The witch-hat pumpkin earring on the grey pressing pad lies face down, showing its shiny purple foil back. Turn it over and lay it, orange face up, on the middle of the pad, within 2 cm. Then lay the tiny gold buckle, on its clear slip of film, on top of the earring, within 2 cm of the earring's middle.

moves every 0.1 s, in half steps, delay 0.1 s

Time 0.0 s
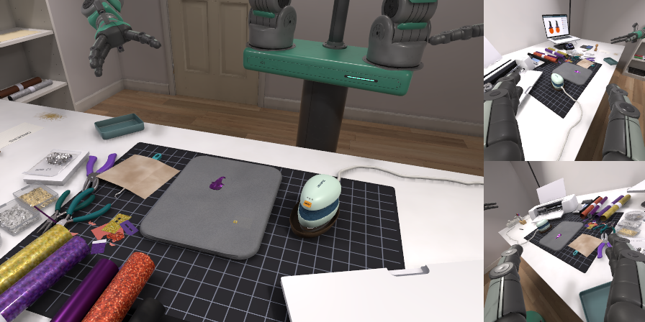C532 R434554448548524416413528459126t500425646i512574647m488574647e426495546 L600534396409527469470505595126t500575645i512426647m488426647e686477462

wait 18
L498500499t500499500i500501500m500501500
R501500498t500506500i500494500m500494500 L488504500500502496500t500494500i500506500m500506500
R502500497t500512500i500489500m500489500 L477512499501504491500t500488500i500512500m500512500
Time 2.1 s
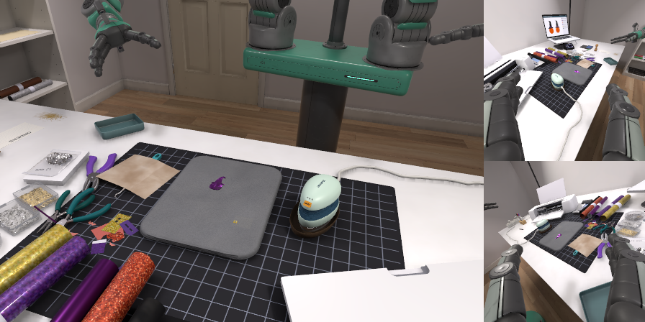C532 R434554448548524416413528459126t500425646i512574647m488574647e426495546 L599534396409527469470505595126t500575645i512426647m488426647e686477462

R505500496501500498500t500511500i500489500m500489500 L454522497499506483500t500489500i500512500m500512500
R507500493t500509499i500490499m500490499 L433530493498510477500t500490500i500511500m500511500
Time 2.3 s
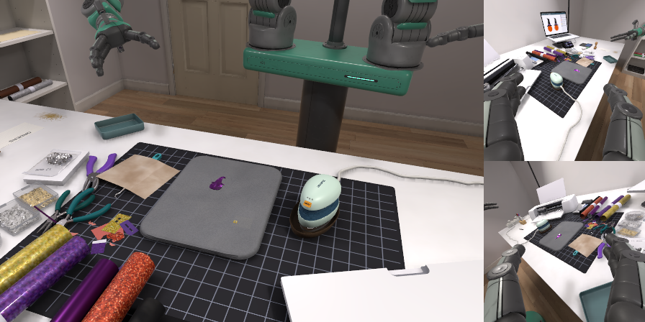C532 R435554447548524416413528459119t500431646i512567647m488567647e426495546 L597536396409530471471506596119t500569646i512433647m488433647e684476461

R508502491501500498500t500507500i500489500m500489500 L419536493498512473500t500493500i500511500m500511500
R508502491501498498500t500506500i500489500m500489500 L412540493499514468500t500495500i500511500m500511500
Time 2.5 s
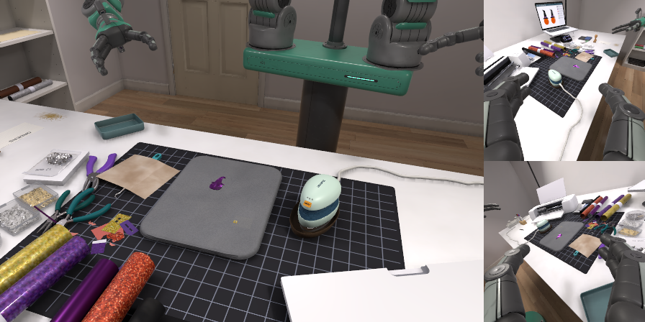C532 R435554447548524416413528459106t500438646i512561647m488561647e427495545 L591539395411537474475508596105t500562646i512440647m488440647e678474456

R508500491502498497500t500506500i500488500m500488500 L412540493500514467500t500495500i500511500m500511500
R508500491t500506500i500489498m500489498 L410540492499514468500t500494500i500511497m500511497
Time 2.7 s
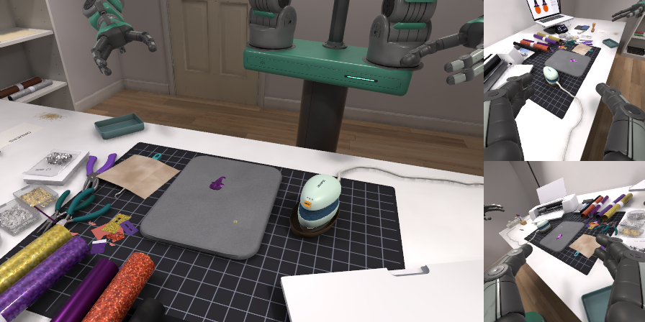C532 R436555446549524416414529458095t500442646i512554647m488554647e427495544 L582543394414547478481511598094t500558646i512447647m488447647e668470450

R508502491501500498500t500507499i500489493m500489493 L410540492499512468500t500492500i500511493m500511493
R508502491501500498500t500508499i500488487m500488487 L409542494499512468500t500491499i500512487m500512487
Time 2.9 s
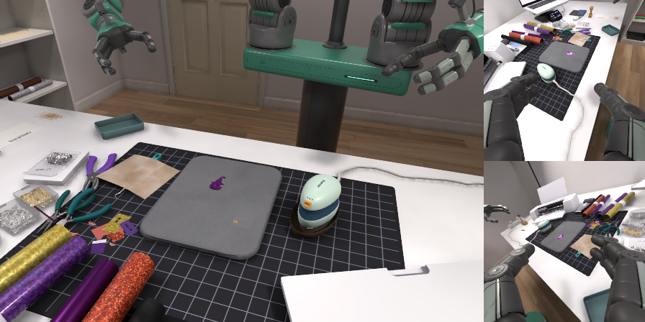C532 R437555445549524416414530458084t500445646i512547646m488547646e427495543 L572548394419556483488513598084t500555646i512454646m488454646e655466444

R511500490t500509498i500488486m500488486 L411542495499512468500t500491498i500511487m500511487
R511500490501500498500t500509495i500489491m500489491 L409542494499512468500t500491494i500504493m500504493
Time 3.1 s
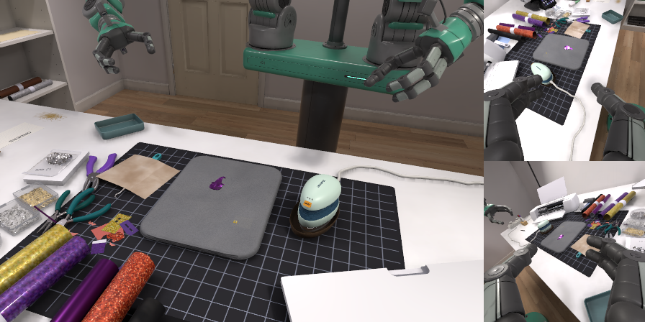C532 R438555444549524416414531459071t500450645i512538640m488538640e427495542 L563552393425565487495514599070t500550646i512462640m488462640e641462439

R509500489502500497500t500509491i500489496m500489496 L410542492497512467500t500491491i500502496m500502496
R508500491t500510488 L409544494499514468500t500490487i500501498m500501498
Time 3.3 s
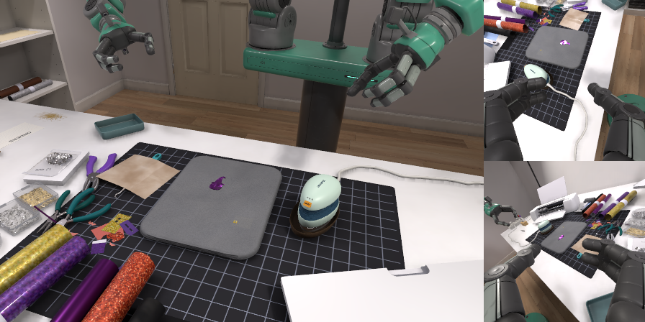C532 R439555443549525417415532459058t500456643i512531632m488531632e428495541 L554557392433573490501514599059t500544644i512468633m488468633e625460436

R508500491501498498500t500511489 L411544495499514468500t500496493
R508500491501498498500t500509493 L410542492499512468500t500498495
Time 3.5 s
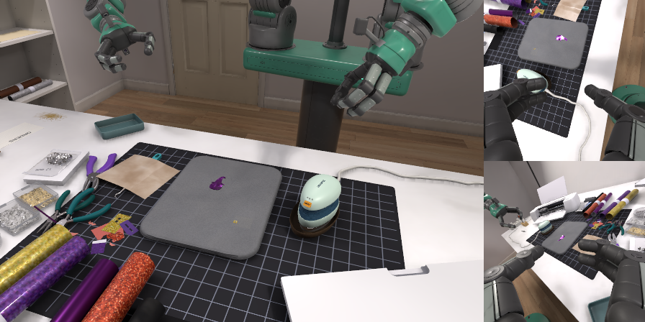C532 R440555441550525417415533459045t500463636i512525631m488525631e428495540 L544562392441581493508514599052t500537636i512468631m488468631e608459434

R508500491504500498500t500507497 L409544494499512468500t500499497
R508500491t500506499 L407542492498514470500t500498499
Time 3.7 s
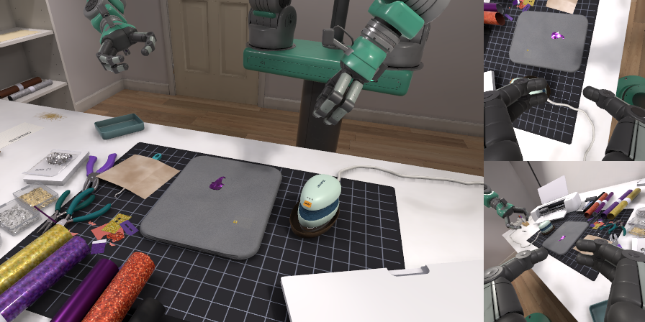C532 R441555441550525417415533459037t500469630i512524631m488524631e428495539 L535566391451587496514513598049t500535633i512469631m488469631e590461434

R508500491501500498500t500495503i500498499m500498499 L407546492498514470500t500498502i500502499m500502499
R508502491t500503500i500500499m500500499 L409550494498514470500t500499499i500499500m500499500
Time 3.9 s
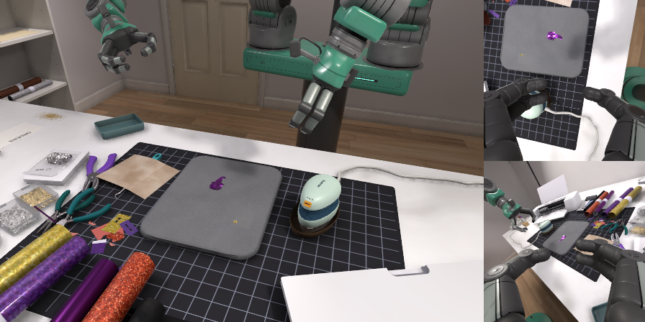C532 R442555440550526417415535459033t500473629i512523631m488523631e429494538 L526571390461592498521511597048t500534631i512469631m488469631e574465434

R508502491501498498500 L412550493498512473500t500499498i500499500m500499500
R508500491502498497500 L417552492500512474500e418574476
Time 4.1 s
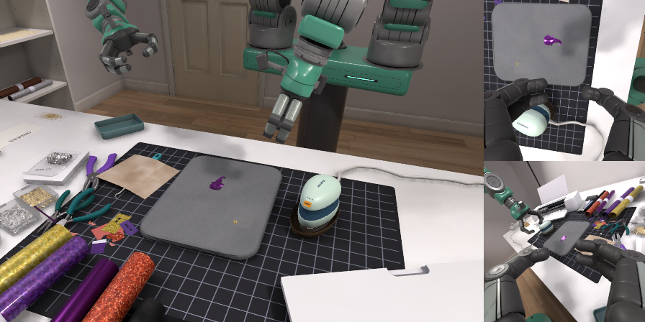C532 R443555439551525418416535459034t500471631i512522630m488522630e429494537 L516576389472596499527509596047t500533632i512469630m488469630e561471434

R507500493 L424552489499510476500
R506500494501500498500 L430550486497510479500
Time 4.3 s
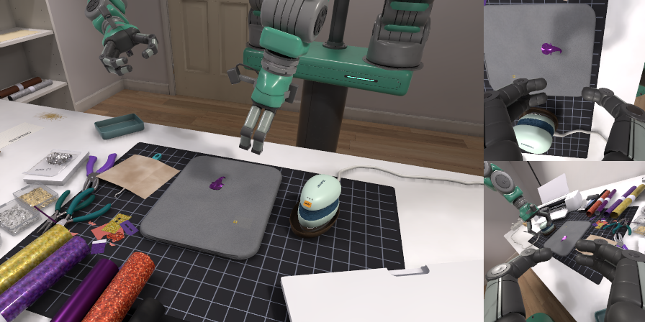C532 R443555438551526418416536459031t500475630i512523630m488523630e429494536 L507581389482598501533505594047t500533630i512469630m488469630e552479432

R506500494501500498500 L437548488498508482500e437578476
R505502492 L447546490498506484500e439570480
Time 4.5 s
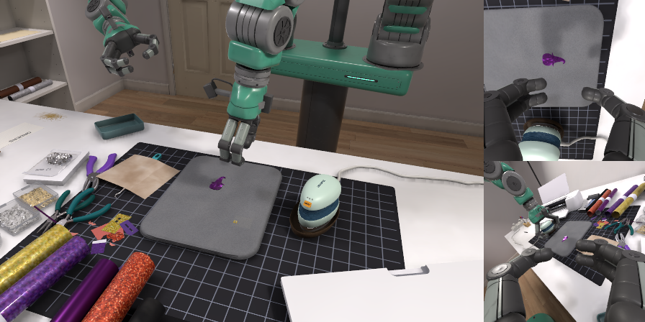C532 R444555437552526418417537459030t500476629i512523630m488523630e429494535 L500586388490600500536503593047t500533630i512468630m488468630e545488429

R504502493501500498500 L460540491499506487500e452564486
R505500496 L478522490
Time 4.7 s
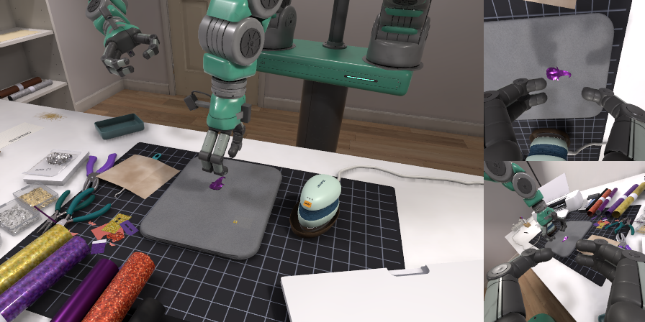C532 R445555436552526418417538459030t500476629i512523630m488523630e430494535 L494592387497600500539501592047t500533630i512468630m488468630e538496426

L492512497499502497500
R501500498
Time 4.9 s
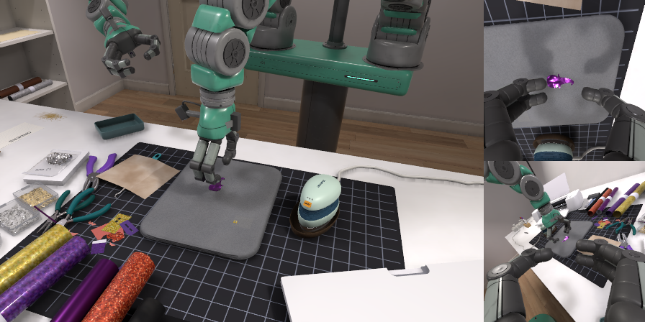C532 R445555436552526418417538459030t500476629i512523630m488523630e430494534 L491594386500600500540500592047t500533630i512468630m488468630e535502425

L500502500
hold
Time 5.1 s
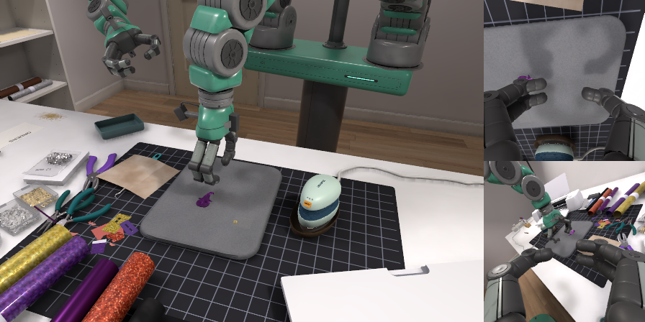C532 R445555436552526418417538459030t500476629i512523630m488523630e430494534 L491594386500600500541500591047t500533630i512468630m488468630e535502425

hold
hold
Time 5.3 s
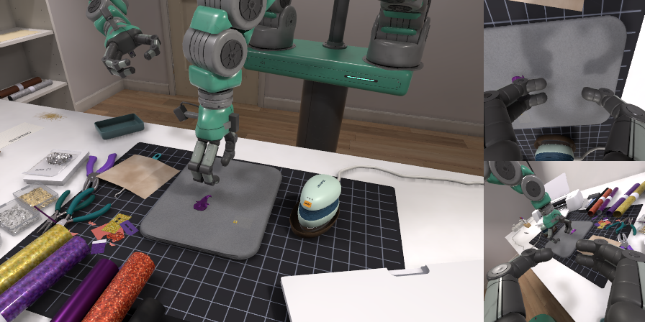C532 R446555436552526418417538459030t500476629i512523630m488523630e430494534 L491595386500600500541500591047t500533630i512468630m488468630e535502425

L491500480499500502500
L482500458496502502500
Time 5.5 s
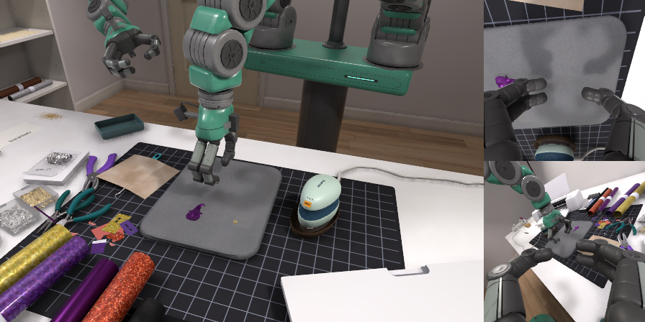C532 R446555436552526418417538459030t500476629i512523630m488523630e430494534 L491595386500600500541500591047t500533630i512468630m488468630e535502425

L475504439494504506500
L474502433493504507500e488560471
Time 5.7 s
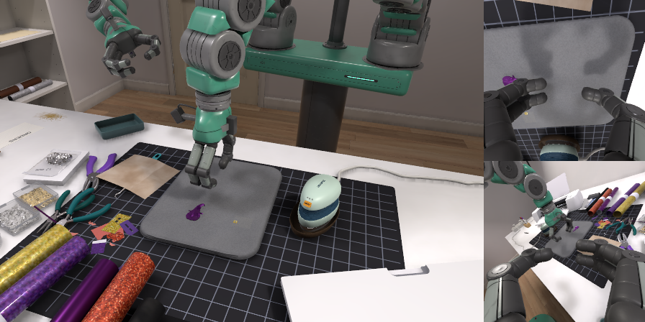C532 R446555435552526418417538459030t500476629i512523630m488523630e430494534 L489595382499600499541501591047t500533630i512468630m488468630e535506422

L484504451e488542482
R499500502 L491500480
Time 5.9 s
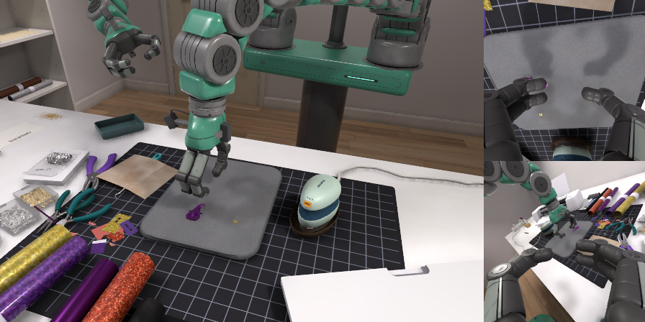C532 R446555436552526418417538459030t500476629i512523630m488523630e430494534 L486595375497600497542504591047t500533630i512468630m488468630e534513419

hold
R500500500 L498498499
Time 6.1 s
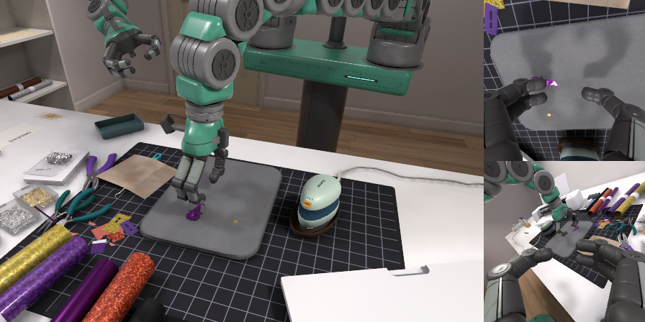C532 R446555435552526418417538459030t500476629i512523630m488523630e430494534 L486595372496600496542505590047t500533630i512468630m488468630e533516418

hold
R500500500
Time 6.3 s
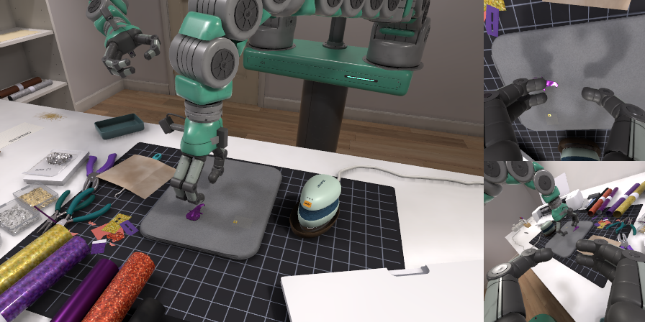C532 R445555436552526418417538459030t500476629i512523630m488523630e430494534 L485595372496600496543505590047t500533630i512468630m488468630e533516418

L499496497t500502502i500497504m500497504
L499478494494500501500t500506508i500493510m500493510
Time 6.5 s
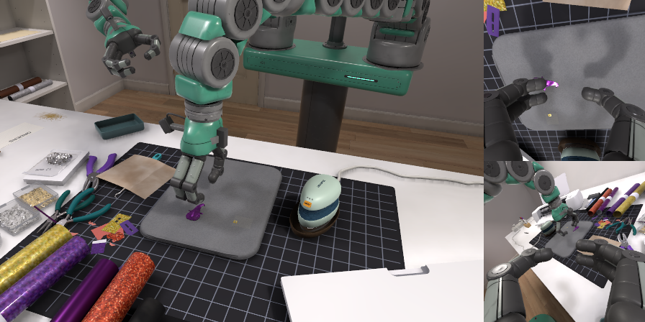C532 R446555436552526418417538459030t500476629i512523630m488523630e430494534 L485595372496600496543505590047t500533630i512468630m488468630e533516418

L496454488490500505500t500513515i500487515m500487515
L494432480481498507500t500515513i500488511m500488511
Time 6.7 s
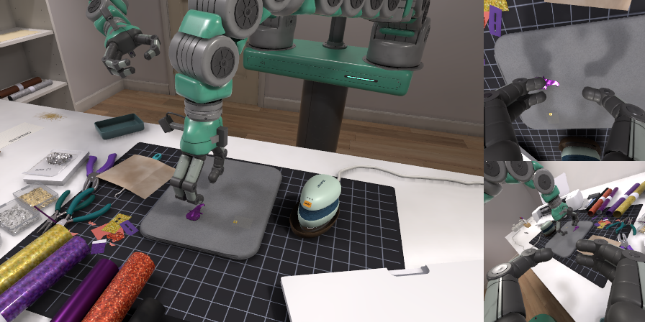C532 R445555436552526418417538459030t500476629i512523630m488523630e430494534 L485593372496600495542507590053t500535632i512465635m488465635e533514419

L492426471475496510500t500516507i500487505m500487505
L488436466468496513500t500516502i500482502m500482502
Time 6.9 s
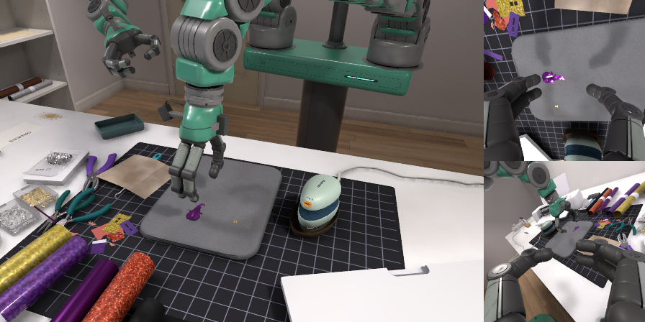C532 R445555436552526418417538459030t500476629i512523630m488523630e430494534 L485587369493599489542513590073t500545643i512455645m488455645e534507420

L490458465467498514500t500520500i500483501m500483501
L490474467465498513500t500517500i500481501m500481501
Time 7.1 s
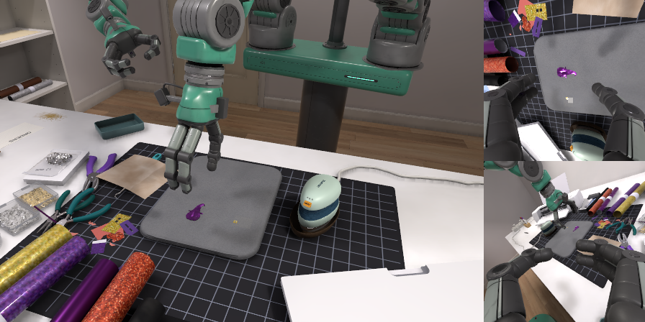C532 R445555436552526418417538459030t500476629i512523630m488523630e430494534 L483578364488596475539528588097t500558646i512443646m488443646e536496426

L490476467465496513500i500489501m500489501
L491484466465496513500i500491500m500491500
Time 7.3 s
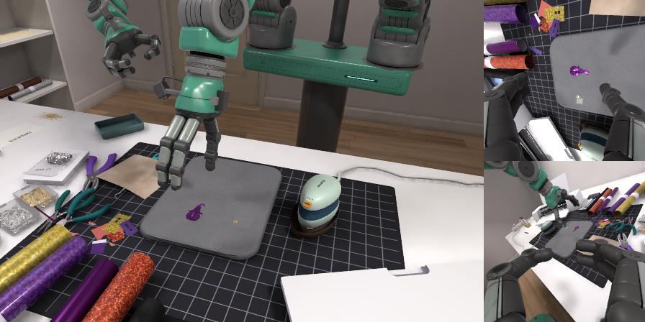C532 R445555436552526418417538459030t500476629i512523630m488523630e430494534 L482575361484591463537540584121t500570646i512431647m488431647e536492430

L491492463464496515500t500504500
L489502462464496515500
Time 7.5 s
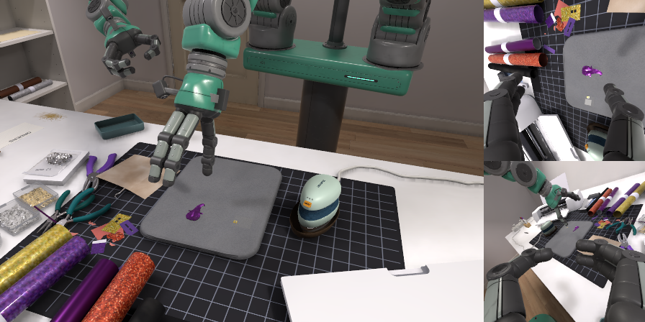C532 R445555436552526418417538459030t500476629i512523630m488523630e430494534 L481574356480585452533552579126t500572646i512427647m488427647e536491433

L489510462464496515500
L490516465465498513500
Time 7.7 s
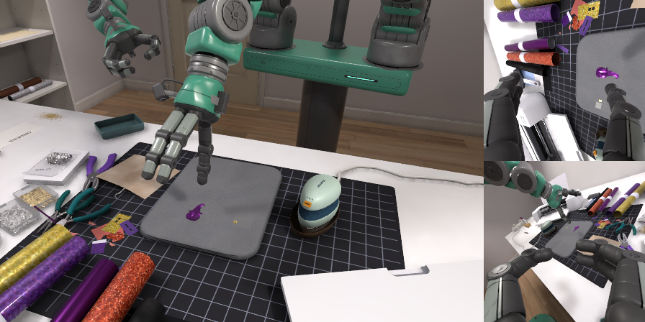C532 R446555436552526418417538459030t500476629i512523630m488523630e430494534 L480573353478580444530561574126t500574646i512426647m488426647e536492434

L489520469471498512500
L490522475479498510500
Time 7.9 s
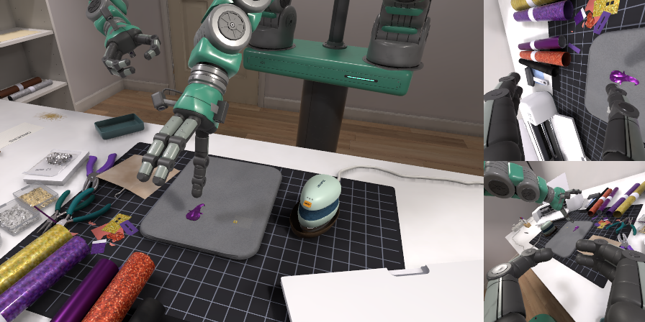C532 R445555436552526418417538459030t500476629i512523630m488523630e430494534 L479575349475571434526571566126t500575646i512425647m488425647e536496435

L492520483486500507500
L497512491
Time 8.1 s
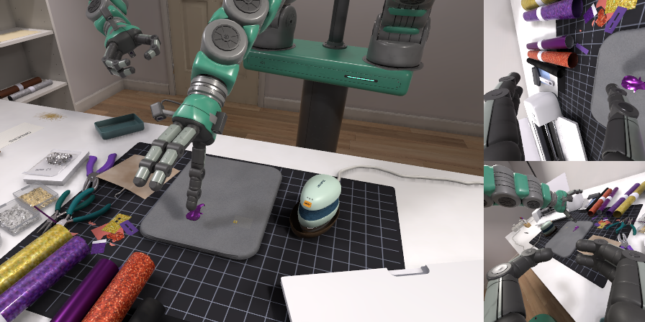C532 R445555436552526418417538459030t500476629i512523630m488523630e430494534 L477577346473564428523576560126t500575646i512425647m488425647e537503435

L498506496
hold
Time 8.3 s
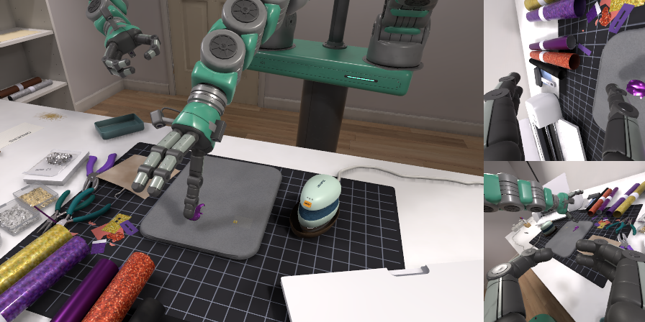C532 R445555436552526418417538459030t500476629i512523630m488523630e430494534 L477578345472562427522578558126t500575646i512425647m488425647e538506434

hold
hold
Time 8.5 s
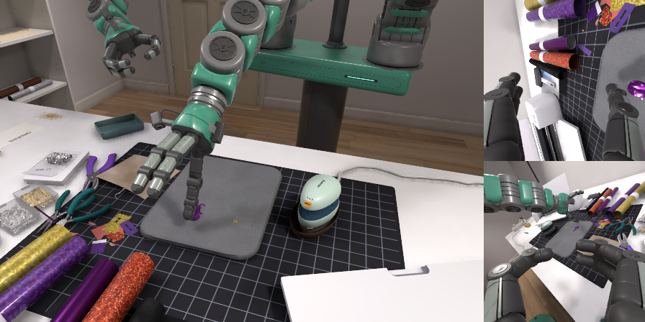C532 R446555436552526418417538459030t500476629i512523630m488523630e430494534 L477578345472562427522579558126t500575646i512425647m488425647e538506434

L499502502
L497506505
L495514508
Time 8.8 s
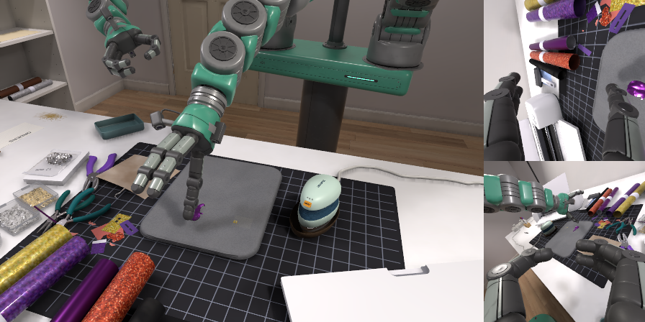C532 R446555436552526418417538459030t500476629i512523630m488523630e430494534 L477579345472562427522579558126t500575646i512425647m488425647e538506434

L493518510
L495516508497500501500
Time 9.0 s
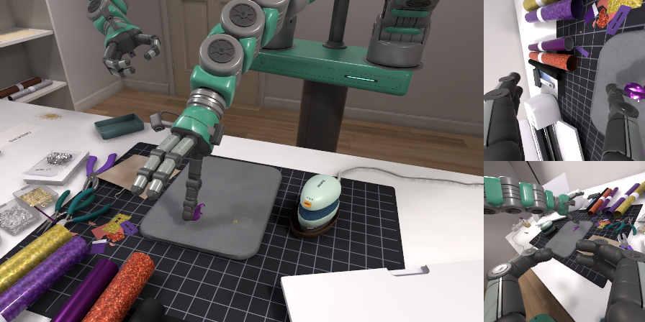C532 R445555436552526418417538459030t500476629i512523630m488523630e430494534 L476581346472562427522579558126t500575646i512425647m488425647e537508435

L496510507
L498506503
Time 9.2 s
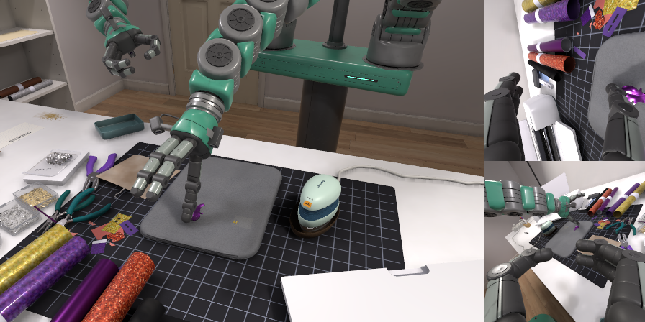C532 R445555436552526418417538459030t500476629i512523630m488523630e430494534 L476582347472561426522579557126t500575646i512425647m488425647e538509435

hold
hold
Lt500501499
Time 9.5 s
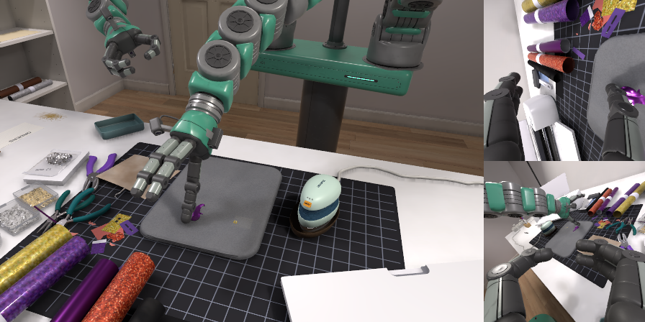C532 R445555436552526418417538459030t500476629i512523630m488523630e430494534 L475582347472561426522579557126t500574646i512425647m488425647e538510435

hold
L500506500
L500508500
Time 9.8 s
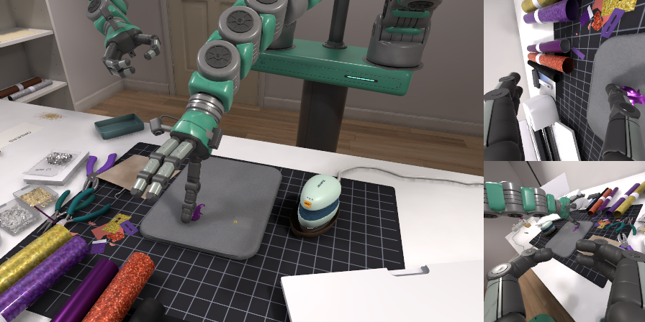C532 R445555436552526418417538459030t500476629i512523630m488523630e430494534 L475582347472561426522579557126t500574646i512425647m488425647e538510435

L500508500
Lt500503499
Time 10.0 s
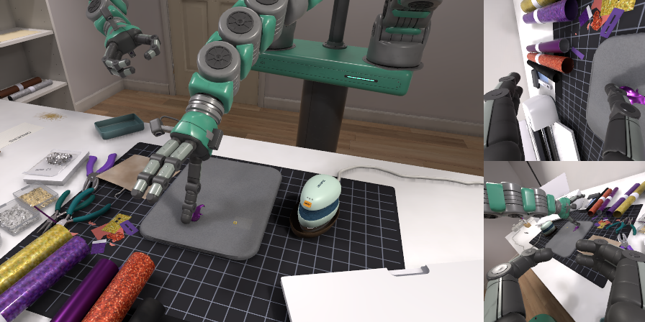C532 R445555436552526418417538459030t500476629i512523630m488523630e430494534 L476583347472561426522579557126t500573646i512425647m488425647e538510435

Lt500504499
hold
Lt500505498
L501502498t500506498
L503500499500500500500
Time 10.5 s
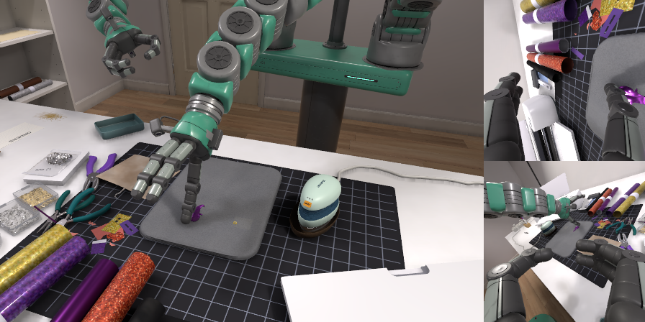C532 R445555436552526418417538459030t500476629i512523630m488523630e430494534 L475583347472561426522579557126t500573647i512425647m488425647e537510435

L504500505501502498500t500506497
L506502516503504499500t500506497
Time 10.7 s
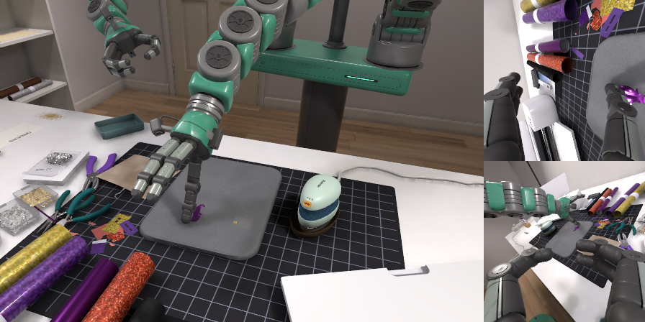C532 R445555436552526418417538459030t500476629i512523630m488523630e430494534 L476582347472562426522579558126t500574647i512425647m488425647e537510435

L509504530506508499500t500506497
L514506540508512495500
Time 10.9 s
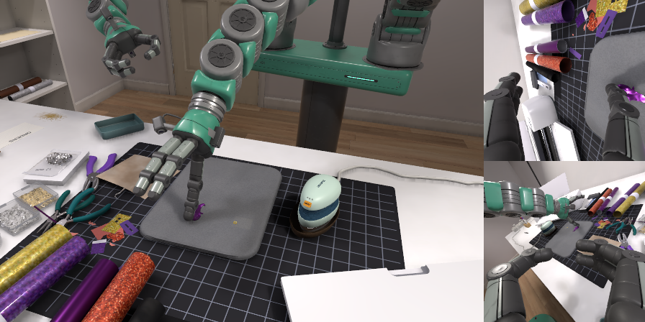C532 R446555436552526418417538459030t500476629i512523630m488523630e430494534 L476583349470563428523578558126t500574646i512425647m488425647e537508436

L518506542510514495500
L518506542510514495500
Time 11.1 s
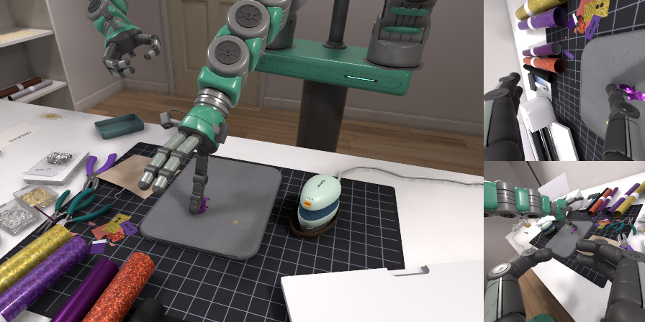C532 R445555436552526418417538459030t500476629i512523630m488523630e430494534 L478583354468565431528576559126t500575646i512425647m488425647e537504439

L512504534507510497500t500507497
L508502522504506498500t500507497
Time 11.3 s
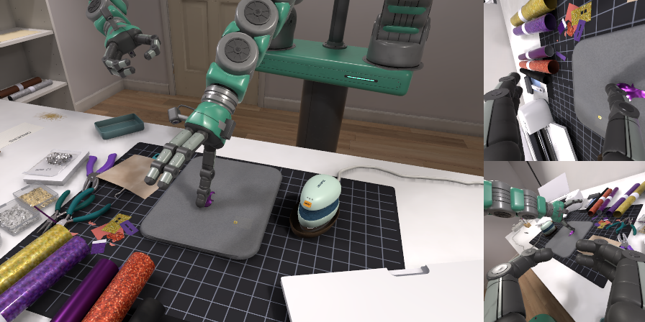C532 R446555436552526418417538459030t500476629i512523630m488523630e430494534 L479583358466568435532573560126t500575646i512425647m488425647e537499441

L502496511
R500500500 L502488504
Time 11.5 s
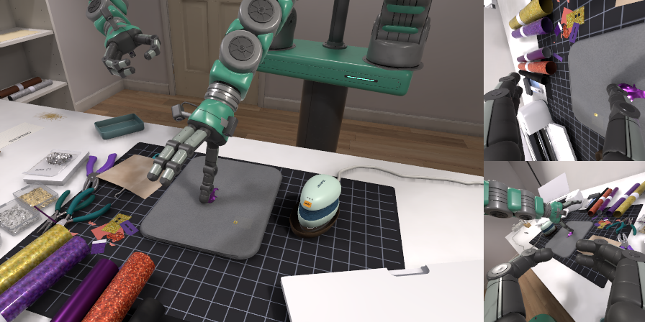C532 R445555436552526418417538459030t500476629i512523630m488523630e430494534 L480583360465569436533573560126t500577645i512425647m488425647e536497442

L498472499t500502499
L499460494t500497502
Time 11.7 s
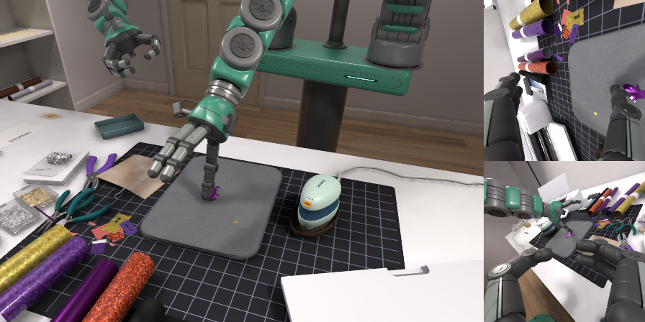C532 R445555436552526418417538459030t500476629i512523630m488523630e430494534 L480582360465569436533573560126t500580643i512425647m488425647e536495443

L499468497t500495502
R500500500 L498484499
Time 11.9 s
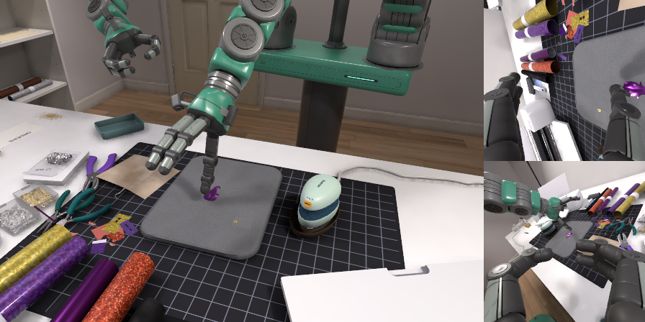C532 R446555436552526418417538459030t500476629i512523630m488523630e430494534 L480577360465569436533573560126t500579644i512425647m488425647e537492443

hold
hold
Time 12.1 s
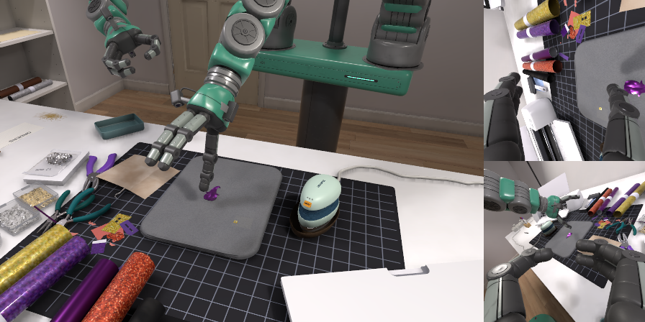C532 R446555436552526418417538459030t500476629i512523630m488523630e430494534 L480577360465569436533572560126t500576645i512425647m488425647e537491443

L500498500
hold
L500498500501500498500t500497500i500503500m500503500
L502500504505500496500t500491500i500509500m500509500
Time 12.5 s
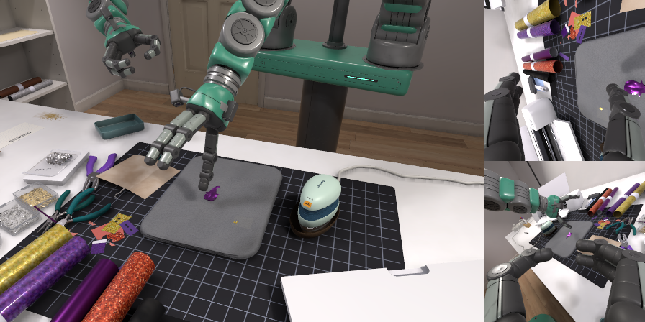C532 R446555436552526418417538459030t500476629i512523630m488523630e430494534 L480576360465569436533573560126t500575645i512425647m488425647e537491443

L505502508510500495500t500488500i500512500m500512500
L509508515518500490500t500489500i500510499m500510499
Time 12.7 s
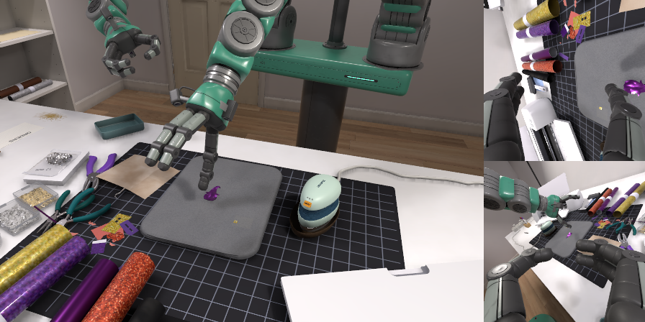C532 R445555436552526418417538459030t500476629i512523630m488523630e430494534 L480576360466570437534571561125t500572646i512430647m488430647e537490442

L513512520523500486500t500491500i500510499m500510499
L514516526530500483500t500494500i500511500m500511500
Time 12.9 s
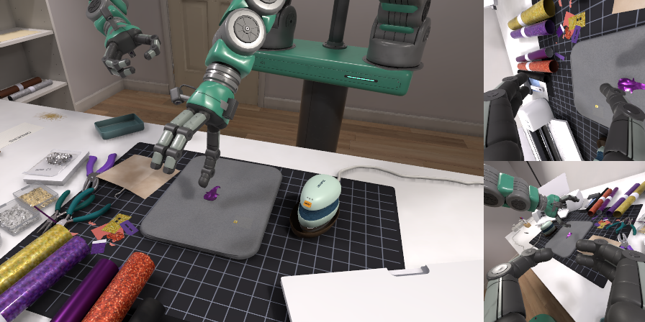C532 R446555436552526418417538459030t500476629i512523630m488523630e430494534 L481577362469576443537565567106t500562646i512439647m488439647e538487438

L519520529534498481500t500495500i500512500m500512500
L518522531535500480500t500494500i500512500m500512500
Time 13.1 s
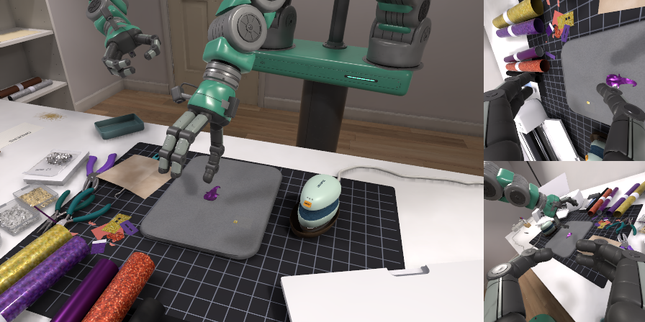C532 R446555436552526418417538459030t500476629i512523630m488523630e430494534 L482579364472582450539558572098t500559646i512444647m488444647e538486437

L518522531535500480500t500493500i500512496m500512496
L516526527535500480500t500492500i500512491m500512491
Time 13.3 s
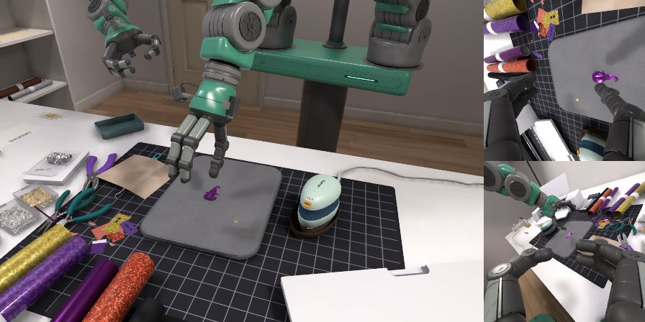C532 R446555436552526418417538459030t500476629i512523630m488523630e430494534 L485581368478589460543546578087t500556646i512451647m488451647e538487435

L515530524535500480500t500492500i500513485m500513485
L512538522535500480500t500491496i500505492m500505492
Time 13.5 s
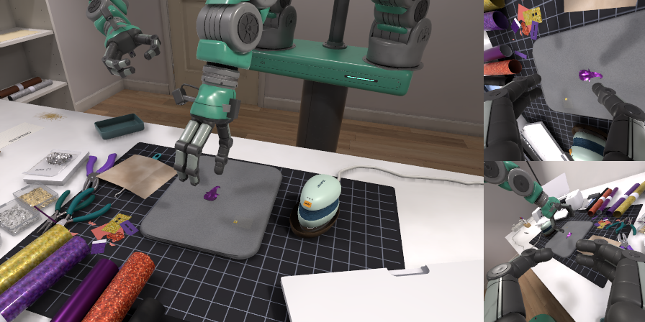C532 R445555436552526418417538459030t500476629i512523630m488523630e430494534 L486584371484595472546533583074t500551646i512460643m488460643e536490433

L509544520534500481500t500491492i500503493m500503493
L505540515529500485500t500491490i500502497m500502497e473580464
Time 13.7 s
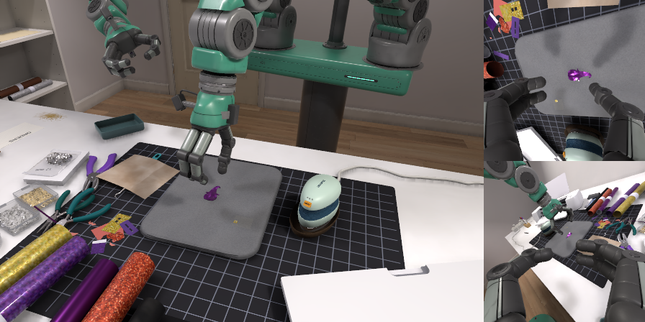C532 R446555436552526418417538459030t500476629i512523630m488523630e430494534 L488587374491598484548518586062t500546645i512467634m488467634e533496430

L503534509519500489500t500493491i500502497m500502497e483572470
L500524504512500493500t500496494
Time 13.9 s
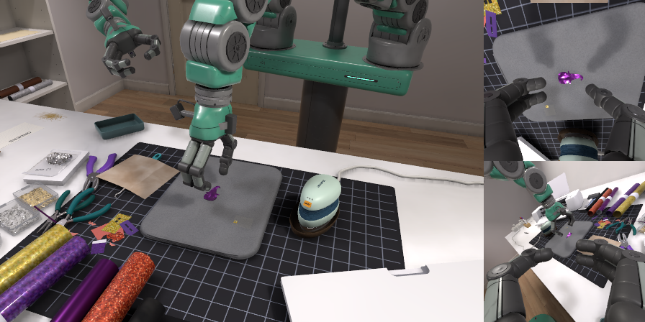C532 R446555436552526418417538459030t500476629i512523630m488523630e430494534 L489592376497600494548507587054t500539639i512468632m488468632e530504426

L499512502t500497495
Lt500497496
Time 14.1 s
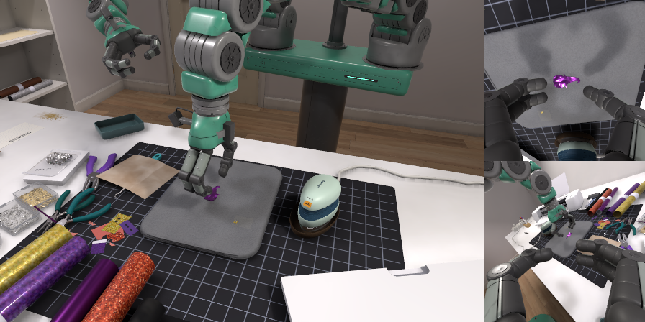C532 R445555436552526418417538459030t500476629i512523630m488523630e430494534 L489594376499600499549501587050t500535634i512469631m488469631e529510424

R500500500 Lt500499501i500501499m500501499
Lt500502503i500499500m500499500
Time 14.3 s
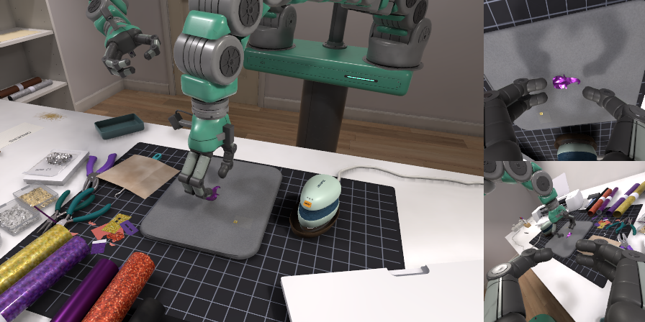C532 R445555436552526418417538459030t500476629i512523630m488523630e430494534 L489595376500600499549501587048t500533630i512469631m488469631e529511424

Lt500499499i500499500m500499500
Li500499500m500499500
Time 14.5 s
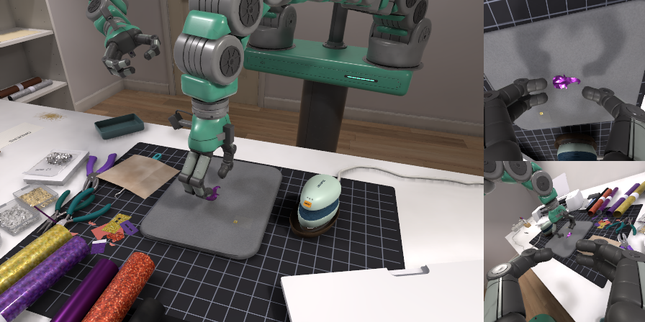C532 R445555436552526418417538459030t500476629i512523630m488523630e430494534 L489595376500600499549501587049t500535633i512469630m488469630e529511424

L499504502501496498500
L501510503501492498500
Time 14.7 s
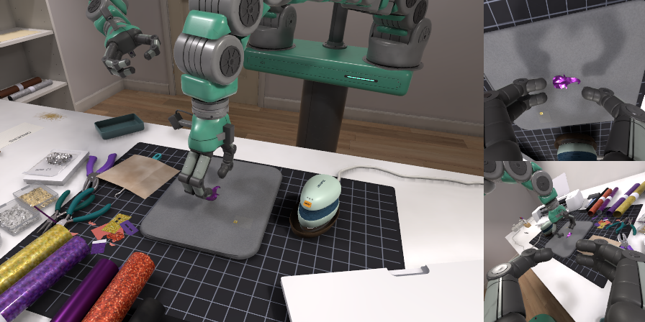C532 R445555436552526418417538459030t500476629i512523630m488523630e430494534 L489595376500600499548501588047t500533630i512468630m488468630e529511424

L501516506500488500500
L502520504500488500500
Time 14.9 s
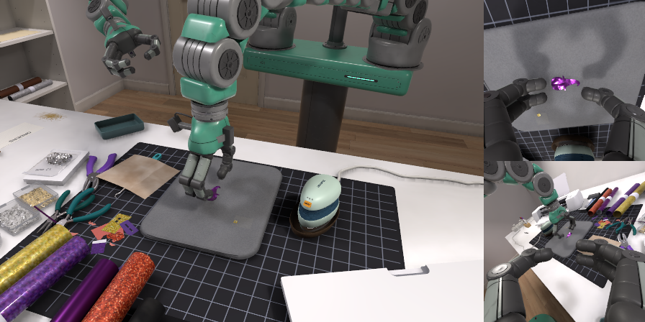C532 R445555436552526418417538459030t500476629i512523630m488523630e430494534 L489596377500600500545500589047t500532630i512468630m488468630e528512424

L501522503500492500500
L502522501
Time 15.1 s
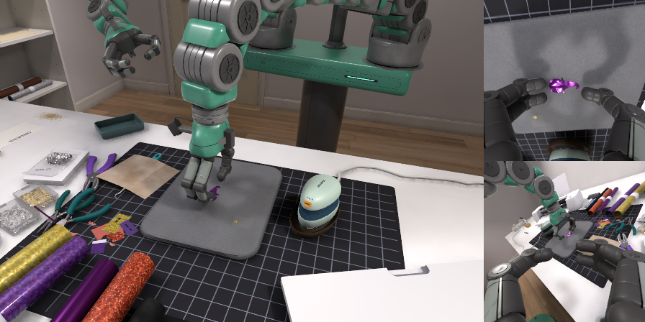C532 R445555436552526418417538459030t500476629i512523630m488523630e430494534 L489599377500600500541500591047t500532630i512468630m488468630e528512424

L500514500
hold
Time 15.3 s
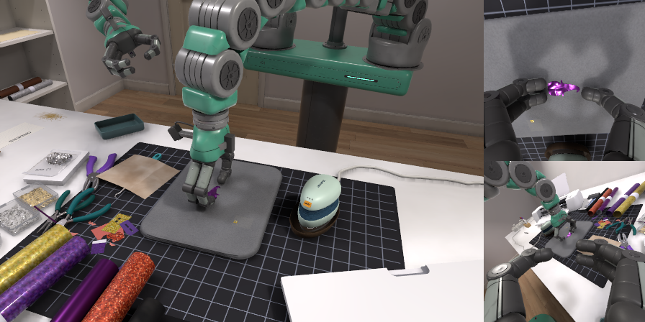C532 R445555436552526418417538459030t500476629i512523630m488523630e430494534 L489601378500600500541500591047t500532630i512468630m488468630e528513424

L500504500
L500504500
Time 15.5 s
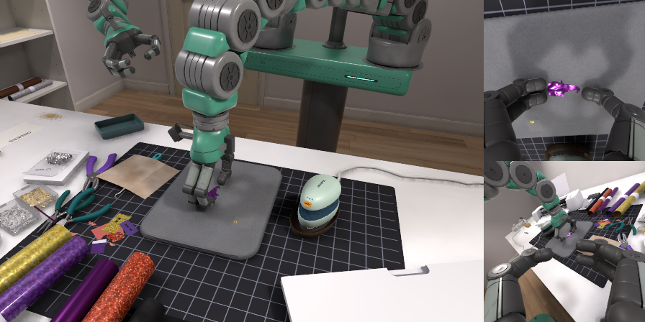C532 R445555436552526418417538459030t500476629i512523630m488523630e430494534 L489601377500600500541500591047t500532630i512468630m488468630e528514424

Li500500501m500500501
hold
hold
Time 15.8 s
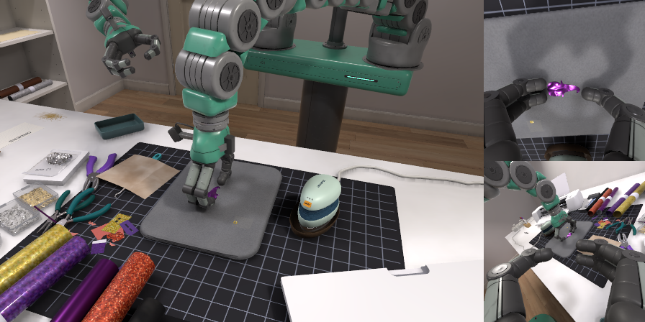C532 R445555436552526418417538459030t500476629i512523630m488523630e430494534 L489601377500600500541500591047t500532630i512468630m488468630e528514424

L500502500i500500501m500500501
L498502499i500501501m500501501
Lt500496500i500505500m500505500
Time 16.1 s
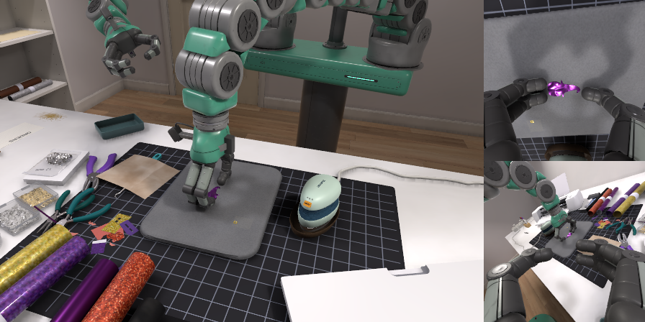C532 R445555436552526418417538459030t500476629i512523630m488523630e430494534 L489601377500600500541500591047t500533630i512469631m488469631e528513424

Li500505500m500505500
L499502502t500496500i500505500m500505500
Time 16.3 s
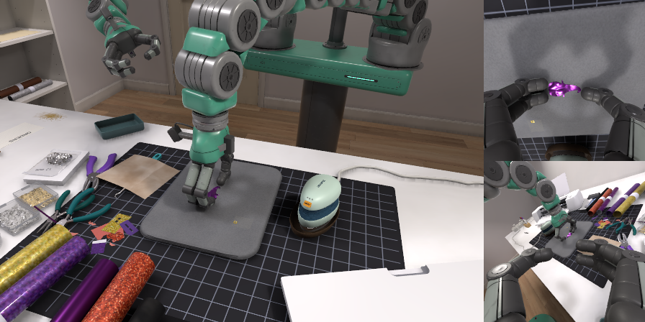C532 R445555436552526418417538459030t500476629i512523630m488523630e430494534 L489601377500600500541500591043t500531630i512471631m488471631e528514424

Lt500495500i500505500m500505500
Lt500499500i500501500m500501500
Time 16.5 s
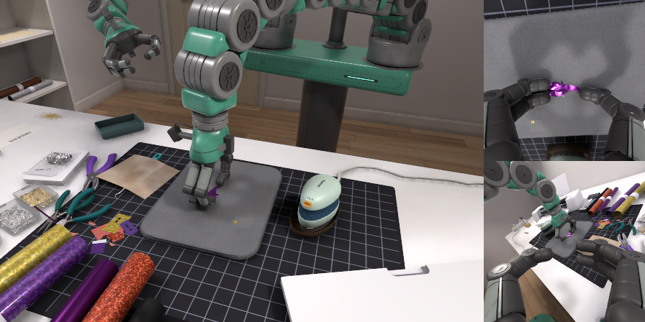C532 R445555436552526418417538459030t500476629i512523630m488523630e430494534 L489601377500600500541500591039t500529630i512473631m488473631e528514424

Lt500498499
Li500501499m500501499
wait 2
R503500495503498495500 L500494500
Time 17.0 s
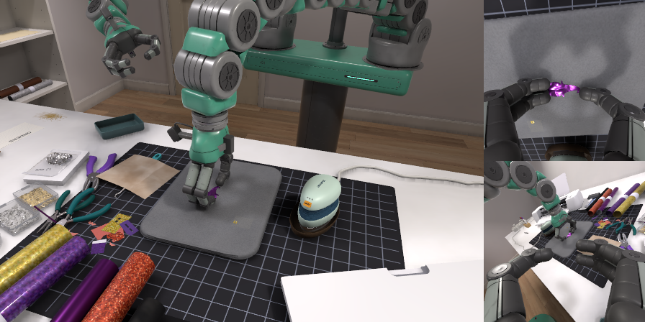C532 R445555436552526418417538459030t500476629i512523630m488523630e430494534 L489601377500600500541500591039t500529630i512473630m488473630e528514424

R509500487508498491500 L500486500
R517502478514496483500 L500472500502498504500
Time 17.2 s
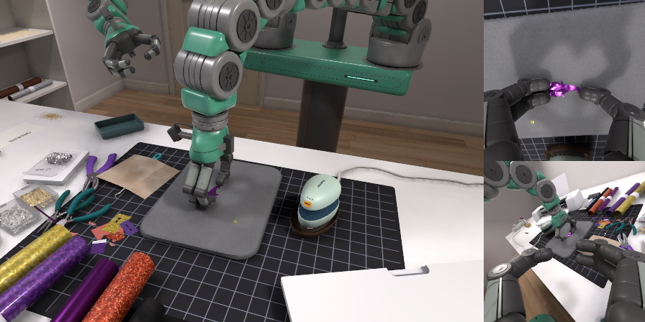C532 R446555435552526419418539459030t500476629i512523630m488523630e430494533 L489600378500600500541500591039t500529630i512473630m488473630e528514424

R522502469521494475500 L502460501505498508500
R527502462523494472500 L503456502509500515500
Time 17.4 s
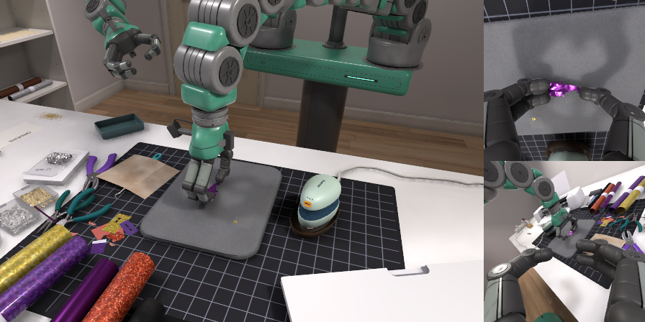C532 R448556432556527422422548461030t500476629i512523630m488523630e430493526 L489597378498600501540500592039t500529630i512473630m488473630e530510424

R526502460524494470500 L504458505513500525500
R526500460524494470500 L503462507517500532500
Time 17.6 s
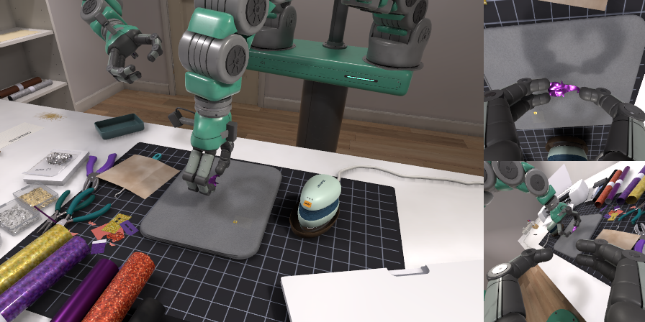C532 R450556429560527425427557463030t500476629i512523630m488523630e430493522 L489593378494600503540500592039t500529630i512473630m488473630e532507423

R528502461524492470500 L503464509518500535500
R528504461525492469500 L506470509519500536500
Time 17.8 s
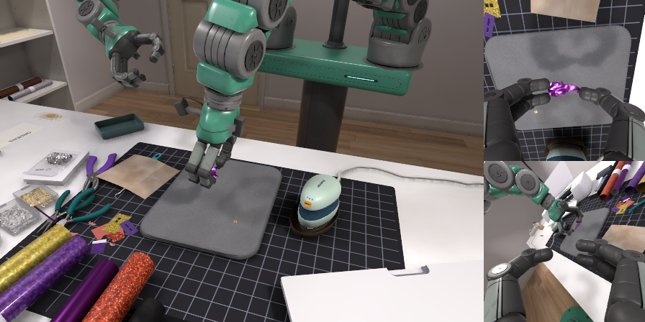C532 R453556425564527428434568467030t500476629i512523630m488523630e431493515 L489589379483598508540499592039t500529630i512473630m488473630e538502421

R527504462525494469500 L503470509519500536500
R528504461524494470500 L505470508519500536500
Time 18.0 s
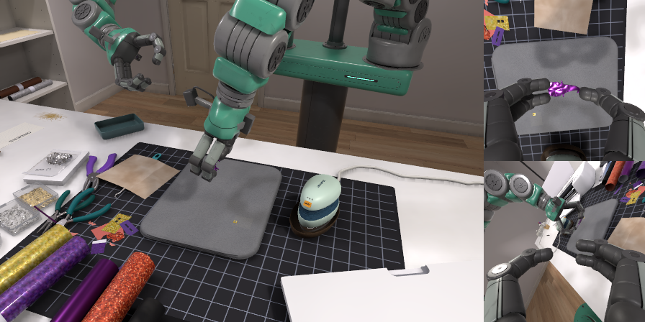C532 R456556421570526433444578471030t500476629i512523630m488523630e431495508 L489586380471594515540498591039t500529630i512473630m488473630e545499418

R528504461524494470500 L503468509519500536500
R526504460524494470500 L505470510519502536500
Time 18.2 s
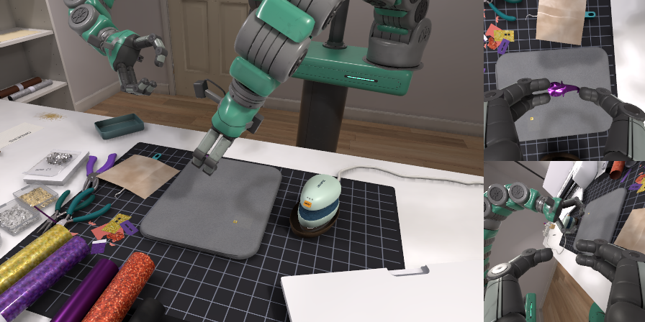C532 R460557416575523438456587479030t500476629i512523630m488523630e432500499 L489581381456587522540498591039t500529630i512473630m488473630e555498414

R528502461525494469500 L505472510519500536500
R527504462525494469500 L503474509518500535500
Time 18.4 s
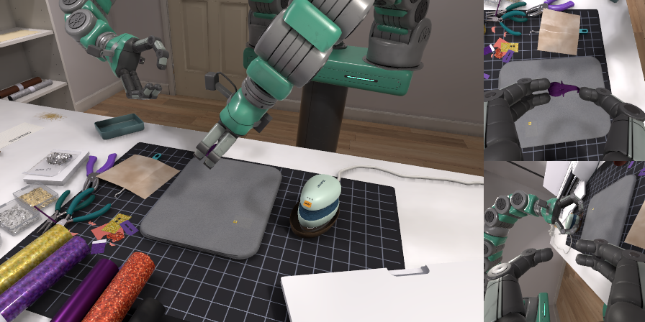C532 R462557413578522441463592485030t500476629i512523630m488523630e433501496 L489579382448581526541497591039t500529630i512473630m488473630e558498413

R528504461524494470500 L502474508518500535500
R528502461524494470500 L503472507519500536500
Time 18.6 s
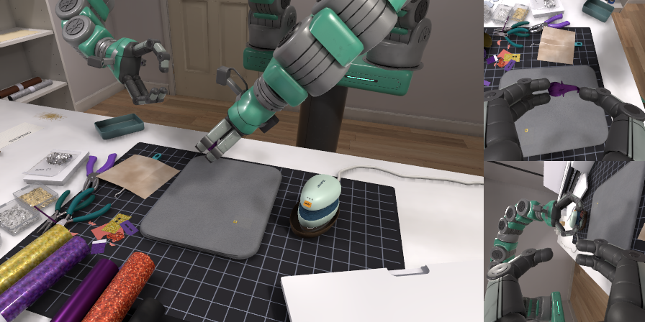C532 R465557409581518445474596493030t500476629i512523630m488523630e434506490 L489576383438572531541496591039t500529630i512473630m488473630e563500411

R526506460524494470500 L505472508519500536500
R533504460525494469500 L503472509519502536500
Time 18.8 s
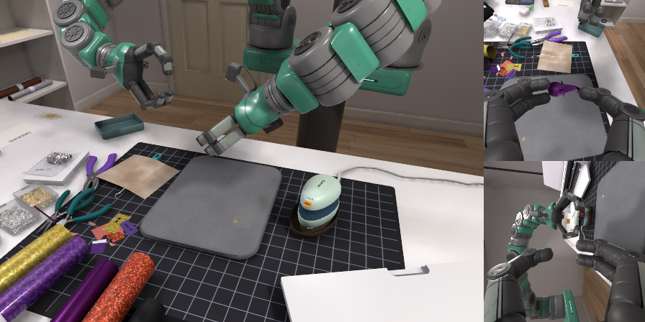C532 R468557405584514448484599501030t500476629i512523630m488523630e435510485 L489572384429561535542496591039t500529630i512473630m488473630e568504410

R540504457524494470500 L502472508518500538500
R545504456520494473500 L501472510518500538500
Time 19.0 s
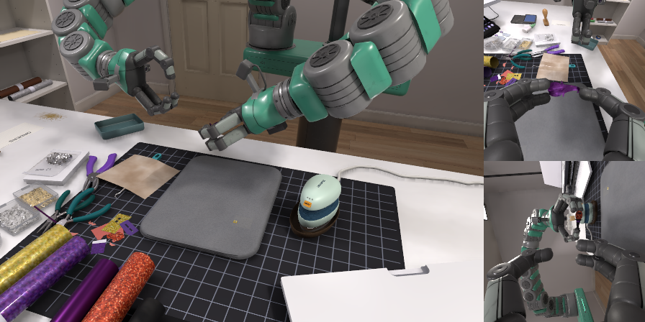C532 R471557401587509451495599510030t500476629i512523630m488523630e436516480 L490569385422549539542495590039t500529630i512473630m488473630e571508408

R552502457517496478500 L502472511519500536500
R550502463510498485500 L502472508518502535500
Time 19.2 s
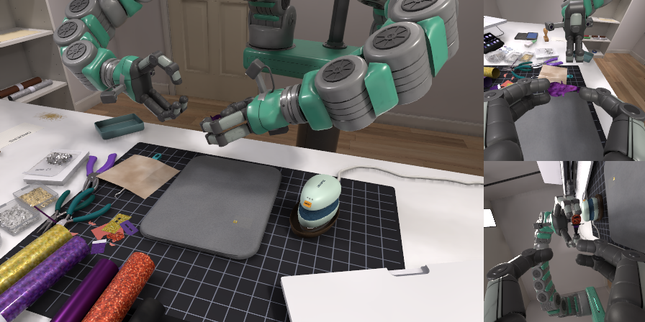C532 R476558396589504454505598518030t500476629i512523630m488523630e438521475 L490566387416535542543495590039t500529630i512473630m488473630e574512407

R543502473505498492500 L503474509518502535500
R530502483 L502478508515500531500
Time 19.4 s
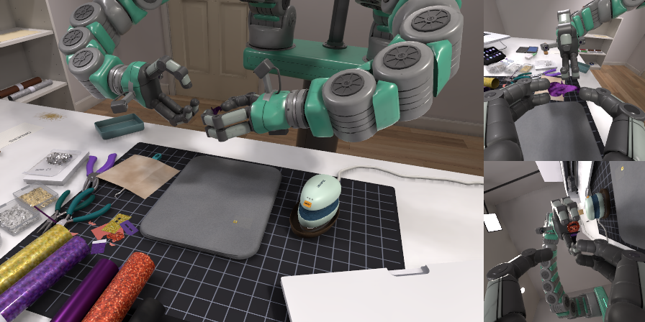C532 R481558392589501455510597523030t500476629i512523630m488523630e442523471 L490562388413522544544495590039t500529630i512473630m488473630e576517406

R520500491 L500480507514500526500
R509500497 L500488504508500517500e507518490
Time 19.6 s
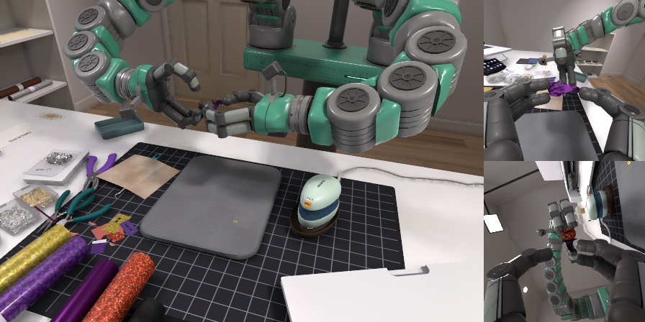C532 R485558390590500456512596524030t500476629i512523630m488523630e444524469 L490560388411509544544495590039t500529630i512473630m488473630e578522406

L501496503505500508500e506504487
Le504498491
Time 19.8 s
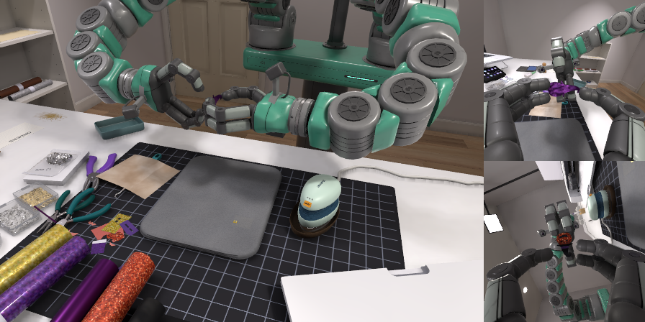C532 R486558390590500456512597523030t500476629i512523630m488523630e444524469 L490558389410501544544495589039t500529630i512473630m488473630e579524404

R498500499
hold
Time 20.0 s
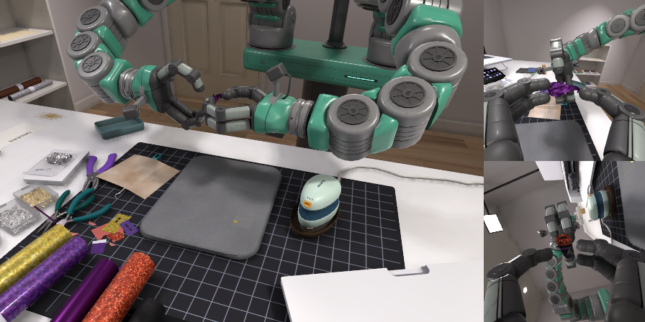C532 R486558390590500456512597523030t500476629i512523630m488523630e444523469 L490558389411500545545495589039t500529630i512473630m488473630e579524404

R500500500
R503500499
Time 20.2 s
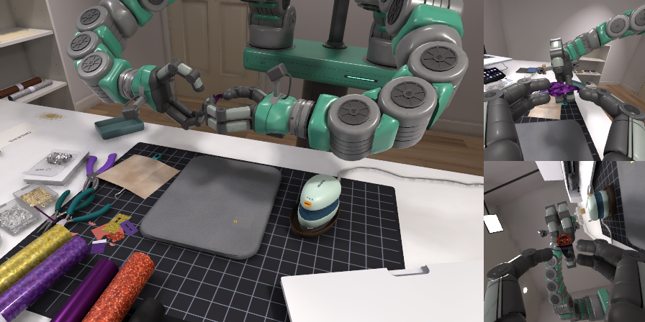C532 R486558390590500456512597523030t500476629i512523630m488523630e444524469 L490558389410501545544495589039t500529630i512473630m488473630e579524404

R510500495
R518502490
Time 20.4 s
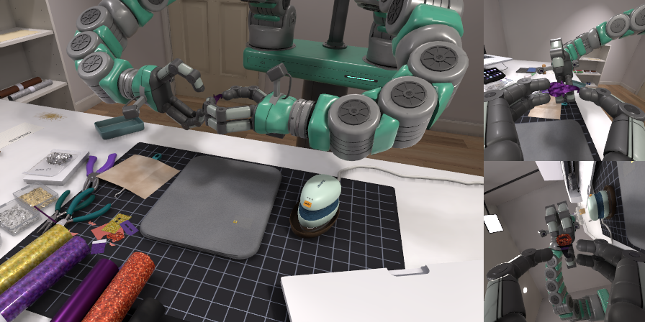C532 R486558390590500456512597523030t500476629i512523630m488523630e444523469 L490558389410501545544495589039t500529630i512473630m488473630e579524404

R521502490498502499500
R517500492
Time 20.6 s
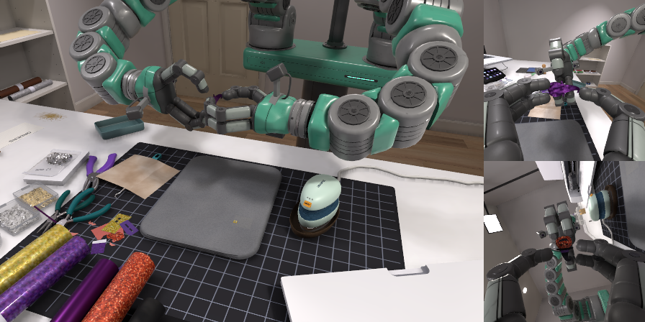C532 R488558389590500456512597523030t500476629i512523630m488523630e446523468 L490558389410501545544495589039t500529630i512473630m488473630e579524404

R512500493
R508500495
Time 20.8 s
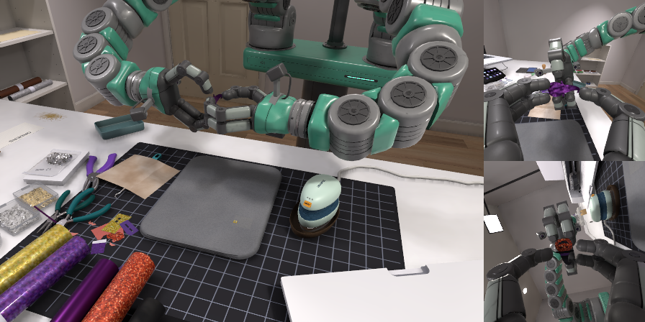C532 R490558388589499455512597523030t500476629i512523630m488523630e447523468 L490558389411501545545495589039t500529630i512473630m488473630e579524404

hold
Rt500502500i500498500m500498500
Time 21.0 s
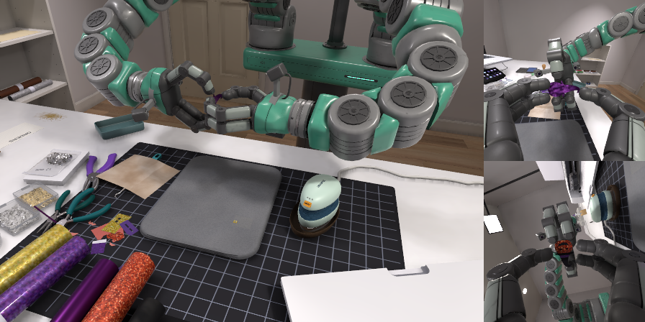C532 R491558387589499455512597523030t500476629i512523630m488523630e447523467 L490558389411501545545495589039t500529630i512473630m488473630e579524404

Rt500504500i500496500m500496500
Rt500504500i500496500m500496500
Rt500504500i500496500m500496500
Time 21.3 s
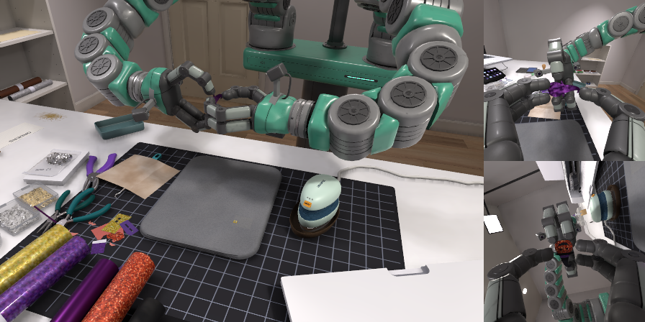C532 R491558387589499455512597523027t500477629i512522630m488522630e448523467 L490558389411501545545495589039t500529630i512473630m488473630e579524404

Ri500496500m500496500
Rt500503500i500496501m500496501
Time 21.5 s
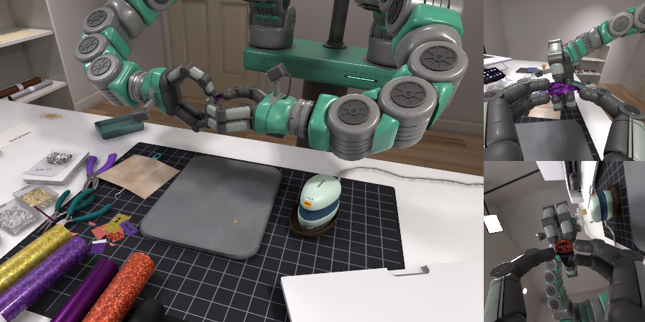C532 R491558387589499455512597523021t500480630i512519630m488519630e448523467 L490558389411501545545495589039t500529630i512473630m488473630e579524404

Rt500503500i500501501m500496501 Lt500498499i500502500m500502500
Rt500498500m500495500
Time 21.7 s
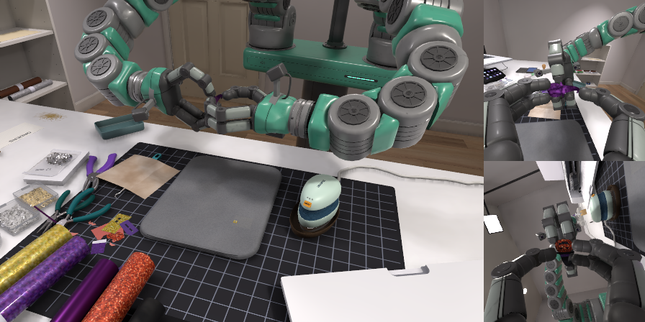C532 R491558387589499455512597523019t500481630i512518630m488517630e448523467 L490558389410501545544495589038t500528629i512474630m488473630e579524404

Rm500495500
Rt500500499i500498499m500499499
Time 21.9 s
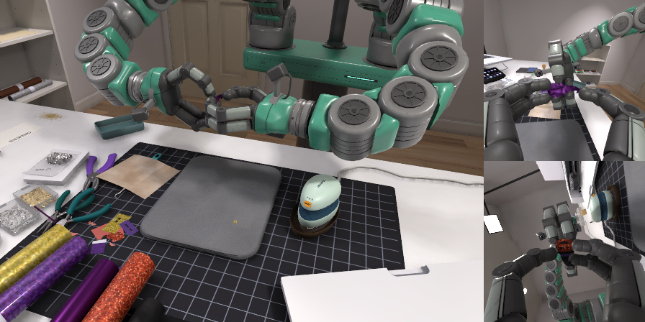C532 R491558387589499455512597523018t500481630i512519631m488515631e447523467 L490558389410501545544495589037t500528629i512474630m488473630e579524404

Rt500504499i500496499m500499499 Lt500498500
hold
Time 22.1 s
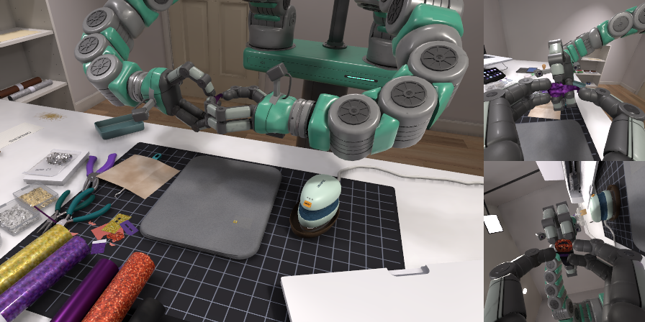C532 R491558387589499455512597523019t500480630i512519631m488513631e448523467 L490558389410501545544495589037t500528629i512474630m488473631e579524404

Rt500503499
Rm500498499
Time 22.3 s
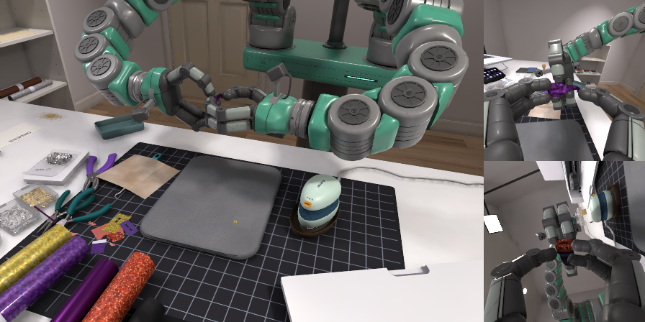C532 R491558387589499455512597523017t500481630i512518631m488513630e447523467 L490558389410501545544495589036t500528629i512474630m488473631e579524404

Ri500497499
hold
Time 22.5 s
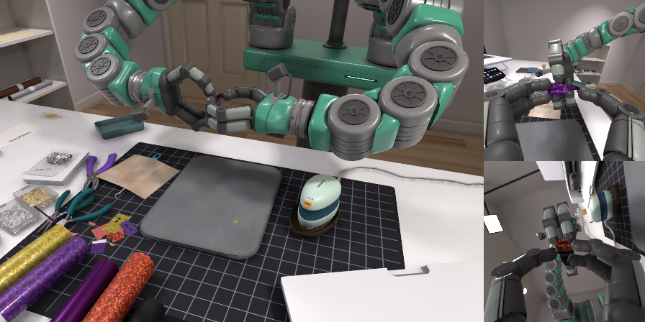C532 R491558387589499455512597523017t500482629i512518631m488513630e447523467 L490558389410501545544495589036t500528629i512475630m488474631e579524404

hold
Lt500499500m500501500
Lt500501500i500501500m500501500
Li500499500m500499500
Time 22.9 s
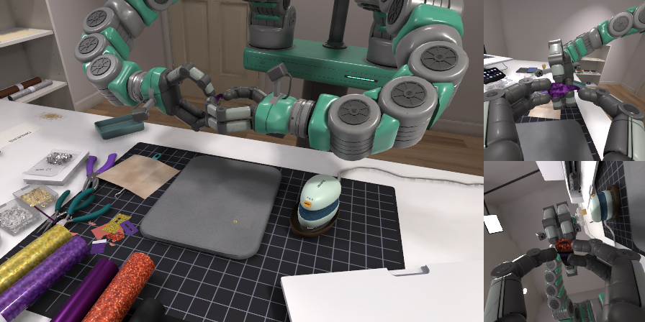C532 R491558387589499455512597523017t500481629i512517631m488513630e447523467 L490558389410501545544495589036t500528629i512475630m488474631e579524404

Lt500502500i500498500m500498500
Lt500503500i500497500m500497500
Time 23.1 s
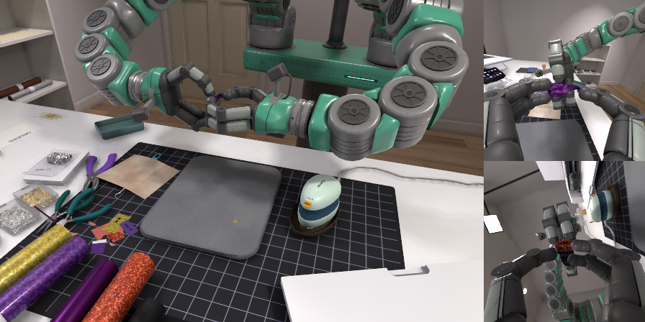C532 R491558387589499455512597523016t500481629i512517630m488513630e447523467 L490558389410501545544495589037t500528629i512474630m488473630e579524404

Lt500503500i500496500m500496500
Lt500507504i500491506m500491506
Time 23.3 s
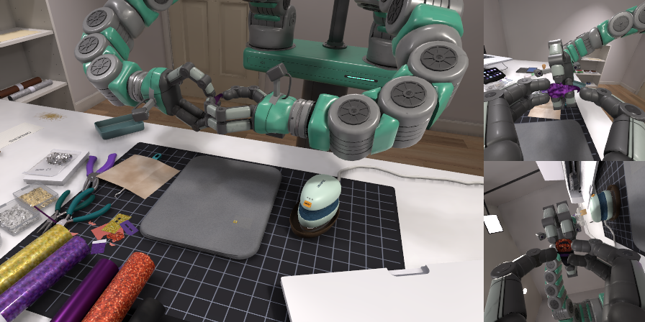C532 R491558387589499455512597523016t500482629i512517630m488513630e448523467 L490558389410501545544495589041t500530629i512473630m488472630e579524404

Lt500507506i500491507m500492507
hold
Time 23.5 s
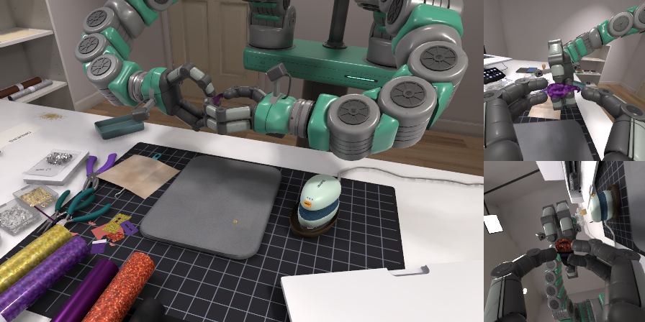C532 R491558387589499455512597523016t500482629i512517630m488513630e448523467 L490558389411501545545495589050t500534632i512468634m488466634e579524404

hold
hold
hold
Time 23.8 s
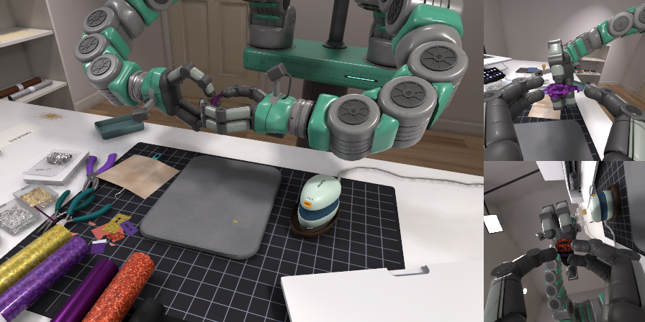C532 R491558387589499455512597523016t500482629i512517630m488513630e448523467 L490558389411501545545495589057t500537636i512463637m488463637e579524404

L504500498
R496500502 L510500495t500501501
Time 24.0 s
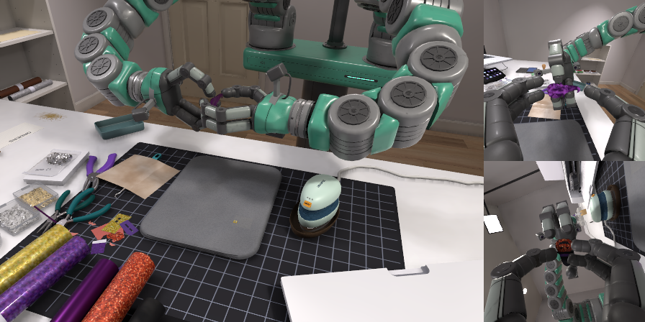C532 R491558387589499455512597523016t500482629i512517630m488513630e448523467 L490558389410501545545495589057t500537636i512463637m488463637e579524404

R491502503501500503500 L523500486498500499500
R487506506503500507500 L537500479496500495500e532484480
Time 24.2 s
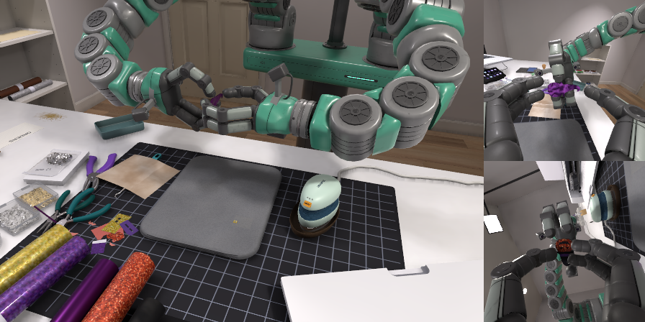C532 R491558387589499455512597523016t500482629i512517630m488513630e447523467 L491558389410501545545495589058t500538636i512463637m488463637e579524404

R489510502507500514500 L545502474493498488500e542464479
R493516496512500522500 L545504474487496480500
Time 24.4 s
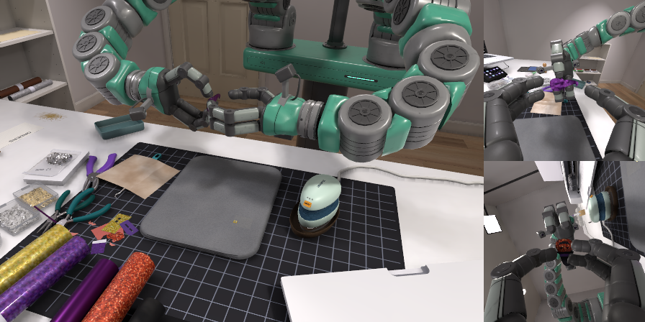C532 R489559388589502455510597523016t500482629i512517630m488513630e447522468 L495558387411503545544495589058t500538637i512463637m488463637e582523402

R500522493515498529500 L542504475482494472500
R504526491516500534500 L541504477482494469500
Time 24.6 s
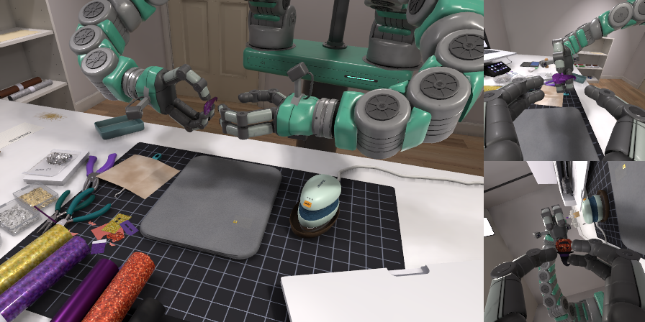C532 R488560388589510455503596527016t500482629i512517630m488513630e447519468 L499559384410510543543496590058t500538637i512463637m488463637e586518401

R500526488518502535500 L540504476481492466500t500495494i500506493m500506493
R502524489518500535500 L537504479481494466500t500488493i500511493m500511493
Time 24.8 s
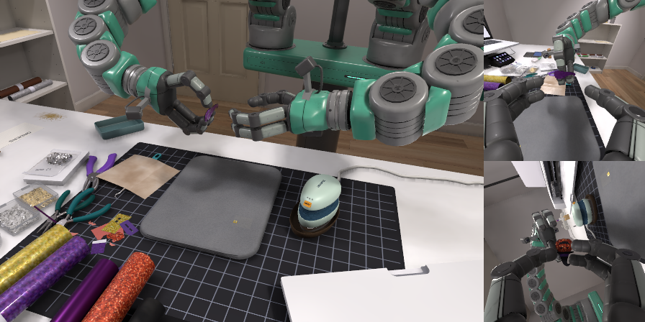C532 R488564387587523456492594533016t500482629i512517630m488513630e448515467 L504559381411523540540498592058t500538637i512463637m488463637e590511401

R503528488518500535500 L539506477481494466500t500489494i500511495m500511495
R505528489518500535500 L539504477478494467500i500503498m500503498
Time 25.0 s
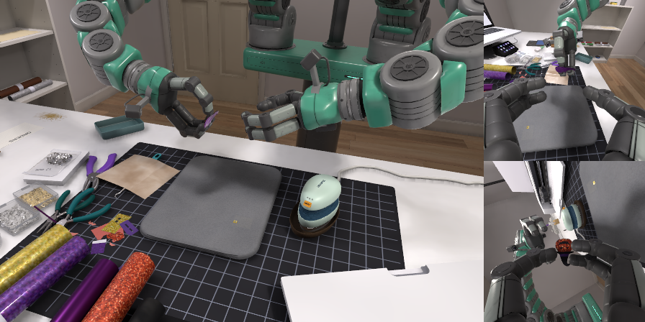C532 R488567386584536458481590539016t500482629i512517630m488513630e451510465 L508560378414536535538499593047t500533632i512469632m488469632e592503402

R501528487518502535500m500499500 L538506474478492467500t500498500i500501500m500501500
R501526487517502537500 L537504476480492465500t500507504i500502499m500502499
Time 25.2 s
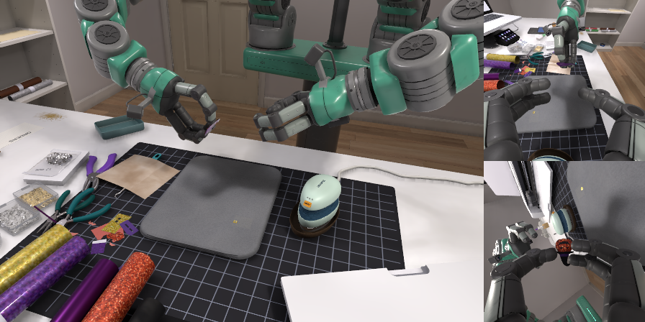C532 R489570385579548461470584544016t500482629i512517630m488513630e455506463 L512561376418548531536502593036t500527630i512473631m488473631e593496404

R505524489515500536500 L537504476481492466500t500508502i500502500m500502500
R503526488516500534500 L537506479481494466500t500500499i500502500m500502500
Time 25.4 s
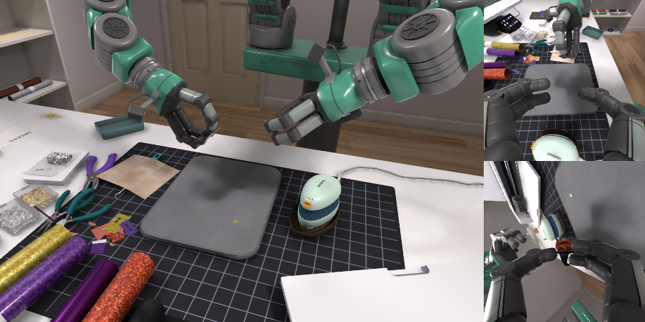C532 R489573383571560465460577549016t500482629i512517630m488513630e459503461 L516562373423559524533504594038t500528631i512473631m488473631e594489406

R505528489518500535500 L537508479480494468500t500498497
R505530489518502535500 L536504478478494467500t500497498
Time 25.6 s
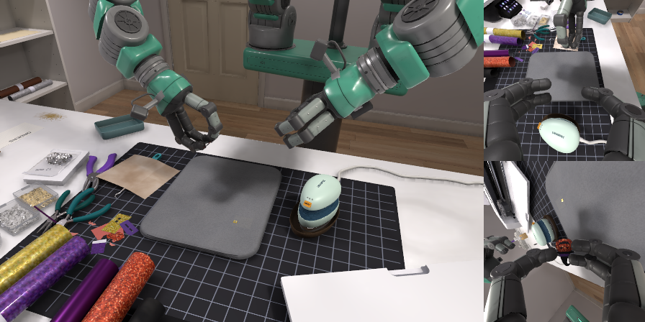C532 R489576382563571468450569553016t500482629i512517631m488513631e464501458 L520563371430569519532507595040t500532632i512475630m488475631e593484408

R506526487518502535500 L537504476478492467500t500497499
R506528487516500534500 L536506478481492466500i500501500m500501500
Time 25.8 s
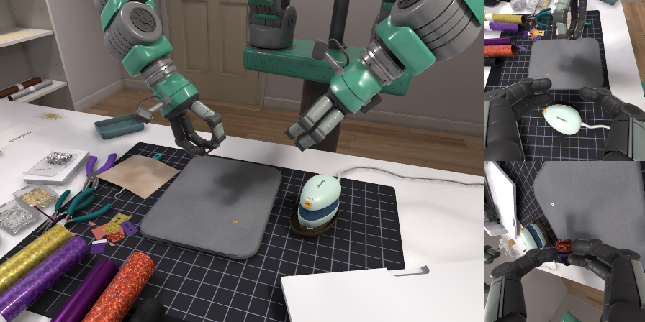C532 R489580381554580473443558558016t500482629i512517631m488513631e469499455 L524564368438578511531510595037t500530630i512475630m488475631e592479410

R506530487516500534500 L536508478481492466500t500497499m500502499
R506530487518500535500 L535508480480494468500t500499500m500501500
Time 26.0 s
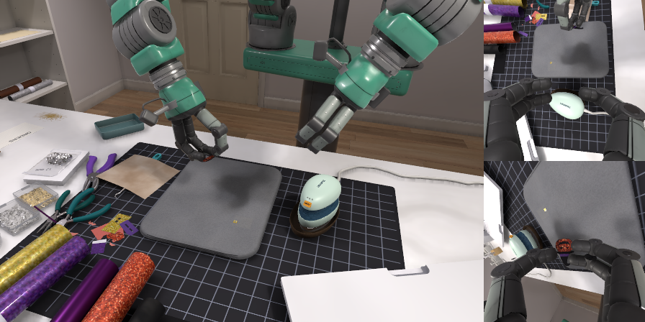C532 R489583380544587478436547561016t500482629i512517631m488513631e474500452 L528564365448585504529514595036t500528629i512475630m488475631e589475413

R506530487518500535500 L531506482484494473500t500498500m500499500
R506532487518500535500 L521502485489496481500m500499500
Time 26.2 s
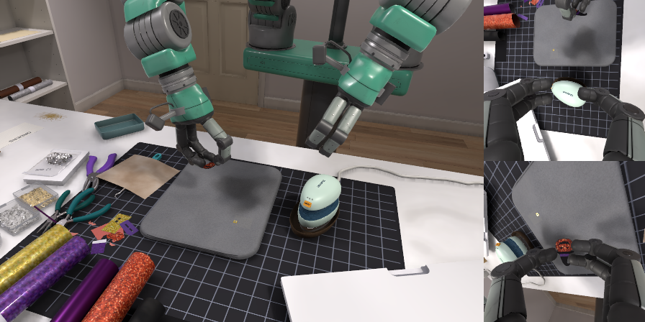C532 R489586379532593484431535564016t500482629i512517631m488513631e480502449 L532566363458591497529517594034t500527629i512476630m488476630e586472415

R504530486516500534500 L513500491491498487500
R506534487514500533500 L504500498i500499500
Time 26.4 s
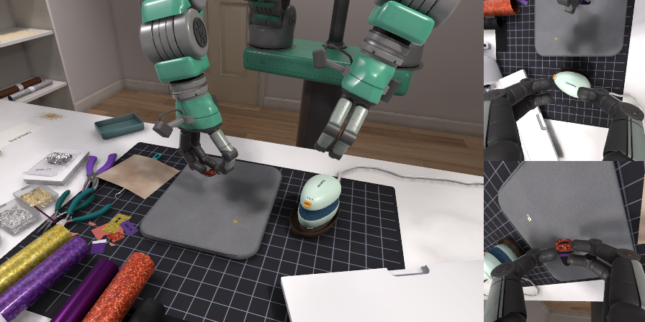C532 R490589377520597491427522565016t500482629i512517631m488513631e486506445 L535566361465593492529519594033t500526629i512476630m488476630e583470417

R504538493513502528500
R502532494507502519500
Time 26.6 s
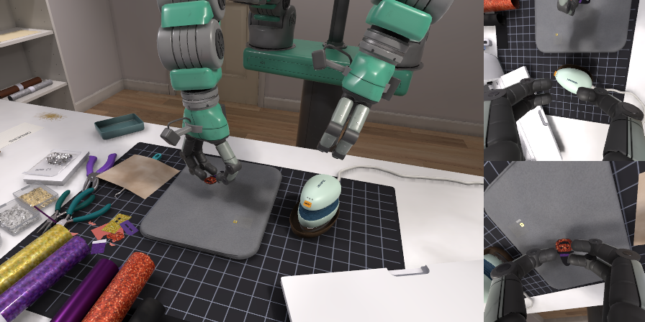C532 R490593376509600496426509566016t500482629i512517631m488513631e492512441 L536566361467594490529520594033t500526629i512476630m488475630e582470418

R499530497505500510500e518544488
R501522498
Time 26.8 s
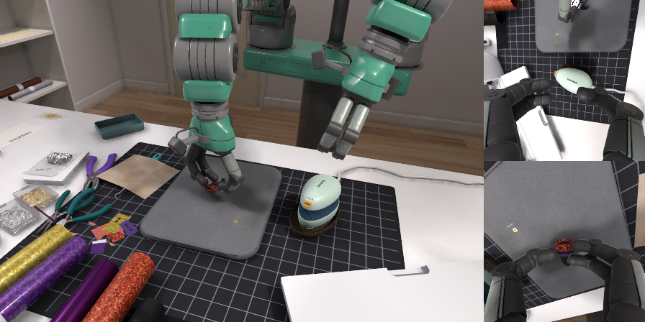C532 R490596376502600499426502567016t500482629i512517631m488513631e496517438 L536566361467594490529520594033t500526629i512475630m488475630e582470418

R503522499
R501514498 L500500500
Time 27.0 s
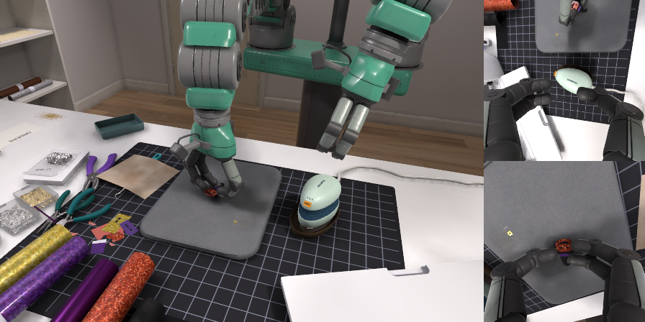C532 R490599376500600500426500567016t500482629i512517631m488513631e497522437 L536566361467594490529520594033t500526629i512475630m488475630e582470418

R500508500
hold
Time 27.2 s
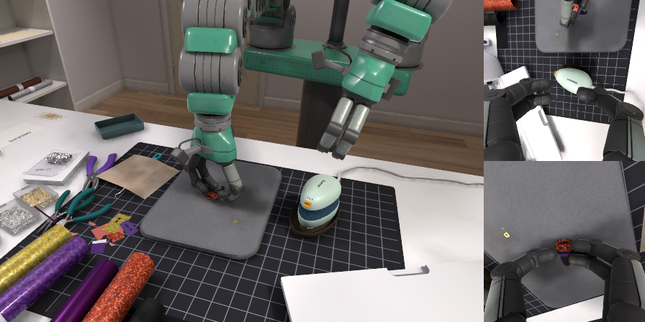C532 R490600375500600500425500567016t500482629i512517631m488513631e497522437 L536566361467594490529520594033t500526629i512475630m488475630e582470418

hold
hold
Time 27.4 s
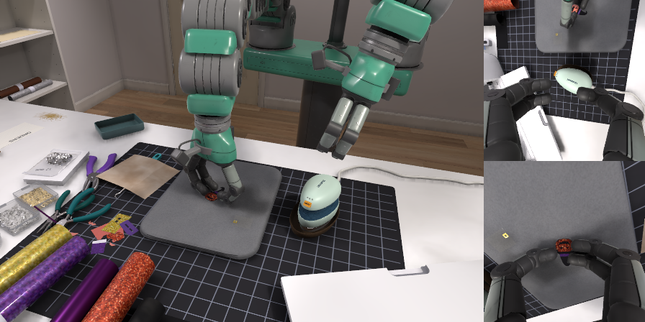C532 R490600375500600500425500567016t500482629i512517631m488513631e497522437 L535566361467594490529520594033t500526629i512475630m488475630e582470418

hold
Rt500501499i500499500
Rt500501500i500499500m500499500
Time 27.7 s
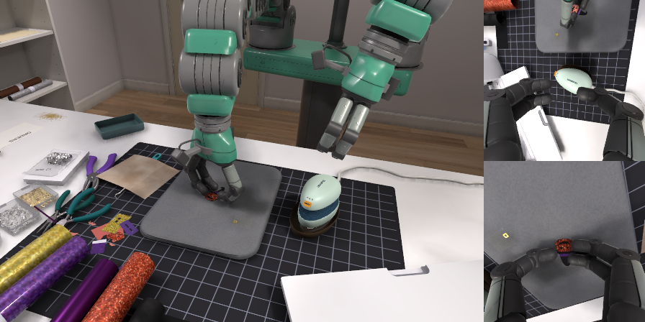C532 R490600376500600500425500567016t500482629i512517631m488513631e497522437 L535566361467594490529520594033t500526629i512475630m488475630e582470418

Rt500499500i500501500m500501500
Rt500498500i500502500m500502500
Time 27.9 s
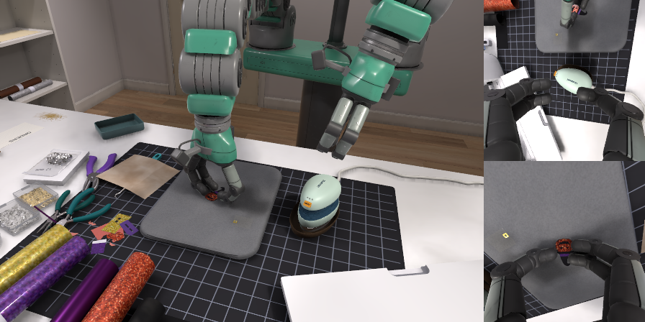C532 R490600376500600500425500567016t500482629i512517631m488513631e497522437 L535566361467594490529520594033t500526629i512475630m488475630e582470418

Rt500497500i500503500m500503500
Rt500496500i500505500m500506500
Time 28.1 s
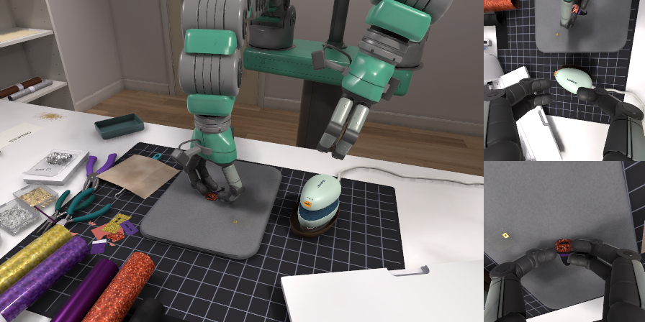C532 R490601376500600500425500567019t500480629i512518631m488514631e497522437 L535566361467594490529520594033t500526629i512475630m488475630e582470418

Rt500492500i500509500m500512500
Ri500507500
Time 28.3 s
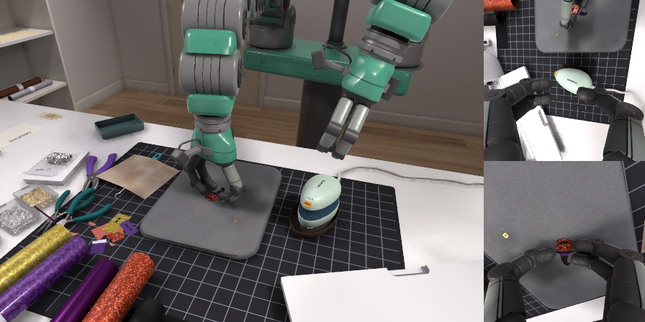C532 R490601376500600500425500567024t500478629i512521631m488518631e497522437 L535566361467594490529520594033t500526629i512475630m488475630e582470418

Ri500504500
hold
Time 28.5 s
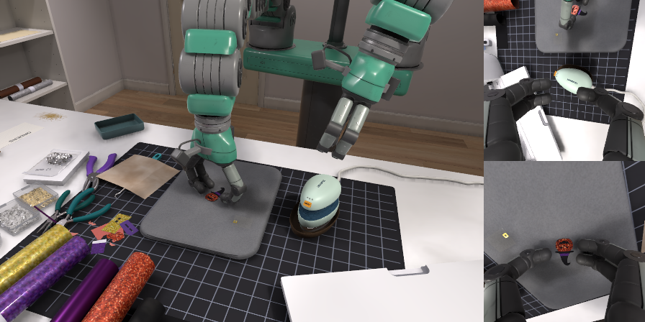C532 R490600376500600500425500567035t500473629i512526631m488525631e497522437 L535566361467594490529520594033t500526629i512475630m488475630e582470418

hold
hold
R502496501
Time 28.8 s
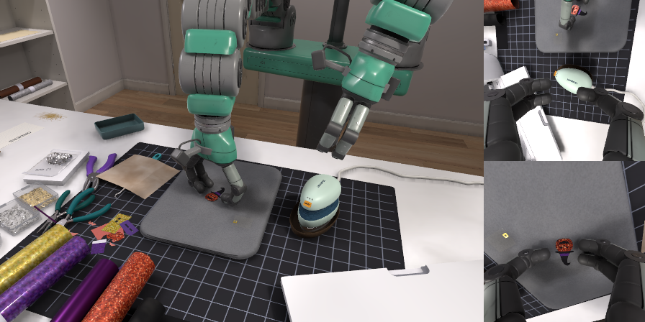C532 R490600376500600500425500567037t500472629i512526631m488526631e497522437 L535566361467594490529520594033t500526629i512475630m488475630e582470418

R502486504t500501500
R501468513e493462515
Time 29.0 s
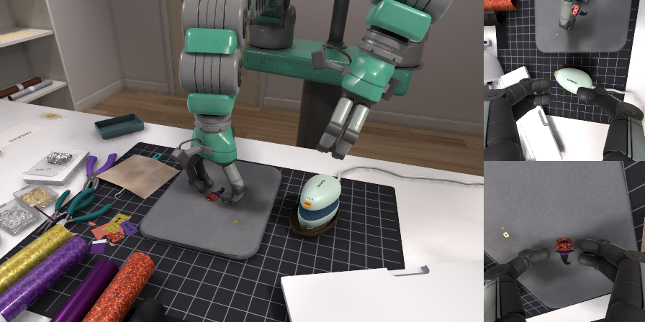C532 R490600376500600500425500567037t500472629i512526631m488527631e497521438 L535566361467594490529520594033t500526629i512475630m488475630e582470418

R498450525e487434527 L497502501
R492440535497500501500e491408537 L491506499501500498500
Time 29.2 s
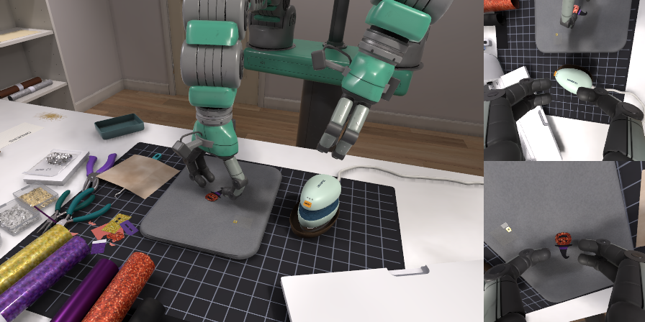C532 R490597377500600500425500567037t500473629i512526631m488527631e497518439 L535566361467594490529520594033t500526629i512475630m488475630e582470418

R488446540496500500500 L482512498502500494500
R483454541494500501500 L477518499500500493500
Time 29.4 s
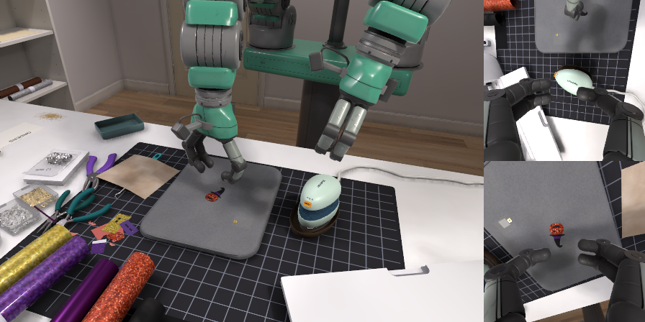C532 R490590381499600498425501567036t500473629i512526631m488527631e496508442 L534567361468594491529519594033t500526629i512475630m488475630e581470418

R479460544494500501500 L469524499501498491500
R475462550493500500500 L458532499503498488500
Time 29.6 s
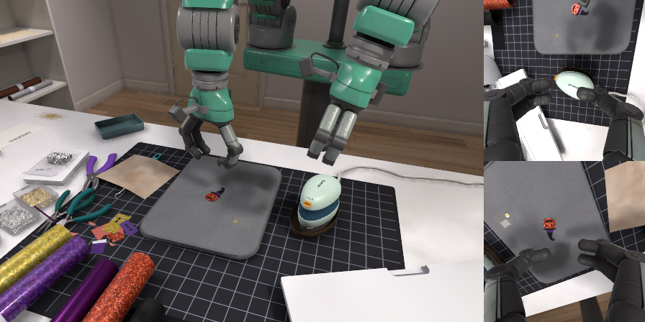C532 R487585387499600496425502566036t500473629i512526631m488527631e497494449 L531570361472596491530517594033t500526629i512475630m488475630e576474417

R466462557490500501500 L444540497503500485500
R463462562489500502500 L436548496502500482500
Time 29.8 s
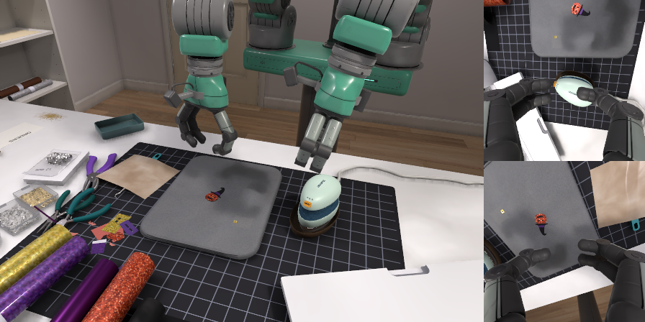C532 R485582391499600493425504566036t500473629i512526631m488527631e497490452 L527572360476597492530515594033t500526629i512475630m488475630e573476416

R461460568489500502500 L428556497503500481500
R460460569489500502500 L423562493502500482500e417588482
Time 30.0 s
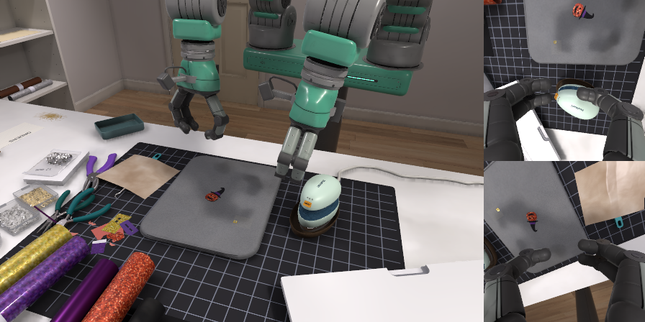C532 R481578398498599489425506566036t500473629i512526631m488527631e498481458 L520578360483598494531512594033t500526629i512475630m488475630e565482415

R463462564492500502500 L433556493501500484500e422586488
R465464558492500502500 L444554490500500486500e426588493
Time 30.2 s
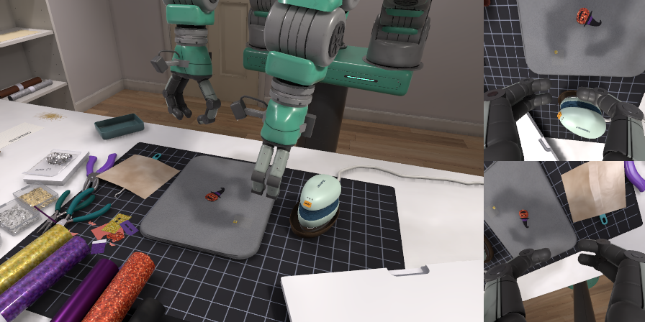C532 R476574405497599484425509566036t500473629i512526631m488527631e498473465 L512584360489599495532509594033t500526629i512475630m488475630e557492412

R465466561492500502500 L455550488500500488500e442586494
R459458571491500503500 L468542491500498493500
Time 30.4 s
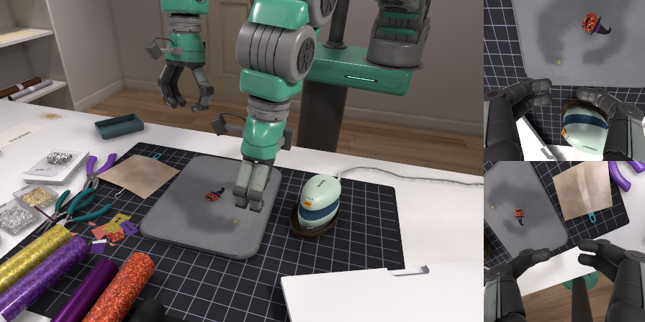C532 R473570411496598480425511566036t500473629i512526631m488527631e498468471 L507589358494600495532506594033t500526629i512475630m488475630e549501411

R455456578488500504500 L479528491
R452454581488500504500 L490518493498500499500
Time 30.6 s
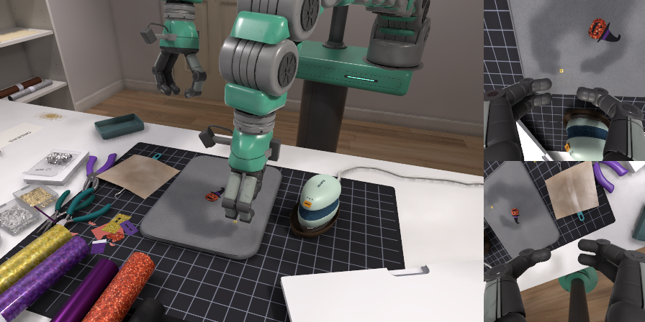C532 R468566419495597476425512565036t500473629i512526631m488527631e496462478 L504594358497600496532505595033t500526629i512475630m488475630e544510410

R453456579489500502500 L495506497
R453454579489500502500
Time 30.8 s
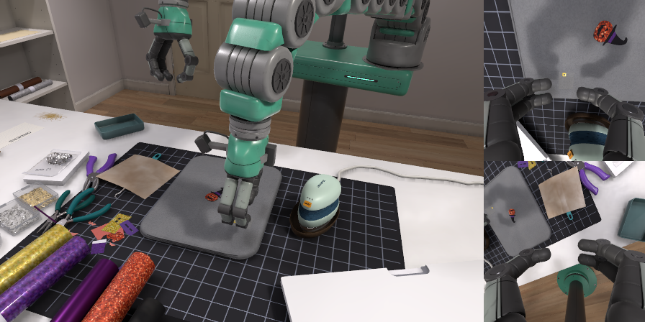C532 R463561427494596471425515564036t500473629i512526631m488527631e494456487 L503595357497600495532506595033t500526629i512475630m488475630e543514410

R458462573489500502500
R464466555491500503500
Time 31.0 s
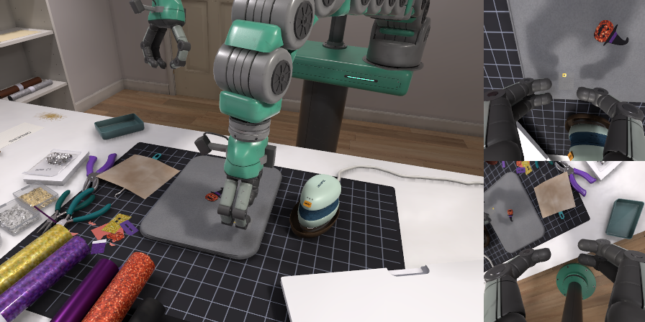C532 R459556435494594467425517564036t500473629i512526631m488527631e490451497 L503595357497600495532506595033t500526629i512475630m488475630e543514410

R479480539496500502500
R488488518
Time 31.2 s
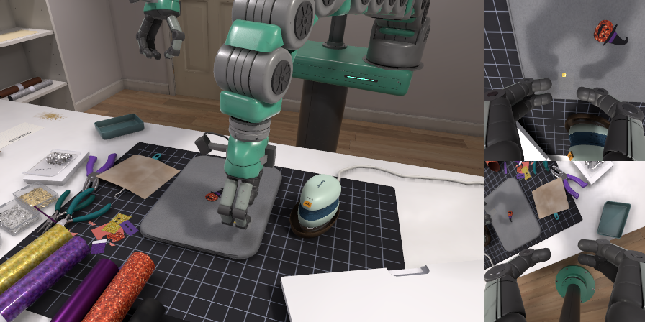C532 R456553441493593464425519563036t500473629i512526631m488527631e487448505 L503595357497600495532506595033t500526629i512475630m488475630e543514410

R494496506500500500500
hold
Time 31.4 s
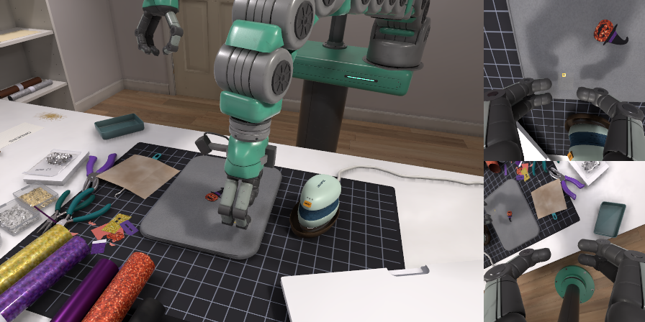C532 R455552442493593463425519563036t500473629i512526631m488527631e487447508 L504595357497600495532506595033t500526629i512475630m488475630e543514410

hold
L498508499504498498500
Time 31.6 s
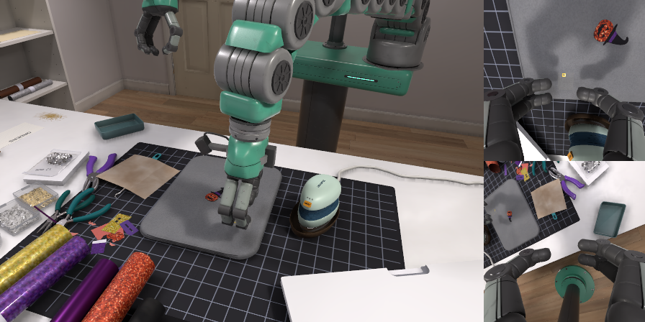C532 R455552442493593463425519563036t500473629i512526631m488527631e486447508 L503595357497600495532506595033t500526629i512475630m488475630e543514410

L499516502508498495500
L499526502
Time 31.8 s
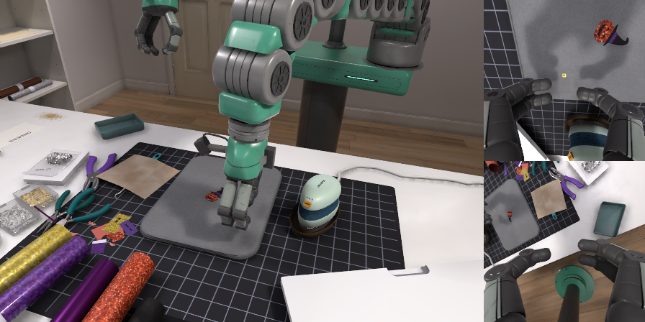C532 R455552442493593463425519563036t500473629i512526631m488527631e486447508 L503596357498600497531504595033t500526629i512475630m488475630e543516410

L499524502504500498500
L499522502e495548497
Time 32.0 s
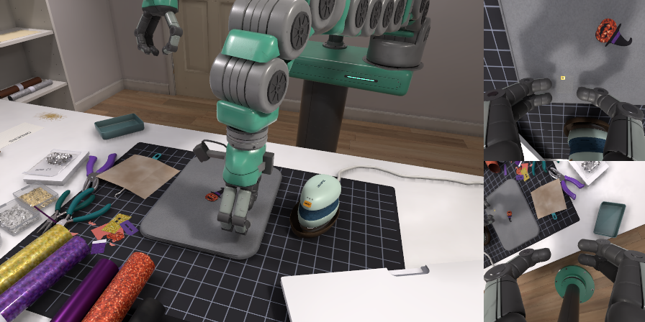C532 R455552442493593463425519563036t500473629i512526631m488527631e486447508 L503598357499600499531502595033t500526629i512475630m488475630e542522409

L500516500e498518499
hold
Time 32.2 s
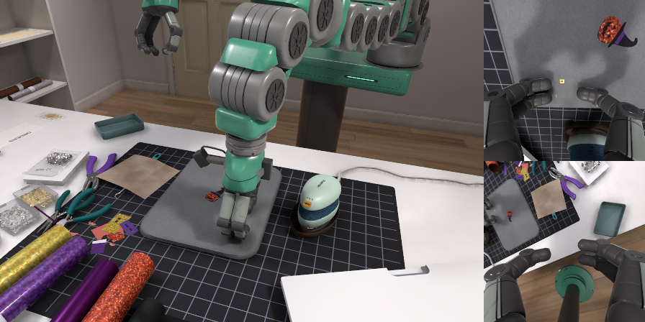C532 R455552442493593463425519563036t500473629i512526631m488527631e486447508 L503601357499600499531501595033t500526629i512475630m488475630e541529408

hold
L500504500t500498500i500503500m500502500
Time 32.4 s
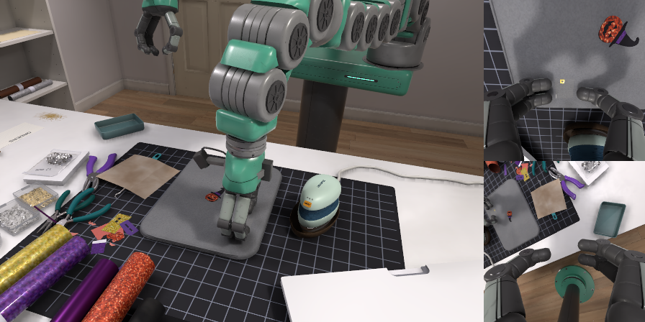C532 R455552442493593463425519563036t500473629i512526631m488527631e486447508 L503601357499600499531501595033t500525629i512475630m488475630e541529408

Lt500495500i500505500m500505500
hold
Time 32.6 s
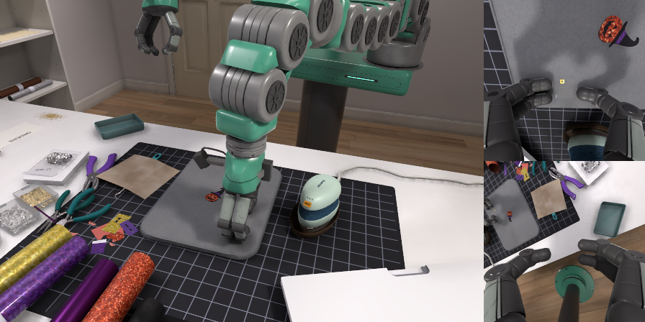C532 R455552442493593463425519563036t500473629i512526631m488527631e486447508 L503601357499600499531501595031t500525629i512476630m488476630e541529408

L500502500i500504501m500504501
Lt500498501i500504501m500504501
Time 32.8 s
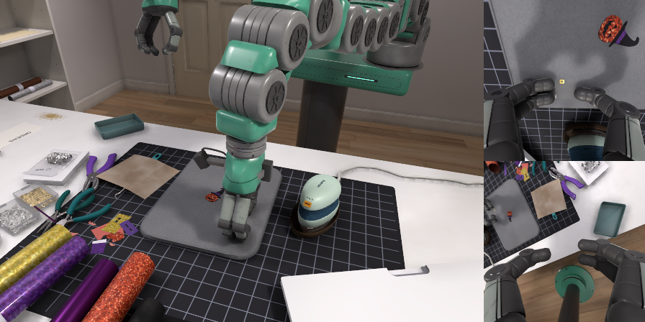C532 R455552442493593464425519563036t500473629i512526631m488527631e486447508 L503601357499600499531501595025t500521629i512479630m488479630e541530408

Lt500498501i500505501m500504501
Lt500497500i500505500m500505500
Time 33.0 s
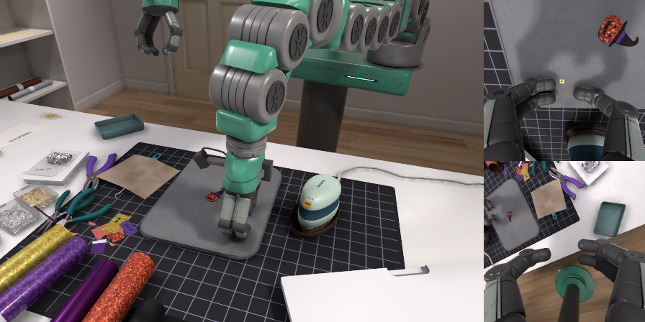C532 R455552442493593464425519563036t500473629i512526631m488527631e486447508 L503601357499600499531501595022t500521629i512481631m488481630e541529408

Lt500497500i500505500m500505500
Lt500500499i500501499m500501499
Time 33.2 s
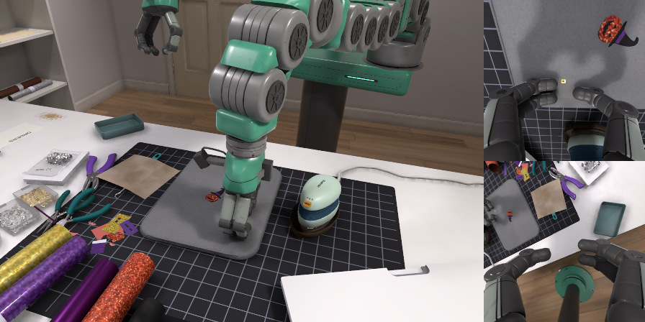C532 R455552442493593463425519563036t500473629i512526631m488527631e486447508 L503601357499600499531501595020t500520630i512483631m488483631e541529408

Lt500498498i500502498m500502498
hold
Lt500497499i500503499m500503499
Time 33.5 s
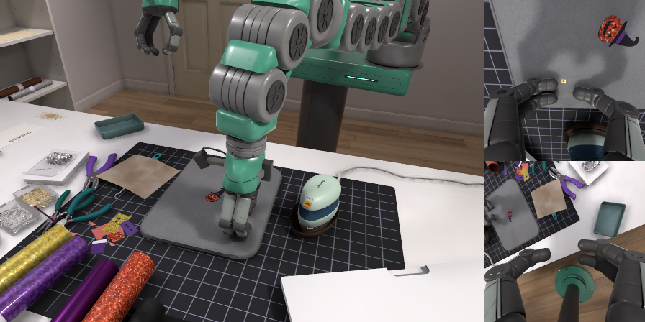C532 R455552442493593464425519563036t500473629i512526631m488527631e486447508 L503601357499600499531501595020t500520629i512483631m488483630e541529408

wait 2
L498496499
L499488502496500502500
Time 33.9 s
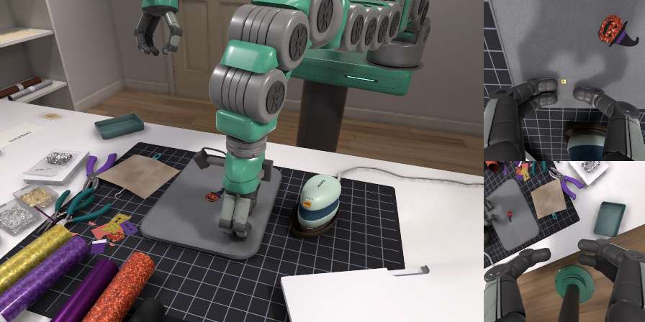C532 R455552442493593464425519563036t500473629i512526631m488527631e486447508 L503601357499600499531501595020t500520629i512483630m488483630e541530408

L495478504
L494470513495500504500
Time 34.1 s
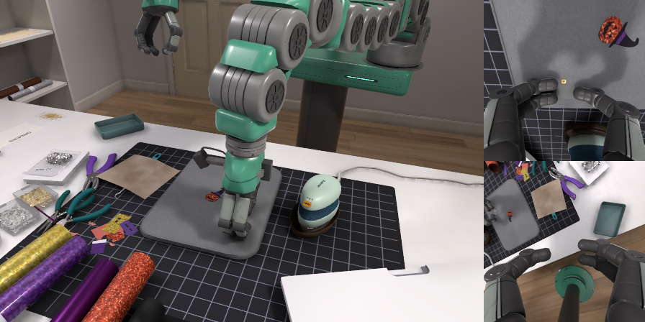C532 R455552442493593464425519563036t500473629i512526631m488527631e486447508 L503600357499600499531502595020t500521629i512484631m488484630e541527408

L480474527496500502500
L467486543500498500500
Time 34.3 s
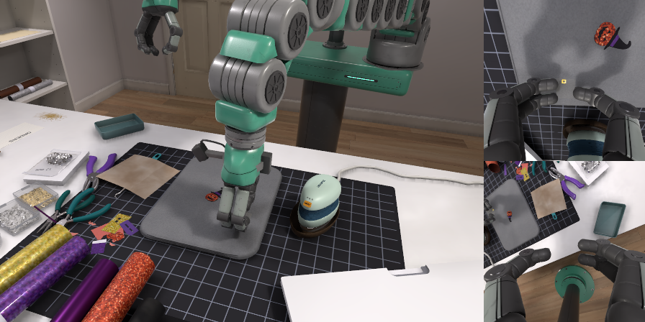C532 R455552442493593464425519563036t500473629i512526631m488527631e486447508 L502597358498600497531503595020t500521629i512484631m488484630e542518410

R500500500 L455498559504500498500
L453500562505500496500
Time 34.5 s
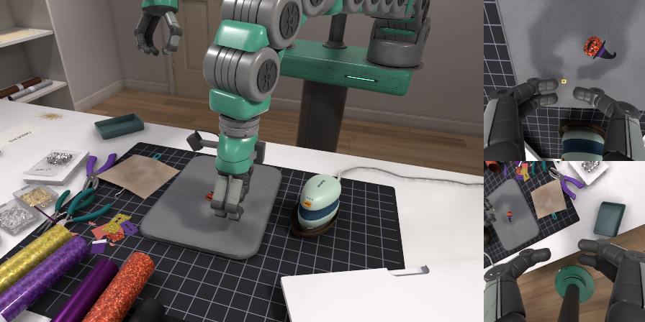C532 R455552442493593464425519563036t500473629i512526631m488527631e486447508 L499596363498600497531504595020t500521629i512484631m488484630e540513413

L455502554505500496500
L467506540504500498500
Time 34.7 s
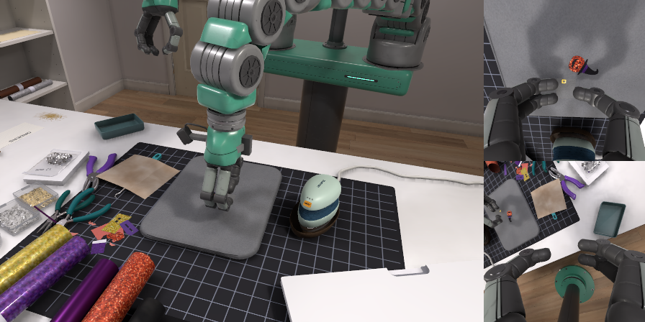C532 R455552442493593464425519563036t500473629i512526631m488527631e486447508 L494596369499600498531502595020t500521629i512484631m488484630e536512416

L480508523
L491504511
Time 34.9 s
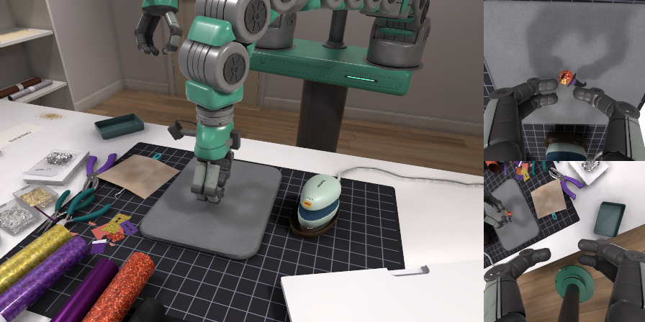C532 R455552442493593464425519563036t500473629i512526631m488527631e486447508 L490597374500600500531500595020t500521629i512484631m488484630e533513418

hold
hold
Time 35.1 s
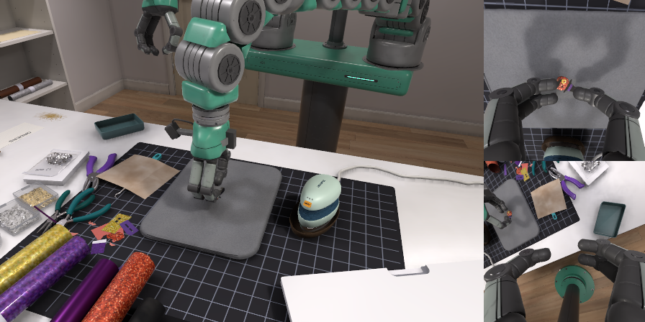C532 R455552442493593464425519563036t500473629i512526631m488527631e486447508 L489597375500600500531500595020t500521629i512484631m488484630e533513419

hold
L503504499
L507508500
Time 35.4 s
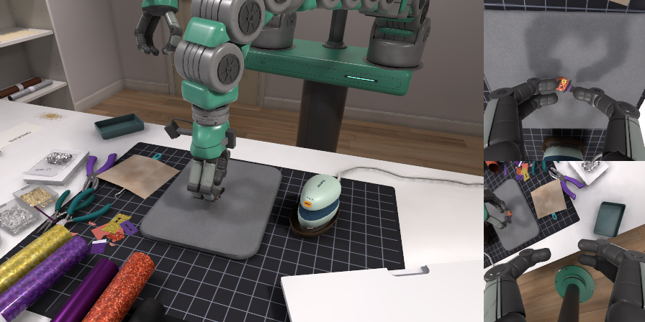C532 R455552442493593464425519563036t500473629i512526631m488527631e486447508 L489597375500600500531500595020t500521629i512484631m488484630e533513419

L507512500
L504512500
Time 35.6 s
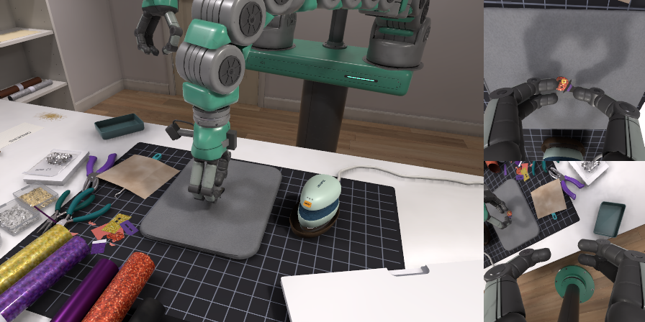C532 R455552442493593464425519563036t500473629i512526631m488527631e486447508 L490598375500600500531500595020t500521629i512484631m488484630e533513419

L502510501
L502506501t500497499i500502500m500501500
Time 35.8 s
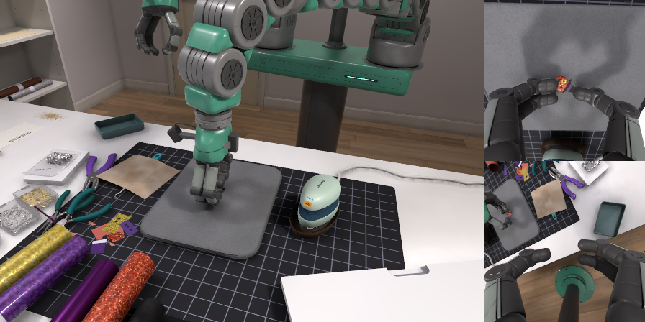C532 R455552442493593464425519563036t500473629i512526631m488527631e486447508 L490599375500600500531500595020t500521629i512484631m488484630e533513419

L500504500t500499500i500501500
Lt500501500i500499500m500499500
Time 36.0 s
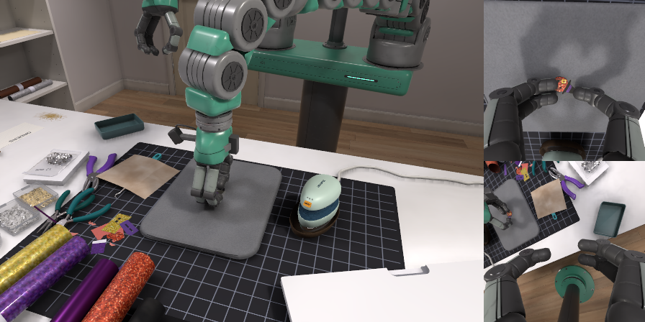C532 R455552442493593464425519563036t500473629i512526631m488527631e486447508 L491600375500600500531500595020t500521629i512484631m488484631e533513419

Lt500502500
Lt500503500i500497500m500497500
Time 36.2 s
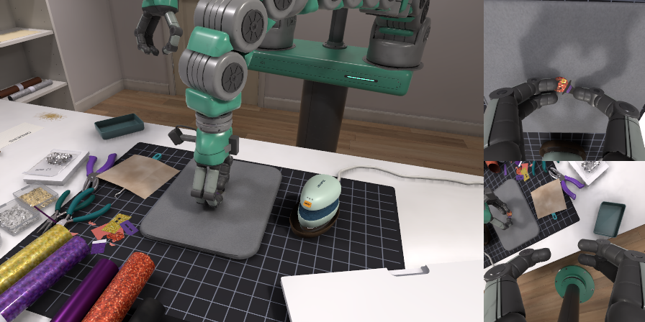C532 R455552442493593464425519563036t500473629i512526631m488527631e486447508 L491600375500600500531500595020t500521630i512483631m488483631e533514419

Lt500504500i500494500m500494500
Lt500502500
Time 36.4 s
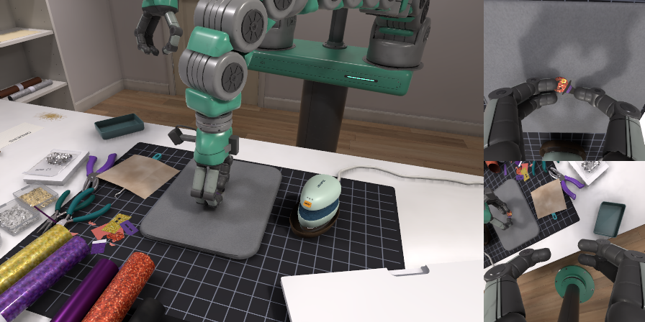C532 R455552442493593464425519563036t500473629i512526631m488527631e486447508 L491600375500600500531500595023t500522630i512482631m488482631e533514419

hold
hold
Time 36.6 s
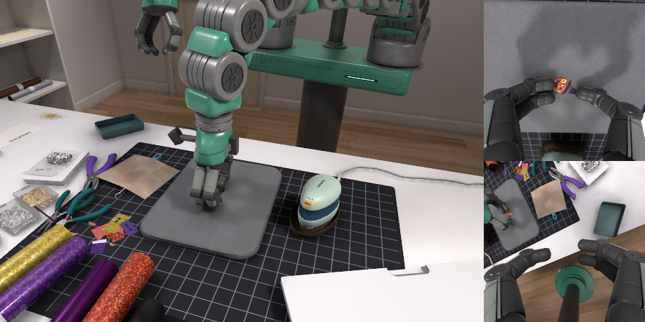C532 R455552442493593464425519563036t500473629i512526631m488527631e486447508 L491600375500600500531500595028t500524630i512479631m488479631e533514419

hold
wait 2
L502486504
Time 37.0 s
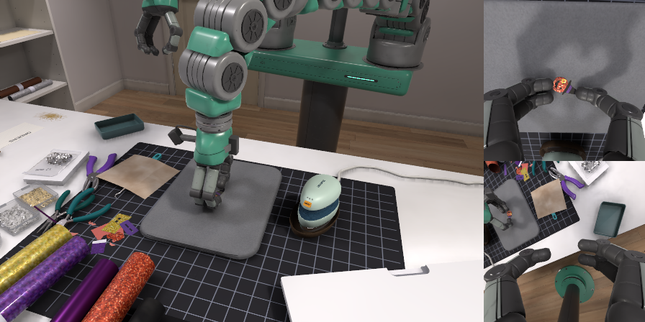C532 R455552442493593464425519563036t500473629i512526631m488527631e486447508 L491600375500600500531500595030t500524630i512477631m488477631e533514419

L507472507
L516450515497500501500
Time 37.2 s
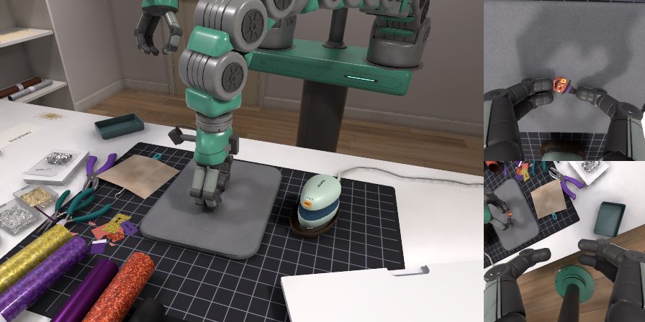C532 R455552442493593464425519563036t500473629i512526631m488527631e486447508 L491599375500600500531500595030t500524630i512477631m488477631e533513419

L527438520495500504500
L535440523491500506500
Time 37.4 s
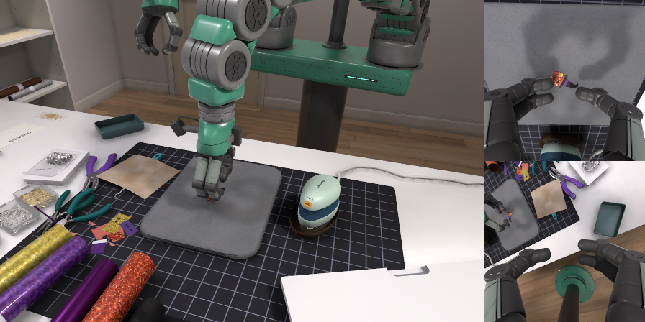C532 R455552442493593464425519563036t500473629i512526631m488527631e486447508 L492595377499600499531501595030t500524630i512477631m488477631e535506421

L537454519490500508500
L537460519489500510500
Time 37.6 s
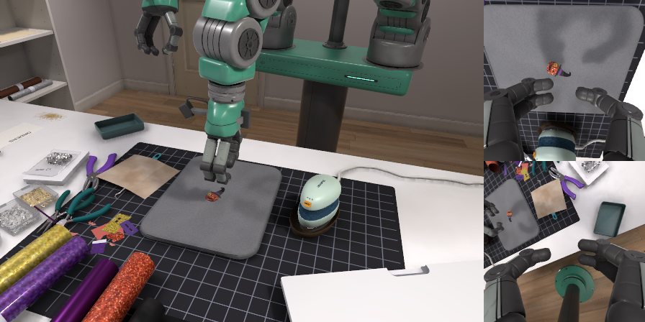C532 R455552442493593464425519563036t500473629i512526631m488527631e486447508 L496588379497600496531505595030t500524630i512477631m488477631e538495425

L540460519486500510500
L547456523484500514500
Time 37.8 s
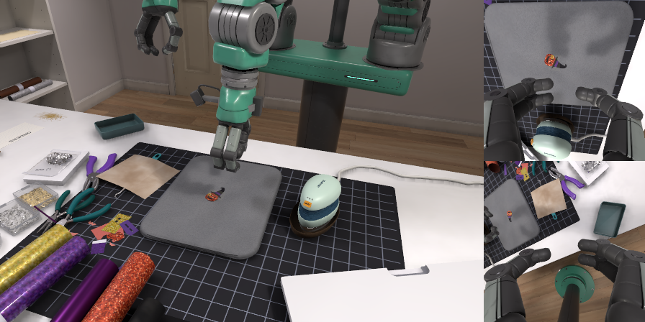C532 R455552442493593464425519563036t500473629i512526631m488527631e486447508 L500584381493599492531510595030t500524630i512477631m488477631e542486429

L553454525483500515500
L551452524482500512500
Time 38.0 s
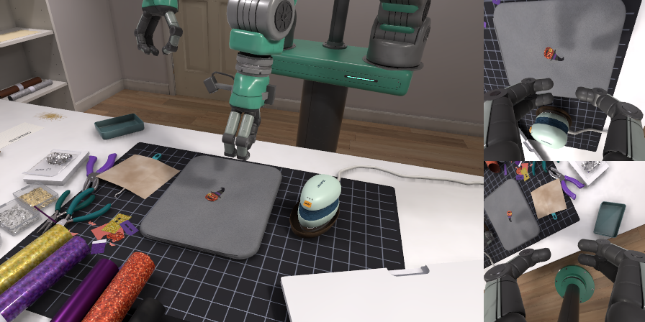C532 R455552442493593464425519563036t500473629i512526631m488527631e486447508 L504580383489598486530517594030t500524630i512477631m488477631e547478434

L547456523484500511500
L537466517487500509500
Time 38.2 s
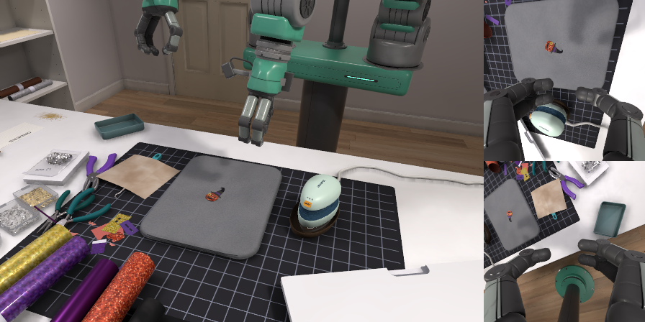C532 R455552442493593464425519563036t500473629i512526631m488527631e486447508 L510574385483596479529525592030t500524630i512477631m488477631e553470440

L521482509494498506500
L506494502
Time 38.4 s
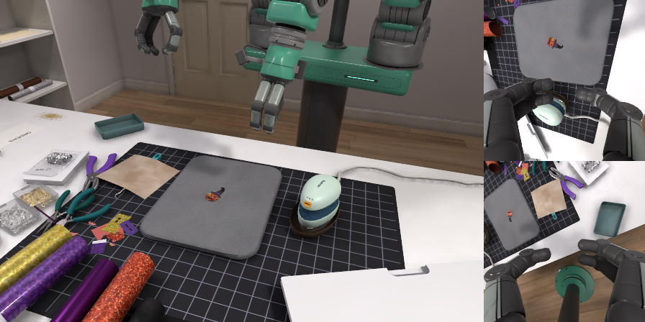C532 R455552442493593464425519563036t500473629i512526631m488527631e486447508 L514571387480595474528531591030t500524630i512477631m488477631e558465444

L501498498500500500500
L500500500
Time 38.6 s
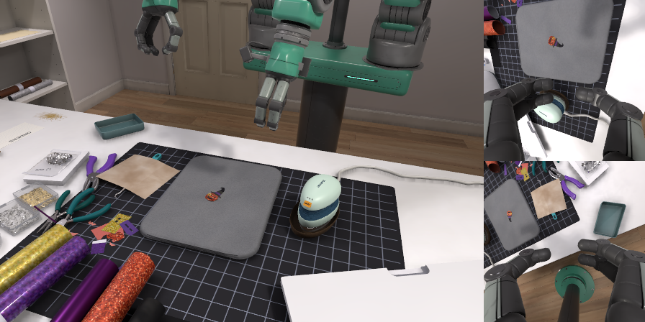C532 R455552442493593464425519563036t500473629i512526631m488527631e486447508 L515570388479594474527532591030t500524630i512477631m488477631e559464445

hold
L500500500
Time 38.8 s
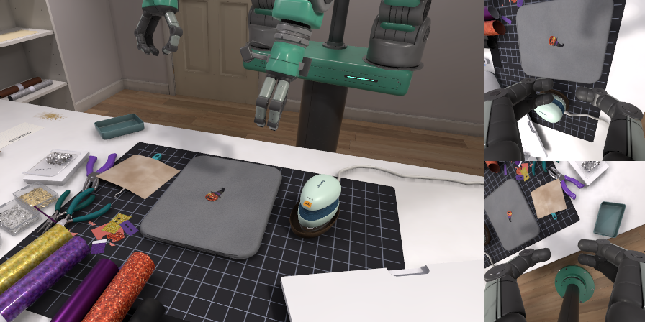C532 R455552442493593464425519563036t500473629i512526631m488527631e486447508 L515570387479594474527532591030t500524630i512477631m488477631e559464445

hold
hold
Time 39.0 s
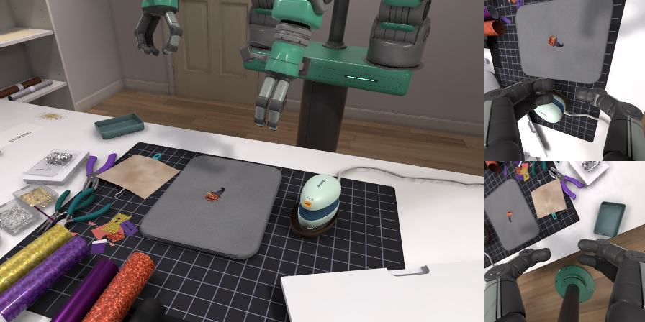C532 R455552442493593464425519563036t500473629i512526631m488527631e486447508 L515570387479594474527532591030t500524630i512477631m488477631e559464445

hold
hold
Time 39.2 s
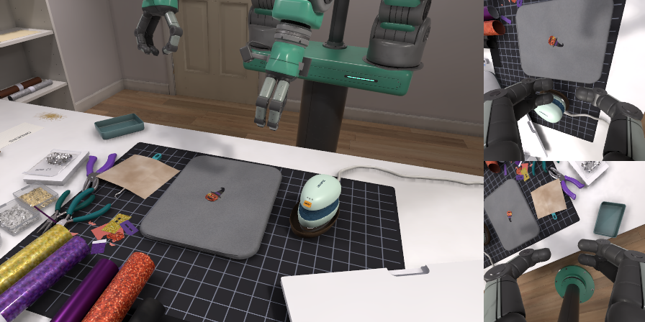C532 R455552442493593464425519563036t500473629i512526631m488527631e486447508 L515570387479594474527532591030t500524630i512477631m488477631e559464445

done
